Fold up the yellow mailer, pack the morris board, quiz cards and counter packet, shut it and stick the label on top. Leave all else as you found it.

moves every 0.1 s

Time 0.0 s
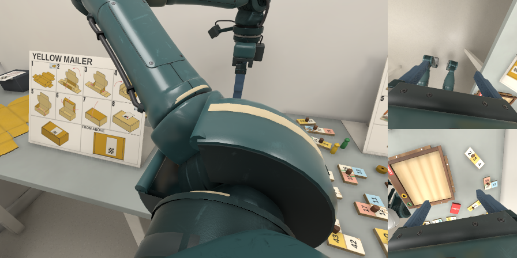C537 R531557373500600500524500597110e468497333 L414560272500600500525500597110e412516197 E425537

hold
E507500
E526501
E553502
E584502
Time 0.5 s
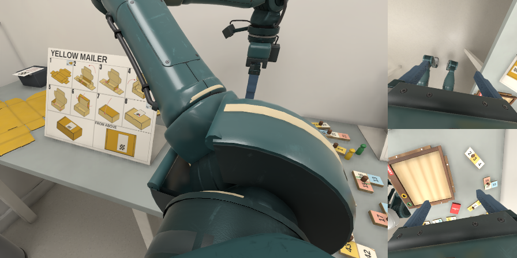C537 R544557370500600500533500594110e478496336 L418560280500600500534500594110e409516206 E430538

E612503
E635504
E652505
E661505
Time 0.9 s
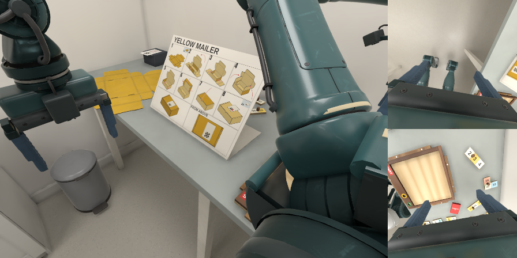C538 R611557328500600500577500564110e536496333 L456560315500600500577500563110e411515256 E461538

E663504
E656504
E642504
E621504
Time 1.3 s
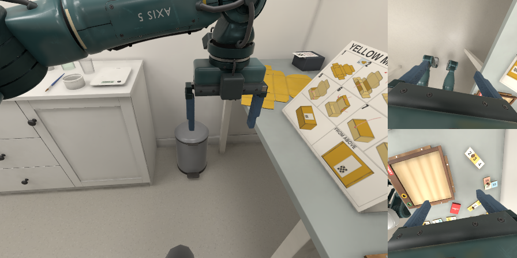C539 R649556236500600500600500501110e594496287 L521559324500600501600500500110e449515308 E501540

E594503
E562502
hold
hold
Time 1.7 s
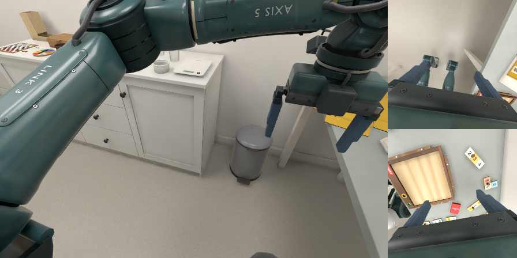C540 R643556188500600500595500468110e608496254 L551559312500600500595500467110e477515321 E520540

hold
hold
hold
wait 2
R500498500 L500498500
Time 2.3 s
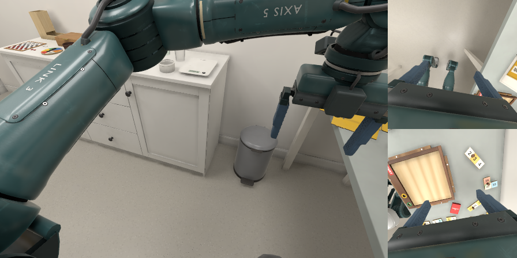C540 R643556186500600500594500467110e609496252 L553559312500600500594500466110e479515321 E521540

R500493500e500493500 L500493500e500493500
R500486500e500485500 L500486500e500486500
R500480500e500480500 L500480500e500480500
R500476500e499479500 L500476500e500478499
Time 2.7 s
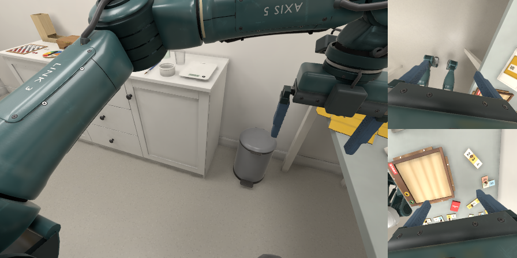C540 R642555186500600500594500467110e609496252 L553558312500600500594500466110e479516321 E521540

R500475500e499479500 L500475500e500478499
R500478500e500480500 L500478500e500479500
R500480500e500480500 L500481500e500480500
R500481500e500480500 L500481500e500481500
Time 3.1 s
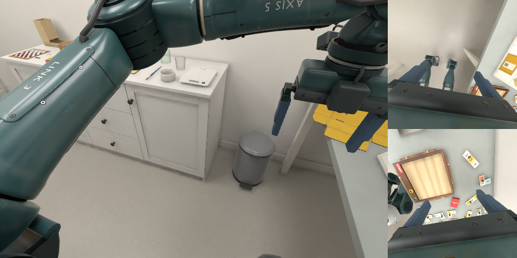C540 R642554186500600500594500467110e608496252 L553557312500600500594500466110e479515321 E521540

R500481500e500480500 L500481500e500481500
R500481500e500480500 L500480500e500480500
R500481500e500480500 L500480500e500480500
R500480500e500480500 L500480500e500480500
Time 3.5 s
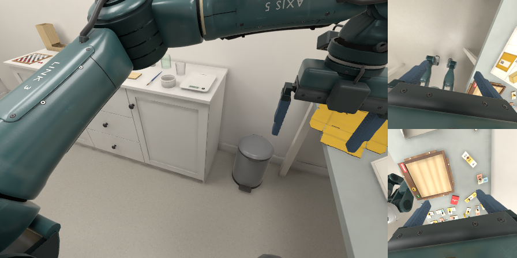C540 R642554186500600500594500467110e608496252 L553557312500600500594500466110e479515321 E521540

R500481500e500480500 L500481500e500480500
R500484500e501481500 L500485500e500482501
R500491500e502486500 L500491500e499487502
hold
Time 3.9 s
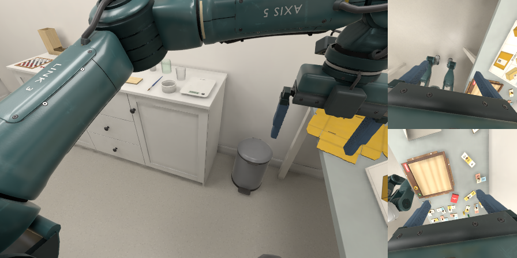C540 R643556186500600500594500467110e609496252 L553559312500600501594500466110e479515321 E521540

R500500500
hold
hold
R500499500
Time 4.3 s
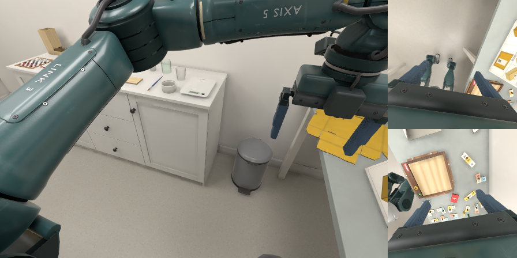C540 R642556186500600500594500467110e609496252 L553559312500600500594500466110e479515321 E521540

R506491501497507497460 L493504499494497499460
R518474502489520492460 L477515496482491496460
R526460506484530487460 L464522495472487494460
R529455514484532482460 L461521492468484494460
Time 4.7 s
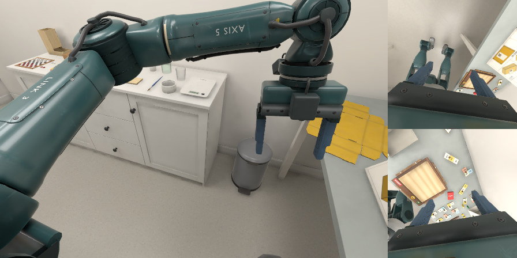C540 R651544188512598482578479440085e607501259 L542566309509596472597486482085e467524327 E521540

R530457521487529479460 L464515488469482495460
R531459528489527477460 L466510485470481495460
R529461536492524475460 L468505485470481496460
R528464545495520474468 L472501486470481497460
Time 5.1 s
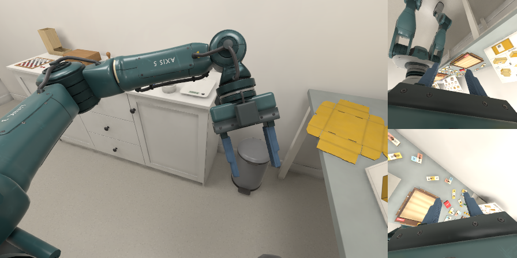C540 R663527202533585460537449423049e602513272 L528570303529573438596479519059e441542330 E521540

R526468553497517473500e480526524 L476497488471480499500e449525489
R524473560500514472500e477527524 L479493490472479500500e450519486
R521478566503510472500e476527521 L481490493472479500500
R517483570506506473500 L485488497472478500500
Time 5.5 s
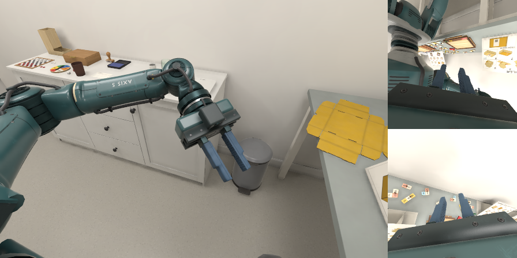C540 R673516229556568453499443418031e592525282 L519566299552543426583493555030e420551324 E521540

R512489574508502475500 L489486502473478501500
R507494577510499477500 L491485507473478502500
R502499577512497480500 L493485512473478502500
R498502576513495482500e470520511 L494486517473477502500
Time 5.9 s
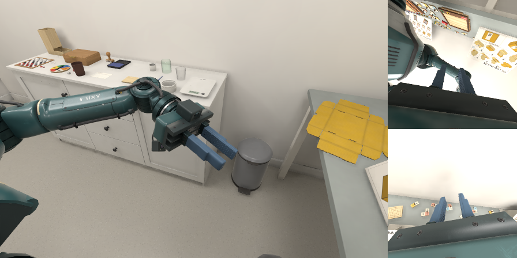C540 R674514262577553463485460410031e581536288 L515560302576516436560523577030e404555315 E521540

R493506576514493485500 L495487522473477503500
R487509576515491488500 L496489528473477503500
R482512575515490490500e485532501 L496491533474476503500
R478514573515489492500e495538497 L495494537475476503500
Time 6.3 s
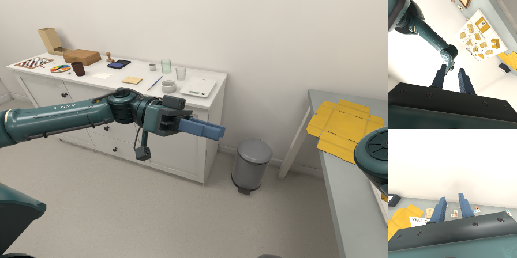C540 R667518295589544485492483402031e570547290 L513556315594499465529556577030e394554306 E521540

R474517572515488495500e499537494 L494498541474476503500
R469518569515487497500e499533493 L492501545474476502500
R464519567515487499500e500528493 L490504548475476502500
R459520564515486502500e499524493 L487508550475476502500
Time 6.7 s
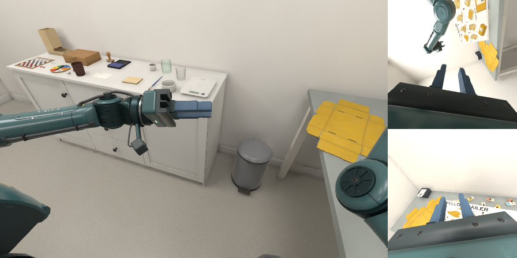C540 R652526325590542511510506401031e569561288 L509557335600496502502583555030e388552300 E521540

R455521561514486503500e497520494 L484512551475475502500
R450522558513485505500e495518494 L481515552475475502500
R447522554512485506500e496515495 L478518551475475502500
R444521549511485508500e496513495 L476522550475475502500
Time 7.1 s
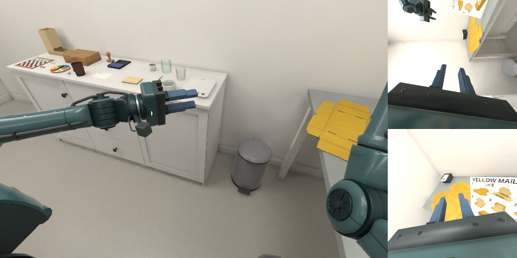C540 R630536349582544538529526408031e567569285 L500564357592507538486597518030e386551297 E521540

R440522545509485509500e496511496 L473524549475475501500
R435522542508485510500e496510496 L471527547475475501500
R434522537507485511500e497508496 L469529543475475501500
R431522532505484512500e498506497 L468531539475474501500
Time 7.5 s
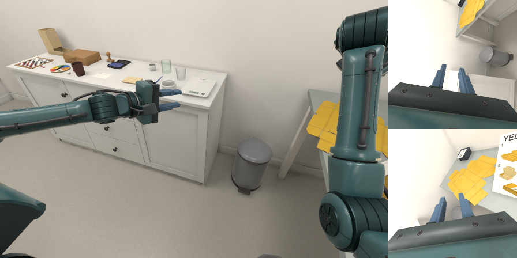C540 R601545366563550560543542420031e565574283 L486576377572527564486596474030e387549298 E521540

R429522525504484512500e497507497 L469533534475475501500
R427523520502485512500e498505498 L469534530475475501500
R426524515500485512500e493505498 L470533525475475501500
R426524509498485512500e492504499 L472534519474476501500
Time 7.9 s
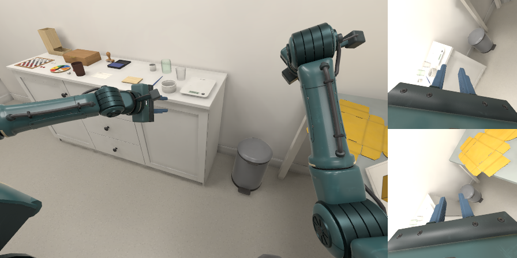C540 R569556374539558572551552431031e563576282 L473591389545554571502579438030e390550302 E521540

R425525503496485513500e495503499 L475533514474476501500
R427526496494485512500e498502499 L480532508473477502500
R428529488492486512500e498502499 L485529502472477502500
R430531481490486511500e499501499 L490525496472478502500
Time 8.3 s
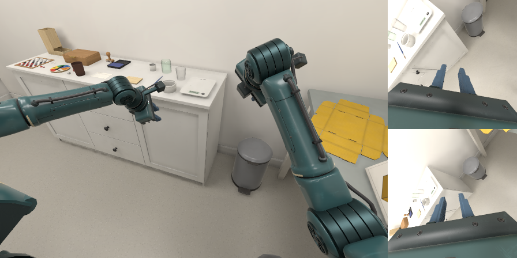C540 R537567370512569571555555437031e560577282 L465604391521581555527549417030e397552309 E521540

R433534474487487509500e499501499 L496520490472479503500
R439537466484488508500e503499500 L503514484471481504500
R447541458481489507500e506499500 L510506479469483505500
R457543450478491505500e510497501 L516496474468485507500
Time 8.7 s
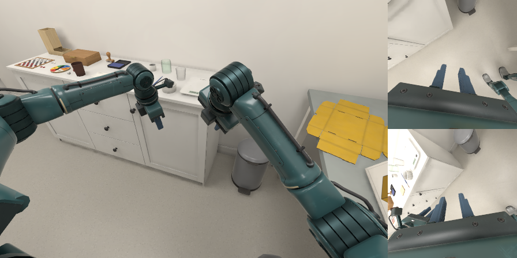C540 R511584354493585553560546434031e561578281 L467609384505598517550513414030e410552319 E521540

R470544443475494502500e514494502 L517491476474489506500
R486543439473498499500e518493502 L509494487487495503500
R502540437472503496500e521493501 L501499496496499501500
R517534439471507494500e525491500
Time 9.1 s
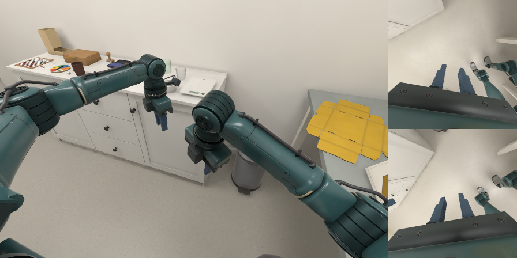C540 R506602328495599516560516422031e568575282 L470606379500600500556499417030e419551324 E521540

R521524452476508494500e522491500
R514510476e513494500
R505502493496501499500
hold
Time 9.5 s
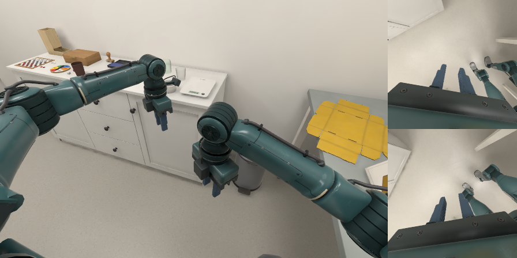C540 R511606318500600500556500417031e574573282 L470606379500600500556500417030e419551324 E521540

L500500500
hold
hold
B502501498
B506504493
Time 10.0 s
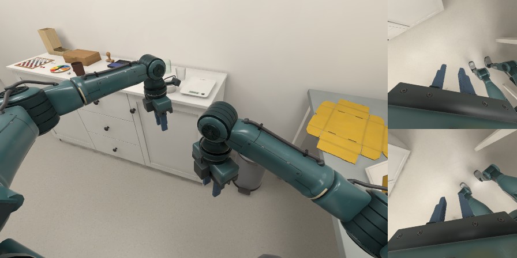C540 R511606319500600500556500417031e574573282 L470606379500600500556500417030e419551324 E521540

B510508487
B515511481
B519513476
B523516471
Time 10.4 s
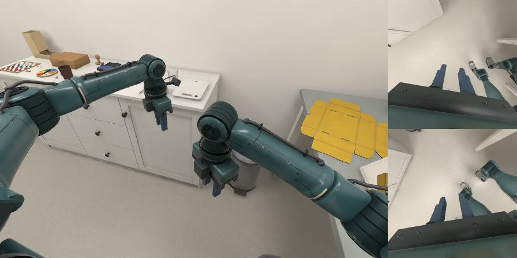C540 R511606319500600500556500417031e574573282 L470606379500600500556500417030e419551324 E521540

B527519466
B532521461
B536523456
B538525452
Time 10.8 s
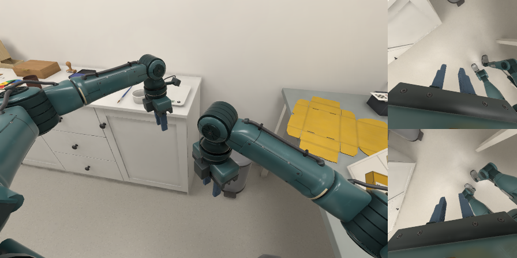C540 R511606319500600500556500417031e574573282 L470606379500600500556500417030e419551324 E521540

B541528448
R500500500 B545530445
B548531442
B550532439
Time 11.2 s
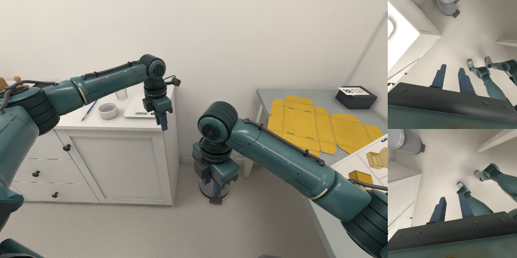C540 R511606318500600500556500417031e574573282 L470606379500600500556500417030e419551324 E521540

B552533436
B554534434
B554535433
B555535432
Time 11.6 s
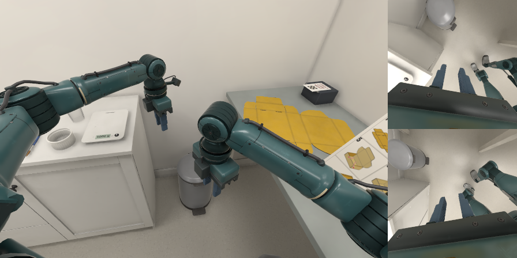C540 R511606318500600500556500417031e574573282 L470607379500600500556500417030e419551324 E521540

B556535431
B557536431
B556536431
B555535432
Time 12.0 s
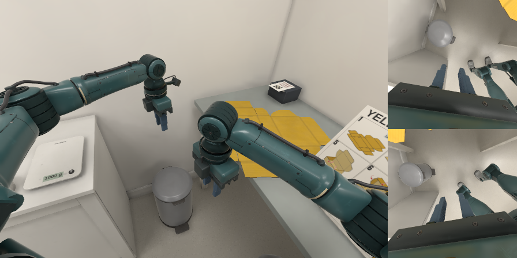C540 R511606318500600500556500417031e574573282 L470607379500600500556500417030e419551324 E521540

B554534433
B553534435
B551533437
B549532440
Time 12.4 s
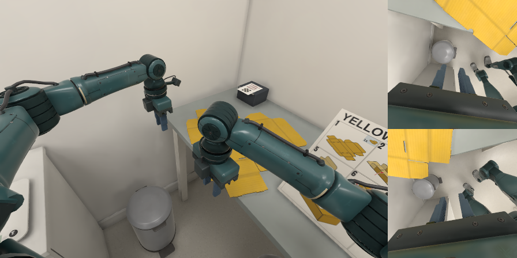C540 R511606319500600500556500417031e574573283 L470606379500600500556500417030e421551329 E521540

B546530443
B544528446
B540526450
B537525454
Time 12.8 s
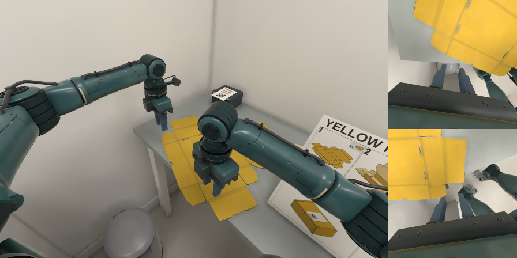C540 R511606318500600500556500417031e574573283 L470607379500600500556500417030e421551328 E521540

B533523458
B529520463
B525517468
B522515473
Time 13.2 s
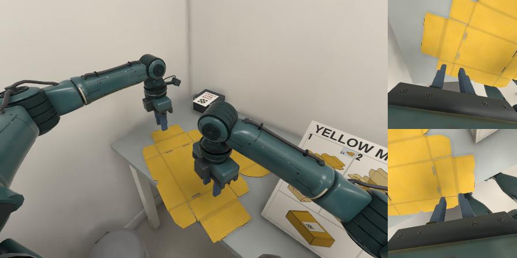C540 R511606318500600500556500417031e574573282 L470606379500600500556500417030e419551324 E521540

B518512479
B513509484
B508506489
hold
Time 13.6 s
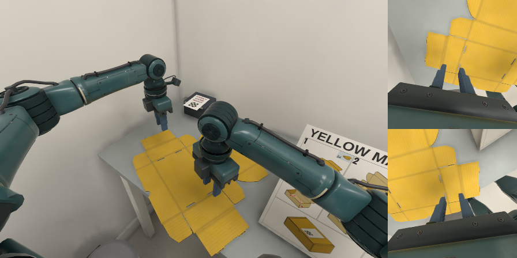C540 R511606318500600500556500417031e573573282 L470607379500600500556500417030e419551324 E521540

hold
hold
hold
hold
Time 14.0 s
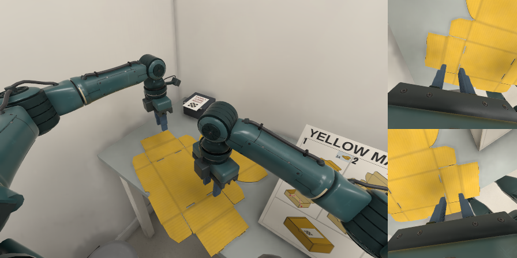C540 R511606319500600500556500417031e574573282 L470606379500600500556500417030e419551324 E521540

R499522500e505500499 L499522500
R498543499e505507495 L498544500500501500500
R499551500e501515491 L498554500
R499550500e498518490 L499552499
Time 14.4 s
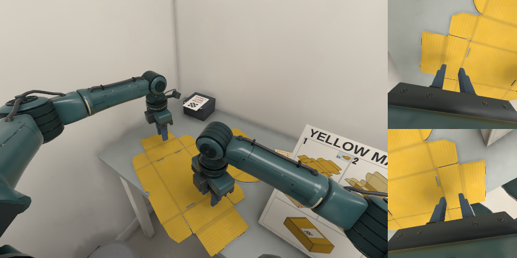C540 R510618318500600500556500417031e574576280 L470619379500600500555500416030e420557323 E521540

R500541499 L499542499
R500531499 L499532500
R500516500 L500517500
R500505500 L500506500
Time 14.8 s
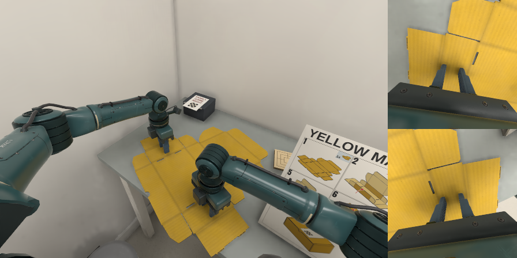C540 R510634319500600500556500417031e574581277 L469635379500600500555500416030e423563323 E521540

hold
hold
L500503500
L499504499500499500500
R504504503500495499500 L493504496500495500500
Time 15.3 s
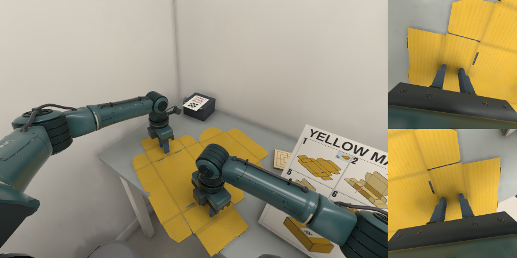C540 R510634319500600500557500418031e574581277 L469635379501600501556500417030e423563323 E521540

R508504507500490499500 L486504491499490500500
R511504510499488499500 L482505488499487501500
R512504511499488499500 L482505487499487501500
R512504511500487499500 L482505486498487500500
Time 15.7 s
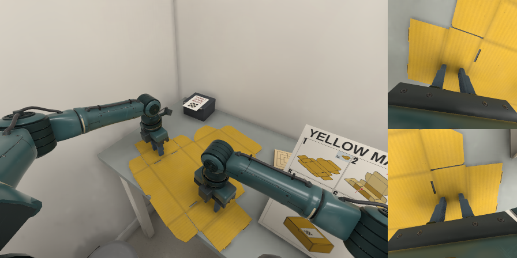C540 R513634322499600500569500428031e575579278 L464635375500600501568501427030e416562320 E521540

R511504511500487499500 L482505485498487500500
R510504513500488499500 L483505485498487501500
R509504512500489499500 L485505486498488501500
R507504508500493499500 L490505490499492500500
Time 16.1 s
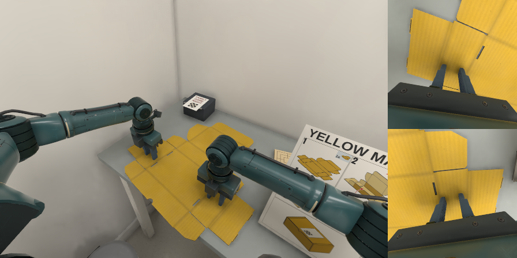C540 R516634326499600500582501443031e576577280 L457635369500600501581501441030e408562316 E521540

R504504504
L497505497
hold
R503504502500500499500 L497505497498499501500
R503504504500498499500 L495505495498497501500
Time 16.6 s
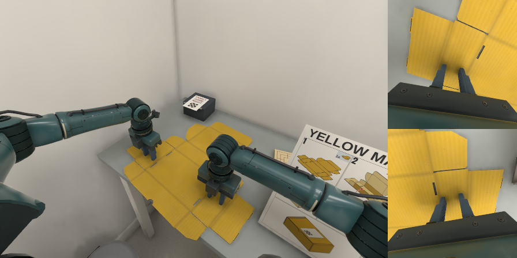C540 R516634327499600500583501444031e576577280 L457635369500600501582500442030e407561315 E521540

R504504505500496499500 L492505492498495500500
R503504506500495499500 L491505490498494500500
R503504506500495499500 L491505490499494500500
R502504505500497499500
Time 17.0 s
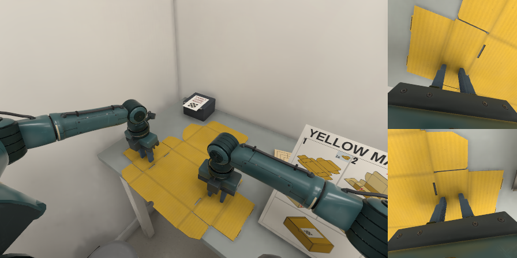C540 R517634329499600500587501450031e575576280 L454635366500600502586500449030e404561313 E521540

R502504503
hold
R502504501500500499500 L498505498
R502502501 L498503498
R502493501 L498494498
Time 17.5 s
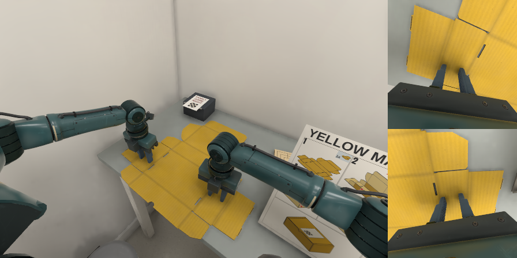C540 R517634329500600500587500451031e575576280 L454635365500600501586500449030e403561312 E521540

R504484503500501500507e505490504 L500485501498500500507
R512483511501503502500 L511483518498502498500
R524489521503505503510 L522489535498505497508e533500522
R531494526503507504500 L528494543497507497500e546501526
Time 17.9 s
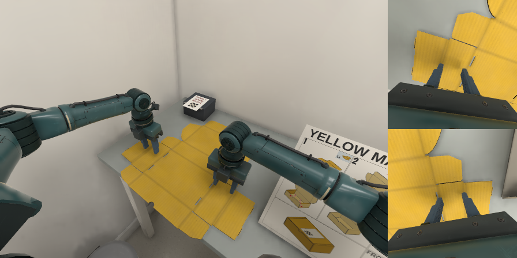C540 R523628334497600502585503447046e579572281 L458630372503600498584497446043e410560317 E521540

R530496525503507504505 L527495544498506497507e551501524
R523502519502505503500 L524499538499505496500
R516510514502504502500 L520504531499505497500
R512514510501503502500 L515509525499504498500
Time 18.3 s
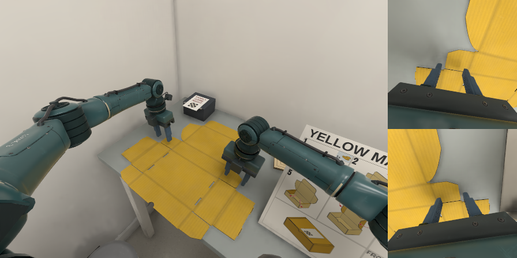C540 R534630343493600506580510440051e583572279 L469630390508599493579490439050e432561326 E521540

R507516506 L509517515
R502515502 L503522505
R499510500 L499516500
hold
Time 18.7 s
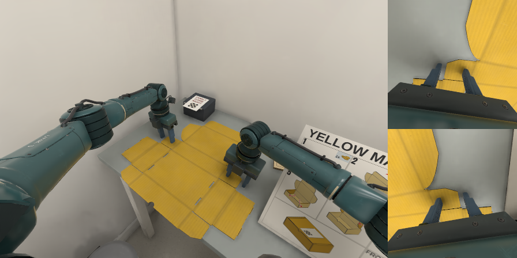C540 R535634345492599506579510440051e582574280 L471635393508599494578490438050e443563328 E521540

R499505499500500500500 L499506500
hold
hold
R496502502500501501500 L502503497
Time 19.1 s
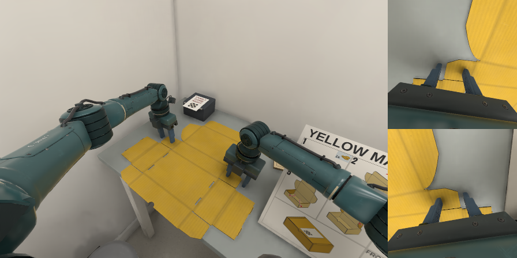C540 R535634345492600506579510440051e582574279 L471635393508600494578490439050e443562328 E521540

R493500505500502501500 L505501494
R491500507 L507500493
R493500506 L507501493
R495500504 L505500496
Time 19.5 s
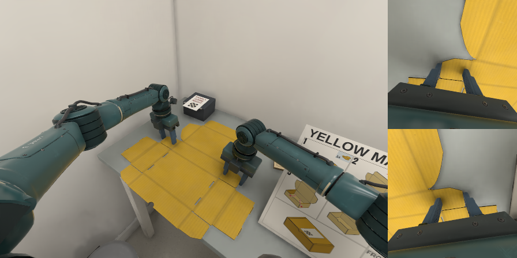C540 R533634346493600506578509438052e579573280 L473635391507600495578491439052e440563327 E521540

R496499503501500500500
R496496502499500499500 L505497497501501501500
R496493502497500497500 L505493497503501503500
R495489503496500494500 L505490497504500506500
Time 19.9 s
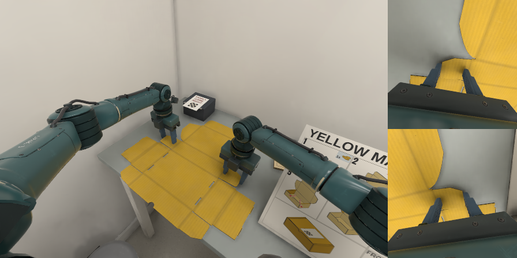C540 R533632346498600501578503438052e576571282 L473633390503600498579497438051e437562327 E521540

R494487504495500493500 L506489496505500507500
R492486505495500494500 L508488494505501506500
R492487505497500496500 L507489494503501503500
R500495499504499504500 L499496501497500496500
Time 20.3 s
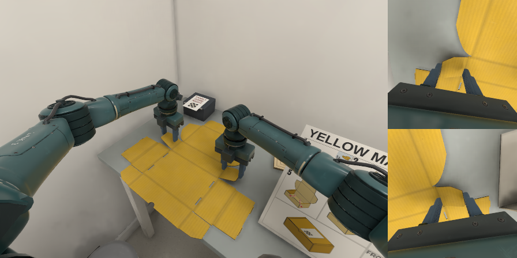C540 R531627347506600495578492438052e567566286 L474628390495600505578507438051e435560327 E521540

R509503491509499511500 L491503509491500490500
R511504491507500509500 L491504508493500492500
hold
R499499499 L498500500500500499500
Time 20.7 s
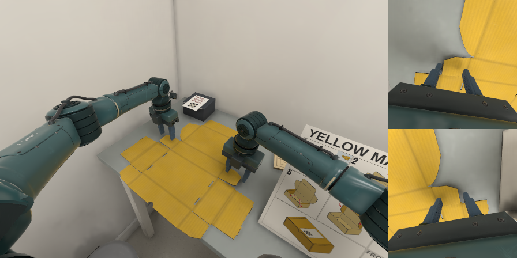C540 R534628345496600504579505439051e580571281 L471629392504600497578495438050e437560327 E521540

hold
R501502500500500501500 L500501501499500499500
R501508501503500504500 L498507502496500496500
R500515501507500508500e516511488 L495514503494499492500
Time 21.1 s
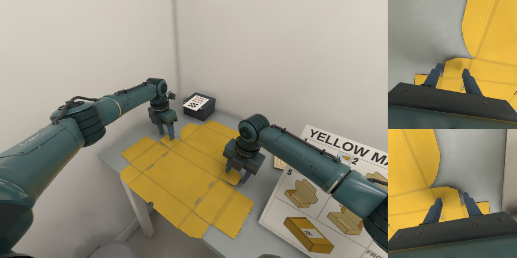C540 R534630345492599507578511439051e581572280 L471631392509599493578489439050e440561327 E521540

R499515501507500509500 L497515500493499491500
R495507503505500506500 L504508495496500494500
R493501505503500503500 L508500493498500497500
L506497495499500498500
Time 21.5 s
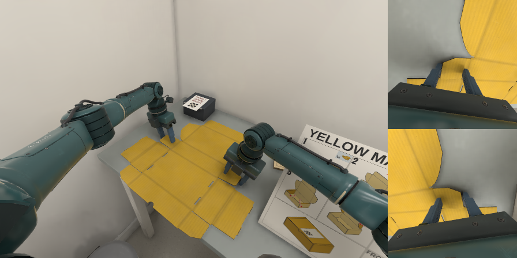C540 R533633346484598513577520440051e585575277 L472634391516598487577479440050e444563327 E521540

R498501502 L506492496498500498500
L507484495497500497500
L511478492497500496500
L516477488496500495500e485493500
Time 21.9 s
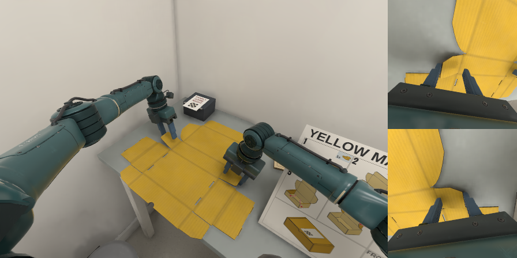C540 R533633346484598513577520440051e584575277 L475626388521597484577474441051e440561327 E521540

L521480485495501494500e489494499
L523485483495501494500
L522491482495500494500
L522499482495500494500
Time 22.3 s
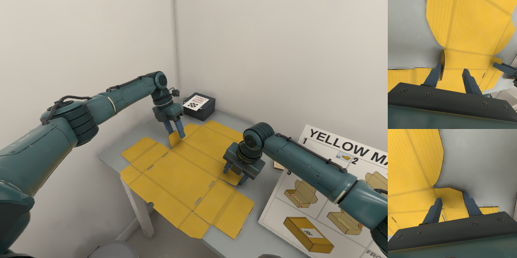C540 R532633346484598513577520440051e584575277 L484621381529593478574463443050e435560327 E521540

L521506483495500494500
L519512486495500494500
L515516489496500494500
L510518493496500494500
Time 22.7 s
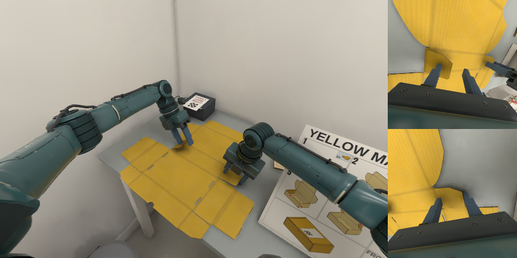C540 R532633346484598513577520440051e584575277 L491625376536589473571455446050e437565326 E521540

R499501501 L505517496496500495500
R498501502 L502512498
R497500503 L501507500
R496499504501500502500
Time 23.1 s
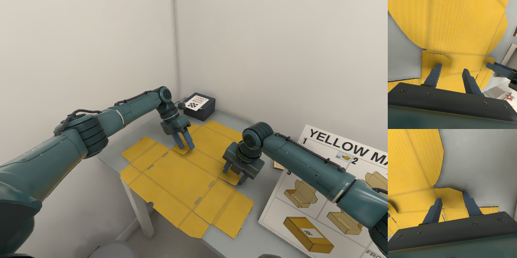C540 R532633347484598513577520439051e584575278 L493630375540586470569450447050e439567325 E521540

R494494505502500503500
R491484507503500503500
R487475510504500504500
R483474513504500506500
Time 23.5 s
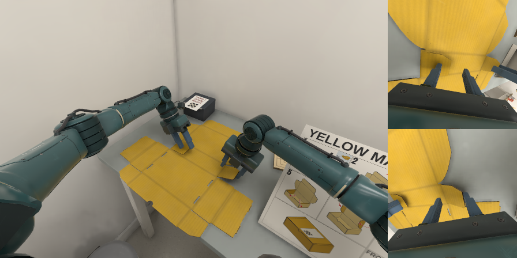C540 R529625349480597516576526440052e584573279 L492630375539587470569451447051e439567325 E521540

R479479516505500507500
R477485518505500506500
R478491518505500506500
R478498519505500506500
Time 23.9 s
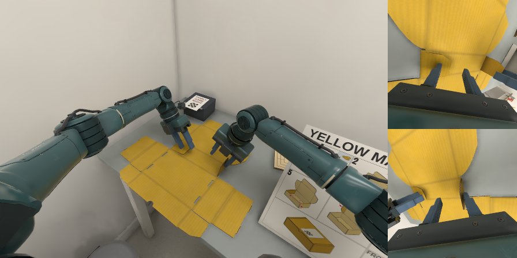C540 R520620356471593523573537442051e579572281 L493630375539587470569451447050e440567325 E521540

R480506518505500505500
R482512515505500505500
R486517512504500506500
R490520508504500506500e494509497
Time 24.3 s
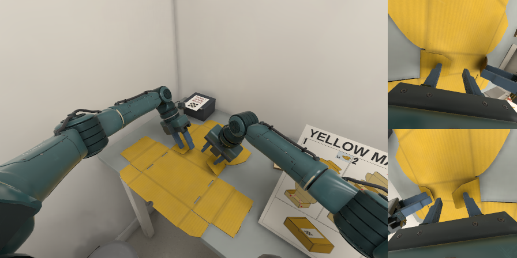C540 R513624362465589528570545445051e571574282 L493630375539587470569450447050e440567325 E521540

R494518505504500505500
hold
R500503501
hold
hold
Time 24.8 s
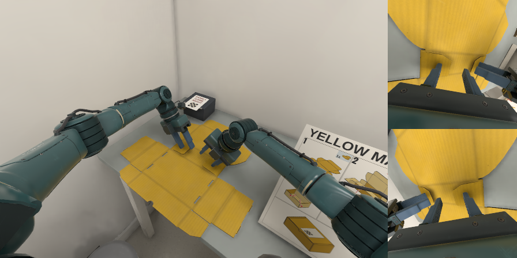C540 R511628363461587531568550446051e571576281 L493630375540587470569450447050e439567325 E521540

R501489500497500496500 L501488499502500504500
R502474498494500492500 L498473500506500508500e481484503
R507462488491500487500 L486461504510500512500
R510462475488501485500 L473462503511500515500
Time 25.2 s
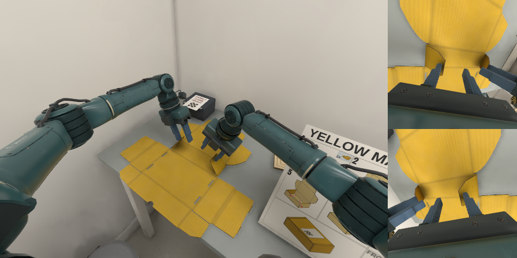C540 R513617359474594521574534442051e570569285 L489618376527594480575467442050e432561326 E521540

R503481460490501488500 L460481493509500512500
R493503447494500493500e519509492 L449503481505500507500
R487516440496500495500e520518487 L444516474503500504500
R486516438496500496500e514518488 L445516474503500504500
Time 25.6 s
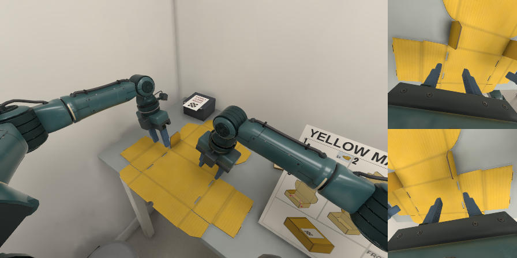C540 R510617337485598513577520439051e576570283 L467619367516598488578480440050e412558319 E521540

R486517438496500496500e509518488 L446516473503500504500
R486517439496500496500e505518489 L446516474503500504500
R486519441496500496500e501519489 L447519474502500504500
R488522446496500497500e499519489 L451522476502500504500
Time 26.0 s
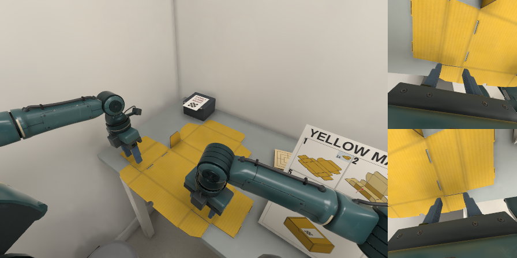C540 R505625311491599508578513438051e579578278 L444626356510599492579487440050e394555305 E521540

R492528465497500498500 L468527485
R497531484 L486530494501500501500
R499521496 L497521499
L500508500
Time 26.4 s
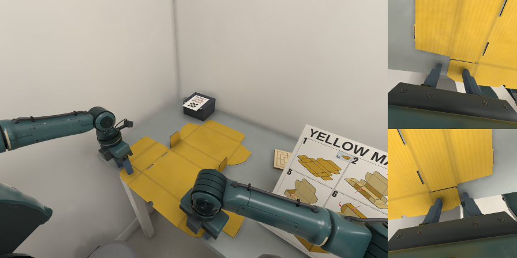C540 R503634305492599507578510438051e578583275 L438635353508600494579490439050e389555301 E521540

hold
hold
R498503503500498500500 L505502497
R496501506500496500500 L510499494
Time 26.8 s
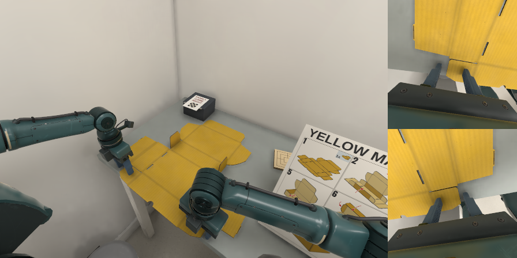C540 R503634305493600505579509440052e578583275 L439635352508600495579491440050e390555301 E521540

R494500508 L512499492
R494500508 L509499495
R495500505 L505499497
R496499504 L504499498
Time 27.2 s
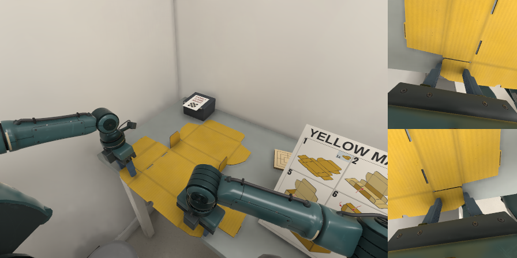C540 R502634307494600505580508441052e575582276 L441634350508600495579491440052e390555301 E521540

R497497503500500500500 L504497498501500501500
R497493503498500497500 L504493498502500504500
R496489503496500494500 L504491497504500506500
R494487504495500493500 L506490496505501507500
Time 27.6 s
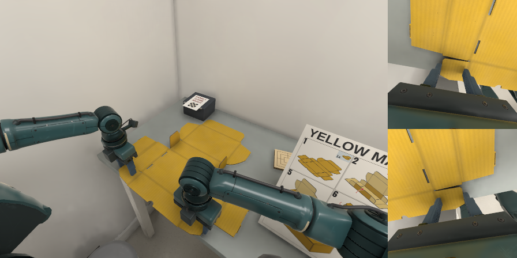C540 R501631307501600499580499440052e572581278 L441631350499600501580501440051e390555301 E521540

R493486505495500494500 L507488494505501506500
R493487505497500497500 L507488495503500504500
R502494499503499504500 L499496501496500496500
R513502491508499510500 L488502511492500490500
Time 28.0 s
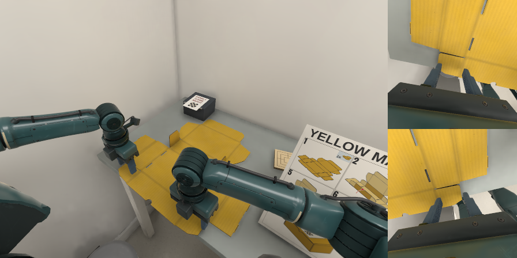C540 R502627307502600499581498441051e568578280 L442628350499600500580501439050e390554301 E521540

R511503491507500509500 L489502509494500492500
hold
L499500501500500499500
hold
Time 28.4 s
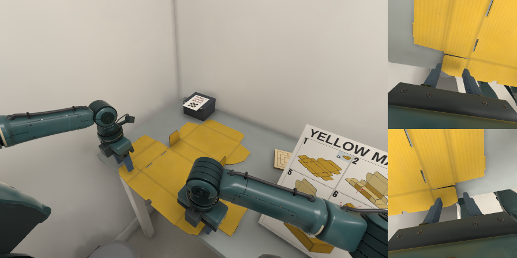C540 R503628305496600504580505441051e576581277 L440629352504600497579495439050e389553300 E521540

hold
R498510501504501506500e510504493 L496510504495500494500
R494518503508501511500 L494518507491501489500
R492514505507501509500 L500514502493501491500
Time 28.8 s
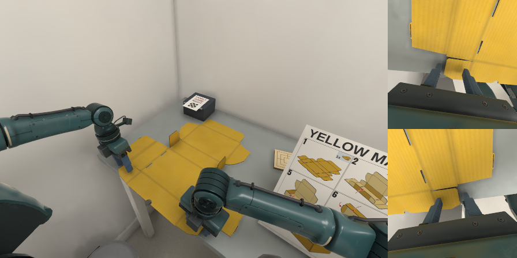C540 R502632306488599509579515441051e579583274 L438633353513599490578484440050e390555301 E521540

R492504505504500505500 L508504495497500495500
R495500504 L508497494499500498500
L505494496499500499500
L506486495498500497500
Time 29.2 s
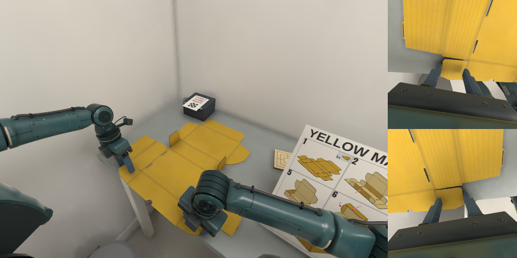C540 R500633307484598512578520441051e579584273 L440633352517598487577479440051e390555301 E521540

L510479492497500496500
L515477488495501495500
L520480484494501494500
L523485482495501494500
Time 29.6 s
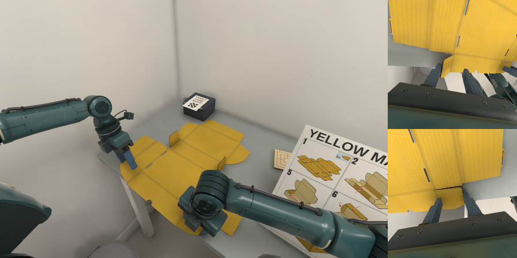C540 R500633307484598512578520441051e579584273 L447623347524595481575469442050e388553300 E521540

L522489482495500494500
L522496482495500494500e500498501
L522503483495500494500
L519510486495500494500
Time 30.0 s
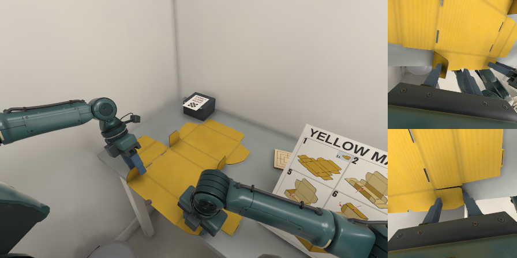C540 R500632307484598512578520441051e579584274 L456621340532591475572459444050e389552300 E521540

L516516488495500494500
L511518492496500495500
R499501501 L507517495496500495500
R498501501 L503513498
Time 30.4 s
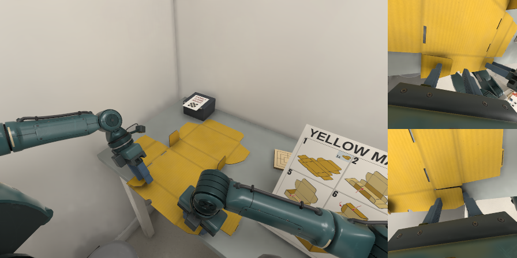C540 R500632307484598512578520441051e579584274 L461628336539587469569450447050e390556301 E521540

R497501502 L501509499
R496500503501500501500
R495497504502500502500 L500502500500500499500
R492487507503500504500
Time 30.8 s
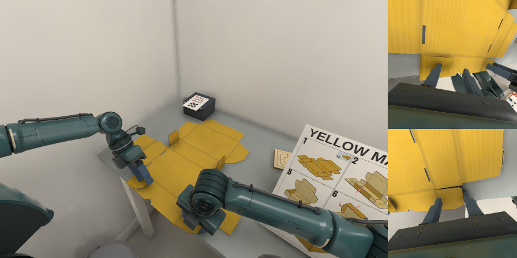C540 R499632308483598513578521441052e579584274 L460629337540587470569450447051e391557301 E521540

R488476509503500505500
R484473512504500506500
R481477516505500506500
R478484518505500507500
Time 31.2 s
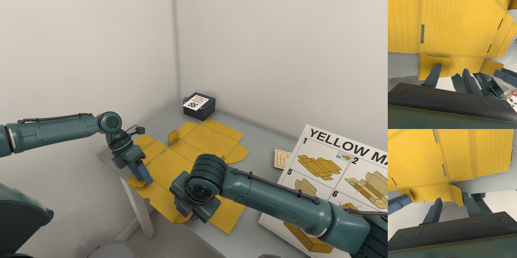C540 R494622312477596517576529442051e576581276 L460629337539587470569451447050e391557301 E521540

R477489518505500506500e488495506
R477496518505500506500
R477503518505500506500
R481510515505500506500
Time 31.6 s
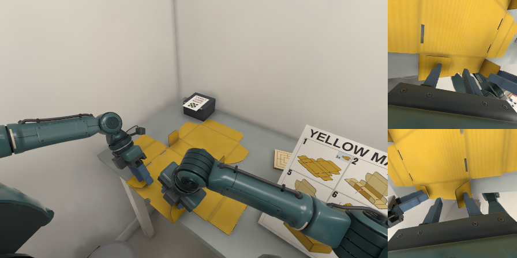C540 R483621320468591525573540445051e570581278 L461630337540587470569450447050e391557301 E521540

R484515512505499506500
R489519508504499506500
R493519505504500505500
R497513503
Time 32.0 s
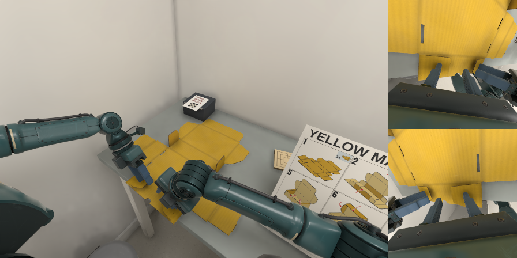C540 R479628323461587529570549448051e568586275 L461630336540587470569450447050e391557301 E521540

R499505501501500501500
hold
hold
R500489500497500497500 L501488499502500504500
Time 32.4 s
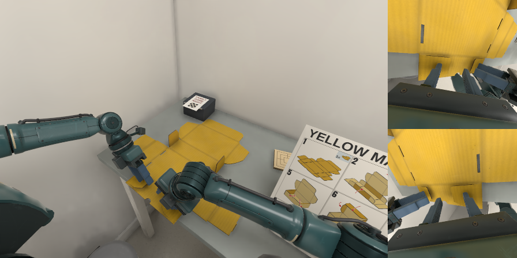C540 R479628323461587529570549447051e568586275 L461630336539587470569451447050e391557301 E521540

R503474500494500492500e492479517 L499472501506500508500
R513462497490500487500 L493460511510500512500
R526462493488501485510 L487462522511500515510
R538481494490501488500 L484482536509500512500
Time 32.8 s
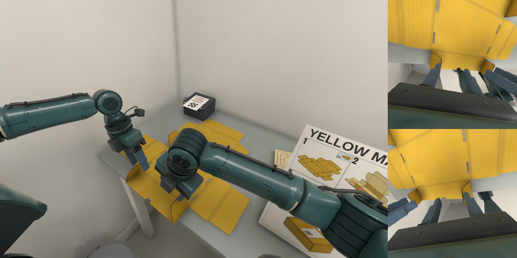C540 R486613322478596517577527442059e566576282 L457614343522596484576473441058e390552302 E521540

R547503495493500492517 L483504545506501508517
R551515496495500494500 L483515549504501506500
R551517496496500494512e534501489 L483517550504500505512
R549517496496500494500e533500488 L483517549505500505500
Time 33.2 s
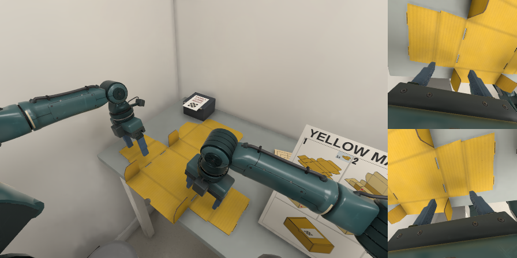C540 R508620320488599510579516440082e578576279 L449620364513599489578483440081e397555309 E521540

R549517496496500495510e531501487 L483518549505500505510
R545521495495500495500e527503486 L484522546505500505500
R540526496496501496500 L486526540504500505500
R523527498498501497500 L491528524
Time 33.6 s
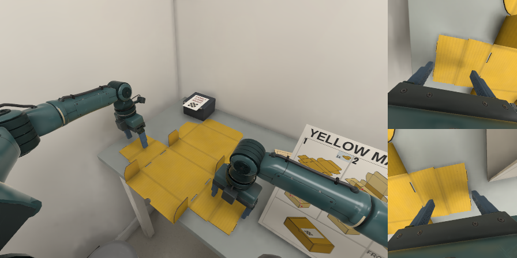C540 R526629319494600504579507439090e590577273 L443629382506600494579492439089e409559317 E521540

R508524500 L497527509
R500515500 L499518502
hold
hold
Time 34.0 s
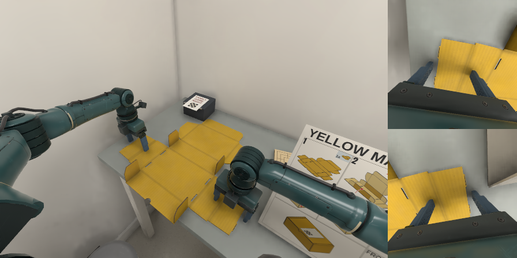C540 R527634319495600504579506439090e590579272 L442635383506600495579493439089e413562318 E521540

R496502503500499501500 L503502497
R492500506 L505501495
R490500508 L507501494
R492500507501499501500 L506501495
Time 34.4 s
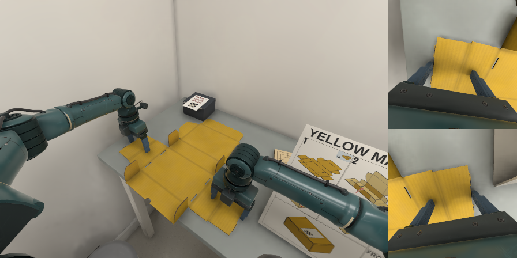C540 R525634321495600503580505440091e588579273 L444635381505600496579493439090e412562317 E521540

R494500505 L505501496e498497499
R496498504 L504500497500500500500
R496495504501500500500 L503496497500500501500
R496490504500500498500 L504492497501500502500
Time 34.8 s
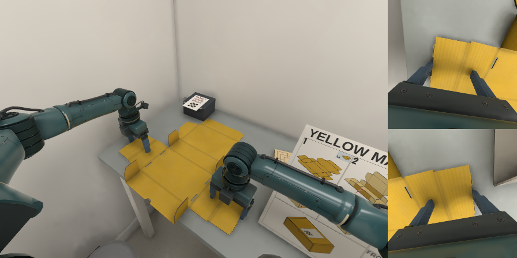C540 R524633321498600501580502439092e586578274 L444634381503600498579496439091e410561317 E521540

R494485505498499496500 L505488496504500504500
R491483507496499494500 L508486494505500507500
R488483510494500492500 L511486491506500509500
R486485512494500491500 L513488489507500509500
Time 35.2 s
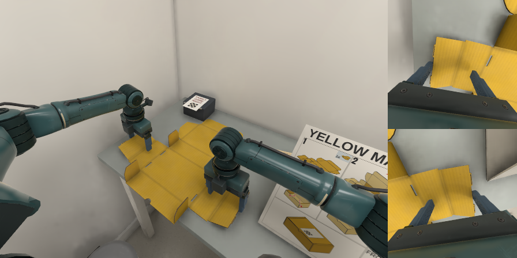C540 R522627323510599491579486440092e578574281 L447627380490599508578513439091e408558317 E521540

R487489511496499494500 L511493491505501506500
L506499495
R505503497506499506500 L494503504494500494500
R516505488511499513500 L484505512489500488500
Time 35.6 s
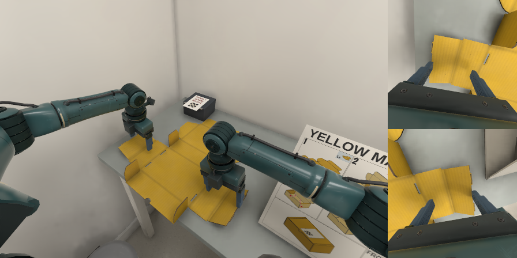C540 R522625322510599493579488440090e575571282 L446626379491599507578511438089e408557316 E521540

R514504489508500511500e540508482 L486503511492500490500
Re515500494 L495500505
hold
hold
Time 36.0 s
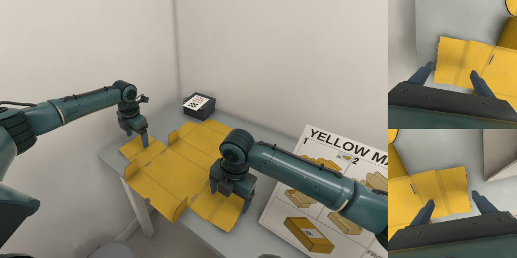C540 R525625320503600498580496440090e585573278 L444627382498600502578503438089e408558317 E521540

R502514498505500507500 L497514503495500494500
R503526496510500513500 L494526506490500488500
R499521500508500510500 L500521501492500490500
R492506506504500505500 L508506494497500495500
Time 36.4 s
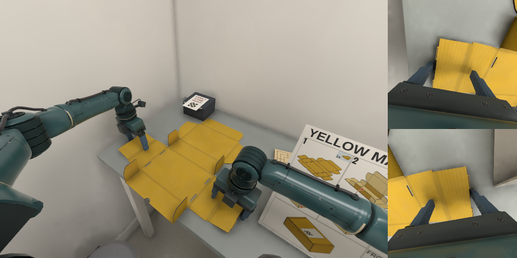C540 R524633320490599508579513440090e591579271 L443634382510599492578487439090e413562318 E521540

R490494507 L507496493
R493489505 L506491494
R491479507501500501500 L509480493499500499500
R487472510502500502489 L512472490498501498489e492487500
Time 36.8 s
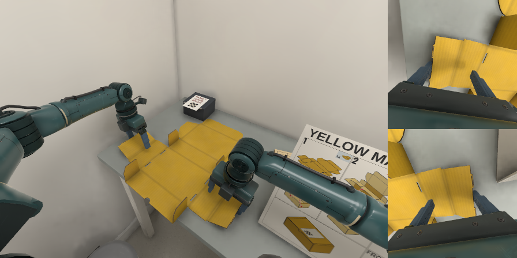C540 R521626323489599508579514440091e589577274 L446627380511599492578486439090e410560317 E521540

R484468512503500503500 L515468488497501497500
R483467513502500503460 L516467486497500497460
R481468515501499502460 L519468484498500498460
R478470517501499501460 L521471483499500500460
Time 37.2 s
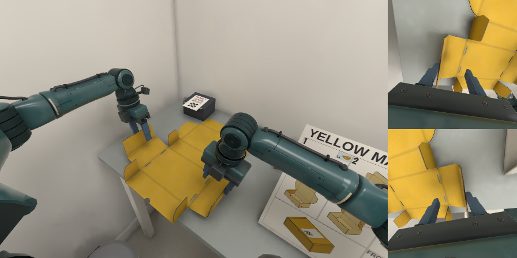C540 R514613328486599510579517441058e584572279 L453614374514598489577483439058e407555316 E521540

R476475519501500500462 L524475481500500500463
R475480520 L526481479
R473487521e469483515 L526487478
R473494522 L526494478
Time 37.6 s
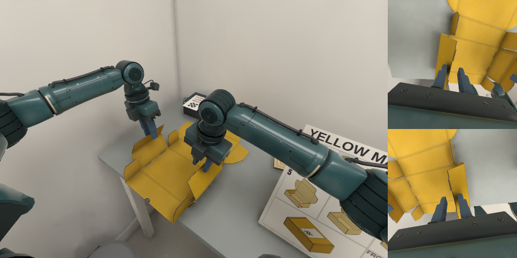C540 R502605337486599510579517440025e571565286 L465606365513599490577483439026e406553316 E521540

R476502519 L524502481
R482507514 L519507485
R490506508 L510506492
L503503497
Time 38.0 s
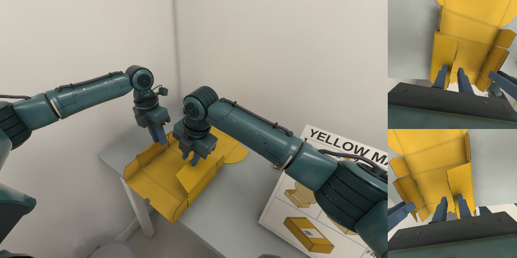C540 R496607342486599510579517441025e561563288 L471608360513599490577483439025e407555317 E521540

hold
L500501500
hold
L500501500499500500500
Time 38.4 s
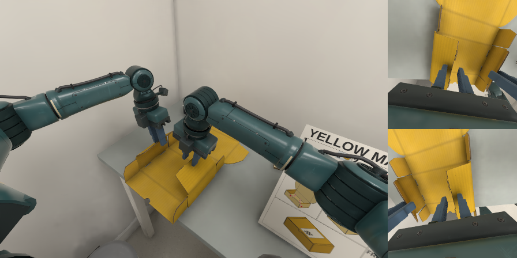C540 R496607342486598511579517441025e561563288 L471608360514599490577483439025e407555317 E521540

R507491495 L493492506
R519475485 L481474516e496487500
R520472479500494499508 L485473512502500502518e496486500
R509485479499484497500 L507490494505500506500e502495502
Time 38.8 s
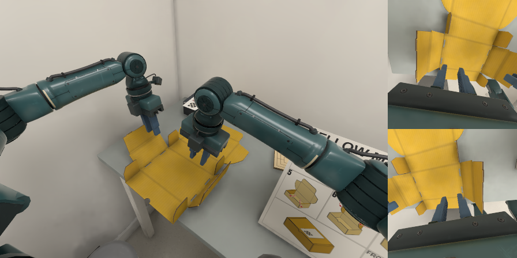C540 R502598336487599510582517446025e569561288 L466600364511599491578486439032e406551317 E521540

R498499481498477495516 L523510481506500508535e508502505
R495503481498474494500 L526519479506500508500
R495503482498474495524 L523526482505500506535
R496503482498474495500 L520536484503500503500
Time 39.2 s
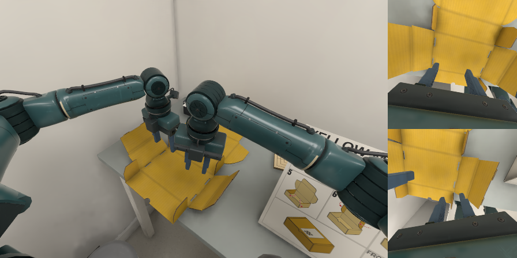C540 R501599327492600504598509481038e569560288 L477609355501600499578499438068e410553319 E521540

R496504482499474495523 L516545487501500501533
R495505482499474495500 L513551490
R495506483499474496512 L509551493
R496508483499473497500e499498501 L504548496500500500500
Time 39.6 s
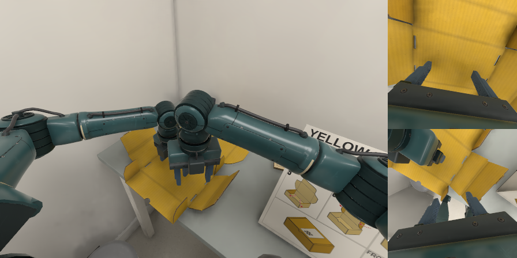C540 R499602320498600501598502521064e568560288 L482631351500600500578500438096e415562319 E521540

R496509483499474498508e501499500 L503534496
R496511483499474498500e501501499 L506516492
R496513483499474499508 L510509485
R497515485499474500500 L512509480498500499500
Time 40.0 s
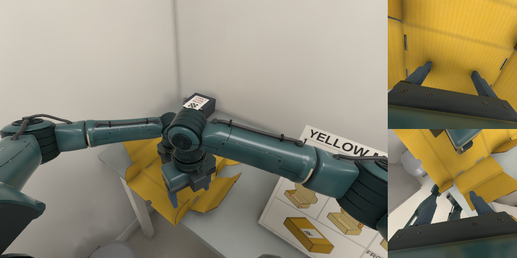C540 R497607312500600500582500557080e568560288 L485635349500600501579501438096e417566319 E521540

R497514485500474500507 L512509478
R497514485500475500500 L512509476
R498511488499481500500 L507509484498500500500
R499505495499491500500 L500509496
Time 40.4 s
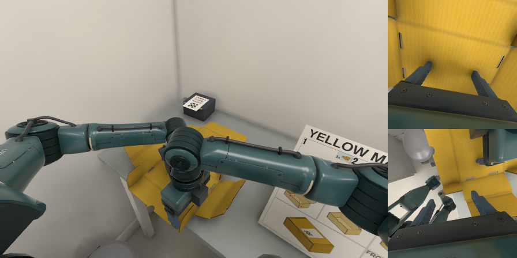C540 R496612306500600500560500580086e569563287 L488635343499600501579501439096e419567319 E521540

L496509502
R500500501
hold
L496509502499500499500
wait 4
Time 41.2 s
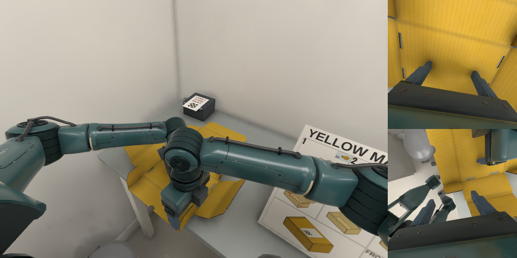C540 R496612307500600500560500580086e569563288 L488635344499600501579501439095e418567320 E521540

R499501503
hold
hold
hold
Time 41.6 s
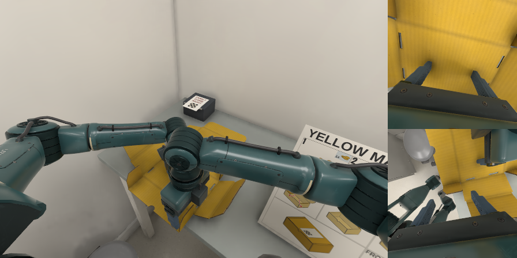C540 R496612307500600500560500580086e568563288 L488635344499600501579501439095e418567320 E521540

R498508503 L498502501
R496515506 L499496501499499499500
R496518506 L496496505
R496518505 L492498509
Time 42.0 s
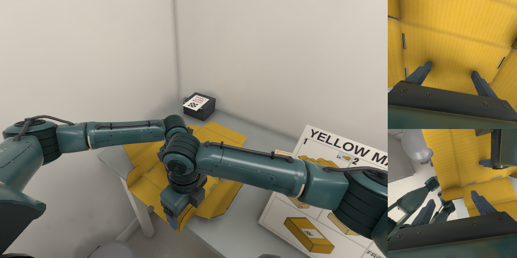C540 R495618309500600500560500580086e567565287 L487634345500600500579500439096e418567319 E521540

R499523505 L493506507
R503527505 L497513503
R506520507 L499514500e503502501
R507509510 L499516500
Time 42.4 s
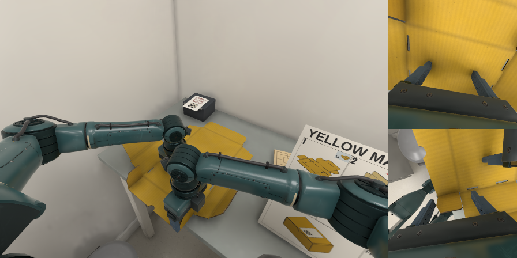C540 R496627312500600500560500580086e566569286 L486635347499600501580501440096e417566320 E521540

R507499512 L499517500
R508492513
R500502501500500500500 L500502502499500500500
hold
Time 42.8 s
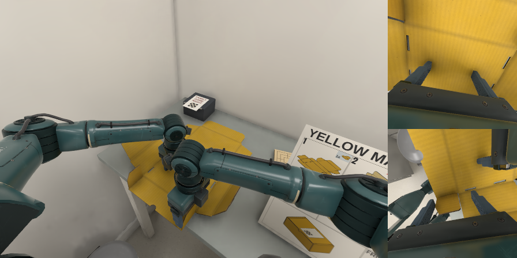C540 R496627312500600499560501580086e567568285 L485635346499600500580501440096e418566319 E521540

hold
hold
hold
R500498500500498500500 L500504499
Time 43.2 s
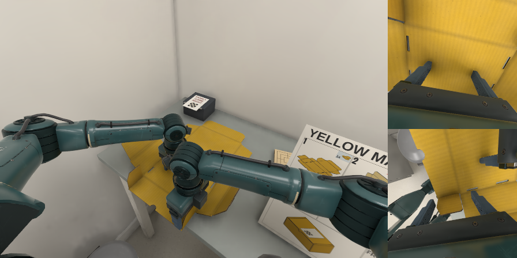C540 R496627312500600500559501580086e567569285 L486635347499600501580501440096e418566319 E521540

R501496499500497500500 L500507499
L500509499
R500500500500499499500 L500511499
R500501501 L500512499
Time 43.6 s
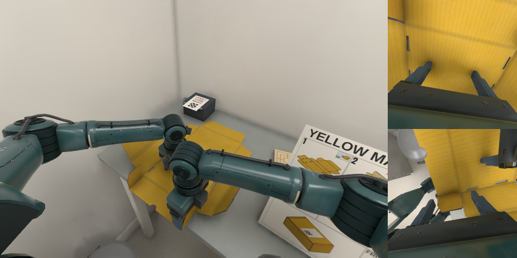C540 R497626312500600500557500582086e567568286 L486635347499600501580501440096e418566320 E521540

R500501502 L500513499
R503502505
R505502508 L500514499
R507498511
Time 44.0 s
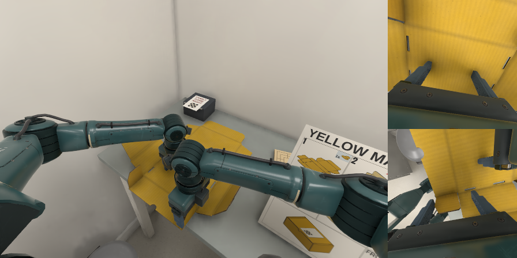C540 R498626314500600500557500582087e567568286 L486635347499600501580501440096e418566320 E521540

R508493514
R511490518
R514489521
R516492523
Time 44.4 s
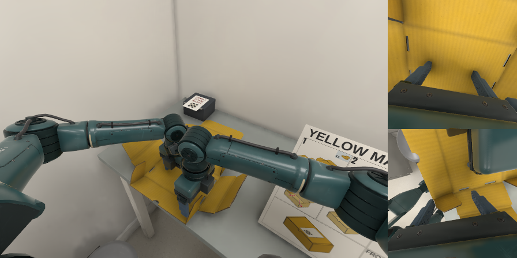C540 R501621320499600499557501582088e569565287 L486635348499600501580501440096e418566320 E521540

R518496525
R519502526
R519506526
R519513526 L498514498
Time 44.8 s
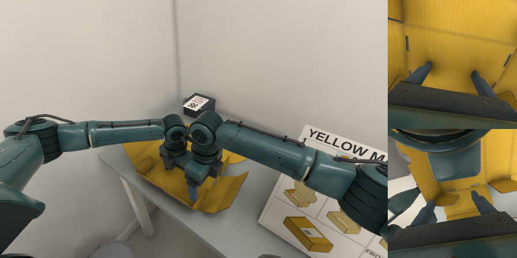C540 R507618329498600497557503582087e570563288 L486635348500600501580501440096e418566320 E521540

R518518524
R514518518
R510514511
R507506507
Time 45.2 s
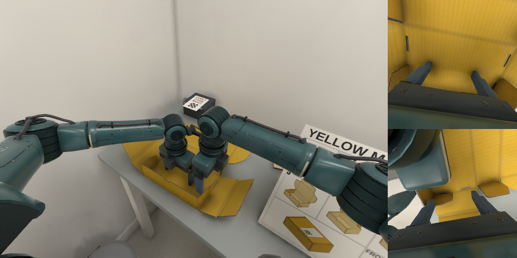C540 R510619334498600497557504582088e569562288 L486635348500600501580501440096e418566320 E521540

R508498509e504493501
R517489520507500495500e506486503
R523483530510500494500e506481504
R529489539511500492500e502485503
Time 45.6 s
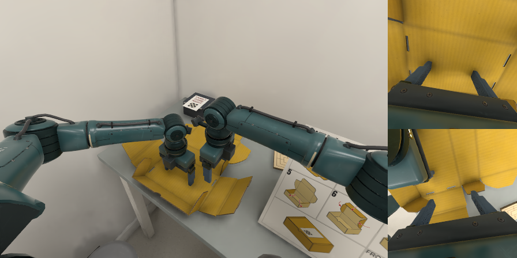C540 R518614343505600507557492582086e571557289 L486635348499600501580501440096e418566320 E521540

R531497542511500492500e498490503
R520500528507500495500
hold
hold
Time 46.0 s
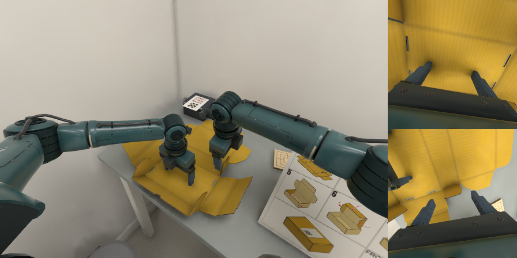C540 R525614352511598515556482581086e571555290 L486635348499600501580501440096e418566320 E521540

R500502501
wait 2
R499502501
R499503501
hold
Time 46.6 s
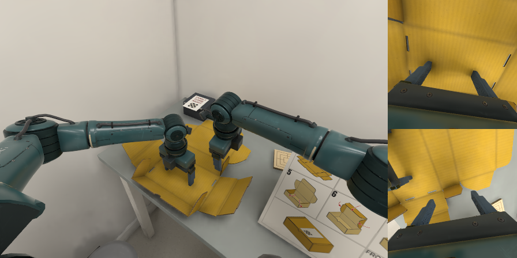C540 R525614352511598515556481581086e571555289 L486635348499600501580501440096e418566320 E521540

hold
hold
R501516505500498500500 L498515498
R501530508500496500500 L498516498
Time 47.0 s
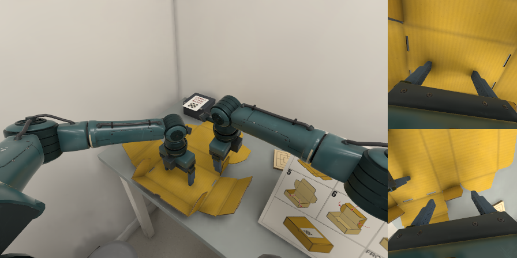C540 R525619353510598516555481582086e570556289 L486635348499600501580501440096e418566320 E521540

R500535504 L498517498
R498532499 L498518498
R495521495
R493509492
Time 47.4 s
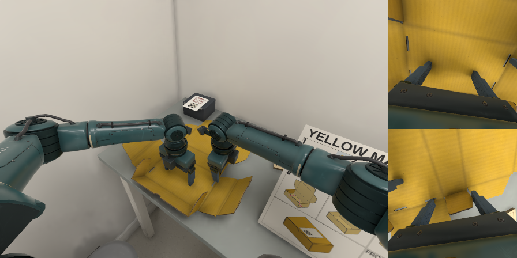C540 R524629352510598516553480582087e567563288 L486635348499600501580501440096e418566320 E521540

R493498490497499501500
R490493487493497503500
R488489482490491505500
R487487477488486506500
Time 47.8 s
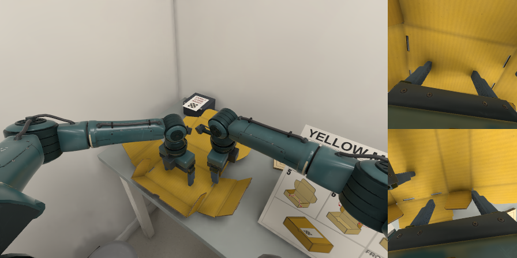C540 R521624347506599510547489588087e570561288 L486635347499600501580501440096e418566320 E521540

R487489475489483506500
R491491479491483504500e509495499
R491496480494486502500
R489501480497489501500
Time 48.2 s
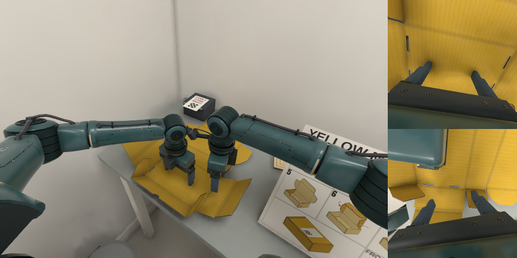C540 R517621336501600500526500597086e573560288 L486635348499600501580501440096e418566320 E521540

R488506480
R489508484
R492507491500500500500
hold
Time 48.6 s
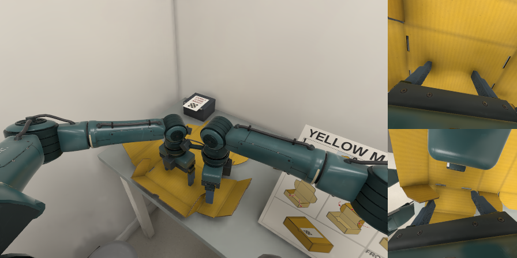C540 R513623330500600500522500597086e574562287 L486635348499600501580501440096e418566320 E521540

hold
hold
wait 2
R501501503
hold
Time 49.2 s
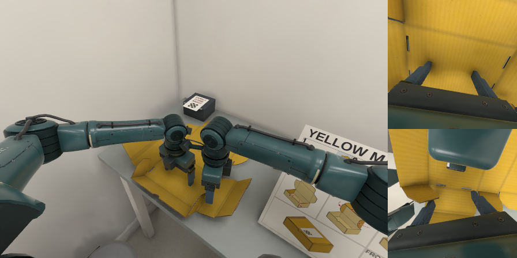C540 R513623330500600500522500597086e574563287 L486635348499600501580501440096e418566320 E521540

hold
R500501502
hold
R500498502499501500497
R503479505499507501500
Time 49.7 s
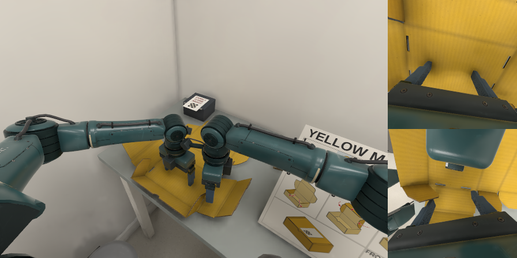C540 R513621330500600500524500597084e574562287 L486635348499600501580501440096e418566320 E521540

R506461508500516502500
R511467511500527502493
R513484514500535503487e510493499
R515494516500538503500
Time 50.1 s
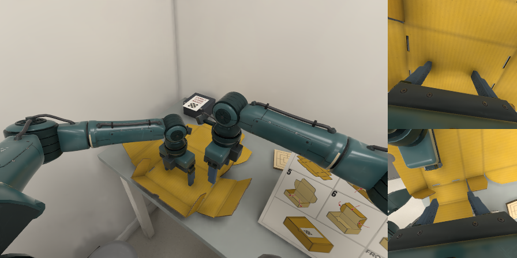C540 R518609335496600501563501578070e578557287 L486635348499600501580501440096e418566320 E521540

R515497516500539504494
R515499515500538504500
R514500516499539504494
R512501516499539504500
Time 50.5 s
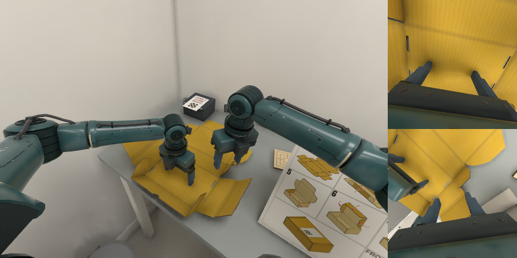C540 R524607341492600504595507530058e582559286 L486635348499600501580501440096e418566320 E521540

R511502515499539505496
R510503515499539506500e505504497
R508505515498538506496e503504497
R506510515498538507500e502507497
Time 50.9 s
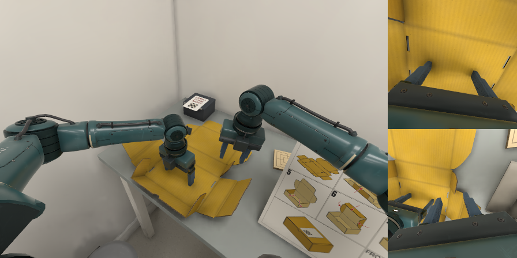C540 R528609347486599508595516473050e583561285 L486635348499600501580501440096e418566320 E521540

R505517514499536507500
R504525510499524504500
R502531505499511502500
R500529503499504501500
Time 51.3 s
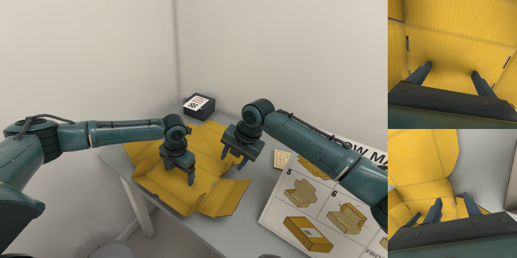C540 R529619350483598511581520445050e583566283 L486635348499600501580501440096e418566320 E521540

R499522504500502501500
R491510509
R483502513
R483496513500500500500
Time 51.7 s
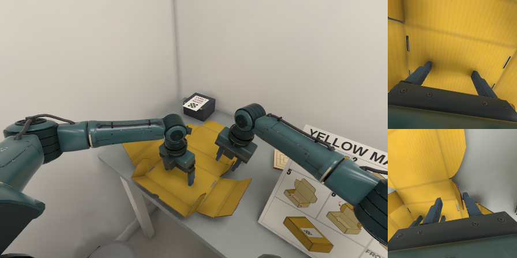C540 R525622353483598512580521444050e577568284 L486635348499600501580501440096e418566320 E521540

R488495511502500502500
R491496509505500508500
R490497509508500512500
R486502512507500511500
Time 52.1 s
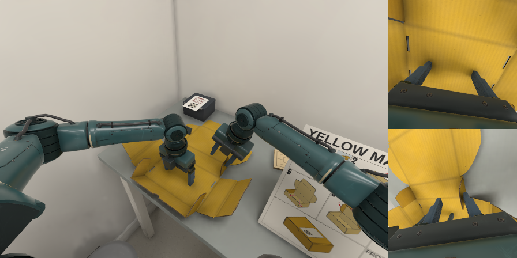C540 R520620357471594520577535447051e577569284 L486635348499600501580501440096e418566320 E521540

R480506516505500508500
R479512516504500506500
R483517514504500505500
R489519510504500505500
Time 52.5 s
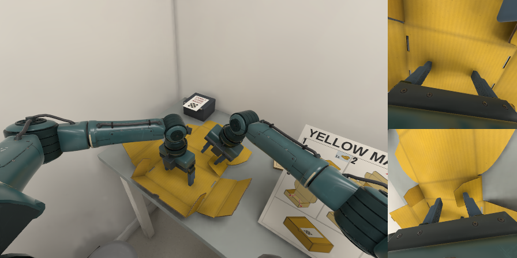C540 R512625362463589526573545449051e571572284 L486635348499600501580501440096e418566320 E521540

R493519506504500505500e498509496
R497515504
R499507502
R500492502497500497500
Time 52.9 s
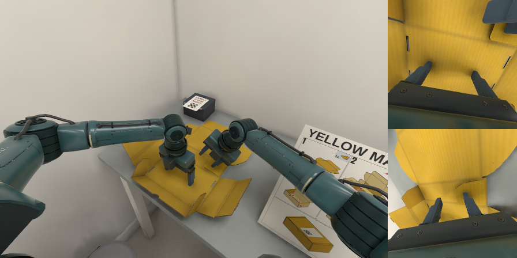C540 R511628363460587528572549450050e570575283 L486635348499600501580501440096e418566320 E521540

R502477500494500492500
R508464491490501487500
R513462482489498483506
R513477485493486484500
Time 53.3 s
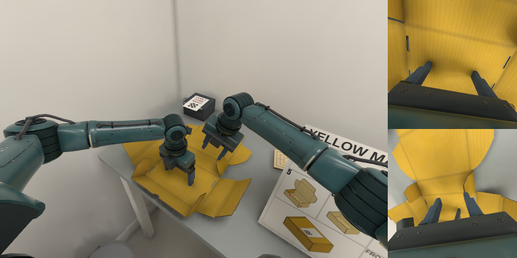C540 R514613358478596516582527449056e570565287 L486635348499600501580501440096e418566320 E521540

R510494493498473487509
R509503497500467489500
R508503498501466489506e496489504
R508503498501466489500
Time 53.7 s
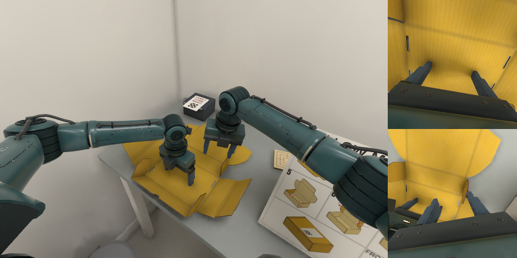C540 R518613355490599509599511494068e568560289 L486636348499600501580501440096e418566320 E521540

R508503499501466489506
R508503499501466489500
R508503500501466489506
R508503500501466489500
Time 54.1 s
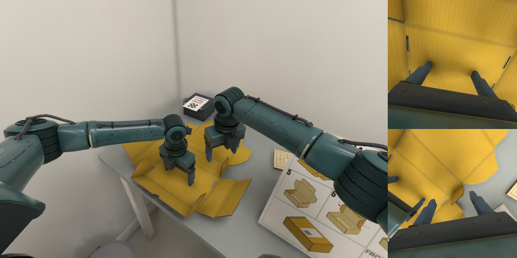C540 R522614354501600510590494544080e567558290 L486636348499600501580501440096e418566320 E521540

R508503499501466489506
R508503500501466489500e507493500
R507502501501468490500
R504502501500480494500
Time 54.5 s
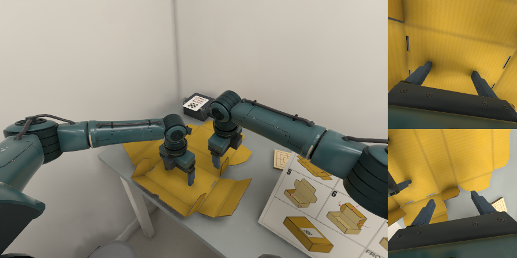C540 R525614353511598516558481579086e569555290 L486635348499600501580501440096e418566320 E521540

hold
hold
hold
R501516501500500500500
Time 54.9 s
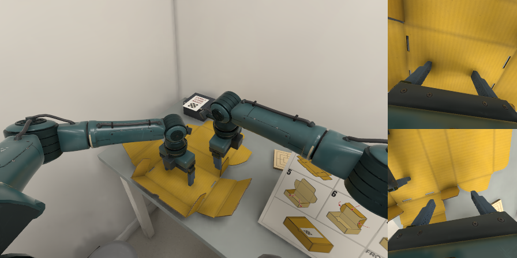C540 R525615353511598516556481581086e570555290 L486635348499600501580501440096e418566320 E521540

R501531499500499500500
R500536498
R498532497
R495521494
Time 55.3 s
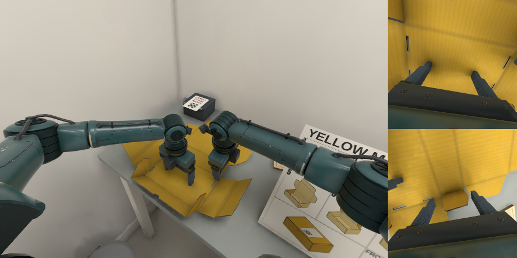C540 R525628351511598516555481581086e569562288 L486635348499600501580501440096e418566320 E521540

R494509492499500500500
R493498491497499501500
R491493488494497503500
R489489483491491505500
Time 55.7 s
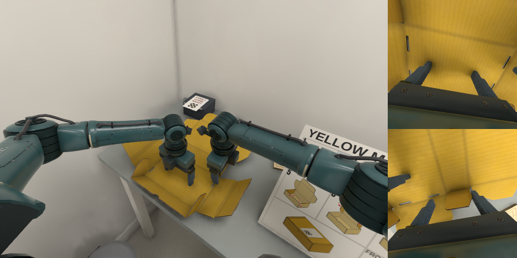C540 R523626348509599513553484583088e570562288 L486635347499600501580501440096e418566320 E521540

R488487478488486506500
R486489475488483506500e508494500
R484494473489482506500
R484502473492484504500
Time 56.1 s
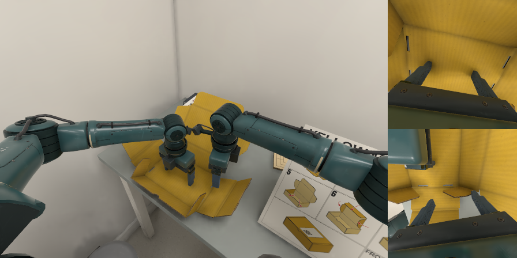C540 R519618339502600504533496594087e574559288 L486635348499600501580501440096e418566320 E521540

R484509474494488502500
R484515476495493501500
R486518479
R492516487
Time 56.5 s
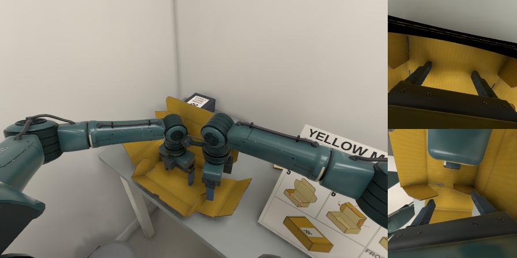C540 R514620331501600505526495597087e575561288 L486635348499600501580501440096e418566320 E521540

hold
hold
R497513495 L500496499499499499500
L500476501499500499497
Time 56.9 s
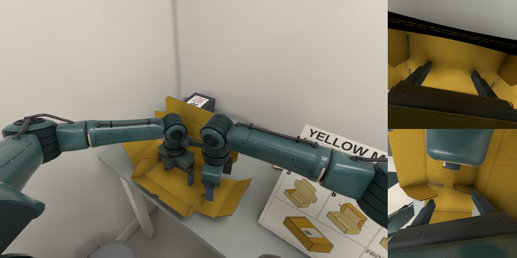C540 R513620330502600505526495596086e575561287 L486633347499600500580500440096e418566319 E521540

L498468504500512498500
L494476503501527499497
L492484503501535500500
L491485503501536500497e492486500
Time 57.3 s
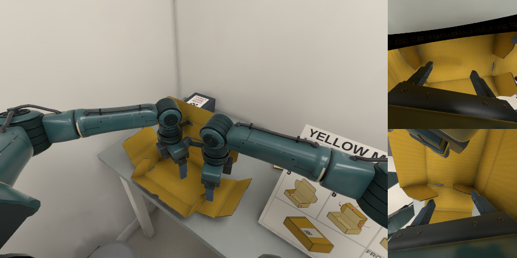C540 R513620330502600505526495596087e576561287 L483623348501600501551500414087e414561320 E521540

L492485503501536500500
L492485503500536501500
L491485503500536501500
L489486503501535500495
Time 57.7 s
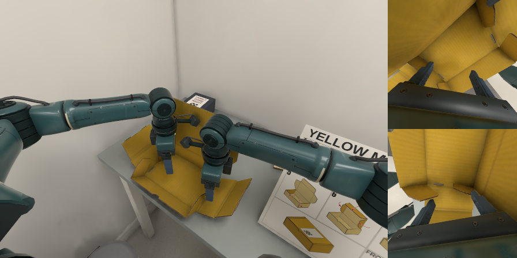C540 R513620330502600505526495596087e575561287 L479616349500600500499500400083e411556319 E521540

L487487504501536500500
L484488504501536500497
L475491504501533500500
L465495505500528501500
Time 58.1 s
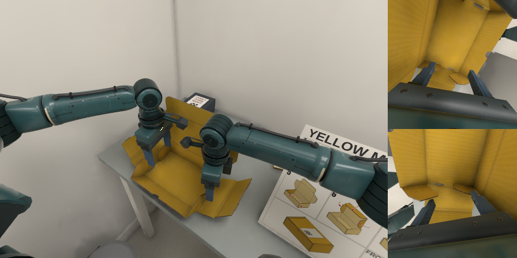C540 R513620330502600505526495596087e575561287 L470611350501600501451501413079e405552316 E521540

L458502505500517501500
L458508505500507500500e473490479
L472507503e483493486
L490503502
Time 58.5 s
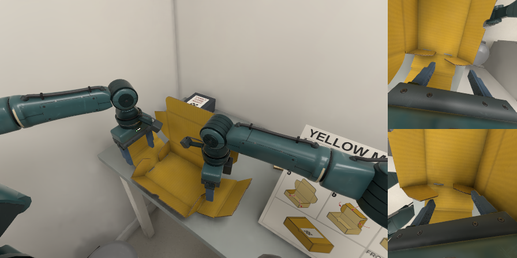C540 R514620330502600505526495596087e576561287 L456612351501600500441501419079e395549309 E521540

hold
hold
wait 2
L500502502
hold
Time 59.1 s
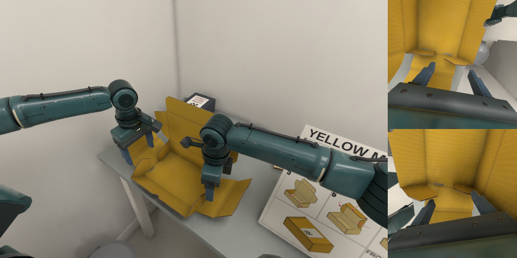C540 R513620330502600505526495596087e575561287 L456612351501600500442501419079e395549309 E521540

hold
L500502501
hold
hold
R497512495 L501512499500499500500
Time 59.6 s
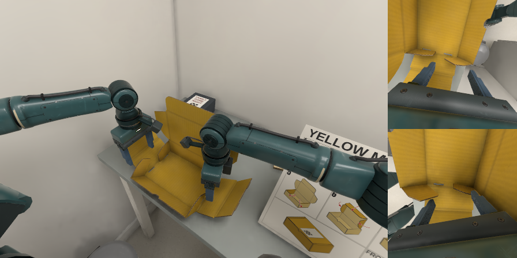C540 R513620330502600505526495596087e575561287 L456613351501600501442501419079e395549309 E521540

L503523497500498500500
R497511495 L505522502
L507513509
L508506511
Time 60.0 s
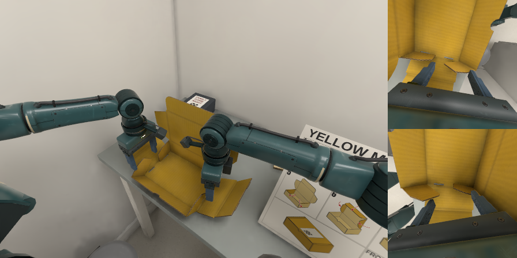C540 R513620331502600505526495596087e575561287 L458619352500600500443500418080e397552310 E521540

L509508513
L509509514
L509511513
L508513512
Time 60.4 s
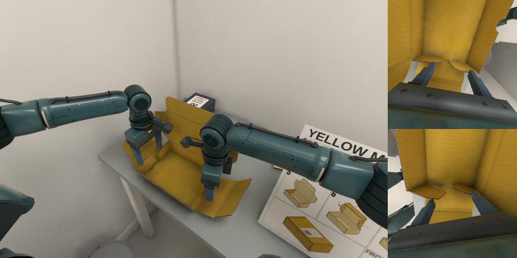C540 R513620331502600505526495596087e575561287 L462619357500600499443499418079e402553314 E521540

L507515511501500499497
L507517511
L506518510501500499491
L502517505
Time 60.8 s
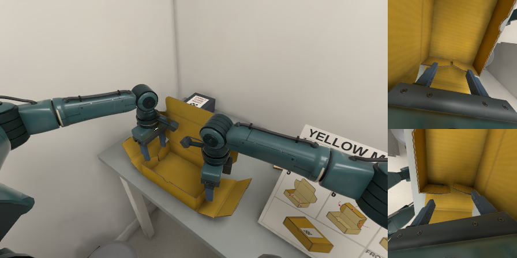C540 R513620331502600505526495596087e575561287 L465621362499600499443499418069e407555318 E521540

hold
L500514502
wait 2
R497497495 L500513502
R498484495495502503484 L499512501
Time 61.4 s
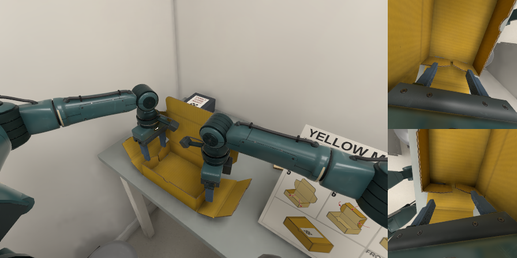C540 R513618329501600502526497597086e575560287 L465621361499600499443499418068e407554317 E521540

R503481499502517506500
R509488500509534508470 L499512501502500499508
R513493499513542510500e532506486
R513493499514543510460
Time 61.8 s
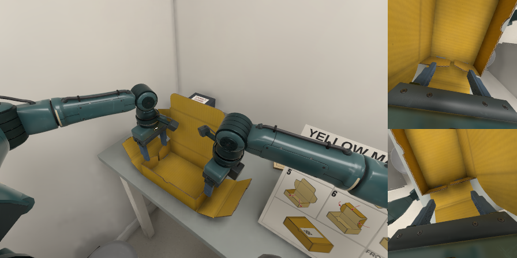C540 R517612328493598519569491572081e585561283 L466620362501600501443501418075e406554317 E521540

R514492500514544510460
R514493500513544510460
R515494499513544510460
R517493499514544511460
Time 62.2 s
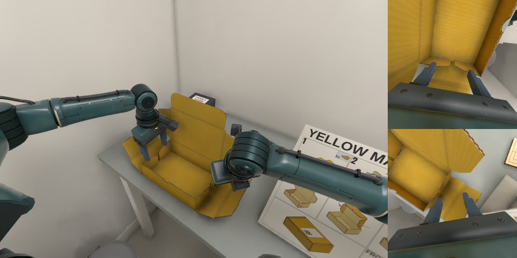C540 R523609328497592539598494520049e593567277 L466620362501600501443501418075e406554317 E521540

R519493497514543511462
R522495494514543510460
R528499489513540511500e509518483
R533507485512534512500e517518475
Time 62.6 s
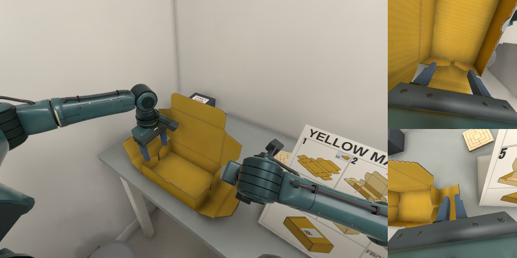C540 R535607323514582556587516454009e597575271 L466620362501600501443501418075e406554317 E521540

R527524486509520509500e519519471
R515538491504507505500e514518473
R498527502e500511491
R486508511e486503509
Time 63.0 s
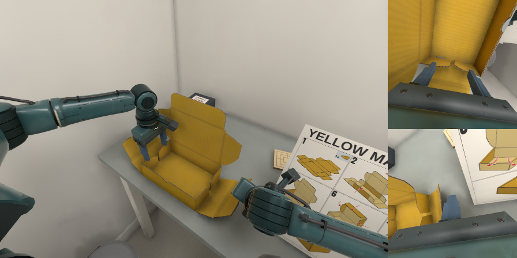C540 R539617321515579559580525445000e601582262 L465620362501600501443501418075e406554317 E521540

R480497515499500498500
R481495514498500497515
R483491513496499495500
R485486513495499493527
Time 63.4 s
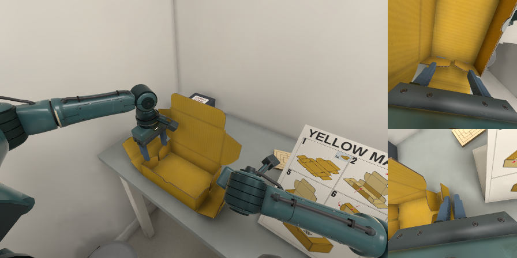C540 R532613326520581556581518444015e592581270 L465621362501600501443501418075e406554317 E521540

R484485514494500492500
R483488514494500492524
R482491514494500491500
R482494514495500492517
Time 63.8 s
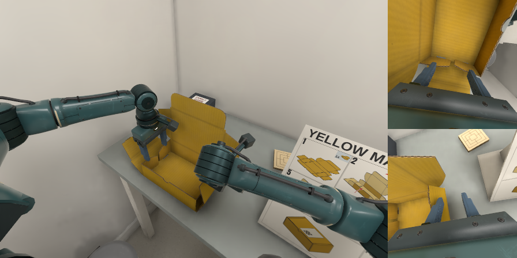C540 R524608331531582549582503443048e579576279 L466621362501600501443502418075e406554317 E521540

R481498515497500495500e475489514
R481503515
R481510515
R482517514
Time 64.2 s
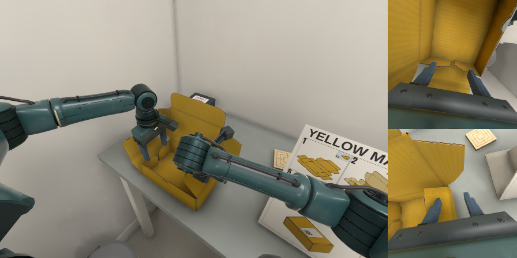C540 R516610337533582547582499443054e569573284 L466620362501600501443502418075e406554317 E521540

R485522511
R489524508
R493524505499499500497
R497523503499499500492
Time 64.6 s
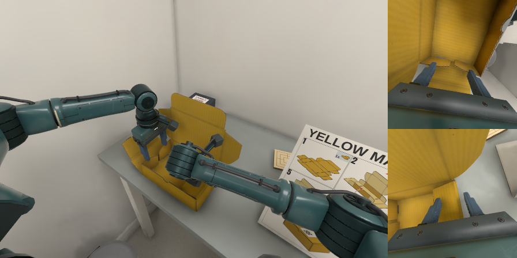C540 R512619340533582547582499443049e563576283 L466620362501600501443502418075e406554317 E521540

R500522501
R501521500500500500494
R502518500
R503515500499500500494e503502498
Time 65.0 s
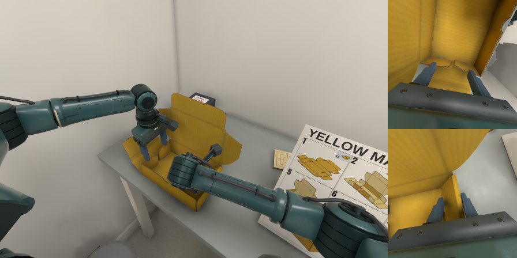C540 R512627339533582547582500443036e562580281 L466620362501600501443502418075e406554317 E521540

R503512500
R502508500500500500488
R502507500
R502505500499500500490
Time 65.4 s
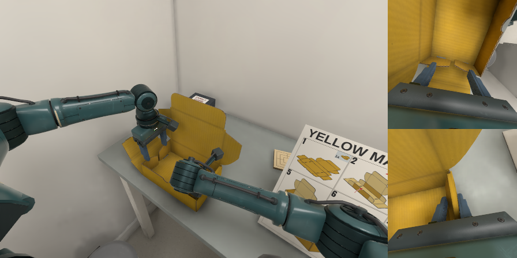C540 R513629339532582548582501443025e563580280 L466620362501600501443502418075e406554317 E521540

R502504500499500500490
R502503500498500499490
R502503500498500499490
R502502500498500499490
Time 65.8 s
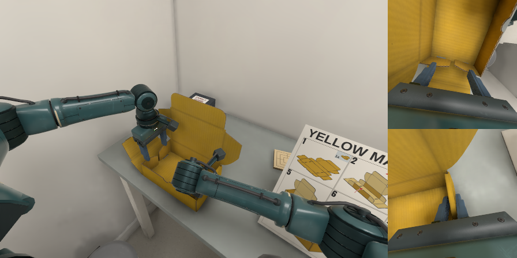C540 R514629338532582548582501443016e565580280 L466620362501600501443502418075e406554317 E521540

R501502500498500499492
R500502501498500499493
R499502501499499499494
R498501502499499499495
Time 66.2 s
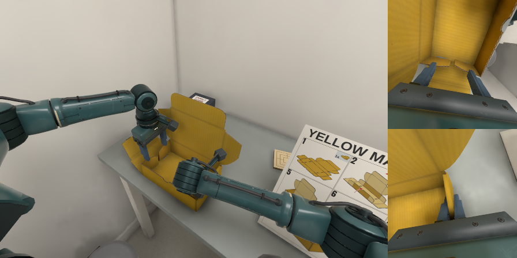C540 R515629338532582548582501443009e565581280 L466620362501600501443502418075e406554317 E521540

R498501502499500499495
hold
hold
R498508502500500500506
R498514502
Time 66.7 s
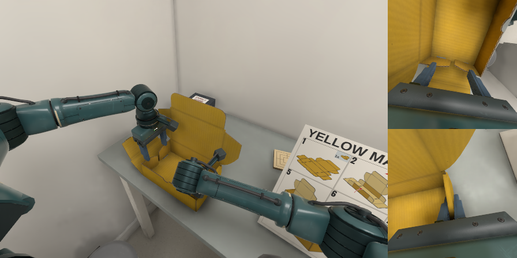C540 R515629338533582547582500443010e565581280 L465621362501600501443502418075e406555317 E521540

R498520502
R498523502499499500506
R498522502
R499521502
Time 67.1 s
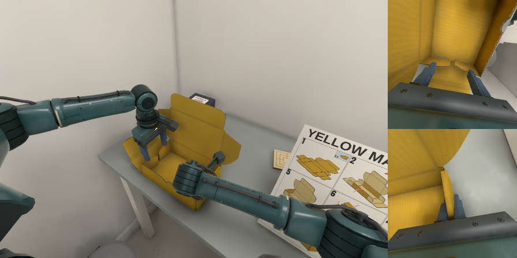C540 R514632338532583546582500443010e564582280 L465621363501600501443502418075e406555318 E521540

R499521503
hold
hold
hold
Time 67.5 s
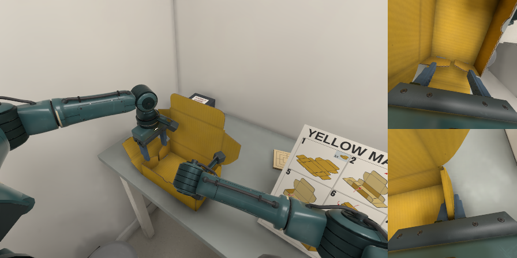C540 R514633338531583546582500443010e564582280 L465621363500600501443501418075e406555318 E521540

hold
R501512503502499498490 L498498499
R501506502 L497484500499497499487
R502505502 L495479507499481491500
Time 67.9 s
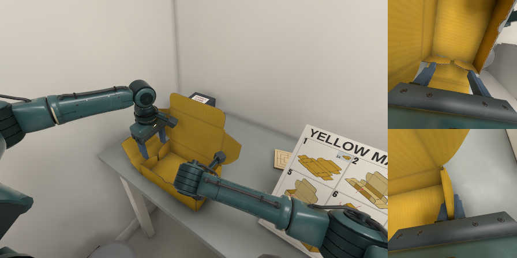C540 R514632337531583546583500444009e565582278 L465616361502600500447502415072e405553316 E521540

L492482512499465484472
L490487516498458480500e476493482
L490488518498457480476e477491482
L490487519498457480500
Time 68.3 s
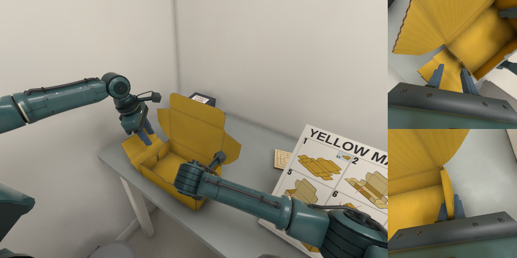C540 R515632337531583546583500444009e565582279 L461610368528596509508507401036e396550309 E521540

L489487519499457480480
L486488520498457480500
L483490521497458480482
L477495526495461479500
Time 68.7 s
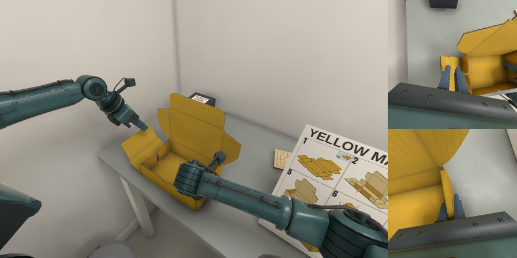C540 R514632337531583546583500444009e565582279 L454605377543585530566493426007e388548301 E521540

L472502528494466480488
L476522522495480486500
L486537513496493492507
L500528502499499498500
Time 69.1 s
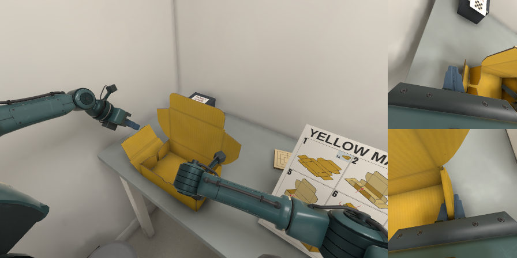C540 R514632337531583546583500444009e565582279 L446613384549579536580475446000e387551299 E521540

L511509493502501502509
L516499489503501504500
L516497489503500504512
L515494490503500505500
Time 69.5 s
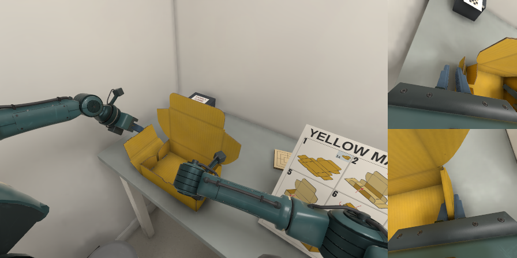C540 R514632337531583546583500444009e565582279 L452613380546580540581481444020e387551299 E521540

L513492490503500507516
L513492490504500507500
L515494489504501507516
L515496489504501507500
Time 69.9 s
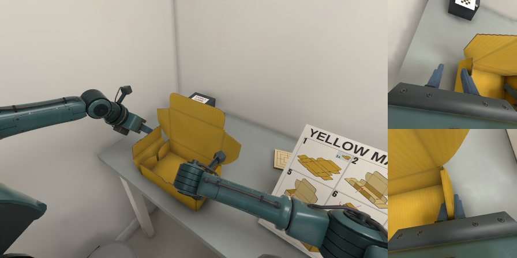C540 R514632337531583546583500444009e565582279 L458609376537581545582494444044e387549298 E521540

L515498490504500507513
L517500489e505500506
L519504488
L519511487
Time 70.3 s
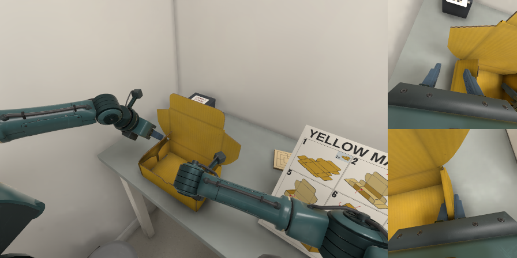C540 R514633337531583546583500444009e565582279 L465609372533581548583500444054e388550301 E521540

L518518488
L514523490
L510525493
L507524496
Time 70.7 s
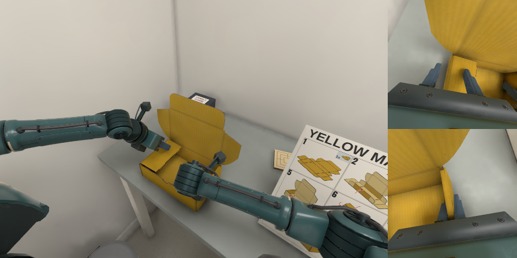C540 R515633337531583546583500444009e565582279 L471619367533581548583500444054e391554303 E521540

L503523498499501501492
L501522500
L499522501500500500490
L497519503
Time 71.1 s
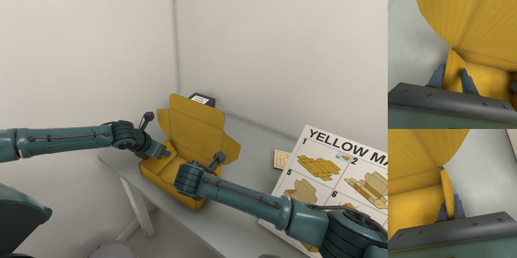C540 R514633337531583546583500444009e565582279 L472627367533581548582500443040e393558303 E521540

L496515503500500501494
L497510503
L497509503499500500488
L497507503
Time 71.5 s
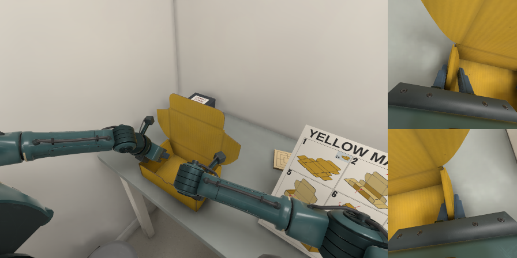C540 R514633338531583546583500444009e565582279 L471630367534581547582499443026e393560304 E521540

L495505504500499501483
L494505504
L494504504500499502490
L495503504501500503490
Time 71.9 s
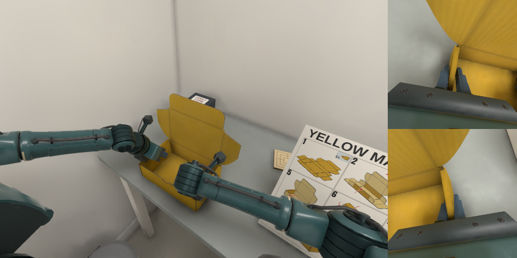C540 R514633338531583546583500444009e565582279 L471630368535581547582498443017e393559304 E521540

L495503504501500503491
L495502504501499502491
L497502502501499502494
L498502502500500502495
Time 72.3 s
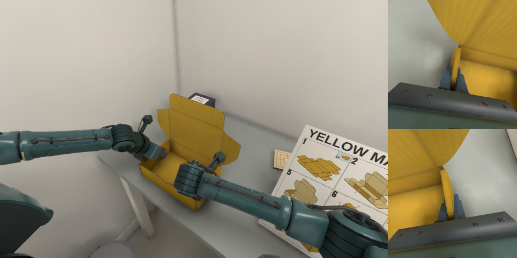C540 R514633337531583546583500444009e565582279 L470630368533581548583499444010e393559303 E521540

L498502502500500501495
L498502502500500501495
hold
L498503502500500500506
L498509502
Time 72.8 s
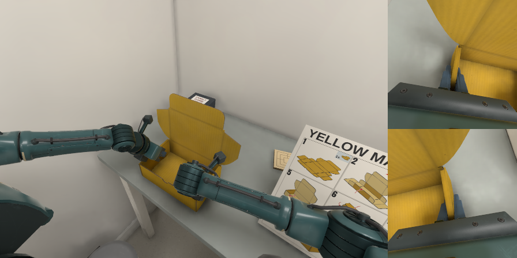C540 R514633338531583546583500444009e565582279 L470630368533581548583500444009e393559304 E521540

L498515502
L498521502
L498525501498500501506
L498525501e505505504
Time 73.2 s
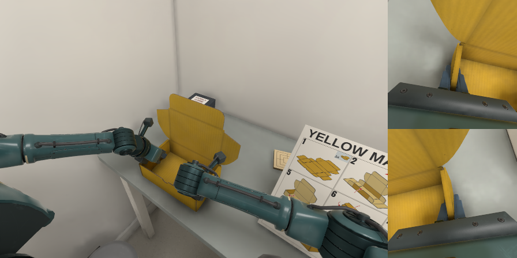C540 R514633338531583546583501444009e565582279 L470633369533581549583500444010e394561304 E521540

L498521501
L499521502
L499521502
hold
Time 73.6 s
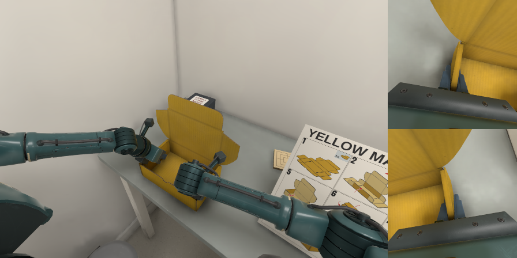C540 R514633338530583546583501444009e565582279 L470634369532582548583500444010e394560305 E521540

hold
hold
hold
E496499
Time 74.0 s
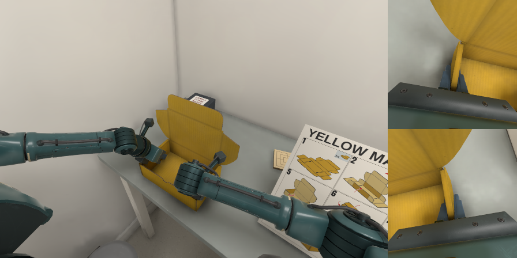C540 R514633338530583546583501444009e565582279 L470634369532582548583500444009e394560305 E521540

E482496
E457492
E428487
E399482
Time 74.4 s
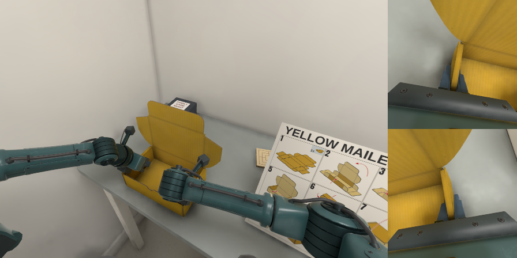C538 R498633339523583550590501457009e557583288 L449634362525582552590500457009e384561288 E512539

E374477
R502505502502501498500 E354473
E341471
E335470
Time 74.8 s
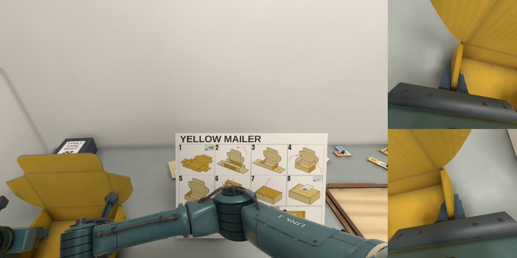C533 R445635323496583555600501506009e521585306 L391636320497582557600500506009e370563224 E483533

E337470
E346472
E362475
E384479
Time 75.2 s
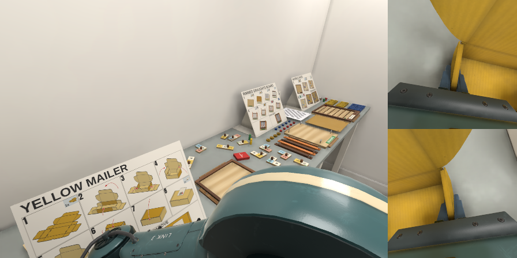C525 R395638256459583537568501574009e461588297 L358639216458582539568500574009e410566132 E439525

E412484
L498520499 E443489
hold
hold
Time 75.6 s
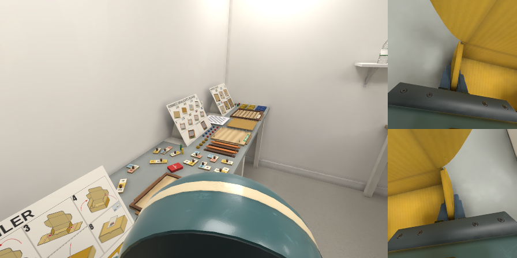C522 R391640221449583522542501591009e441589281 L368641172448582524542500591009e443567108 E421522

hold
hold
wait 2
R498504502 L498519499
R498503502 L498511499
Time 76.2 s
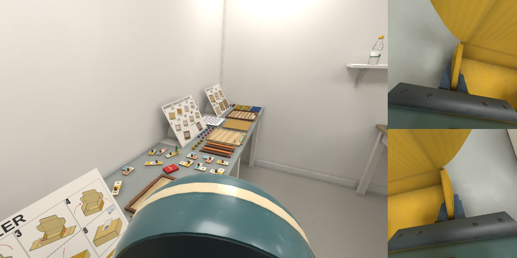C522 R391640220449583522541501591009e440589280 L369641171448582523541500591009e445567108 E420522

R498501503 L499503500
R496501512502499502500e498496511 L500501508501499501500
R495501523502498502500 L501501517501497501500
R495501530502497501500 L502502524501496500500
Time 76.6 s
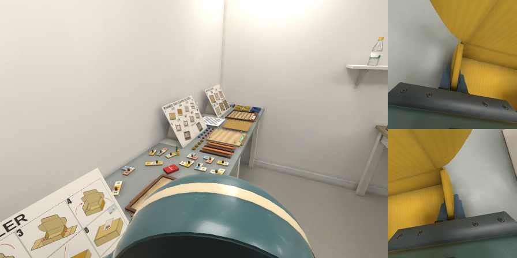C522 R391640226448583521538501593009e441589285 L370641176447582521538500593010e445569109 E420522

R494501532502496501500 L502502525501496500500
R494501531502496501500 L503502525501496501500
R495501527502496501515 L503501522501497501515
R497498516501499501500 L501499512
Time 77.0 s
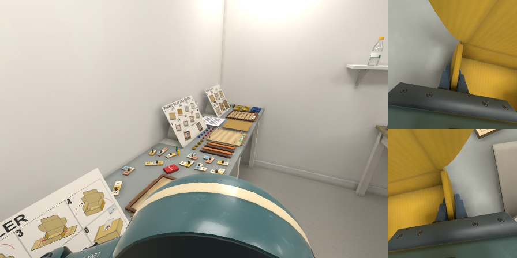C522 R389639237447583518532500595019e442588298 L371640185446582518533500595016e440574114 E420522

R501493503501501501512 L501493501501501501515
R511479494e494492498 L510479493
R522464489500501500514 L522464491501501500514
R529456489498500494500 L529456490498500494500
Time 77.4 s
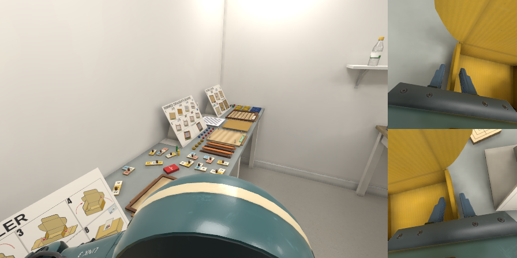C521 R396628234448583519534500594039e440585298 L378629182447582519533500594039e444569110 E420522

R528456490496500489511 L528454488495501488523
R517462499497498491500e492484503 L516452481493505487500
R508468508499497495506e490473513 L502448474492510489526
R503472513500496498500e490466519 L495446471492512490500
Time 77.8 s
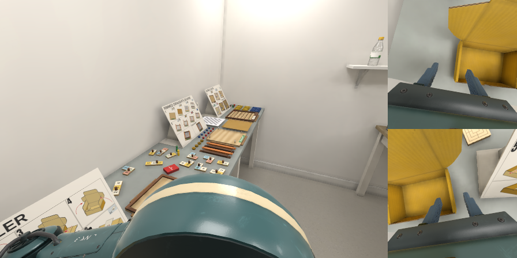C521 R403612235456589514530500595052e437578300 L383608173463592514542503591071e447558105 E420522

R501473514500496498506e491462519 L491446471492513489522
R501473514500496498500e493460519 L485447473492514489500
R502473513500496498506e496462518 L479448476492515489516
R502473513499496498500e500468518 L473450479492517489500
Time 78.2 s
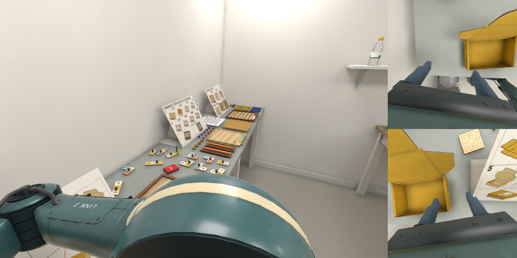C521 R404600241457590511524499597064e434561309 L376585161482598508561505579099e442551108 E420522

R502473513499496498506e502468517 L469450481492518489513
R502473514500496499500e504473517 L467452482492518489500e464473535
R502474513500496499500 L469456483493516490500e469462536
R501484508 L481472489495510495500e483472523
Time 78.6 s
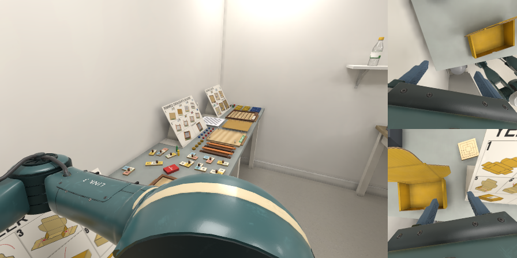C521 R404590246458590508518500598070e435550316 L364567155499600503578500563110e427540121 E420522

R500495502500499499500 L493490496e495489508
hold
hold
hold
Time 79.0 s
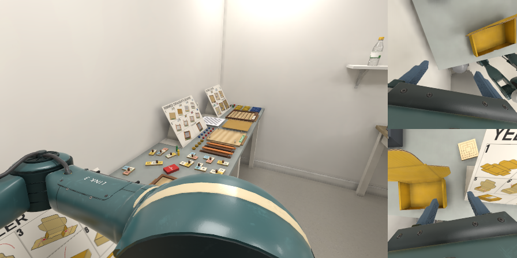C521 R404588247459591508517500598070e436549317 L362564154499600501580500560110e426537123 E420522

hold
R501501500
R502500500 L500500500
hold
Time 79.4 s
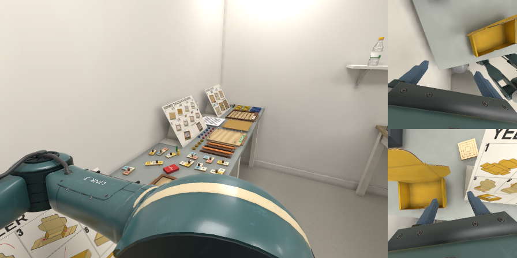C521 R405588247459591508517499598070e436549317 L362564153499600500580501560110e426537123 E420522

hold
hold
B500500498
B500499491
B500497479
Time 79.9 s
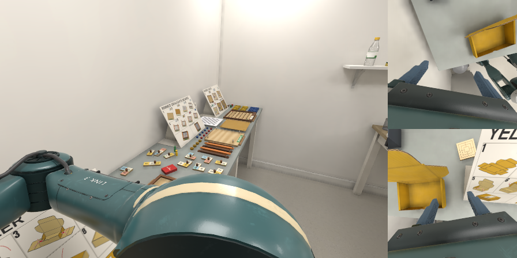C521 R405588247459591508518499598070e435549316 L362564154499600501580500560110e426537123 E420522

B501496465
B501494454
L500500501 B501493444
B501492436
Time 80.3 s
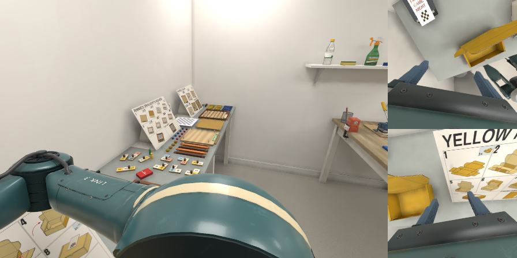C521 R405588247459591508518499598070e433549315 L362564154499600500580500560110e428537121 E420522

B501492430
B501491425
B501490423
B501490424
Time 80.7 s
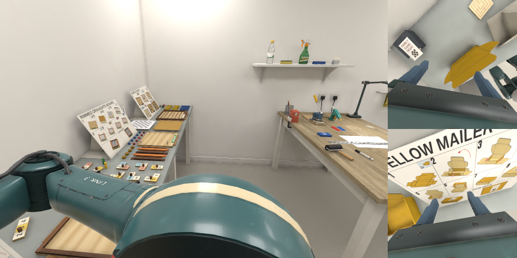C521 R405588247459591508518500598070e433549314 L362564154499600500580500560110e429537121 E420522

B501491428
B500492433
B500493441
B501494449
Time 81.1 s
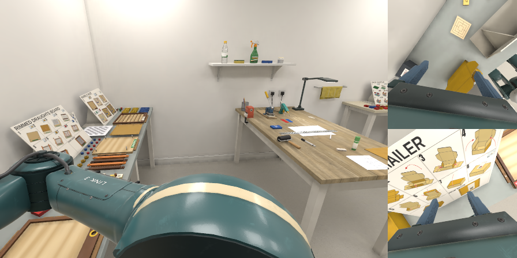C522 R405588247459591508517500598070e434549315 L362564154499600500580501560110e427537121 E420522

B501495460
B501496472
B500498484
hold
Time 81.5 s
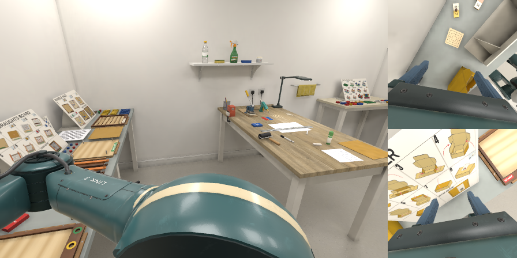C522 R405588247459591508517500598070e435549316 L362564154499600500580501560110e426537123 E420522

hold
R500500500
hold
hold
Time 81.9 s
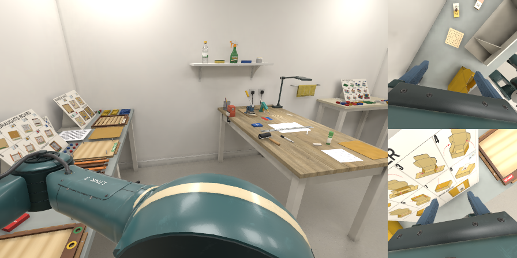C522 R405588247459591508518500598070e436549317 L362564154499600500580501560110e426537123 E420522

hold
hold
L497526501500502500500e502505496
L495553502500504500500e503514493
L494564502500504500500e502521494
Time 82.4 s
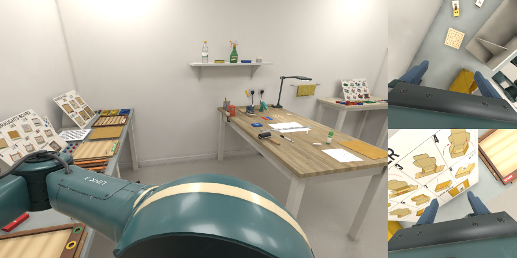C522 R405588247459591508518500598070e436549317 L361575154499600500581500558110e426539122 E420522

L495563502500504500500e501523496
L495562502500504500500e499523500
L495562502500504500500e499525502
L494563503500505500500
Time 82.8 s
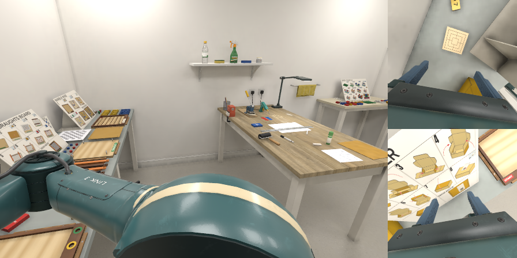C521 R405588247459591508518499598070e436549317 L359602155500600500585500553110e426550122 E420522

L494558502500504500500
L497535502
L499512500500501501500
L500500500
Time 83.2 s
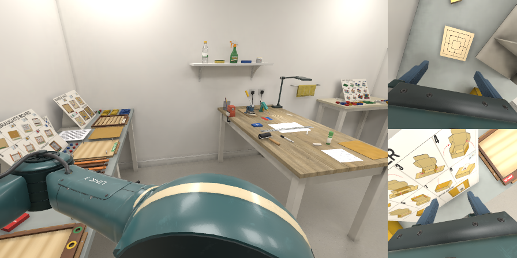C521 R405588247459591508518499598070e436549317 L358619156500600500587500549110e425556124 E420522

hold
hold
Le498489500
Le498483500
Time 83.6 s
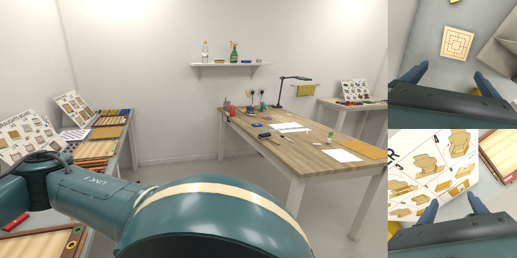C521 R405588247459591508518499598070e436549317 L358618156500600500587500549110e425555124 E420522

L499499500e496481502
Le497481502
Le496482504
Re500499501 L500499501e497481504
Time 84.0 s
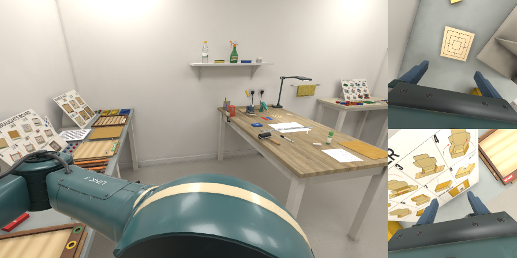C522 R405588247459591508518499598070e436549317 L358618156500600500587500549110e424547124 E420522

Le496478506
Le496478507
Le497481507
Le497482508
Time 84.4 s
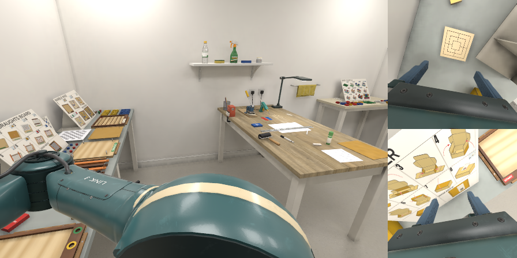C521 R405588247459591508518499598070e436549317 L358619156500600500587500549110e423539127 E420522

Le496484509
Le496482511
Le496482512
Le495483514
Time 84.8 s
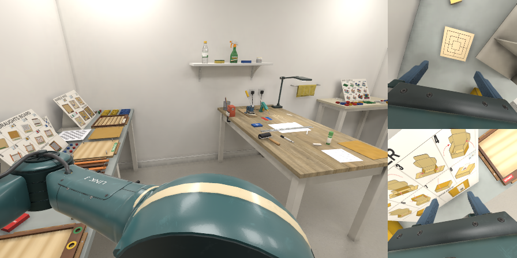C521 R405588247459591508518499598070e436549317 L358619156500600501587500549110e421531131 E420522

Le496487512
hold
hold
L500500500499500500500
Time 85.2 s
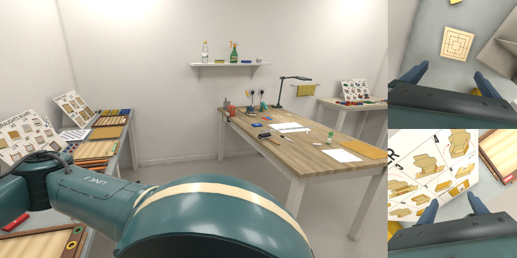C521 R405588247459591508518499598070e436549317 L358618156500600501587500549110e420527134 E420522

hold
hold
L495517511e493516506
L490534521e487535511
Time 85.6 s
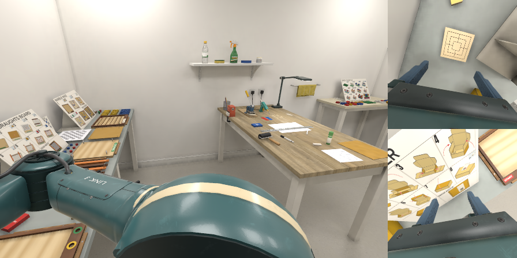C521 R405588247459591508518499598070e435549317 L357621157500600500587500549110e419530136 E420522

L488543524e486545514
L489542520e489544515
L494539512
L498532505e498528507
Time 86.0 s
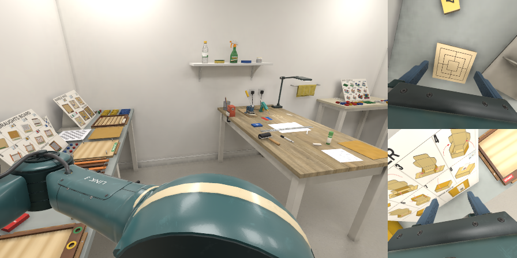C521 R405588247459591508518499598070e436549317 L353639166500600499587500549110e414548142 E420522

L499518501
L500506500
hold
hold
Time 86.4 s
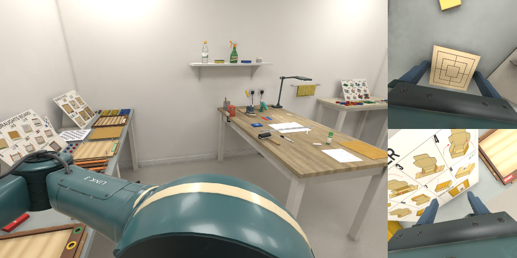C522 R405588247459591508518500598070e436549317 L353643166500600500587500549110e414552143 E420522

L499500500500500500496
L499498500
L500498500500500501496
L500498500
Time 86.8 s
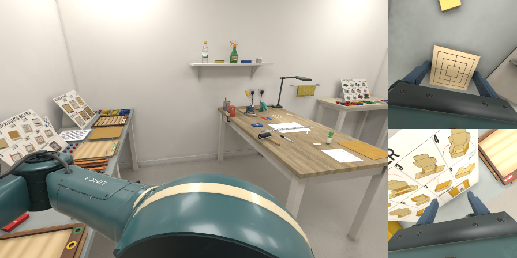C522 R405588247459591508518499598070e436549317 L353643166500600500587500549102e414552142 E420522

L500499500500500500496
hold
L500500500500500500496
hold
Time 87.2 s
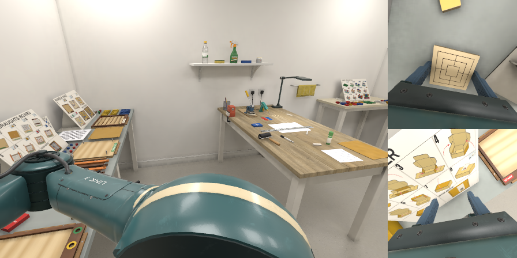C521 R405588247459591508518499598070e436549317 L353643166500600500587500549095e414552142 E420522

L500500500500500500496
hold
L500494500
L500484500
L501466498
L502447495
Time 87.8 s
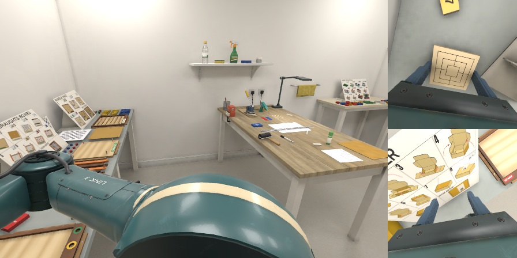C521 R405588247459591508518499598070e436549317 L353638166500600500587500548094e415547140 E420522

L503434493e511462482
L504431492e512464484
L504432492e513469486
L504433491e512471490
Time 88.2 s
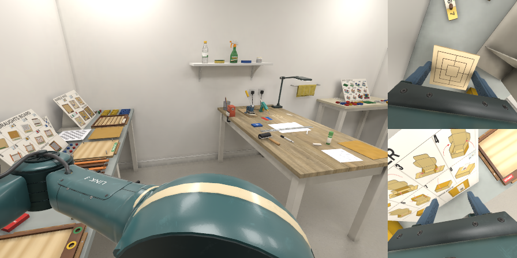C522 R405588247459591508518499598070e436549317 L354606162500600500587501549094e420532132 E420522

L509433491500499499500e515471489
L517435490500496500500e519472485
L529444487500491500500e526477477
L544456484500486499500e535484467
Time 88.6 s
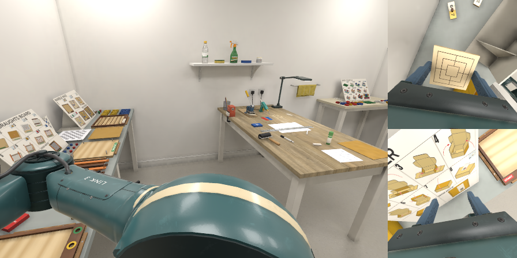C522 R405588247459591508518500598070e436549317 L359582159499600500585501553094e429520125 E420522

L556467483501482499500e541493461
L562477483501480499500e544503460
L565483482500478498500e544513462
L565487481500475498500e544521465
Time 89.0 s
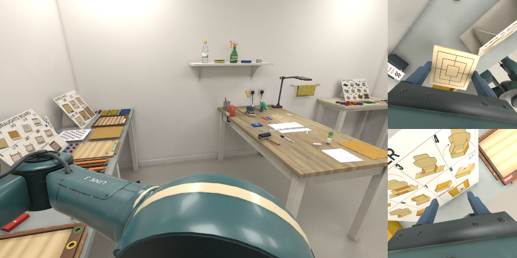C521 R405588247459591508518500598070e436549317 L387567151499600500564501577094e448521108 E420522

L564493480501471498500e542534468
L563502477501467498500e540549472
L550507480500470498500
L529507488500481499500
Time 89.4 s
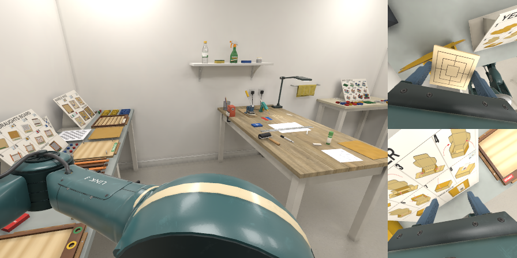C521 R405588247459591508518499598070e436549317 L412566142499600500526500597094e465539097 E420522

L515505494500489499500
L510505495500492499500
L510505495500493499500
L510505495500493499500
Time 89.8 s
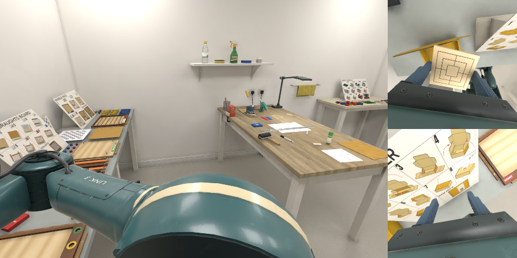C521 R405588247459591508518499598070e436549317 L418568140500600500512500599094e469545095 E420522

L510505496500493500500
L510505496500493500500
L510504495500493500500
L510504495500493499500
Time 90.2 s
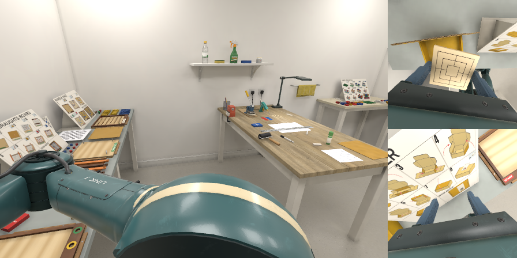C521 R405588247459591508518499598070e436549317 L422570138500600500501500600094e473550094 E420522

Re499500500 L511510494500491499500e520499497
L514531490500488500500e535507496
L517553485500485500500
L514564484500486500500
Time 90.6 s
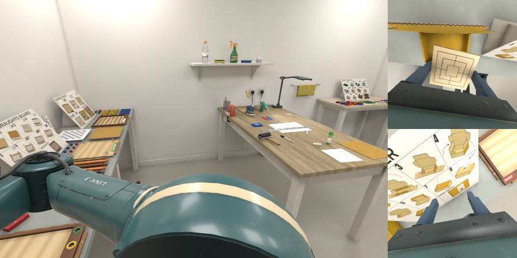C522 R405588247459591508517500598070e436550317 L428583134500600500484500599094e486553093 E420522

L508566487500489500500
L506568488500491500500e527505504
L505560490500492500500e518505503
L504536494500495500500
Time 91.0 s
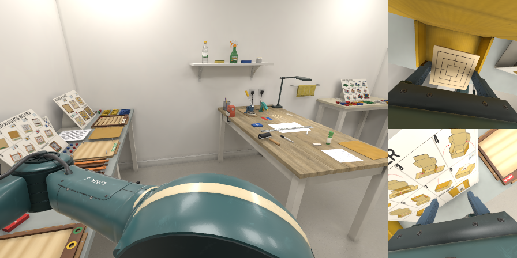C522 R405588247459591508518500598070e436550317 L432608129500600500471500596094e499556095 E420522

L502512498
hold
hold
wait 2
L499499500
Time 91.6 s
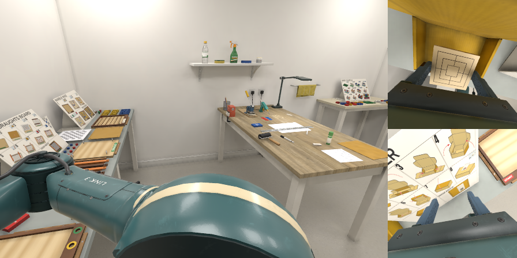C521 R405588247459591508518499598070e436550317 L432614128500600500468500595094e499557095 E420522

L499498500
hold
hold
L498503500
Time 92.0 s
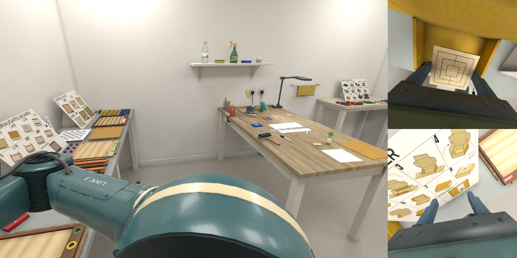C521 R405588247459591508518499598070e436550317 L432614128500600500468500595094e499556095 E420522

L490518497500499500500
L483535495500498500500
L486546496
L494547498
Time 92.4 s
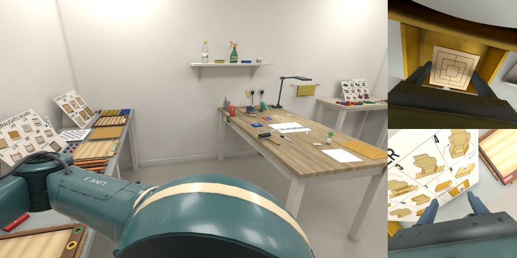C521 R405588247459591508518499598070e436550317 L427627127501600500466500594094e492554094 E420522

L499541499e477489499
L500533500500500501516e478487499
L500518501
hold
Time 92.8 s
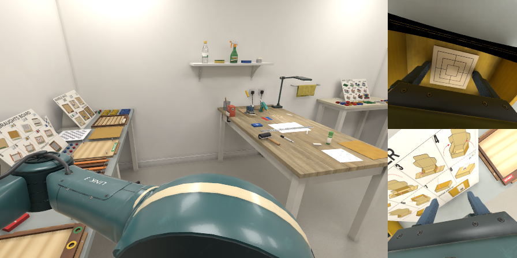C521 R405588247459591508518499598070e436550317 L427641127500600500467500594107e484549093 E420522

L500500500
hold
hold
R501503527499500497510 L501480501
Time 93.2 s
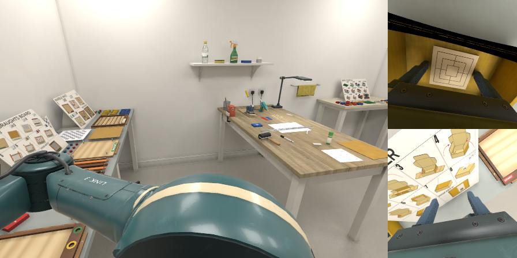C521 R405588248459591508517499599070e436550317 L427640127500600500467500594110e484549094 E420522

R502506554499500494521 L503460501
R504506566498500492500 L507452503
R504506564498500492519e542501549 L507456504e522503501
R502506563499500492500e544499543 L502466507500503499500e508505500
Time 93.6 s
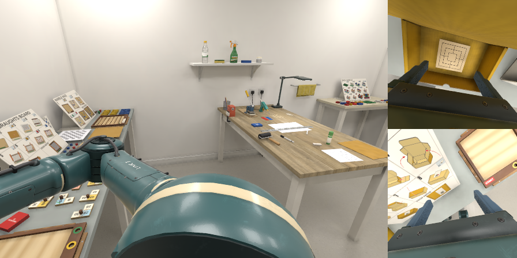C521 R406591276470595505517500598101e451552338 L429621128499600500467500594110e493550094 E420522

R503507563499500493509e543500535 L497475513500506499500
R505509564499500493500e545499532 L495479517500507500500
R508510563499500493500 L495481518500507500500
R513513561499500493500 L495481517500507500500
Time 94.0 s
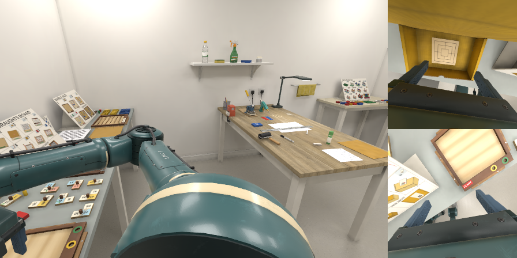C522 R408594303480598503517500599109e470551352 L426611135500600500477500597110e490551093 E420522

R518517559499500494500 L494480516500508500500
R521519558499500495500 L494480516500507500500
R522520557499500495500 L494481517500507500500
R523520556500500494500 L494481517500507500500
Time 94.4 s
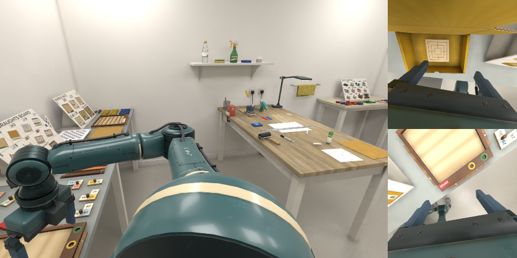C521 R417603329488599502517501599109e490552359 L424603142499600500488500599110e482549093 E420522

R523520556500500494500 L495481517500507499500
R523520556499500495500 L495481517500507499500
R523520558499500495500 L494480517500507500500
R522520557499500495500 L494480516500507500500
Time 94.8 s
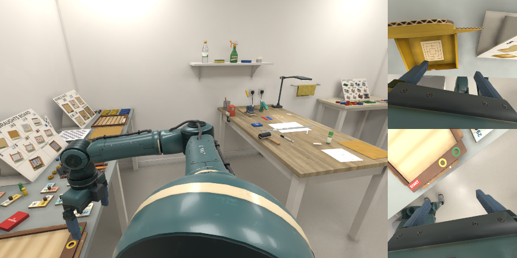C521 R426612354496600500517501599109e503551361 L421594149500600500498500600110e473547094 E420522

R521518553500500495500 L495482515500507500500
R513511533500500497500 L497490509
R505504511 L499497503
hold
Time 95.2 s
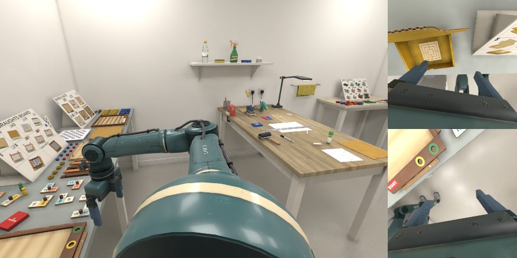C521 R431616365500600499517501599109e506550361 L420590153500600500503500600110e468545096 E420522

hold
hold
hold
R499499499
hold
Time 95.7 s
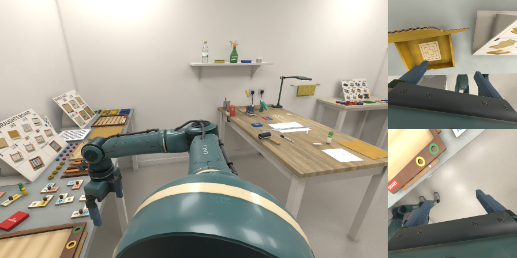C521 R431616365500600500517500599109e506550361 L420590153500600500503500600110e468545096 E420522

R499499500
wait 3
B500499499
B500496497
L500500500 B500491493
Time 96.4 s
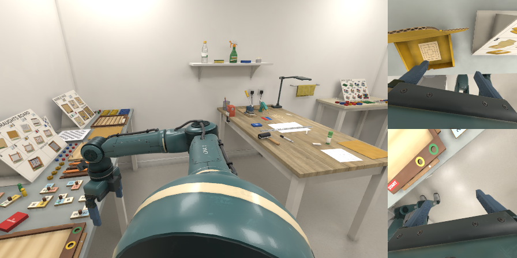C521 R431615365500600500517500599109e506550362 L420590153500600500503500600110e468545096 E420522

B501486488
L500500501 B501482485
B501478482
B501474478
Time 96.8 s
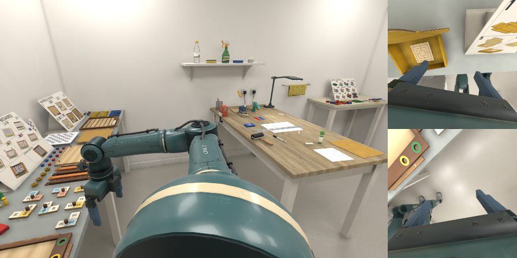C521 R431615365500600500517500599109e506550361 L420591152500600500503500600110e468545096 E420522

B501471475
B501468473
B501466472
B501464470
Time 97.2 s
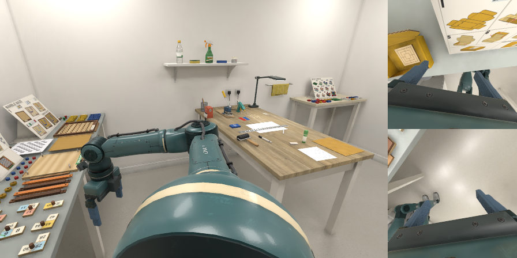C521 R431615365500600500517500599109e506550361 L420590152500600500503500600110e468545096 E420522

B501463469
B501463468
B501464469
B501464470
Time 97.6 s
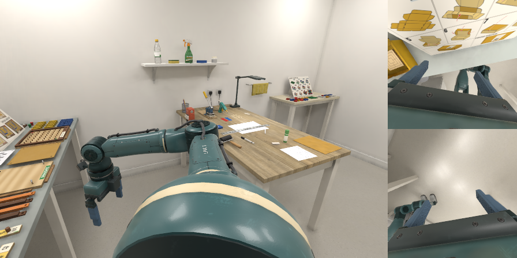C522 R431615365500600500517500599109e508550363 L420590152500600500503500600110e466545098 E420522

B501464471
B501466472
B500469474
B500473476
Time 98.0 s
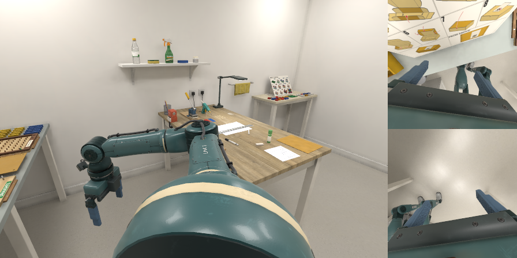C522 R431616365500600500517500599109e506550361 L420590152500600500503500600110e468545095 E420522

B501476479
B501479482
B501483486
B501488490
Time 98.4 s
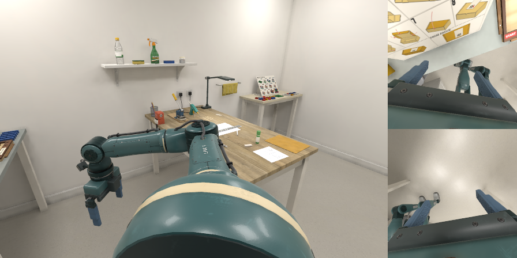C522 R431616365500600500517501599109e506550361 L420590152500600500503500600110e468545095 E420522

B500493494
B500497497
B502498498
B505495496
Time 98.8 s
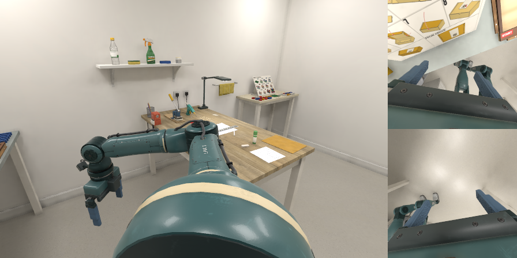C521 R430615365499600500517500599109e505550361 L420590152500600500503500600110e467545096 E420522

B507491493
B510487489
B514484486
B517480484
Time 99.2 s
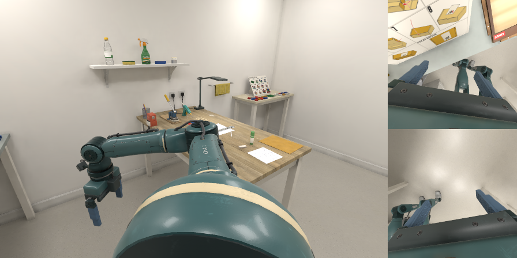C521 R430615365499600500517500599109e505550361 L420590152500600500503500600110e468545096 E420522

B519477481
B521474478
B523472476
B526469474
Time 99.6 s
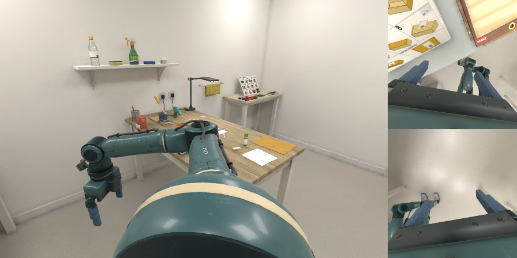C521 R431615365500600500517500599109e506550361 L420590152500600500503500600110e468545096 E420522

B528466472
B529465471
B530463469
B530462468
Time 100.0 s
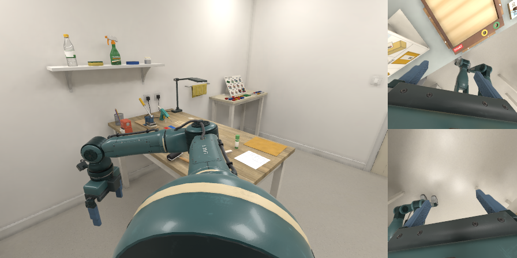C521 R431615365500600500517500599109e506550361 L420590152500600500503500600110e468545096 E420522

B531461467
B532461468
B533460467
B532461467
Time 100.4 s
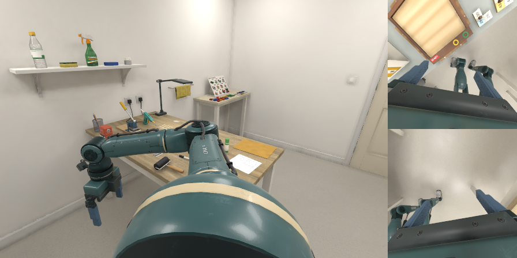C521 R431615365500600500517500599109e506550361 L420590152500600500503500600110e468545096 E420522

B532461467
B531462469
B529463470
B528465471
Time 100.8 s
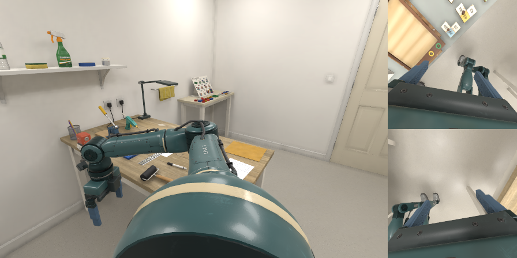C521 R431615365500600500517500599109e506550361 L420590152500600500503500600110e468545095 E420522

B527467472
B525470474
B523472476
B521475479
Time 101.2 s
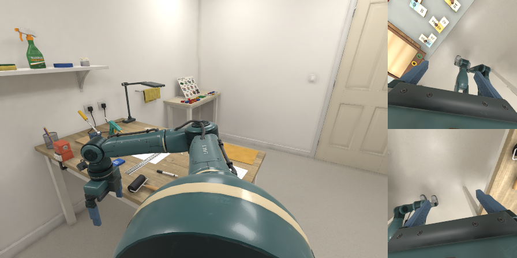C522 R431615365500600500517500599109e506550361 L420590152500600500503500600110e468545095 E420522

B519478481
B516481484
B513484487
B510488490
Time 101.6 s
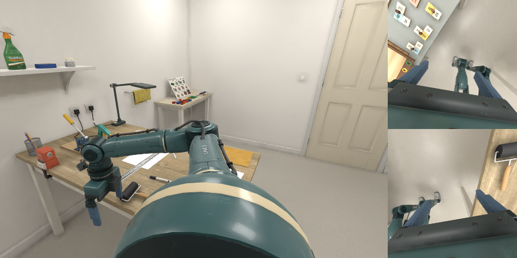C522 R431616365500600500517500599109e506550361 L420590152500600500503500600110e468545095 E420522

B507491492
B504495496
B503498498
B506498498
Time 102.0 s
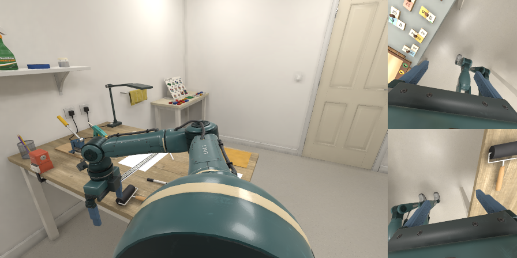C522 R431616365500600500517500599109e506550361 L420590152500600500503500600110e467545095 E420522

B513495495
B522491492
R499502501 B530488489
Re498496501 B537485486
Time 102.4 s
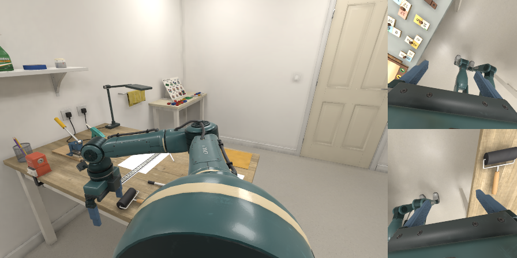C521 R430615365499600500517500599109e504550362 L420590152500600500503500600110e465545097 E420522

B544482483
B549479481
B554477479
B558476478
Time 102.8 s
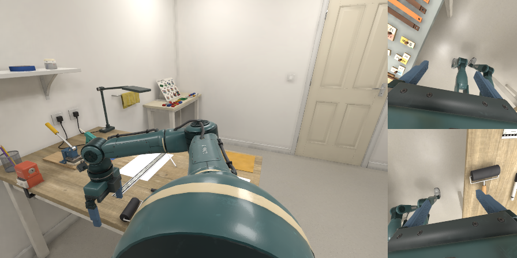C521 R431616365500600500517500599109e505550361 L420591152500600500503500600110e468545095 E420522

B561475476
B563473475
B564473475
B565473475
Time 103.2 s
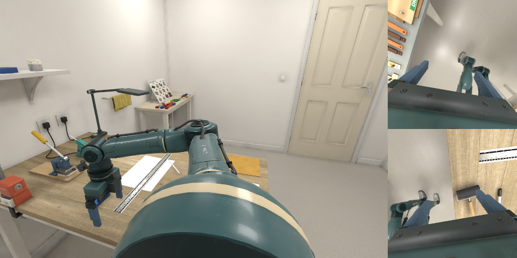C521 R430616365500600500517500599109e505550361 L420591152500600500503500600110e468545096 E420522

B563473476
B561474477
B559475477
B555477478
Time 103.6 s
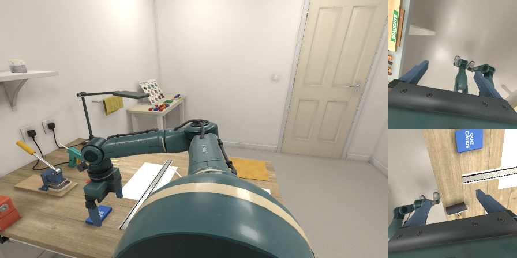C522 R431616365500600500517500599109e505550361 L420591152500600500503500600110e468545095 E420522

B550479480
B545481483
B539484485
B532487488
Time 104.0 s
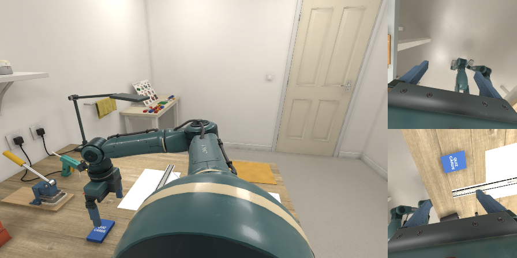C522 R431616365500600500517500599109e506550361 L420591152500600500503500600110e468545095 E420522

B525490490
B517493493
B509497497
hold
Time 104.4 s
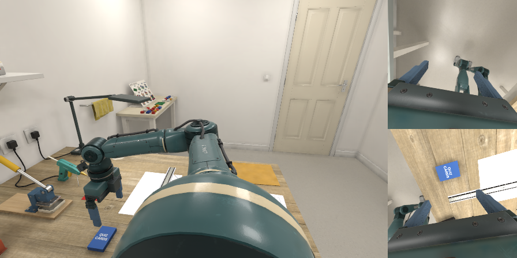C522 R431616365500600500517500599109e506550361 L420591152500600500503500600110e468545095 E420522

hold
hold
hold
hold
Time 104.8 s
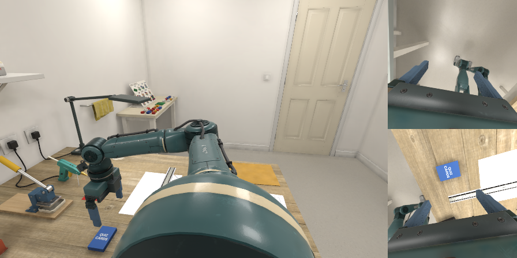C522 R431616365500600500517500599109e505550361 L420591152500600500503500600110e468545095 E420522

hold
R491518501
R483536502500499500500
R479544502
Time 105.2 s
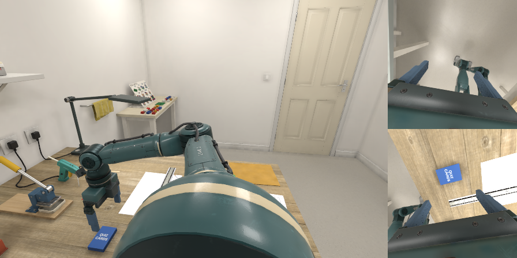C521 R427624366500600500516500599109e501552361 L420591152500600500503500600110e468545095 E420522

R479542503501498500497
R481543502
R484542502
R490538501
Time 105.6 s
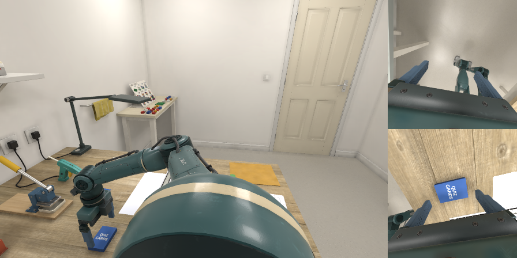C521 R419643366500600500515500599106e489561358 L420591152500600500503500600110e468545095 E420522

R496531501
R499518501
hold
R500500500500499500500
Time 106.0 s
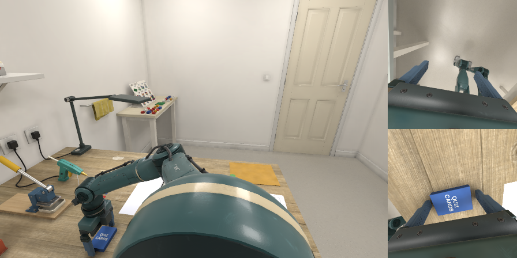C522 R418651367500600500515500599106e485565356 L420591152500600500503500600110e468545095 E420522

hold
hold
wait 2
R501499500
hold
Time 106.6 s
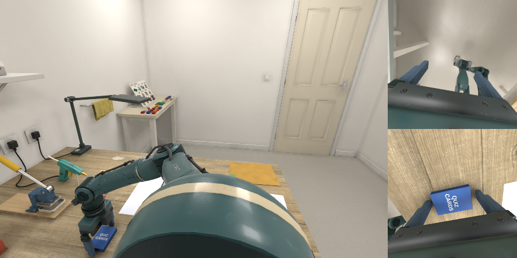C521 R418651367500600500514500599106e486565356 L420591152500600500503500600110e468545095 E420522

hold
hold
R500500500500500500496
hold
R500500500500500500496
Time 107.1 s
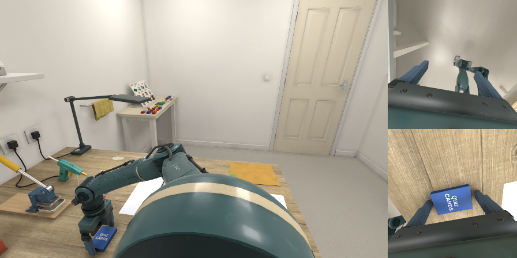C521 R418651367500600500514500599102e486565356 L420591152500600500503500600110e468545095 E420522

hold
R500500500500500500496
hold
R500500500500500500496
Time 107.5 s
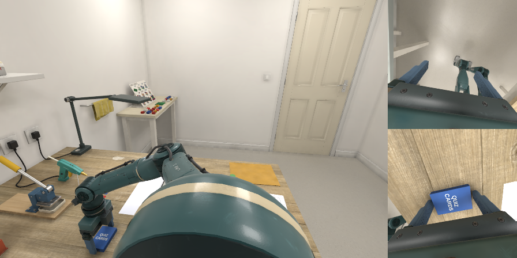C521 R418651367500600500514500599094e486565356 L420591152500600500503500600110e468545095 E420522

hold
R500500500500500500496
hold
R500500500500500500496
hold
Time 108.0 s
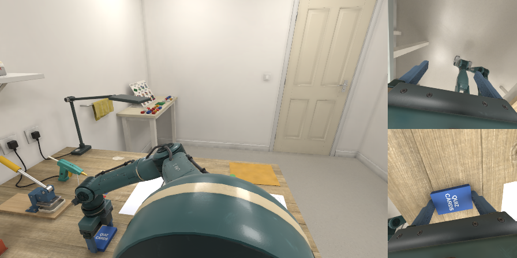C521 R418651367500600500514500599085e486565356 L420591152500600500503500600110e468545095 E420522

R500500500500500500496
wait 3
R500490500 L490504495500507500500
R500476500 L479508490500514500496
R500458500e511482506 L475509487500517500500
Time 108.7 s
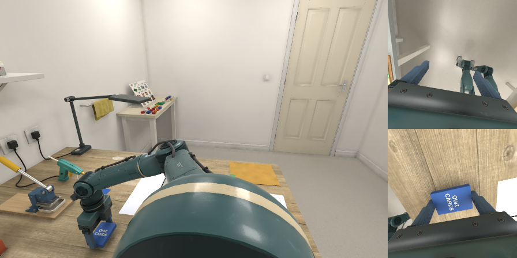C522 R418644367500600500514500599085e487563357 L414593150500600500516500599106e467545096 E420522

R500444498e512476507 L476509487500517501497
R500439493 L476509487500518501500
R501442484 L475508488500518501500
R502452468500501500500 L475508488499517501500
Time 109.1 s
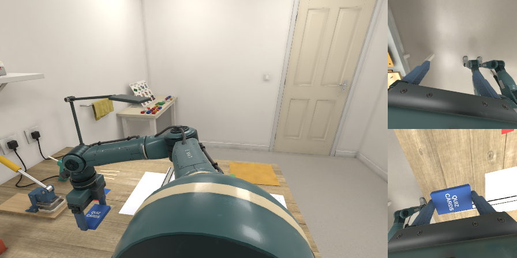C521 R418619362500600501514499599085e493554360 L404597144500600500542500591104e463545097 E420522

R503463454 L475509488499517501496
R503476444 L476509487500517501500
R503484440499501499500 L476509487500517500497
R504489437 L475509488500517501500
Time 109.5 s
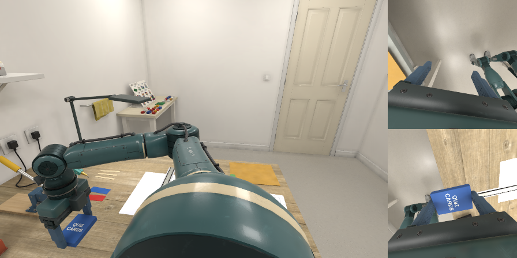C521 R420608337500600501516499599085e493552360 L393601138500600500564499577097e458545099 E420522

R504491437 L475509488500517501500
R504490437e477501495 L476508488499517501500
R503490436499501500500e470500492 L476508488499517501496
R503490436e465501489 L475509487500517501500
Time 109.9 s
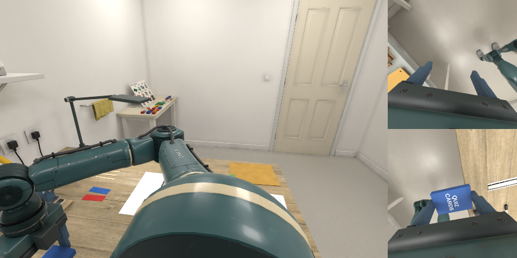C522 R422604310500600500516500599085e483552358 L383605133500600500581500558093e451545101 E420522

R504490437e461503485 L475509487500517501497
R504490438500501500500e457501481 L476508488499517501500
R504491443 L478508489499516501500e485499510
R502494464 L486505493500510500500
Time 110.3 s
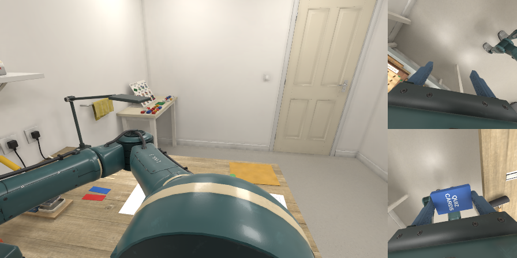C521 R425600285500600501517499599085e465553350 L373609128500600500593500537090e445545105 E420522

hold
R501500500
hold
hold
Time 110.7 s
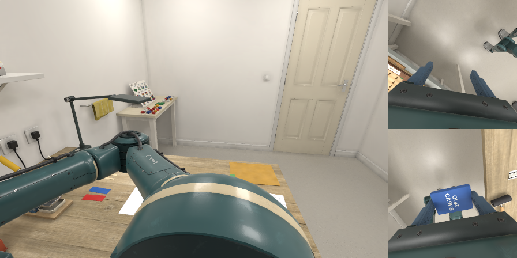C522 R425600283500600500517500598085e463552348 L372609128500600500593500536090e444545106 E420522

hold
L500500500 E506501
E523504
E548508
E578512
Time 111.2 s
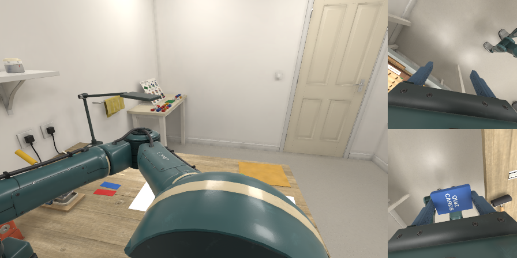C522 R428600287500600500522500597085e469552350 L368608134500600500595500532090e438544109 E423522

E607517
E631521
E650523
E661525
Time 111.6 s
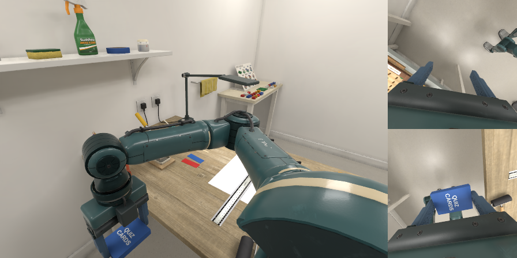C527 R470598317500600500570500571085e538550349 L339606218500600500597500478090e386542160 E455527

E666526
E665526
E656524
E639522
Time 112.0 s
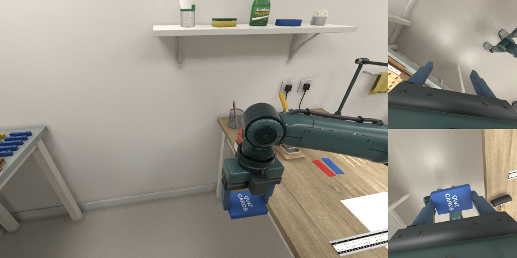C533 R537595316500600500600500508085e609548296 L373604327500600500559500419090e370540253 E496534

E616518
E587514
E556509
hold
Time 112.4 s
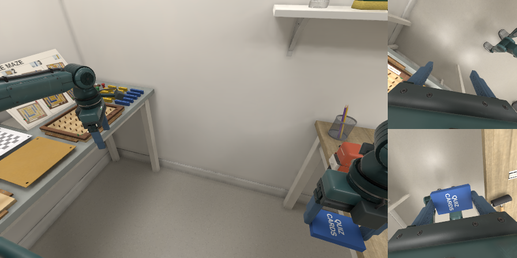C537 R571593294500600500594500466085e628546245 L426602372500600500520500402090e393538306 E520537

hold
hold
hold
hold
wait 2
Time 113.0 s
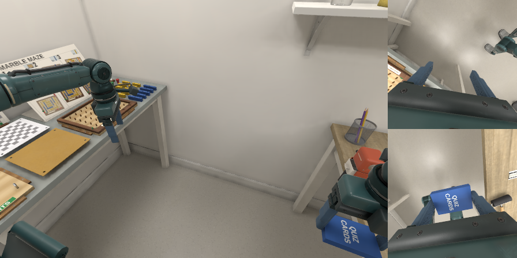C538 R574593291500600500592500462085e628546240 L433602375500600500516500401090e396538311 E523538

B497502501
B491506505
B482512511
B473517516
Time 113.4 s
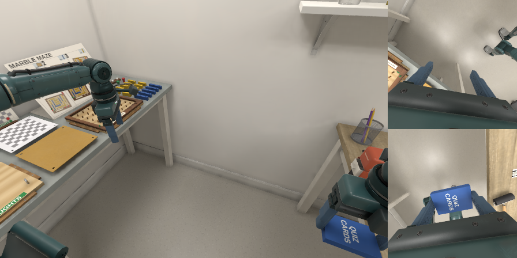C538 R573593291500600500592500462085e629546239 L432602375500600500516500401090e398538312 E523538

B466522520
B459526524
B453530528
B449532530
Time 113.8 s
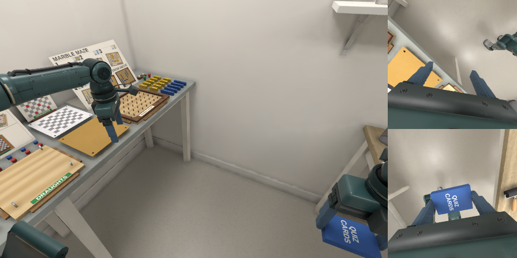C538 R573593291500600500592500462085e631546240 L432602375500600500516500401090e400538313 E523538

B447534531
B446534532
B447533532
B449532530
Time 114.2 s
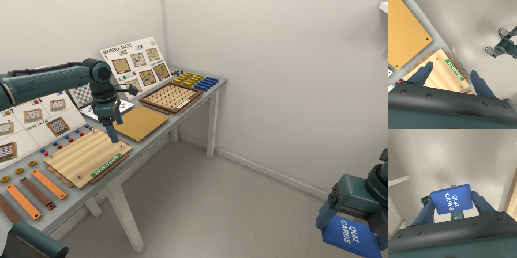C538 R574593291500600500592499462085e628546240 L433602375500600500516500401090e396538310 E523538

B452530528
B458527525
B464523522
B472518517
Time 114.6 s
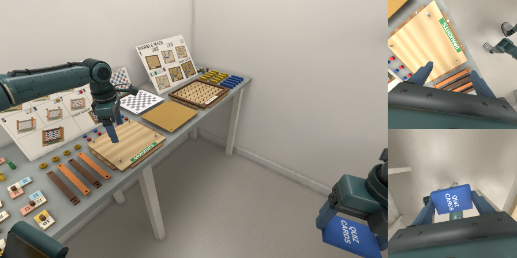C538 R574593291501600500592499462085e630546240 L433602375501600500516500401090e398538312 E523538

B480513512
B489508507
B496503503
R501501501 B497503502
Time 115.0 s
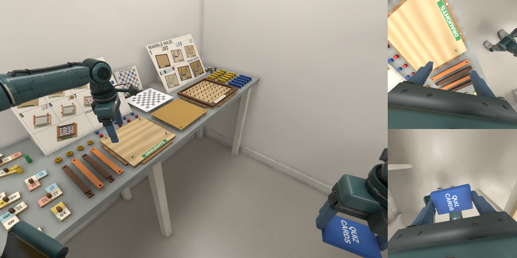C538 R574593291500600500592500462085e628546239 L433602375500600500516500401090e396538310 E523538

B494507505
B489513508
B485518512
B481522514
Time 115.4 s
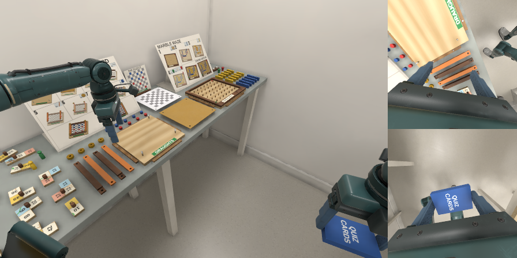C538 R574594291500600500592500462085e630546239 L432602375500600500516500401090e398538312 E523538

B479525516
B476528519
B474531521
B471534522
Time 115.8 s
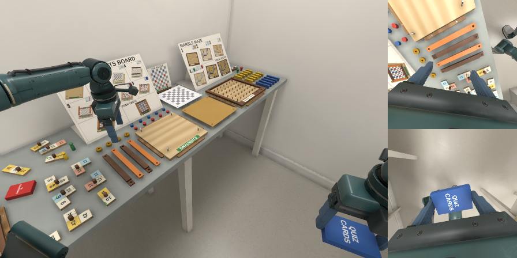C538 R573594291500600500592500462085e628546240 L432602375500600500516500401090e396538310 E523538

B470535523
B469536524
B469536525
B469536525
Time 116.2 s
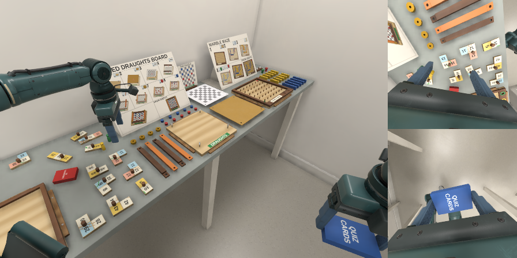C538 R574593291500600500592500462085e631546239 L433602375500600500516500401090e399538312 E523538

B469536524
B470535523
B472533522
B475530520
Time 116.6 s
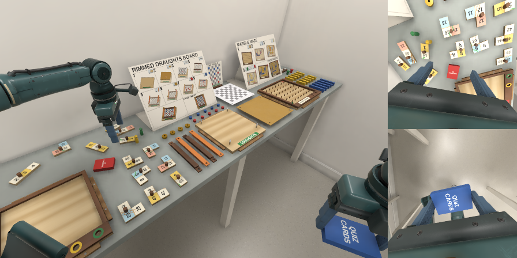C538 R574593291500600500592499462085e631546239 L433602375500600500516500401090e399538312 E523538

B477527518
B479524516
B482521514
B486517511
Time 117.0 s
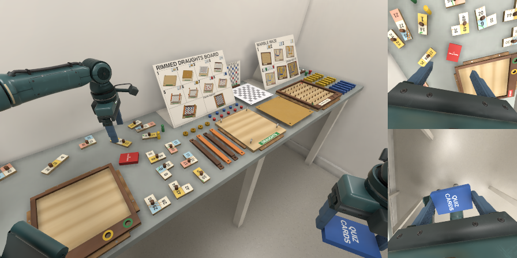C538 R574593291500600500592500462085e630546240 L433602376501600500516500401090e398538311 E523538

B490512508
B494507505
hold
hold
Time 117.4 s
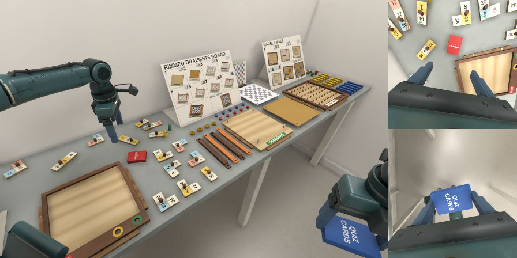C538 R574593291500600500592500462085e628546240 L433602375500600500516500401090e396538311 E523538

hold
hold
hold
hold
hold
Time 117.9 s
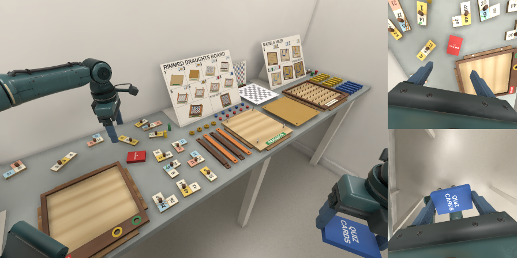C538 R574593291500600500592500462085e628546240 L433602375500600500516500401090e396538311 E523538

L507518501500500500496
L513535502
L515543503500500500496
L515541503
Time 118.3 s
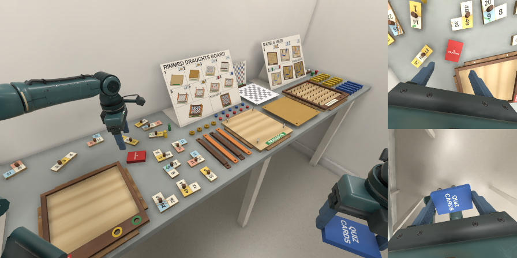C538 R574593291500600500592500462085e628546240 L437614376500600500515500401082e399542314 E523538

L514542502500500500496
L512541502
L507537502500500500496e513512508
L502529501e510508506
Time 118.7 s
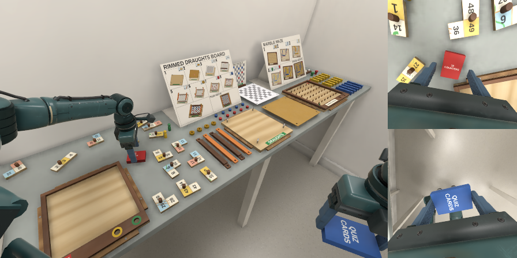C538 R574593291500600500592500462085e628546240 L442632377500600499515499401074e406548318 E523538

L500516500501500500496
hold
hold
hold
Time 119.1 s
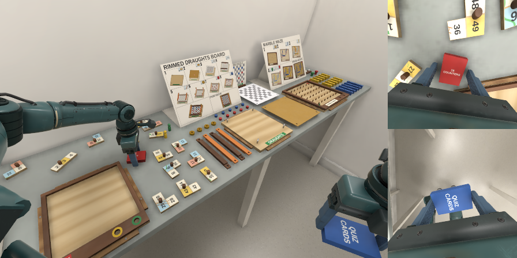C538 R574594291500600500592500462085e628546240 L442636377500600500515500401070e407549319 E523538

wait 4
L501499500
hold
L500500500
hold
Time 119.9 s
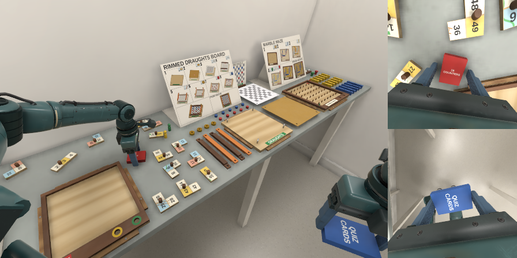C538 R574594291500600500592500462085e628546240 L442636377500600500515500401070e407549319 E523538

L500500500500500500496
L500500500
L500500500500500500496
hold
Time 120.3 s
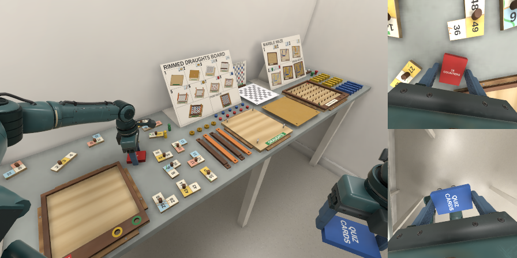C538 R574594291500600500592500462085e628546240 L442636377500600500515500401062e407549319 E523538

L500500500500500500496
hold
L500500500500500500496
hold
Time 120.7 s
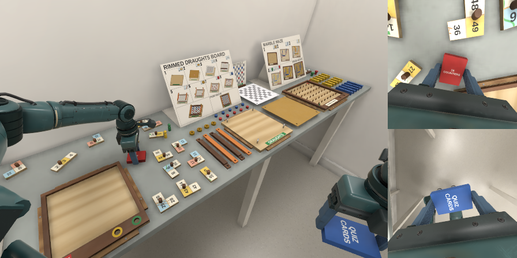C538 R574594291500600500592500462085e628546240 L442636377500600500515500401054e407549319 E523538

L500500500500500500496
hold
L500500500500500500496
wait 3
L500500500500500500496
hold
hold
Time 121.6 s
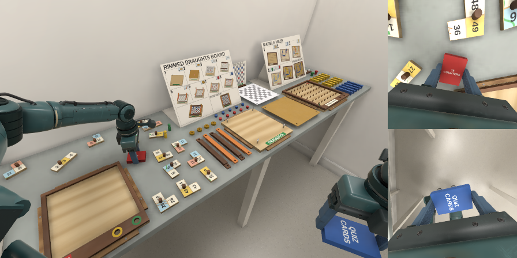C538 R574594291500600500592500462085e628546240 L442636377500600500515500401049e407549319 E523538

R493499504500501500500 L500490500
R487497508500503500500 L500476500
R484496510500503500500 L500458500
R484497509500503500500 L500446498499499500500
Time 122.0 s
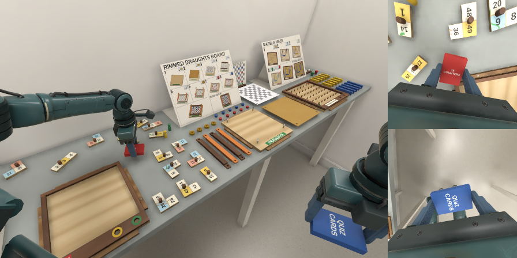C538 R568593294500600500591500458085e626546245 L442623377500600501516500401049e404546317 E523538

R484497509500503500500 L504440491499495500500
R484497509501503500500 L507443482499489500500
R484497510501503500500 L512452470499481500500e485484486
R484497510500503500500 L517460460499474500500e485487486
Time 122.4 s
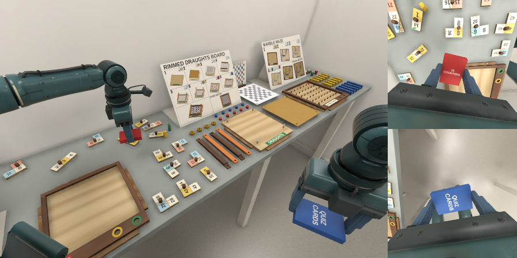C538 R562591298500600500589500455085e622546253 L445602370500600501531500405049e398538312 E523538

R484497509500503500500 L520467452499470500500e486492486
R484497509500503501500 L521472449498468500500e487495487
R484497509500503501500 L522474447498466499500e490495489
R486497509501503500500 L521476451498468499500
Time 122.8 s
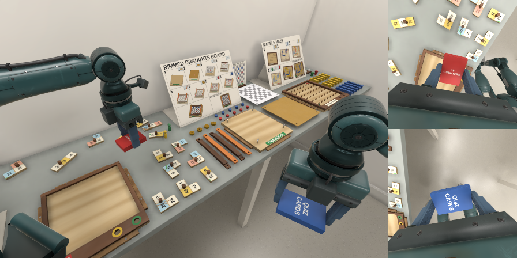C538 R554590302500600500587500450085e617546260 L455587346500600501575501434049e392535306 E523538

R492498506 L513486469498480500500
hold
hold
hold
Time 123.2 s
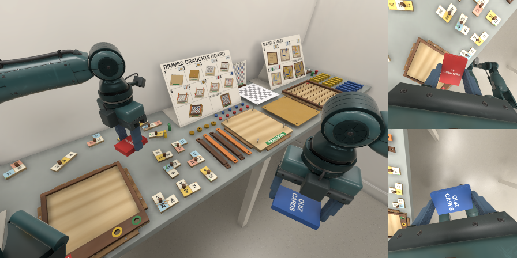C538 R553590303500600501586500449085e615545262 L458584341500600500582500443049e392534306 E523538

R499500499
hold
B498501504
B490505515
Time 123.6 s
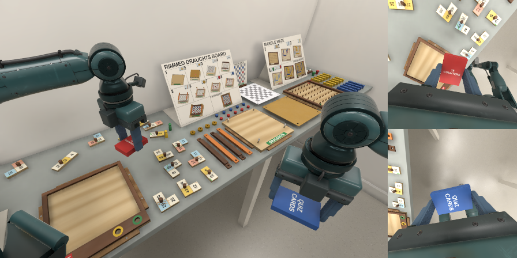C538 R552590303500600500586500450085e615545261 L457585341499600500582500443049e392534307 E523538

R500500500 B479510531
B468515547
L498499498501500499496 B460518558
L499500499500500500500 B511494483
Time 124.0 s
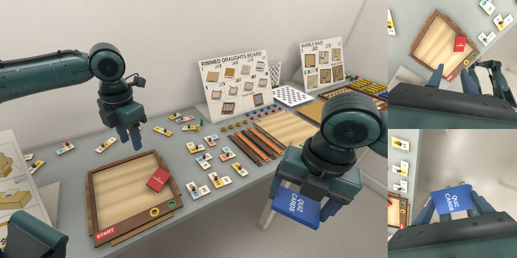C538 R553590303500600500586500450085e615546261 L458585341500600500582500443041e392534306 E523538

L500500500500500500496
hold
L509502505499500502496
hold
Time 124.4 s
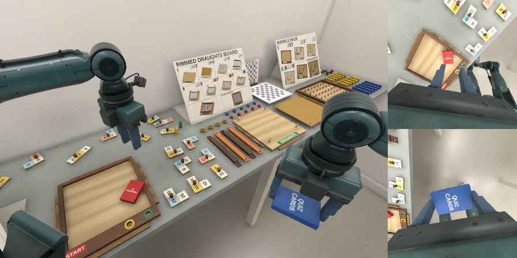C538 R553590303499600500586501449085e615546261 L458585341499600500582501443033e392534306 E523538

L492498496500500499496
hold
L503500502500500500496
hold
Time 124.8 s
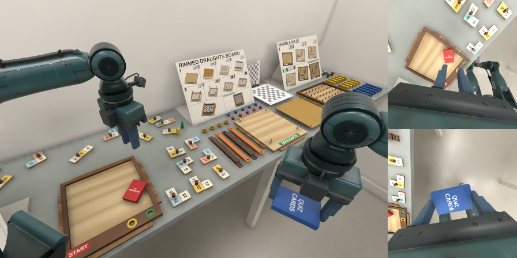C538 R553590303500600500586500449085e615546261 L457584341499600499582500443025e392534306 E523538

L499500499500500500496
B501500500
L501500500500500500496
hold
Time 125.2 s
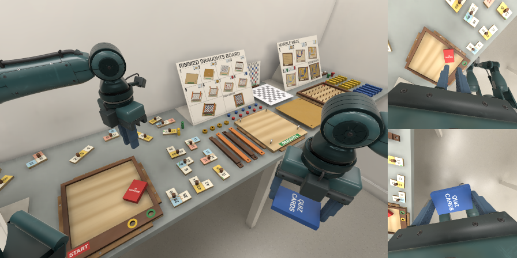C538 R553590303500600500586500450085e615545261 L458585341500600499582500443017e392534306 E523538

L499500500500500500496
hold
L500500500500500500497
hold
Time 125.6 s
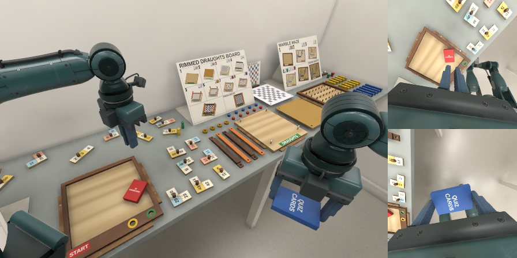C538 R553590303500600500586500450085e615546262 L458584341500600499582500443010e392534306 E523538

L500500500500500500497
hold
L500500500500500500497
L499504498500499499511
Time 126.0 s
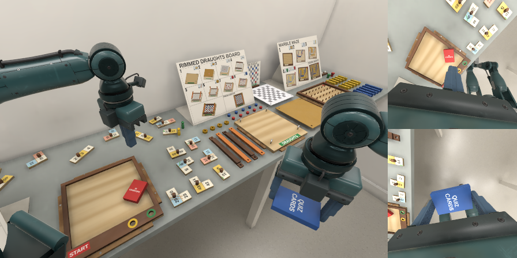C538 R553590303500600500586500450085e615546262 L458585341500600499582500443000e392534306 E523538

L495513494501495498500
R500500500 L492522490501493498530
L492525488501492497500
L492525488501492497527
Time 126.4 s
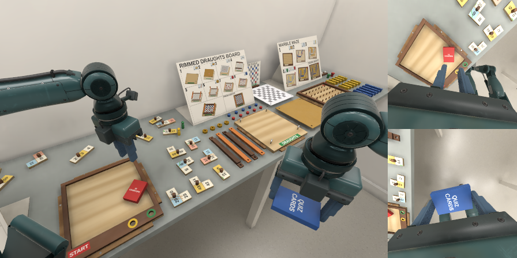C538 R553590303500600500586500450085e615546262 L455594337503600501588498452032e388537301 E523538

L491524488501492497500
L491524488501492497524
L492524488501492498500
L492525488501491498522
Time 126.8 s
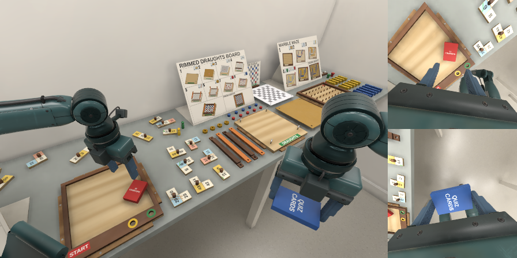C538 R553590303500600500586500449085e615546262 L451605331507600504593495463065e383540294 E523538

L491525488501491497500
L493520490501493497500
L496511495
hold
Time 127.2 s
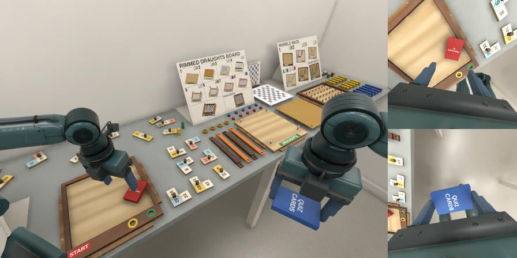C538 R553590303500600500586500449085e615546262 L449611328510599506595492471076e380541288 E523538

hold
hold
L504514510500500500496
L508528521
L509535522499500501496
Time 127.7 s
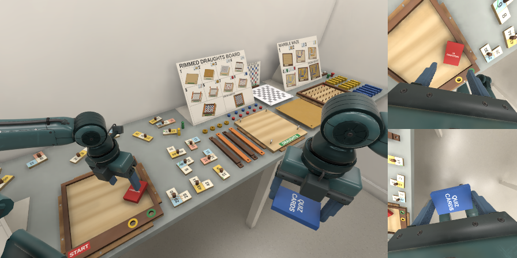C538 R553590303500600501586500450085e615546262 L450617332509599505595493471072e383542293 E523538

L507535518500500501496
L504532510
L501526504e508503511
L500515501
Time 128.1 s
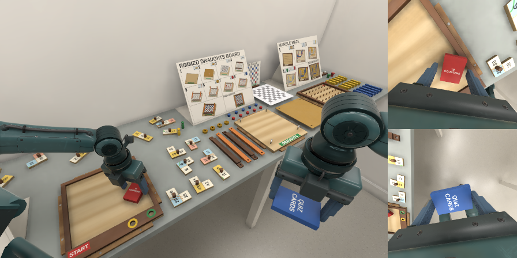C538 R553590303500600501586500450085e615546262 L452631337508600505595493471068e388544302 E523538

hold
hold
hold
hold
L500500500500500500496
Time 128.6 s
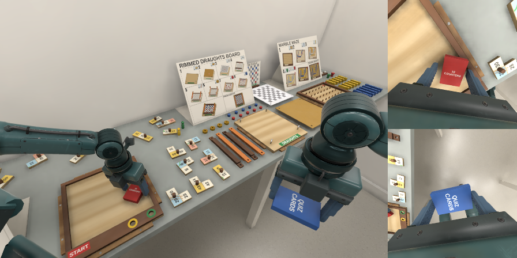C538 R553590303500600500586500450085e615546262 L452632337509599505595493471068e389544302 E523538

hold
L500500500500500500496
hold
L500500500500500500496
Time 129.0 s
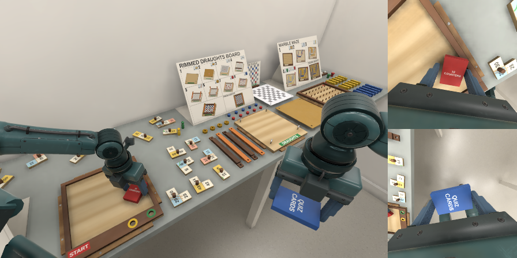C538 R553590303500600500586500450085e615546262 L452632337509599505595493471060e389544302 E523538

hold
L500500500500500500496
hold
L500500500500500500496
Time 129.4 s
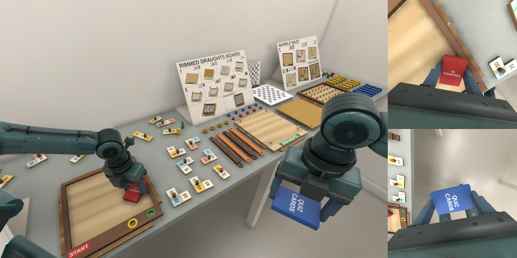C538 R553590303500600500586500450085e615546262 L452632337509599505595493471052e389544302 E523538

hold
L500500500500500500496
hold
L500500500500500500496
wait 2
L500489500
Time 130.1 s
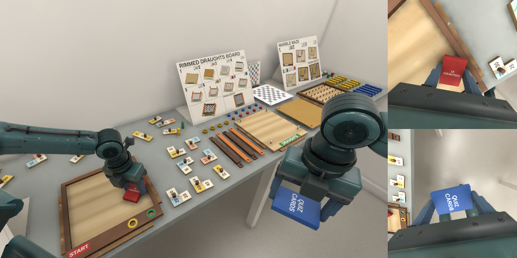C538 R553590303500600500586500450085e615546262 L452632337508600505595493471049e389544302 E523538

L500476500500501500500
L502458502499506502500
L505443504498511503500
L507436505498513504500
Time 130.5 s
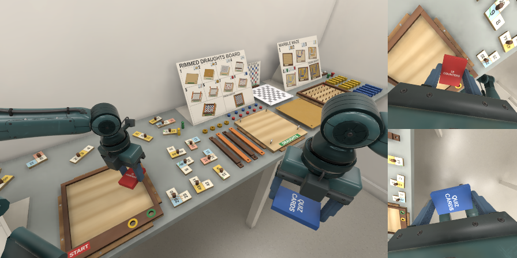C538 R553590303500600500586500449085e615546262 L453612339506600503592495461049e387541300 E523538

L506435504498513504500
L506435504498514505500e508485510
L506439505499513504500e512483513
L504461503499508503500
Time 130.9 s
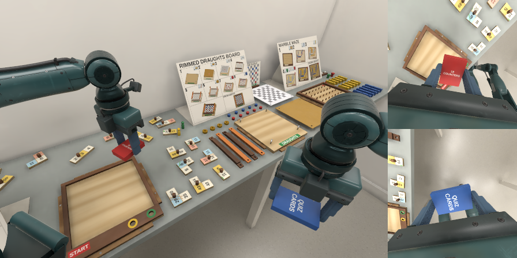C538 R553590303500600500586500449085e615546262 L456586341501600501583500445049e390535304 E523538

hold
L500499501
hold
B499500501
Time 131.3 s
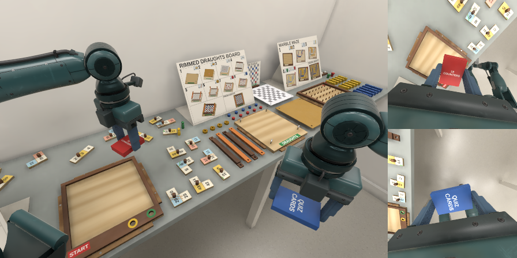C538 R553590303500600500586500450085e615546262 L456584341500600500583500444049e391534305 E523538

B494503509
B485508523
B474514540
B465519554
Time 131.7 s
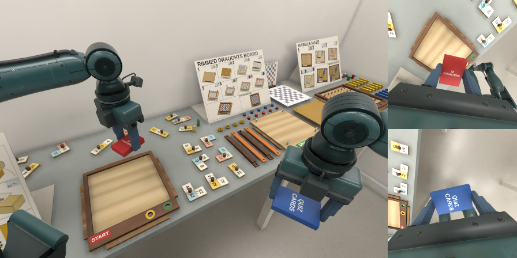C538 R553590303500600500586500450085e618546260 L456584341500600500583500444049e394534308 E523538

B459521562
B456522567
L500500499 B457522566
B460521561
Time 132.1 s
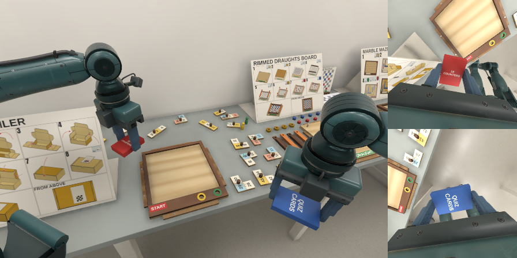C538 R553590303500600500586500449085e618546260 L456585341500600500583500444049e395534309 E523538

B466517552
B475513539
B486508523
B496503509
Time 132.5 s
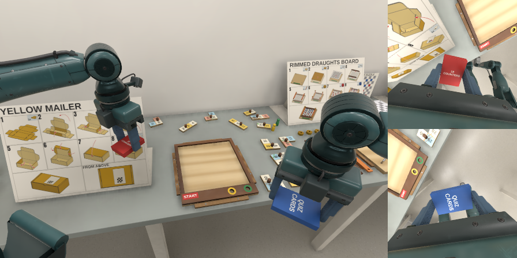C538 R553590303500600501586500450085e616546262 L456585341500600500583500444049e392535305 E523538

B499504508
B498510516
B495518528
B492524538
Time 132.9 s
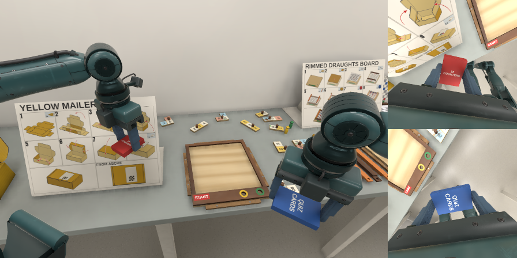C538 R553590303500600500586501450085e617546260 L456585341500600500583500444049e393534306 E523538

B489528545
B488531550
B488533554
B488534555
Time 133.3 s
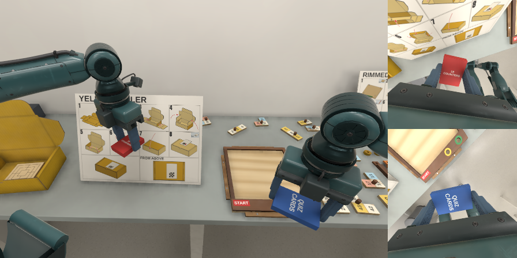C538 R553590303500600500586500450085e618546259 L456585341500600500583500444049e395534307 E523538

B488534554
B488531550
B490528546
B491524540
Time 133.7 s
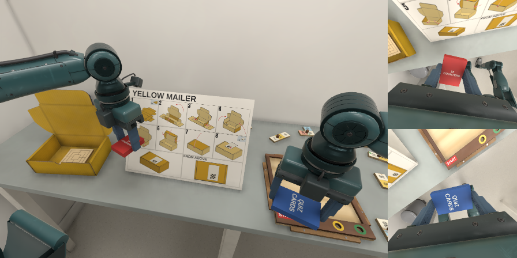C538 R553590303500600500586500449085e617546260 L456585341500600500583500444049e394534306 E523538

B494519531
B496513521
B498506511
B500503505
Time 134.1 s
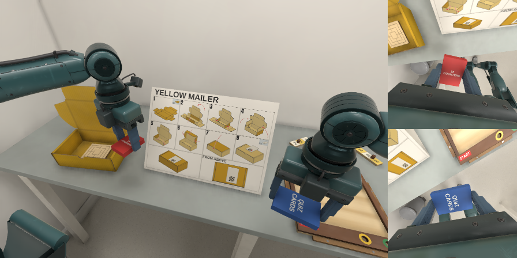C538 R553590303500600500586500449085e616546261 L456585341500600500583500444049e391534305 E523538

B503506509
L500500500 B505514519
B508521528
B510526536
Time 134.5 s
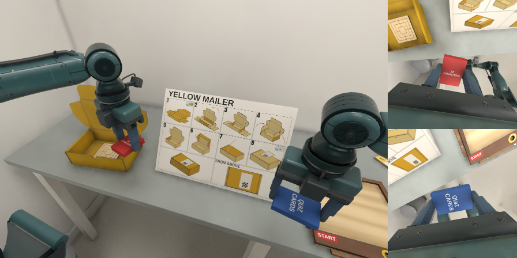C538 R553590303500600501586500450085e617546259 L456585341500600500583500444049e393534305 E523538

B511530542
B511533546
B512535548
B512535548
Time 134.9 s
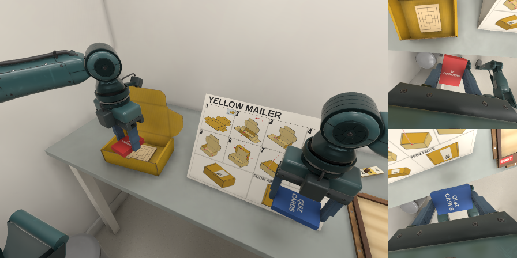C538 R553590303500600500586500450085e617546258 L456585341500600500583500444049e394534305 E523538

B511532545
B510529540
B509525534
B507519527
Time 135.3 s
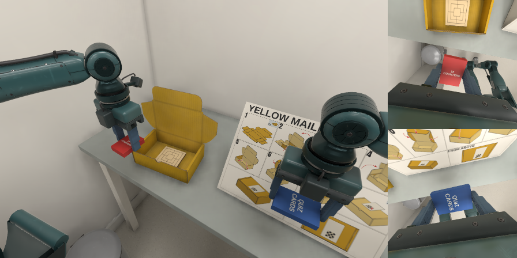C538 R553590303500600500586500449085e617546259 L456585341500600500583500444049e393534305 E523538

B505512518
B503505508
B505504507
B512510518
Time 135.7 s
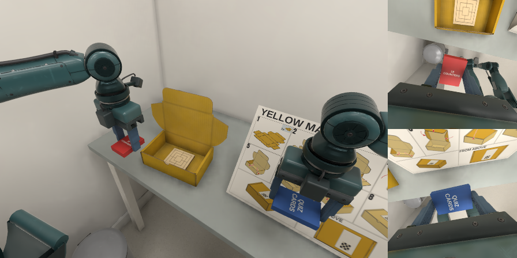C537 R553590303500600501586501449085e615546261 L456584341500600500583500444049e391535305 E523538

B523519533
B531527544
B536531551
B536532552
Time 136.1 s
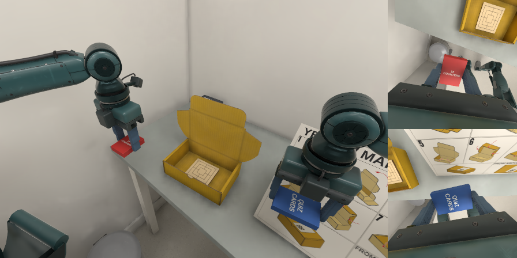C538 R553590303500600500586500450085e617546256 L456585341500600500583500444049e393534304 E523538

B533529547
B526523537
B516514524
hold
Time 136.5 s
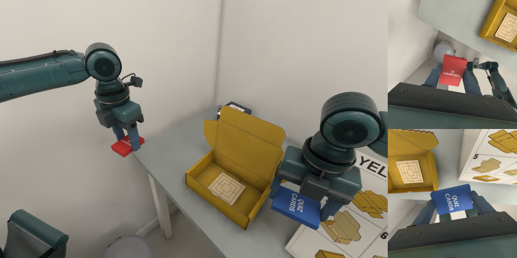C538 R553590303500600500586500449085e616545260 L456585341500600499583499444049e391534304 E523538

hold
hold
hold
hold
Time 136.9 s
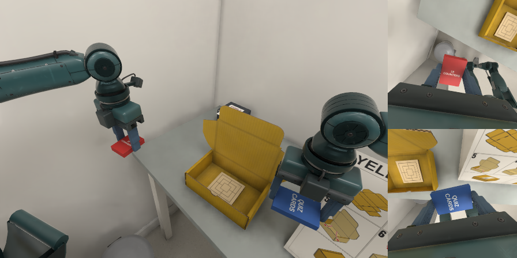C538 R553590303500600501586500450085e615546261 L456585341500600500583500444049e391534304 E523538

hold
hold
R485508518500502500500
R470516537500505500500
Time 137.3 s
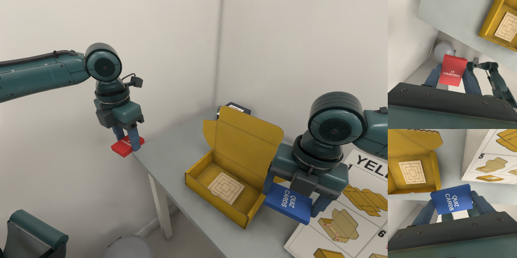C538 R548592308500600500585500448085e613546264 L456584341500600500583500444049e390534305 E523538

R463519544500506500500
R463519544501506500500
R464519543501505500500
R464519543501505500500
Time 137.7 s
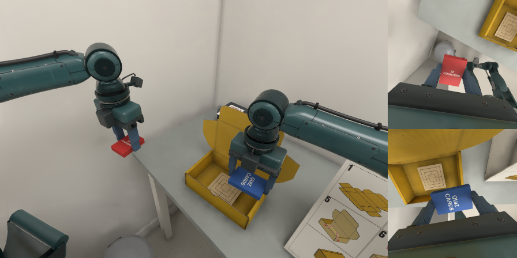C538 R532600327500600499580500441085e594550279 L456585341500600500583500444049e391534305 E523538

R464519544501506500500e448503524
R466518541501506500500e447501520
R478510525
R492503509
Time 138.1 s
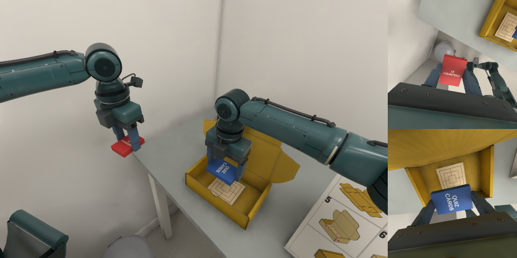C538 R521606339500600499577499436085e574551286 L456585341500600500583500444049e391534304 E523538

hold
R501500500
R501503501
R508517505
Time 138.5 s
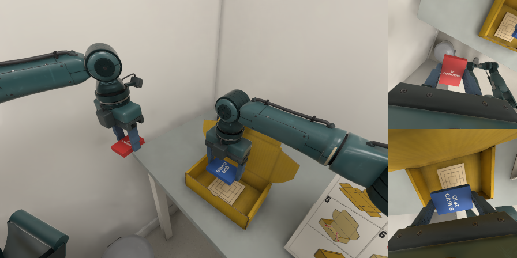C538 R521608340500600500577500436085e574552286 L456585341500600500583500444049e391534305 E523538

R514532509
R512541507
R506544503
R501538500
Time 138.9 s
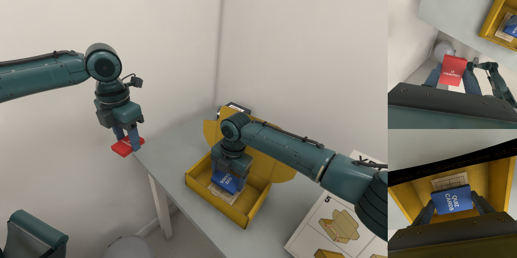C538 R526626343500600500577500436085e573560285 L456585341500600500583500444049e391534305 E523538

R500529500500500500517
R500515500
R501505500
hold
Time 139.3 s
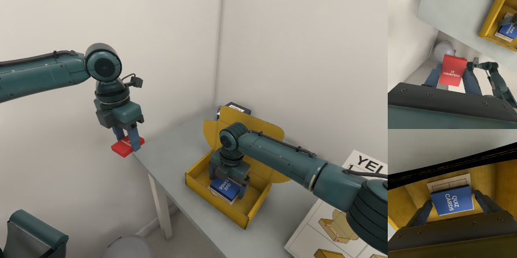C538 R525631343500600500576500436102e571564284 L456585341500600500583500444049e391534305 E523538

R500500500
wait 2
R499482499e505488503 L518506499500501500500
R498465498 L536512498500502500500
R497459496 L544515497500502500500
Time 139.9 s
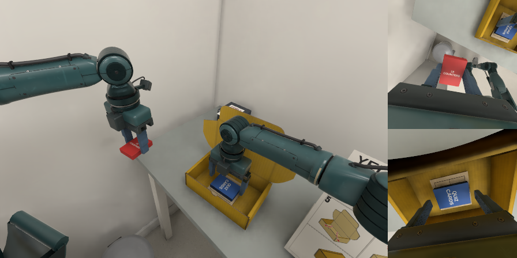C538 R525624342500600500576500436102e573559285 L464587341500600500582500443049e396534310 E523538

R498461492500499500496 L543515497500502500500
R509465481502493499500 L542515497
R523471469503487498496 L542515498500502499500
R531473464503485498496e548485482 L543514497e535500520
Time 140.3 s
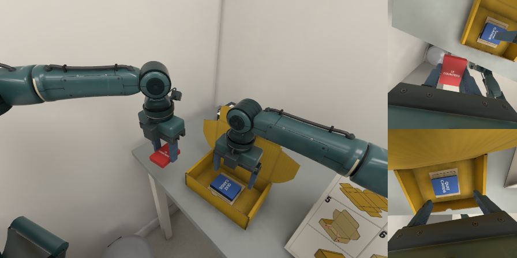C538 R529608334501600503583501444097e585553282 L482594340500600500580500440049e410534321 E523538

R531474463502484498500e546484479 L543514498500502500500e538500520
R530474463502484498496e542485476 L542515498500502500500e540502517
R530473463503484498500 L542515497500502499500
R531473462503484498496 L542514497500502499500
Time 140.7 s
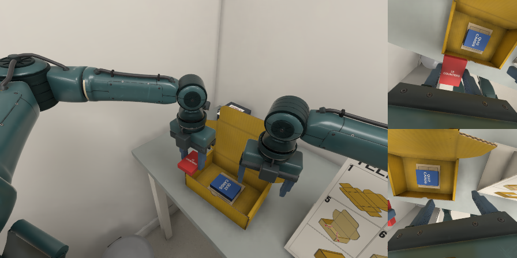C538 R541598321503600508592501462090e604546272 L498600339500600500579500439049e427535329 E523538

R531473462503484497500 L542514498500502500500
R530474463502484497496 L543515498501502500500
R528475466502485498500 L540514497501502499500
R518485478501490499496 L524508498
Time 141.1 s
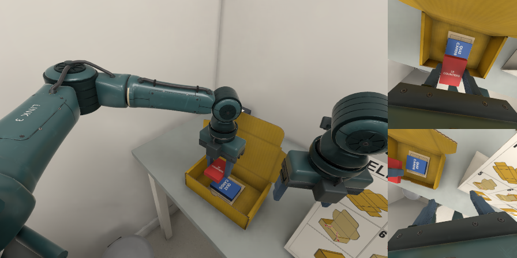C538 R556585303504599515599498487082e619541258 L519607338500600500577500436049e445539332 E523538

R506495492 L507502500
R499499500499499500496
R499500501
R501500500500500500496 L502502501
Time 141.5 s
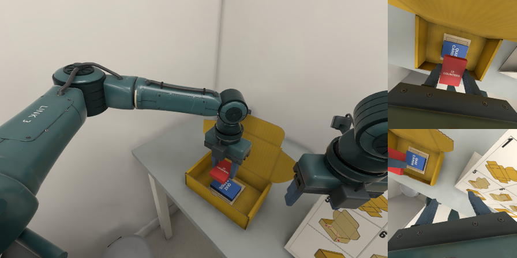C538 R557584301503599515600498491074e620541255 L521607338500600500577500436049e447539332 E523538

L508513508e511503501
R500501500500500500496 L514527515
L512535513
R500500501500500500496 L507538507
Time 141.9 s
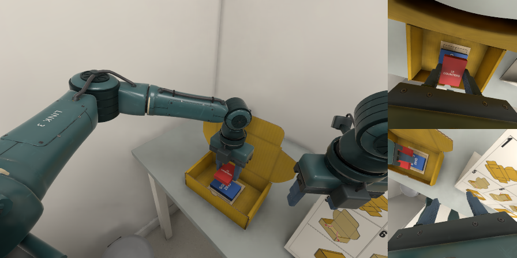C538 R557584301503599515600498491066e620541255 L525615342500600500576500436049e453544332 E523538

L503533504
R500500500500500500496 L501525501500500500517
L500514500
R500500500500500500496
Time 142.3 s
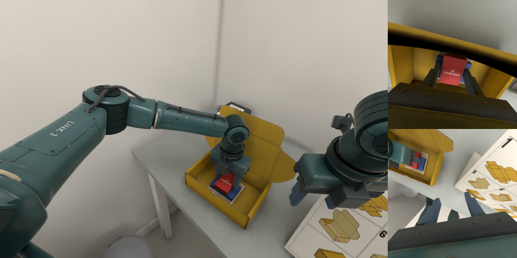C538 R557584301503599515600498491058e620541255 L526628343500600500576500436059e455550332 E523538

hold
R500500500500500500496
hold
R500500500500500500496
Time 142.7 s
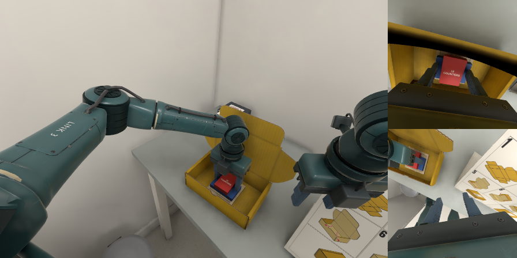C538 R557584301503599515600498491050e620541255 L526628344500600500576500435066e455550332 E523538

hold
R500500500500500500496
R500500501500499500500 L499498500
R499498508501494500500 L499486499
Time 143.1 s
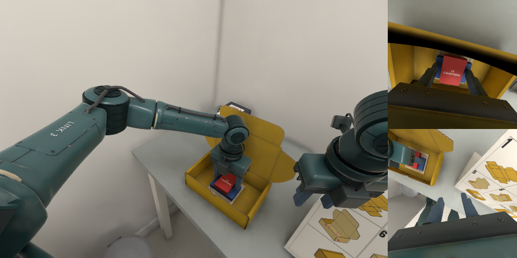C538 R557584301503599515600498491042e620541255 L526628344500600500576500435066e455550332 E523538

R498495516502488500500 L498474498e495483502
R499494520502484499500 L496468496
R499495520501484499500 L492468497500503500496
R501497519501484500500 L480466510502514498500
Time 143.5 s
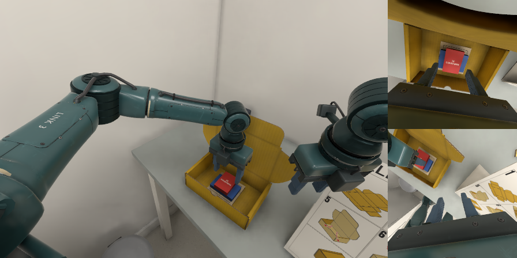C538 R557582308501598518600497509042e618540258 L524617342500600500576500435066e451543333 E523538

R503497519501484501497 L468462525503526495500
R504498518501484500500 L462461532504532494496
R506499517500484500500e499497502 L462461532504532494500e456484492
R508500516500484501500 L461461532505532494496
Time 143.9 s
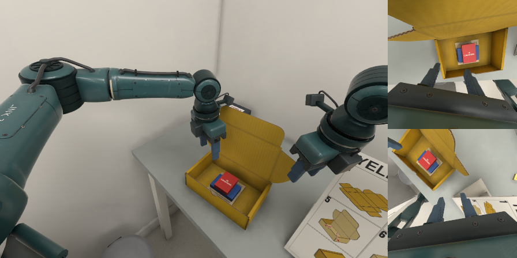C538 R558581316496598518594497533039e618540259 L511601353508600503547499412058e432536330 E523538

R509499516500484501500 L463461532505533495500
R509500516499484500500 L471466532504535496496
R510500516499484500500 L483473532502536497500
R511501515499484501500 L500483532501537498496
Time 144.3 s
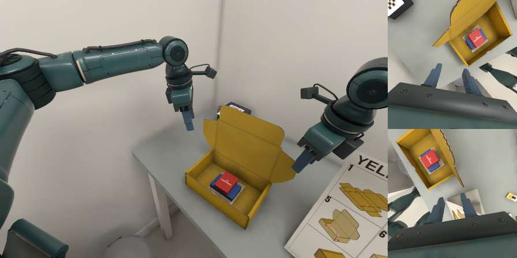C538 R563581324491598515582499557039e617540260 L496584368518598500491502400050e423533328 E523538

R511501515499484501497 L516491530500537500500e541496511
R510501514499485500500 L525498527500535501496e553495511
R509500513499486500500 L527501525500533502500
R506499509500491500500 L520502517500523502496
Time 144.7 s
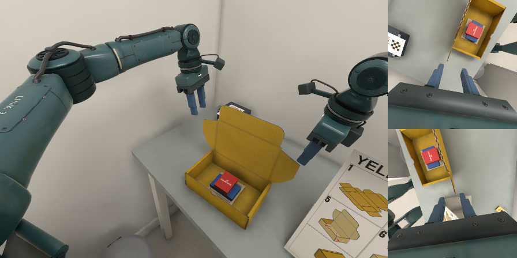C538 R567581330487599511567501574036e615541262 L504582381515598489442499418042e445532332 E523538

R503500504500496500500 L510501507501510501500
hold
hold
L500501500500500500500
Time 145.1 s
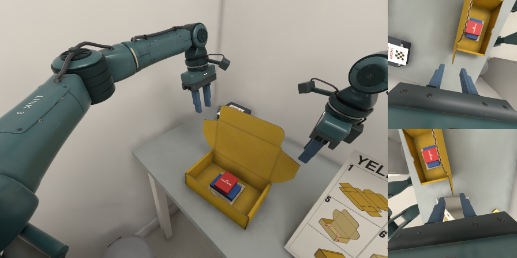C538 R567581331486599510564501577036e615541263 L507582382513598488435499424038e450533332 E523538

R500500500
R499503501501501500494 L500504499500500500494
R495516503 L501516496501499500500
R493528504501502499494 L501528493501497500494
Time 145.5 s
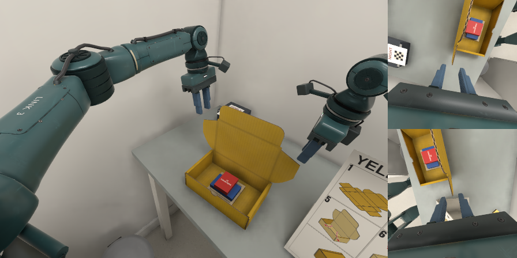C538 R567584332486598511565500576030e614542263 L507585382513599489436500424032e449534333 E523538

R492528504 L501528493500497499494
R494520503500501500496 L501520494500498499494
R497510501500501500500 L501509497501499500494
hold
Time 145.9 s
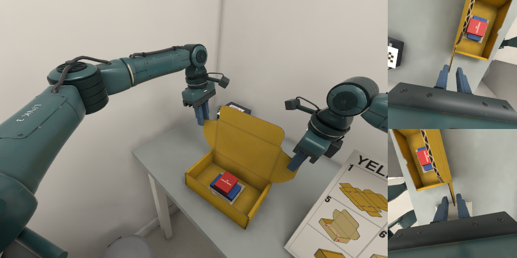C538 R564592333487598512566500575020e613547264 L507594379514598490438501422020e446538332 E523538

hold
R500499500500500500494 L500500500500500500494
hold
R500500501500500500495 L500500500500501500495
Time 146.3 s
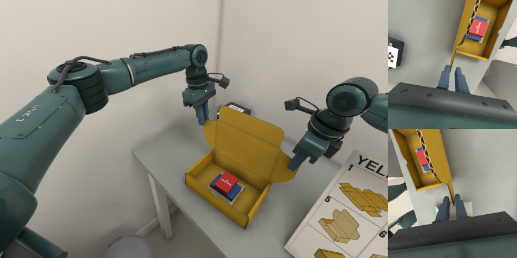C538 R564593333487598512567499575014e613547264 L507594379514599490438501421014e446538332 E523538

hold
R500500500500500500497 L500500500500500500497
hold
R500500500500500500497
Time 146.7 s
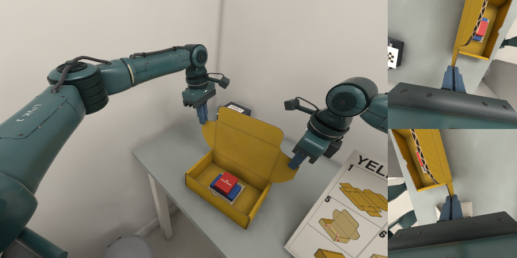C538 R564593333487599512567499575003e613547264 L507594379514599490438501422002e446538332 E523538

hold
L500500500500500500497
R500500500500500500504
hold
L500500500500500499504
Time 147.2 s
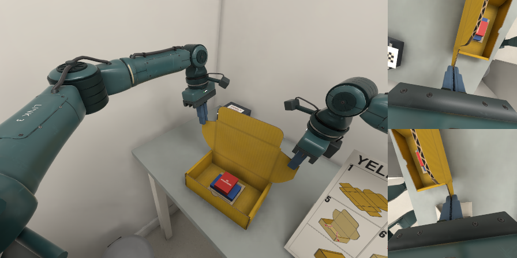C538 R564593333488598512566499575002e613547264 L507594379514599490438501422002e446538332 E523538

hold
hold
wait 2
R496500497501512500500 L497500496499488499500
R492500493501524500500e503496497 L494500491500476499500
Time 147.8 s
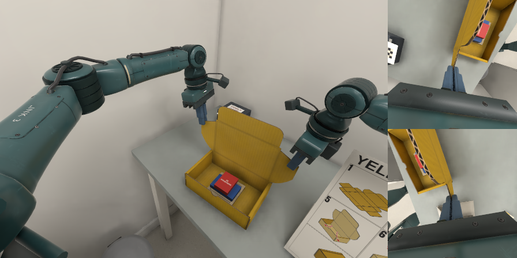C538 R563593332490598514575498566002e613547264 L506594378515599492448501415002e443538332 E523538

R489500492502528500500 L494500488500472498500
R489500493502528499500 L495500488500471497500e474497496
R488501494503529499500 L496501487500471497500e475497495
R486502494504528499500 L496501486501472496500e475497494
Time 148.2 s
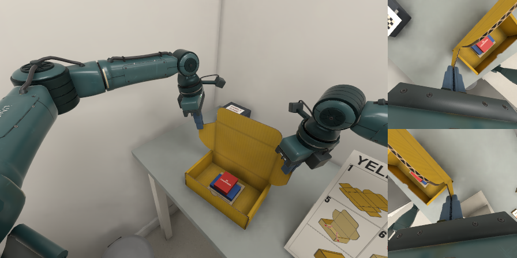C538 R558593329498598521596495529002e613545264 L504594373520598502488505401002e432538330 E523538

R485502495505528499500 L497502485501472495500e476497493
R485502496506528499500 L498502485501472494500e478498493
R485503497507527499500 L499503485501472494500e482502494
R485505497507527499500 L500504485501472493500e484501494
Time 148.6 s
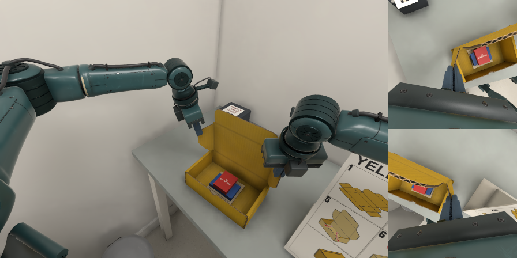C538 R552594327511596528599493487002e609546268 L503596366525596516530508405002e422537327 E523538

R484506498509527499500 L500505484501473492500e485502494
R484505498510526498500 L501505485502474491500
R484506499511525498500 L501506485502474489500
R485509499513524498500 L501508485502475488500
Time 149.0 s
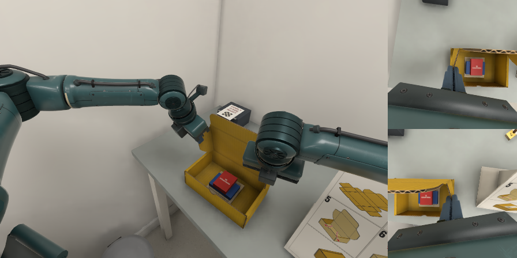C538 R547596326524591534588494453002e601548274 L503597361529591530562506422002e416539325 E523538

R485513497517519495500 L499512486506480485500
R485517494520514491500e474505515 L496517486511485483500
R487519492520508488500e472498516 L493520487514491483500
R489521492519504487500e470501515 L493521489516496484500
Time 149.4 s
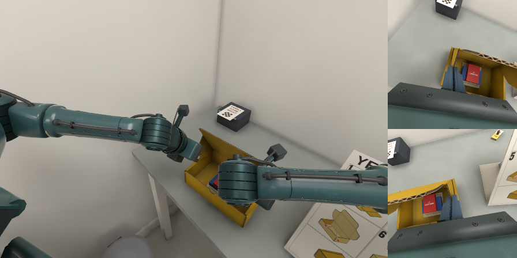C538 R541602324543575550575501434002e591551280 L502604355540575552580499439002e407547319 E523538

R492522493518501486500e465501515 L494521491517499485500
R494522493516500486500e465506512 L494521493517500486500e482535478
R495520494514499487500e469513508 L494519494515501488500e485535477
R496513496508499492500 L496512496509501494500e492521485
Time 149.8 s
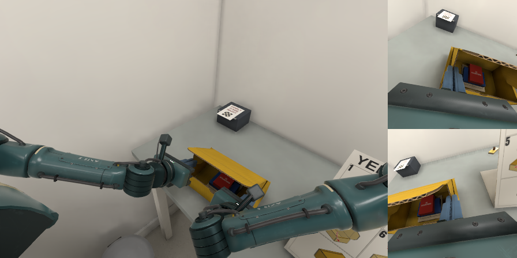C538 R538610321556549566575503434002e577553285 L500612351554550568579496439002e399560310 E523538

hold
hold
hold
L501500501501500500511
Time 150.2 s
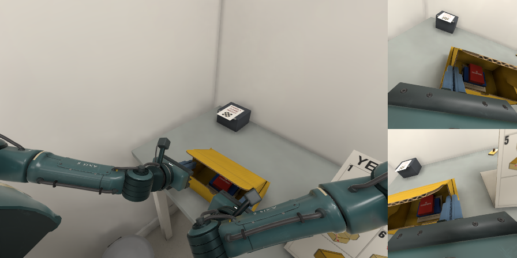C538 R538611320557546568575503434002e575554286 L499613350555547569579496439004e398562308 E523538

hold
hold
hold
L499499500
L496496495
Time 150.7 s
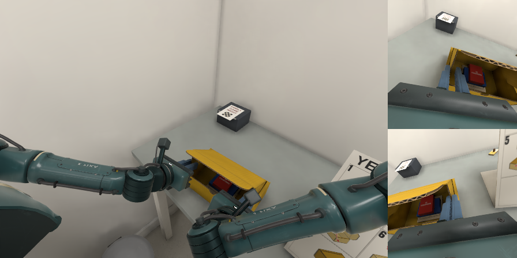C538 R538611320557546568575503434002e575554286 L499613350555547569579497439013e398562308 E523538

L492493489
L489491486
L487491490498501501522
L481493507493504504500
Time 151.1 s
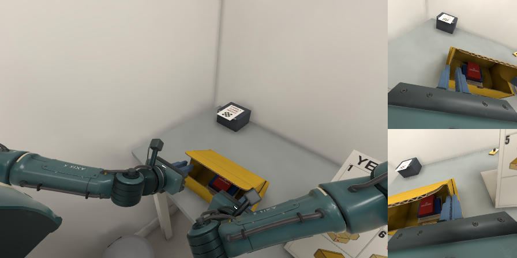C538 R538611320557546568575503434002e575554286 L496610346555547569579497439014e394559305 E523538

L476493521488507505538
L479492525487508505500
L488491521489508505500e496477500
L494491518489507504500
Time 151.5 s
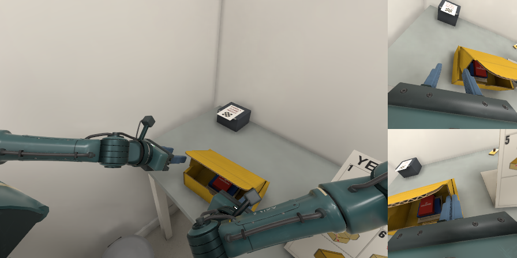C538 R538611320557546568575503434002e575554286 L487606354557563552572492431054e389547302 E523538

L497490517489506504524
L506487515487508505500
L515485514486510506500
L520484513485511506500e525495526
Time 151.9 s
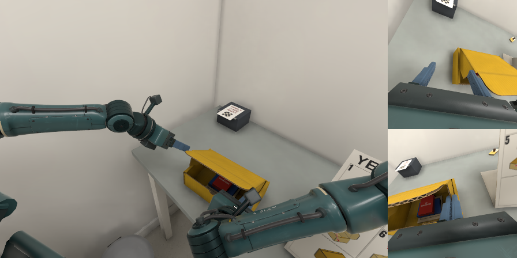C538 R538611320557546568575503434002e575554286 L489601362557575533565483426078e393542308 E523538

L524484512484512507520e534498531
L534484511480514509500
L546485507479516510517
L554500494483514509500
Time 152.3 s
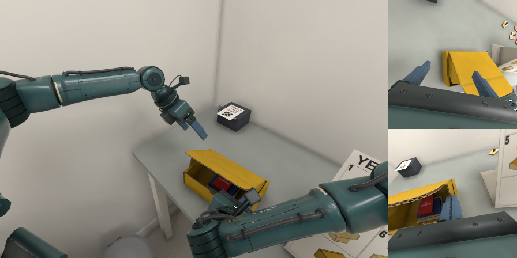C538 R538611320557546568575503434002e575554286 L503594366550587498552468420104e414541324 E523538

L557516482489510508503
L557526476493508507500e559505516
L557528475494507506503
L557527475495506506500
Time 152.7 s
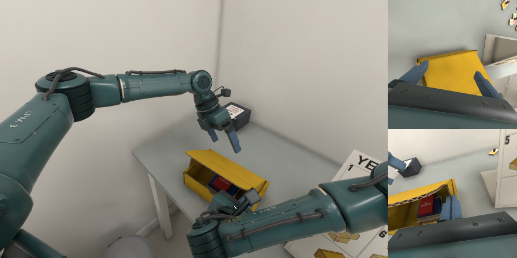C538 R537611320557546568575503434002e575554286 L528603358539590479544462419110e442543332 E523538

L551525477495506506500
L531515486
L510505496
hold
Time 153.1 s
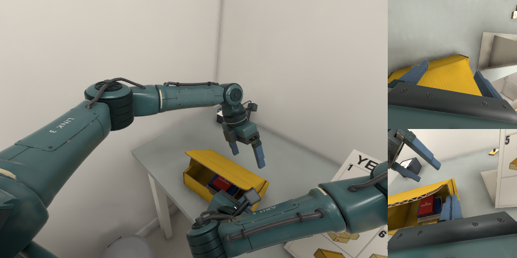C538 R537611320557546568575503434002e575554286 L542610351533591473542461418110e458548332 E523538

hold
hold
L499502501
L498511501500501500500
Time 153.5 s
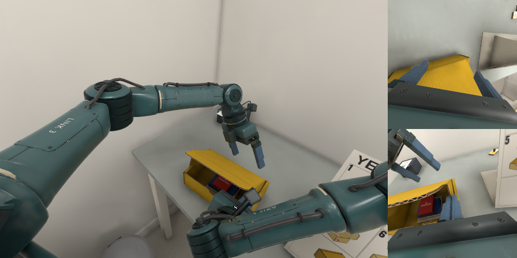C538 R538611320557546568575503434002e575554286 L541611352533591474542461418110e458548332 E523538

L496519500499502500500
L495517498499502499500
L494511496499501498500e494503501
Le495500501
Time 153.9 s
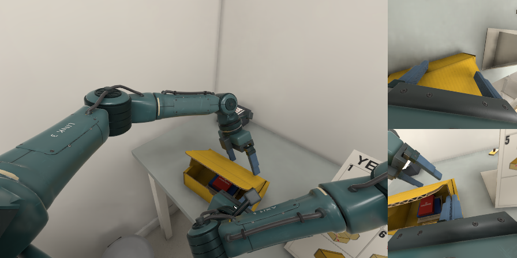C538 R538611320557546568575503434002e575554286 L539617350534590471539459418110e456551332 E523538

hold
L500500500
hold
R500501500499500500511
hold
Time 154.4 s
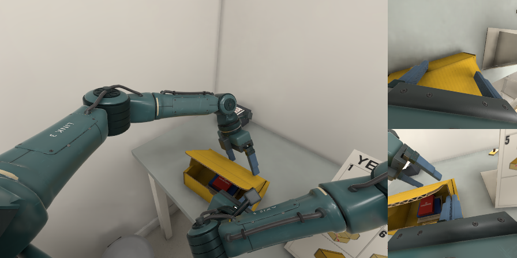C538 R538611320557546568575503434003e575554286 L539617350534590471539459418110e456551332 E523538

hold
hold
R500499500
R496496495
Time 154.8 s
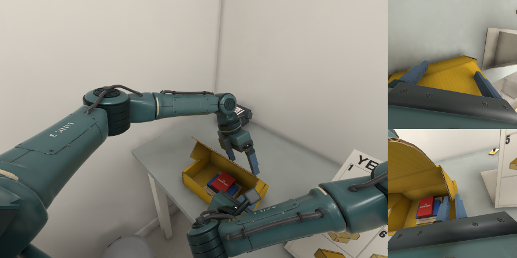C538 R537611320557547567575502434013e575554286 L539617350534590471539459418110e456551332 E523538

R492493490e490491504
R489491487e482480507
R487489488500499500496e481476507
R481484490498494501500e485480504
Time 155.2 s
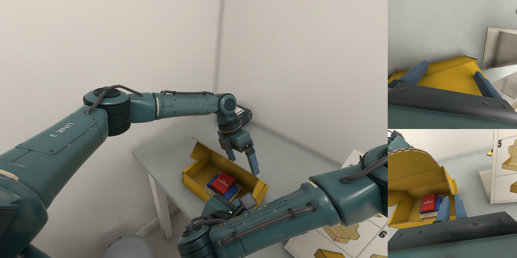C538 R533608315557547568576503435013e569548288 L539617350534590471539459418110e456551332 E523538

R475479492495489502496e492482502
R472477493494486502500e497480502
R471477495494486502497e497481501 Le499504500
R471475501493487503500e500481500
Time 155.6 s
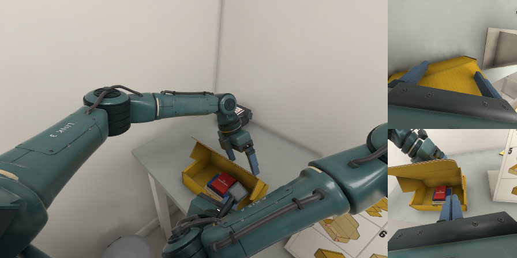C538 R521598312542554573587500450000e566539288 L539617350534590471539459418110e456551332 E523538

R472475508492489504500e501482499 L500500500
R475479520492494504500
R477482530491498504500
R478482534491500504500
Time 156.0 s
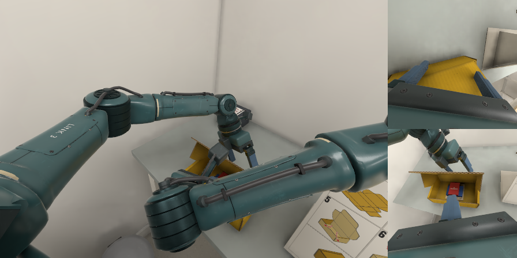C538 R510589319531565569591500459000e566534288 L539617350534590471539459418110e456552331 E523538

R480484532492500504500
R488490520495500503500
hold
hold
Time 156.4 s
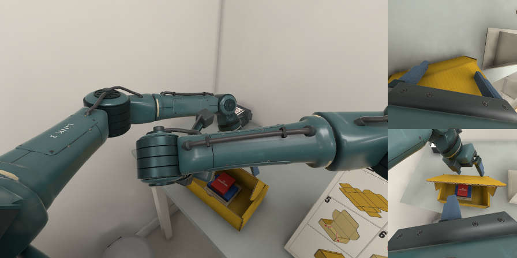C538 R504584328529572563591500459000e563533288 L539617350534590471539459418110e456552331 E523538

hold
hold
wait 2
R501501500
hold
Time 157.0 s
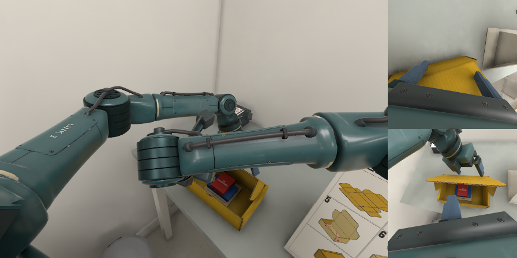C538 R505584328528572564591500459000e564533288 L539617350534590471539459418110e456552332 E523538

hold
hold
R504491508494502503500
R508484515488503506500
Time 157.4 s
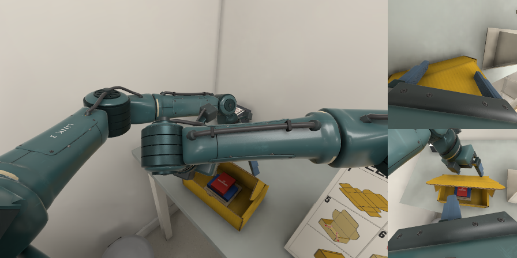C538 R506582330528576559590500457000e565533288 L539617350534590471539459418110e456552332 E523538

R510485518487503507500e510494498
R509492517489503506500
R506499513494502503500
R503505506
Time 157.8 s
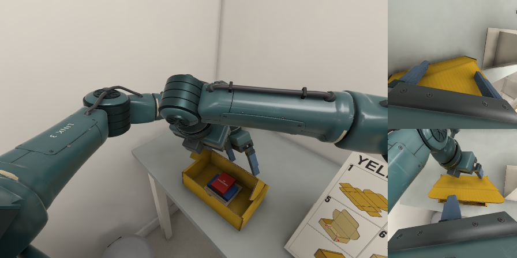C538 R509579337524585547589500454000e568532288 L539617350534590471539459418110e456552332 E523538

R498510498504500498500 L499500498500501500500
R493514494509500496500 L499500497500502500500
R492516492510500495500 L498501497500503500500
R491517490509500495500 L498501496500503500500
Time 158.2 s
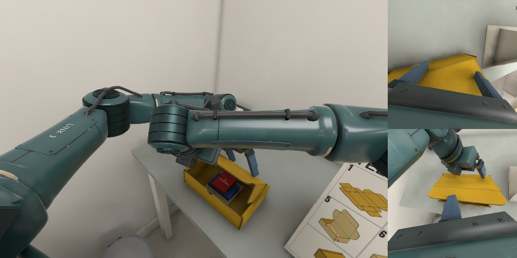C538 R506584334528578556589501455000e565533288 L539617349533590470536459416110e455552332 E523538

R492516491508500495500 L499501496500503500500
R493517492508500495500 L499501496
R494518494507500496500
R496519495505500497500e487508501
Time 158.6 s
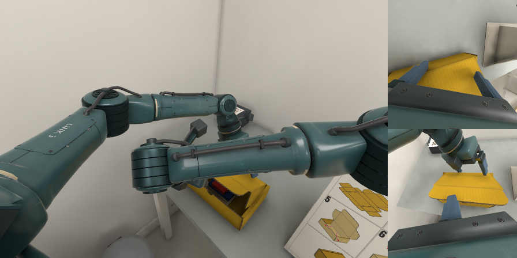C538 R502591330533569564589500455000e559536289 L538617349533590470534460415110e455552332 E523538

R498522498505500497500e489509501 L500500497499500501500
R501523501506501497500e490511501
R505526505509501495500e489511500 Le499501500
R510527509512501494500 L497500497
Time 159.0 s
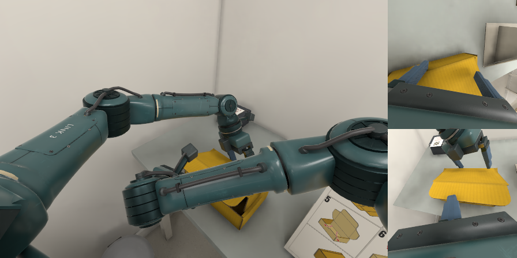C538 R501600328536560571589500455000e553540289 L539617349533590471533460414110e456552332 E523538

R515525514513501493500
R514522514513500493500e496523498
R512517512511500494500e499523498
R511513510507500496500e502520498
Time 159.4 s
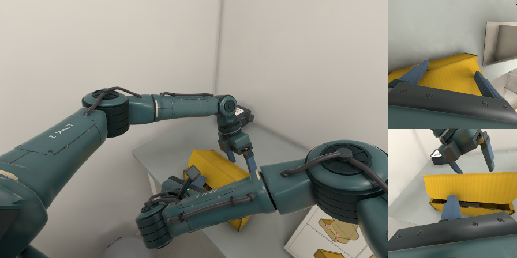C538 R506609333541546579589500454000e550549288 L538617348532590470534459415110e455552332 E523538

R509510509504500498500e507516498
R508508508e506510499
R506505505e505504500
R503502503e503503500 Le501497500
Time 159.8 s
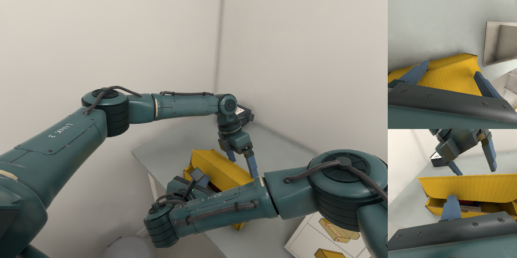C538 R508611336541542581589500454000e552553288 L538617348532590470534459415110e455552332 E523538

hold
R501501501
R501502501 L500501499500500501500
R501507501 L502503498503502504500
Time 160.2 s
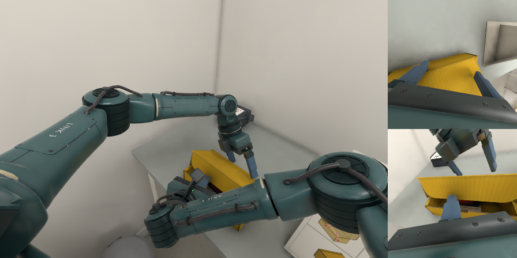C538 R509612336542542581589500454000e553554288 L538617348531590470534460415110e455551332 E523538

R501512501e500511498 L504506496506504507500
R501513501e502515497 L504507496508503508500
R501511501e503514497 L502506498508501508500
R501506501 L500507499507500508500
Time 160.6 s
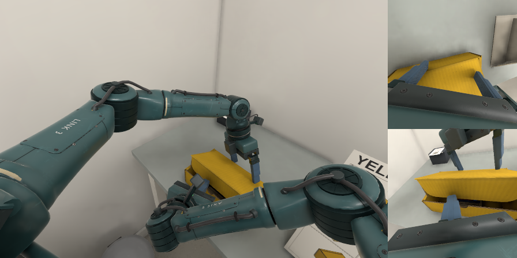C538 R508616336542542581589500454000e553559287 L540618348521595479533472410110e460548332 E523538

L500508499506499507500
L499509499
hold
hold
R500500501 L501510499504500503500
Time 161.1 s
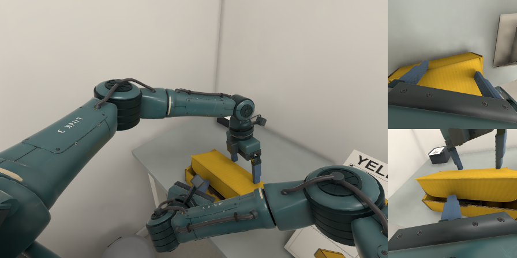C538 R509617336541542581589500454000e553560287 L540618348517597482535477409110e463547332 E523538

R500501501e503506498 L503512500505501505500
R499501500e504510497 L503513500505501505500
Re503508498 L502514499505500504500
L501513499505499503500
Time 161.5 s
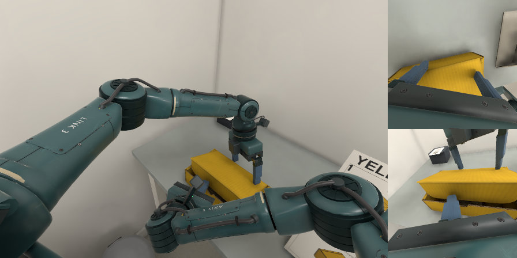C538 R508617336542542581589500454000e554563286 L540619348513598484534481408110e465546331 E523538

R500501501
hold
hold
R497501498 L502512500
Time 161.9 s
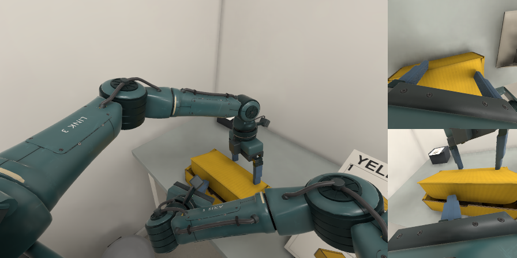C538 R508617336542542581589500454000e554563286 L540618348512598485534482408110e466546331 E523538

R493500494e497508497 L503513500
R489497491e496511496 L503513500505499502500
R489494490498500501500e498508497 L502511501506499503500
R496483491491500505500e510494502 L501506502
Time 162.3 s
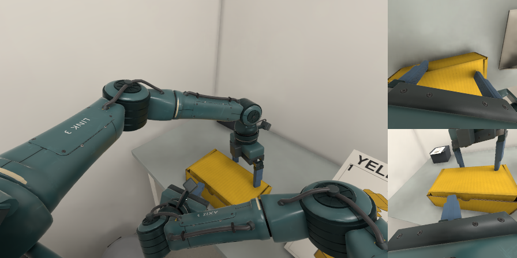C538 R504615332541543580589500454000e553566285 L540621348510599487534485407110e467546331 E523538

R505473492483500509500e523478507 L501505502504499502500
R515471496482500509500e532476506 L501505502504499502500
R521476500486500507500e533482502 L501505502504499502500
R523490505492500504500 L501504501503499502500
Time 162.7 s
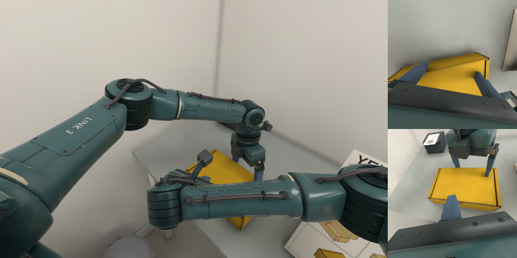C538 R509604330535565568589500454000e565558287 L541622348507599491535489407110e468546330 E523538

R521502508
R513505506
R505503502500500500500 L501505501502500500500
hold
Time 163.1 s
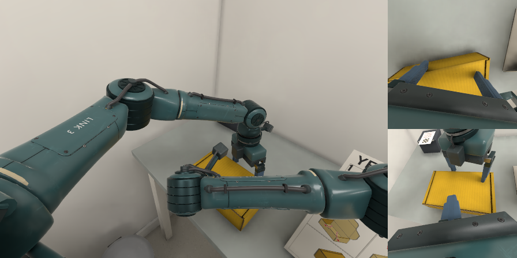C538 R515605332534567566589500455000e571557286 L541622348507599491534490407110e469546330 E523538

hold
R503498499497498501500 L500497501
R506496498495495502500 L500488501
R508495497494494503500 L501473501
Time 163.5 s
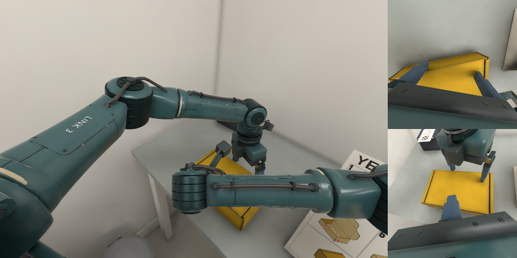C538 R516604332531570565591499458000e574556285 L540620348506599492535490407110e468544330 E523538

R508494496494495503500e511498497 L498464504503501500489e494477502
R508495496493495502500e517494496 L487472522513508498500e482475504
R508495496493494502500 L475484543523515497480e470481505
R508495497494494503500 L469491553527518496500e461486504
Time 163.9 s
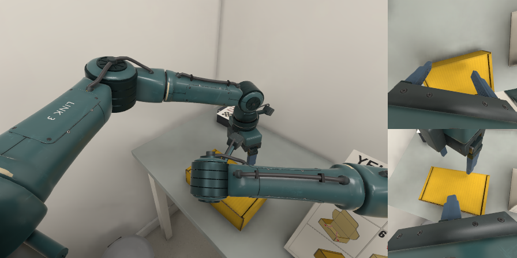C538 R519602330524576560593499464000e581554284 L537609355508600505527503404095e460535332 E523538

R508495496494495503500 L469493553528519496487e459489502
R508495496494495502500 L470495552529519496500
R507495496494495502500 L471498552529519496487
R508495496493494502500 L471501552528518496500
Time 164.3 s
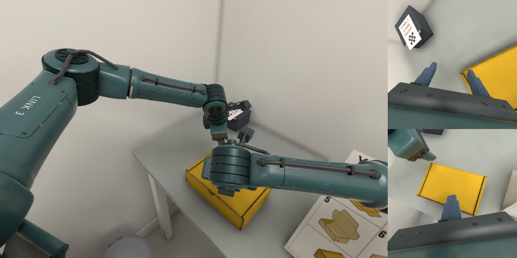C538 R523600329516582555596500472000e588552281 L523606377520589541500542409073e443533332 E523538

R508494496493494503500 L471503552529518496486
R508495496494495503500 L472504550529519496500
R508495496494495502500 L472505549528519496487
R507496496494495502500 L473504544526517496500
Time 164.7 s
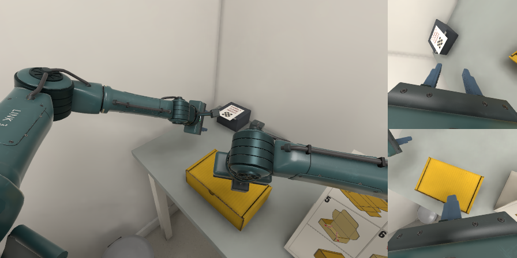C538 R527597327508588547598501482000e595551278 L510608402544560567479579442046e428542329 E523538

R506496497495495502500 L477504539524515496500
R505497497496497501500 L480504530518511497500
R503498499498499501500 L487504515509505499500
hold
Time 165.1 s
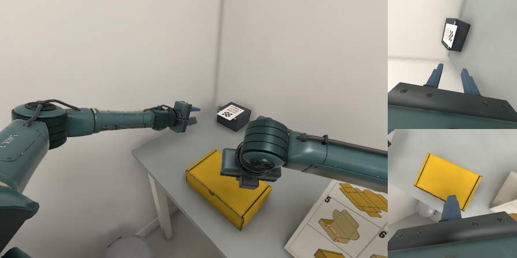C538 R529595326504591542599502487000e598550276 L502609413557541571474591468044e422557325 E523538

R500500500500500500500
hold
L500500501500500500500 B501500496
B504500483
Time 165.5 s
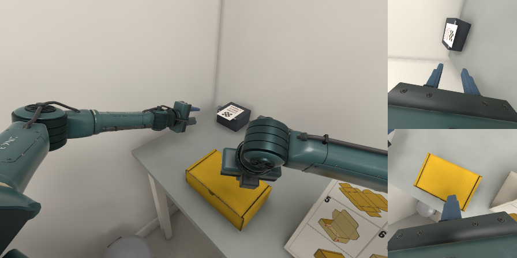C538 R529595326503591542599502487000e598550276 L502609414557541571475591468044e422557326 E523538

L501500500 B507500468
B509500461
B507500469
hold
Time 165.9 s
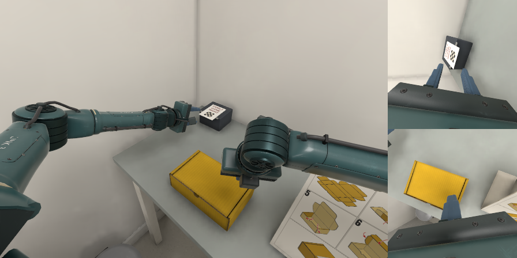C538 R529595326503591542599502487000e597550276 L502609413557541571474591468044e422557325 E523538

hold
L500500500501500499496 B500500500
L506505505504500497500
L510511510507500494496
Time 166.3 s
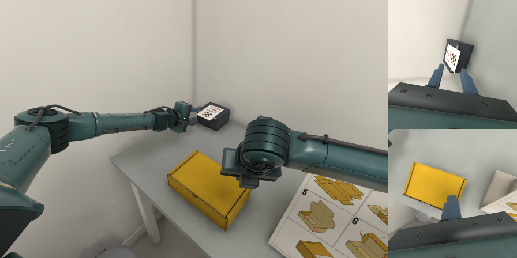C538 R529595326503591542599502487000e598550276 L503610415558538572476593471040e423561325 E523538

L508514512509499493496
L505513512509499493496
L505512512508499493496
L505511513508499493496
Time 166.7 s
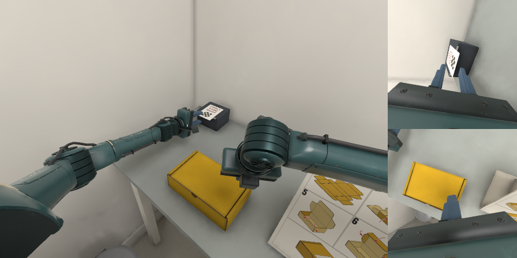C538 R529595326504591542599502487000e598550276 L507615420561522576486597483032e434583318 E523538

L507509516509498493496
L510506517509498493496
L510504510505499495496
L506500503502500498496
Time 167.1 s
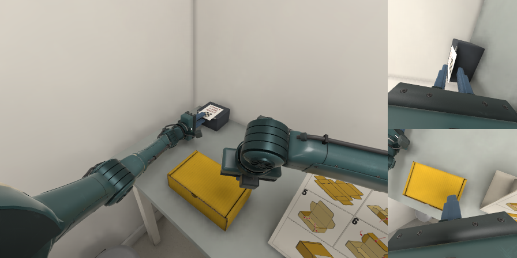C538 R529595326504591542599502487000e598550276 L510619425562509578494600493024e454588316 E523538

L500499501500500500496
L499499501500500500496
L499499501500499500496
L500499500500499500496
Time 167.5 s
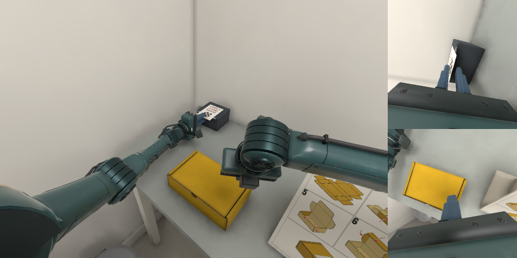C538 R529595326504591542599502487000e598550276 L511619426562509578495600493016e455588316 E523538

L499500500500500500496
L499500501500500500496
hold
L501499500500500500497
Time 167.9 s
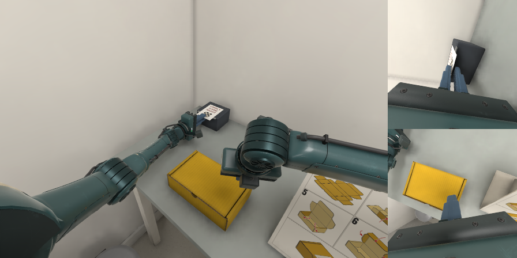C538 R529595326504591542599502487000e598550276 L511619426561509578495600493009e455588316 E523538

hold
L500501500500500500497
hold
hold
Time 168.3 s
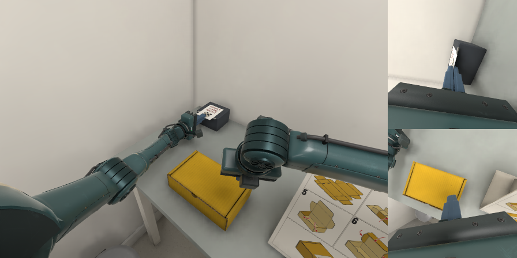C538 R529595326504591542599502487000e598550277 L511618426562508578495600494000e455588316 E523538

L498498500497500502500
L497493498494500504500
L496485496493500505500
L497479494493500505500
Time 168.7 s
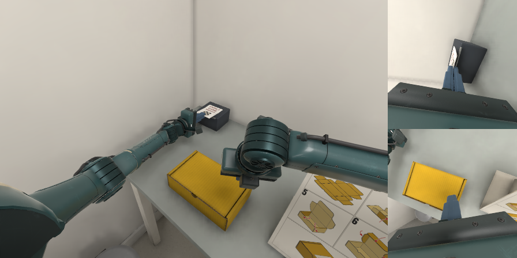C538 R529595326503591542599502487000e598550276 L510614425561516578490599488000e445586317 E523538

L498473496495500503500
L498470496
L500476480499501501500
L501488460e460482497
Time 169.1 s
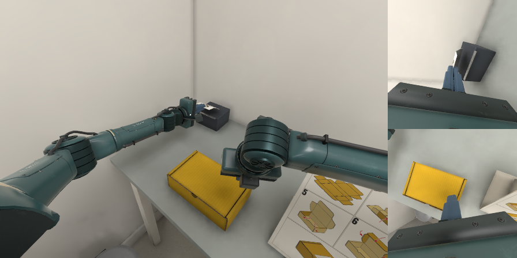C538 R529595326503591542599502487000e598550276 L509603421560521577487598484000e430574322 E523538

L502497448e461489491
L504498446500502500500
L504498446
L504497446500501501500
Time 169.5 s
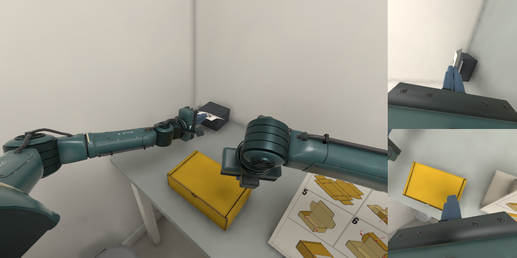C538 R529595326503591542599502487000e598550276 L510601398561521576487598483000e415570317 E523538

L504496446500501501500
L504496446
L504497446500502501500
L504497447e489500492
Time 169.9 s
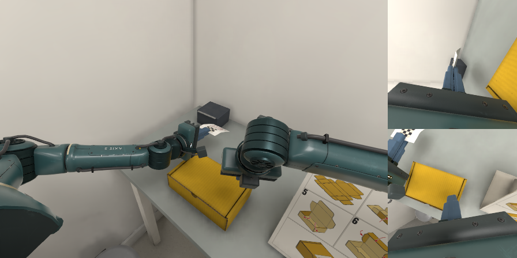C538 R529595326503591542599502487000e598550276 L511600374562523575485597482000e407570312 E523538

L504497447500501500500e492501493
L504497447500501500500
L504497447500501501500
L502499447500501501500
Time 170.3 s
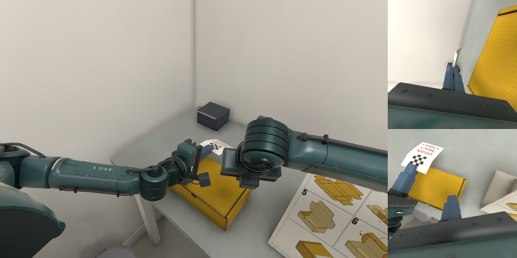C538 R529595326504591542599502487000e598550276 L513599351562524575485597482000e405572309 E523538

L495506449499501501500
L487513455499501501500
L488511471499501501500
L495504490
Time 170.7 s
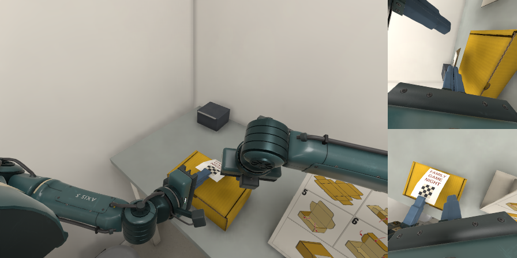C538 R529595326504591542599502487000e598550276 L509602332563525573483597481000e401575304 E523538

hold
hold
R499504506497493497500 L503507499500499500500
R498508513495486495500 L506513497500498500500e510511502
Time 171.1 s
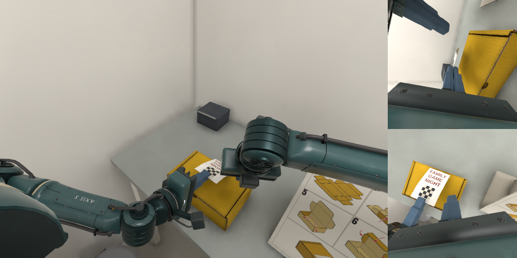C538 R529596327503591541600500491000e597550277 L509603332563526574483597481000e402576304 E523538

R497509516494484494500 L503516496e507509500
R497508515494483494500 L499516496e502506497
R496509515494483494500 L497517496501500499500
R497510515494483494500 L497516497
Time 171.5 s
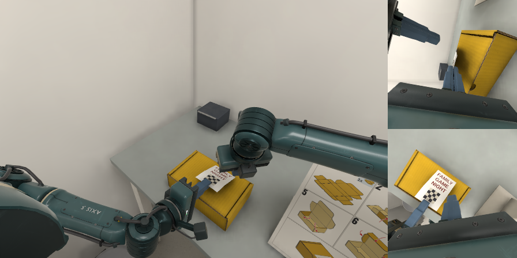C538 R527600333503594533598492516000e592549280 L509610330562525575484597481000e404580303 E523538

R497509515494484494500 L498514498501500499500
R498508515494484494500 L499510499502500499500
R498508515494483494500 L500507499502500498500
R498509515494483494500 L500505500
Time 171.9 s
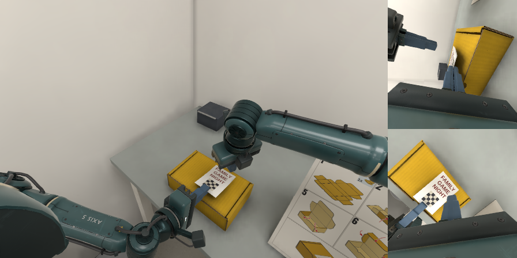C538 R526604340504597525590486541000e586549283 L509615329562522575486598483000e404582301 E523538

R497509515494483494500 L500502500501500499500
R497508515494483494500
R498508515494484494500
R499511515495484494500
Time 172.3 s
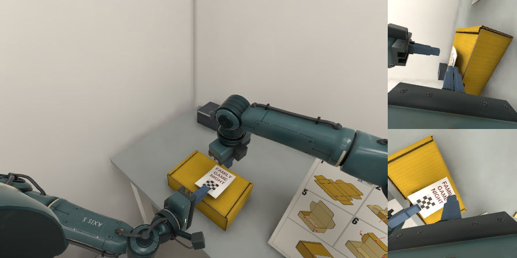C538 R525608347508598517575483563000e576549286 L509615329563520575487598484000e404583300 E523538

R498520513495486495500
R498527510496489496500
R499524506498493498500
R500516502
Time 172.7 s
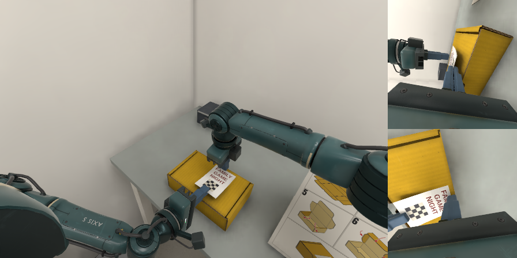C538 R524617351511599513563483576000e567553287 L509615329562520575487598484000e404583300 E523538

R501507500
R501505500
hold
hold
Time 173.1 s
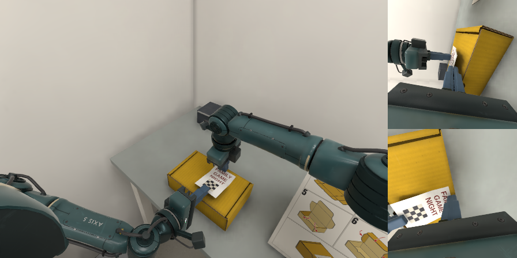C538 R524618351511599513562483576000e567554287 L509615330562520575487598484000e404583301 E523538

L500499500500500500510
L499497500
L499497499
L497498497
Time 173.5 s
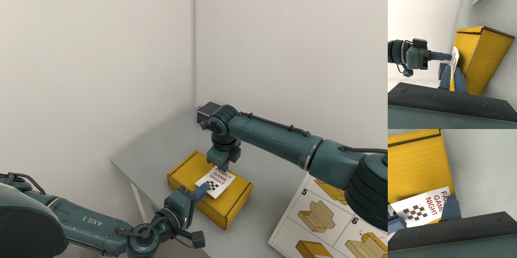C538 R524618351511599513562483576000e567554287 L509614330562520576487598485010e404582301 E523538

L494498493
L490499490
L487504485
L485509483
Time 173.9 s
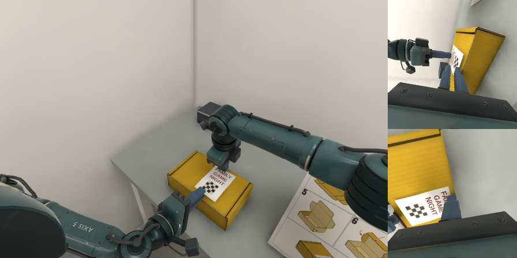C538 R524618351511599513562483576000e567554287 L506614326562520576487598485010e401581298 E523538

L490517490
L498523498
L503518503e506506502
R500505500 L503510505
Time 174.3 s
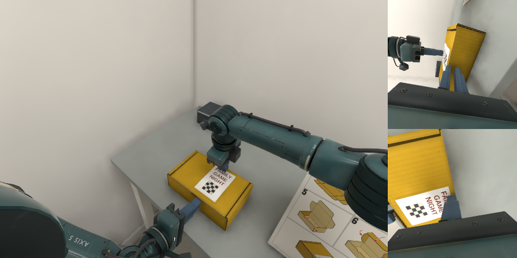C538 R524618351511599513562483576000e567554287 L503622322563520575487598485010e401583296 E523538

R496505495e501499500 L502504504
R492506489
R487506484
R485507482
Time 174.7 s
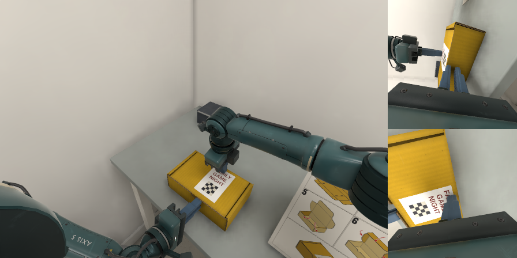C538 R522618349512598515563481576000e568553287 L503623322563520575487598485010e401584297 E523538

R485507482
R484507481
R484507481 L502500503
R483507480
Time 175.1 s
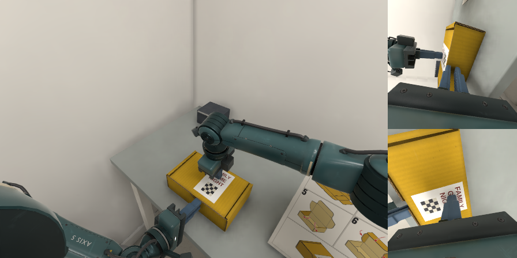C538 R518618343512598515563481575000e569553287 L503623322562520576487598485010e401584296 E523538

R483507481
R483507481
R482507480
R483507480e496503500
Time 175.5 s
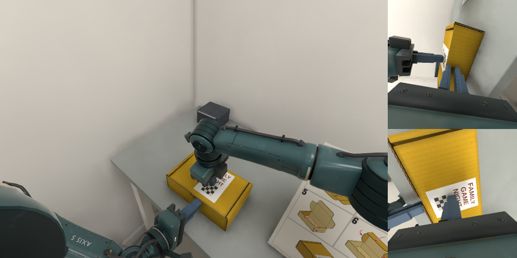C538 R513618337512598516563480575000e568554287 L503623322562520575487598484010e401584296 E523538

R483507480e496502500
R484507481e496502500
R489507486e497503500
Re497505500
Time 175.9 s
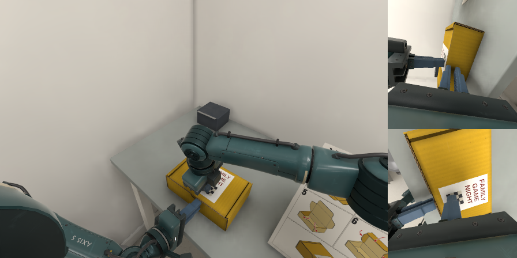C538 R508619332512598516563480575000e567553287 L503623322563520575487598484010e401584296 E523538

R495506494
hold
R495506494
R493506492
R491506489
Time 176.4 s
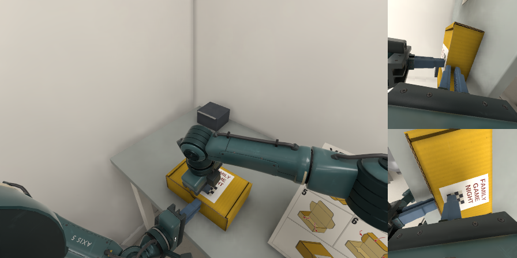C538 R508619332512598515563481575000e567554287 L503623322562520575487598484010e401584296 E523538

R490506488
R491504489 L501499503500500500510
R493496491 L498498499
R498485493499502501517 L492493498500500500517
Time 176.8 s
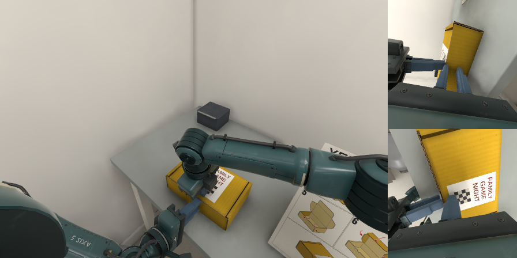C538 R505618328511598514562482576000e566554287 L503623322562520575487598484020e401583296 E523538

R509473487504514503500 L474488508497500503500
R517469475508527505535 L457480524494500505516
R522469470510533506500 L451476532493500506500
R523469469511534507535e533490491 L449476534493500506517
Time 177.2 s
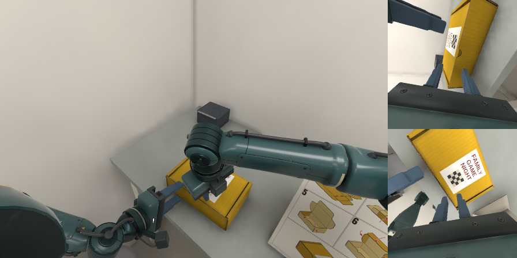C538 R512606320510597520585481550027e578550285 L487616330561530574481595477045e388564294 E523538

R523468468511534507500e531490490 L449476534493500505500
R523468468510534506534e525488491 L450476534493500505517
R524468469510535506500e522475492 L450476534493500506500
R522471471509532506500 L453478530494500506500
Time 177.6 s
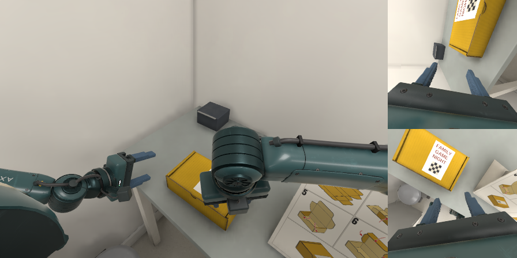C538 R520594308512595529599485506058e590543281 L468607343559541570474591468070e378537283 E523538

R514482481506520504500e511472494 L470486518
R505494493502508501500 L489495507499500501500
hold
hold
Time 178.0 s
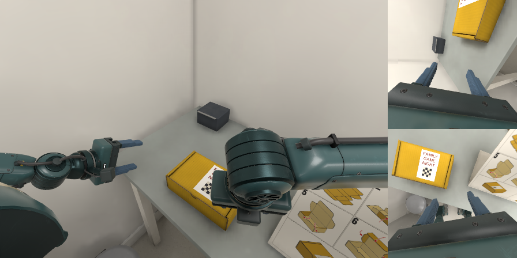C538 R525588301516593532598490481070e592536280 L457602349557547568470588464070e377530279 E523538

L501500500
hold
R500499500
R499499500
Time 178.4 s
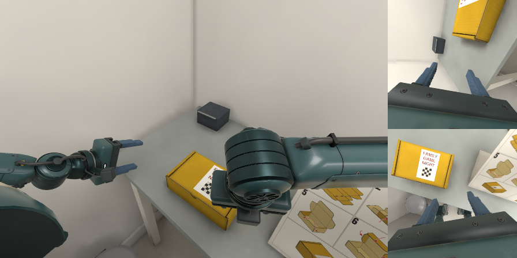C538 R525588301516594532598490481070e592536280 L457602349557547568470589464070e377530279 E523538

hold
hold
hold
hold
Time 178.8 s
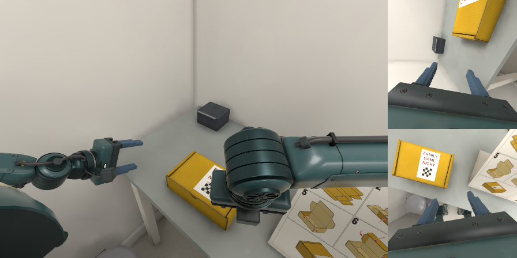C538 R525587301516594532598490481070e592536280 L457602349557547568470589464070e377530279 E523538

hold
hold
hold
hold
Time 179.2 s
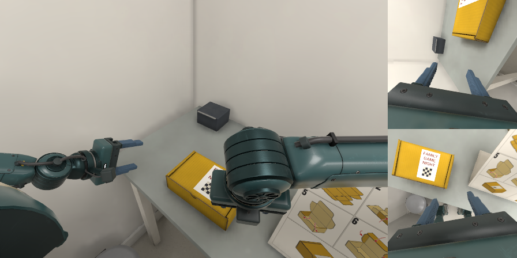C538 R525587301516594532598490481070e592536280 L457602349557547568470589464070e377530279 E523538

done
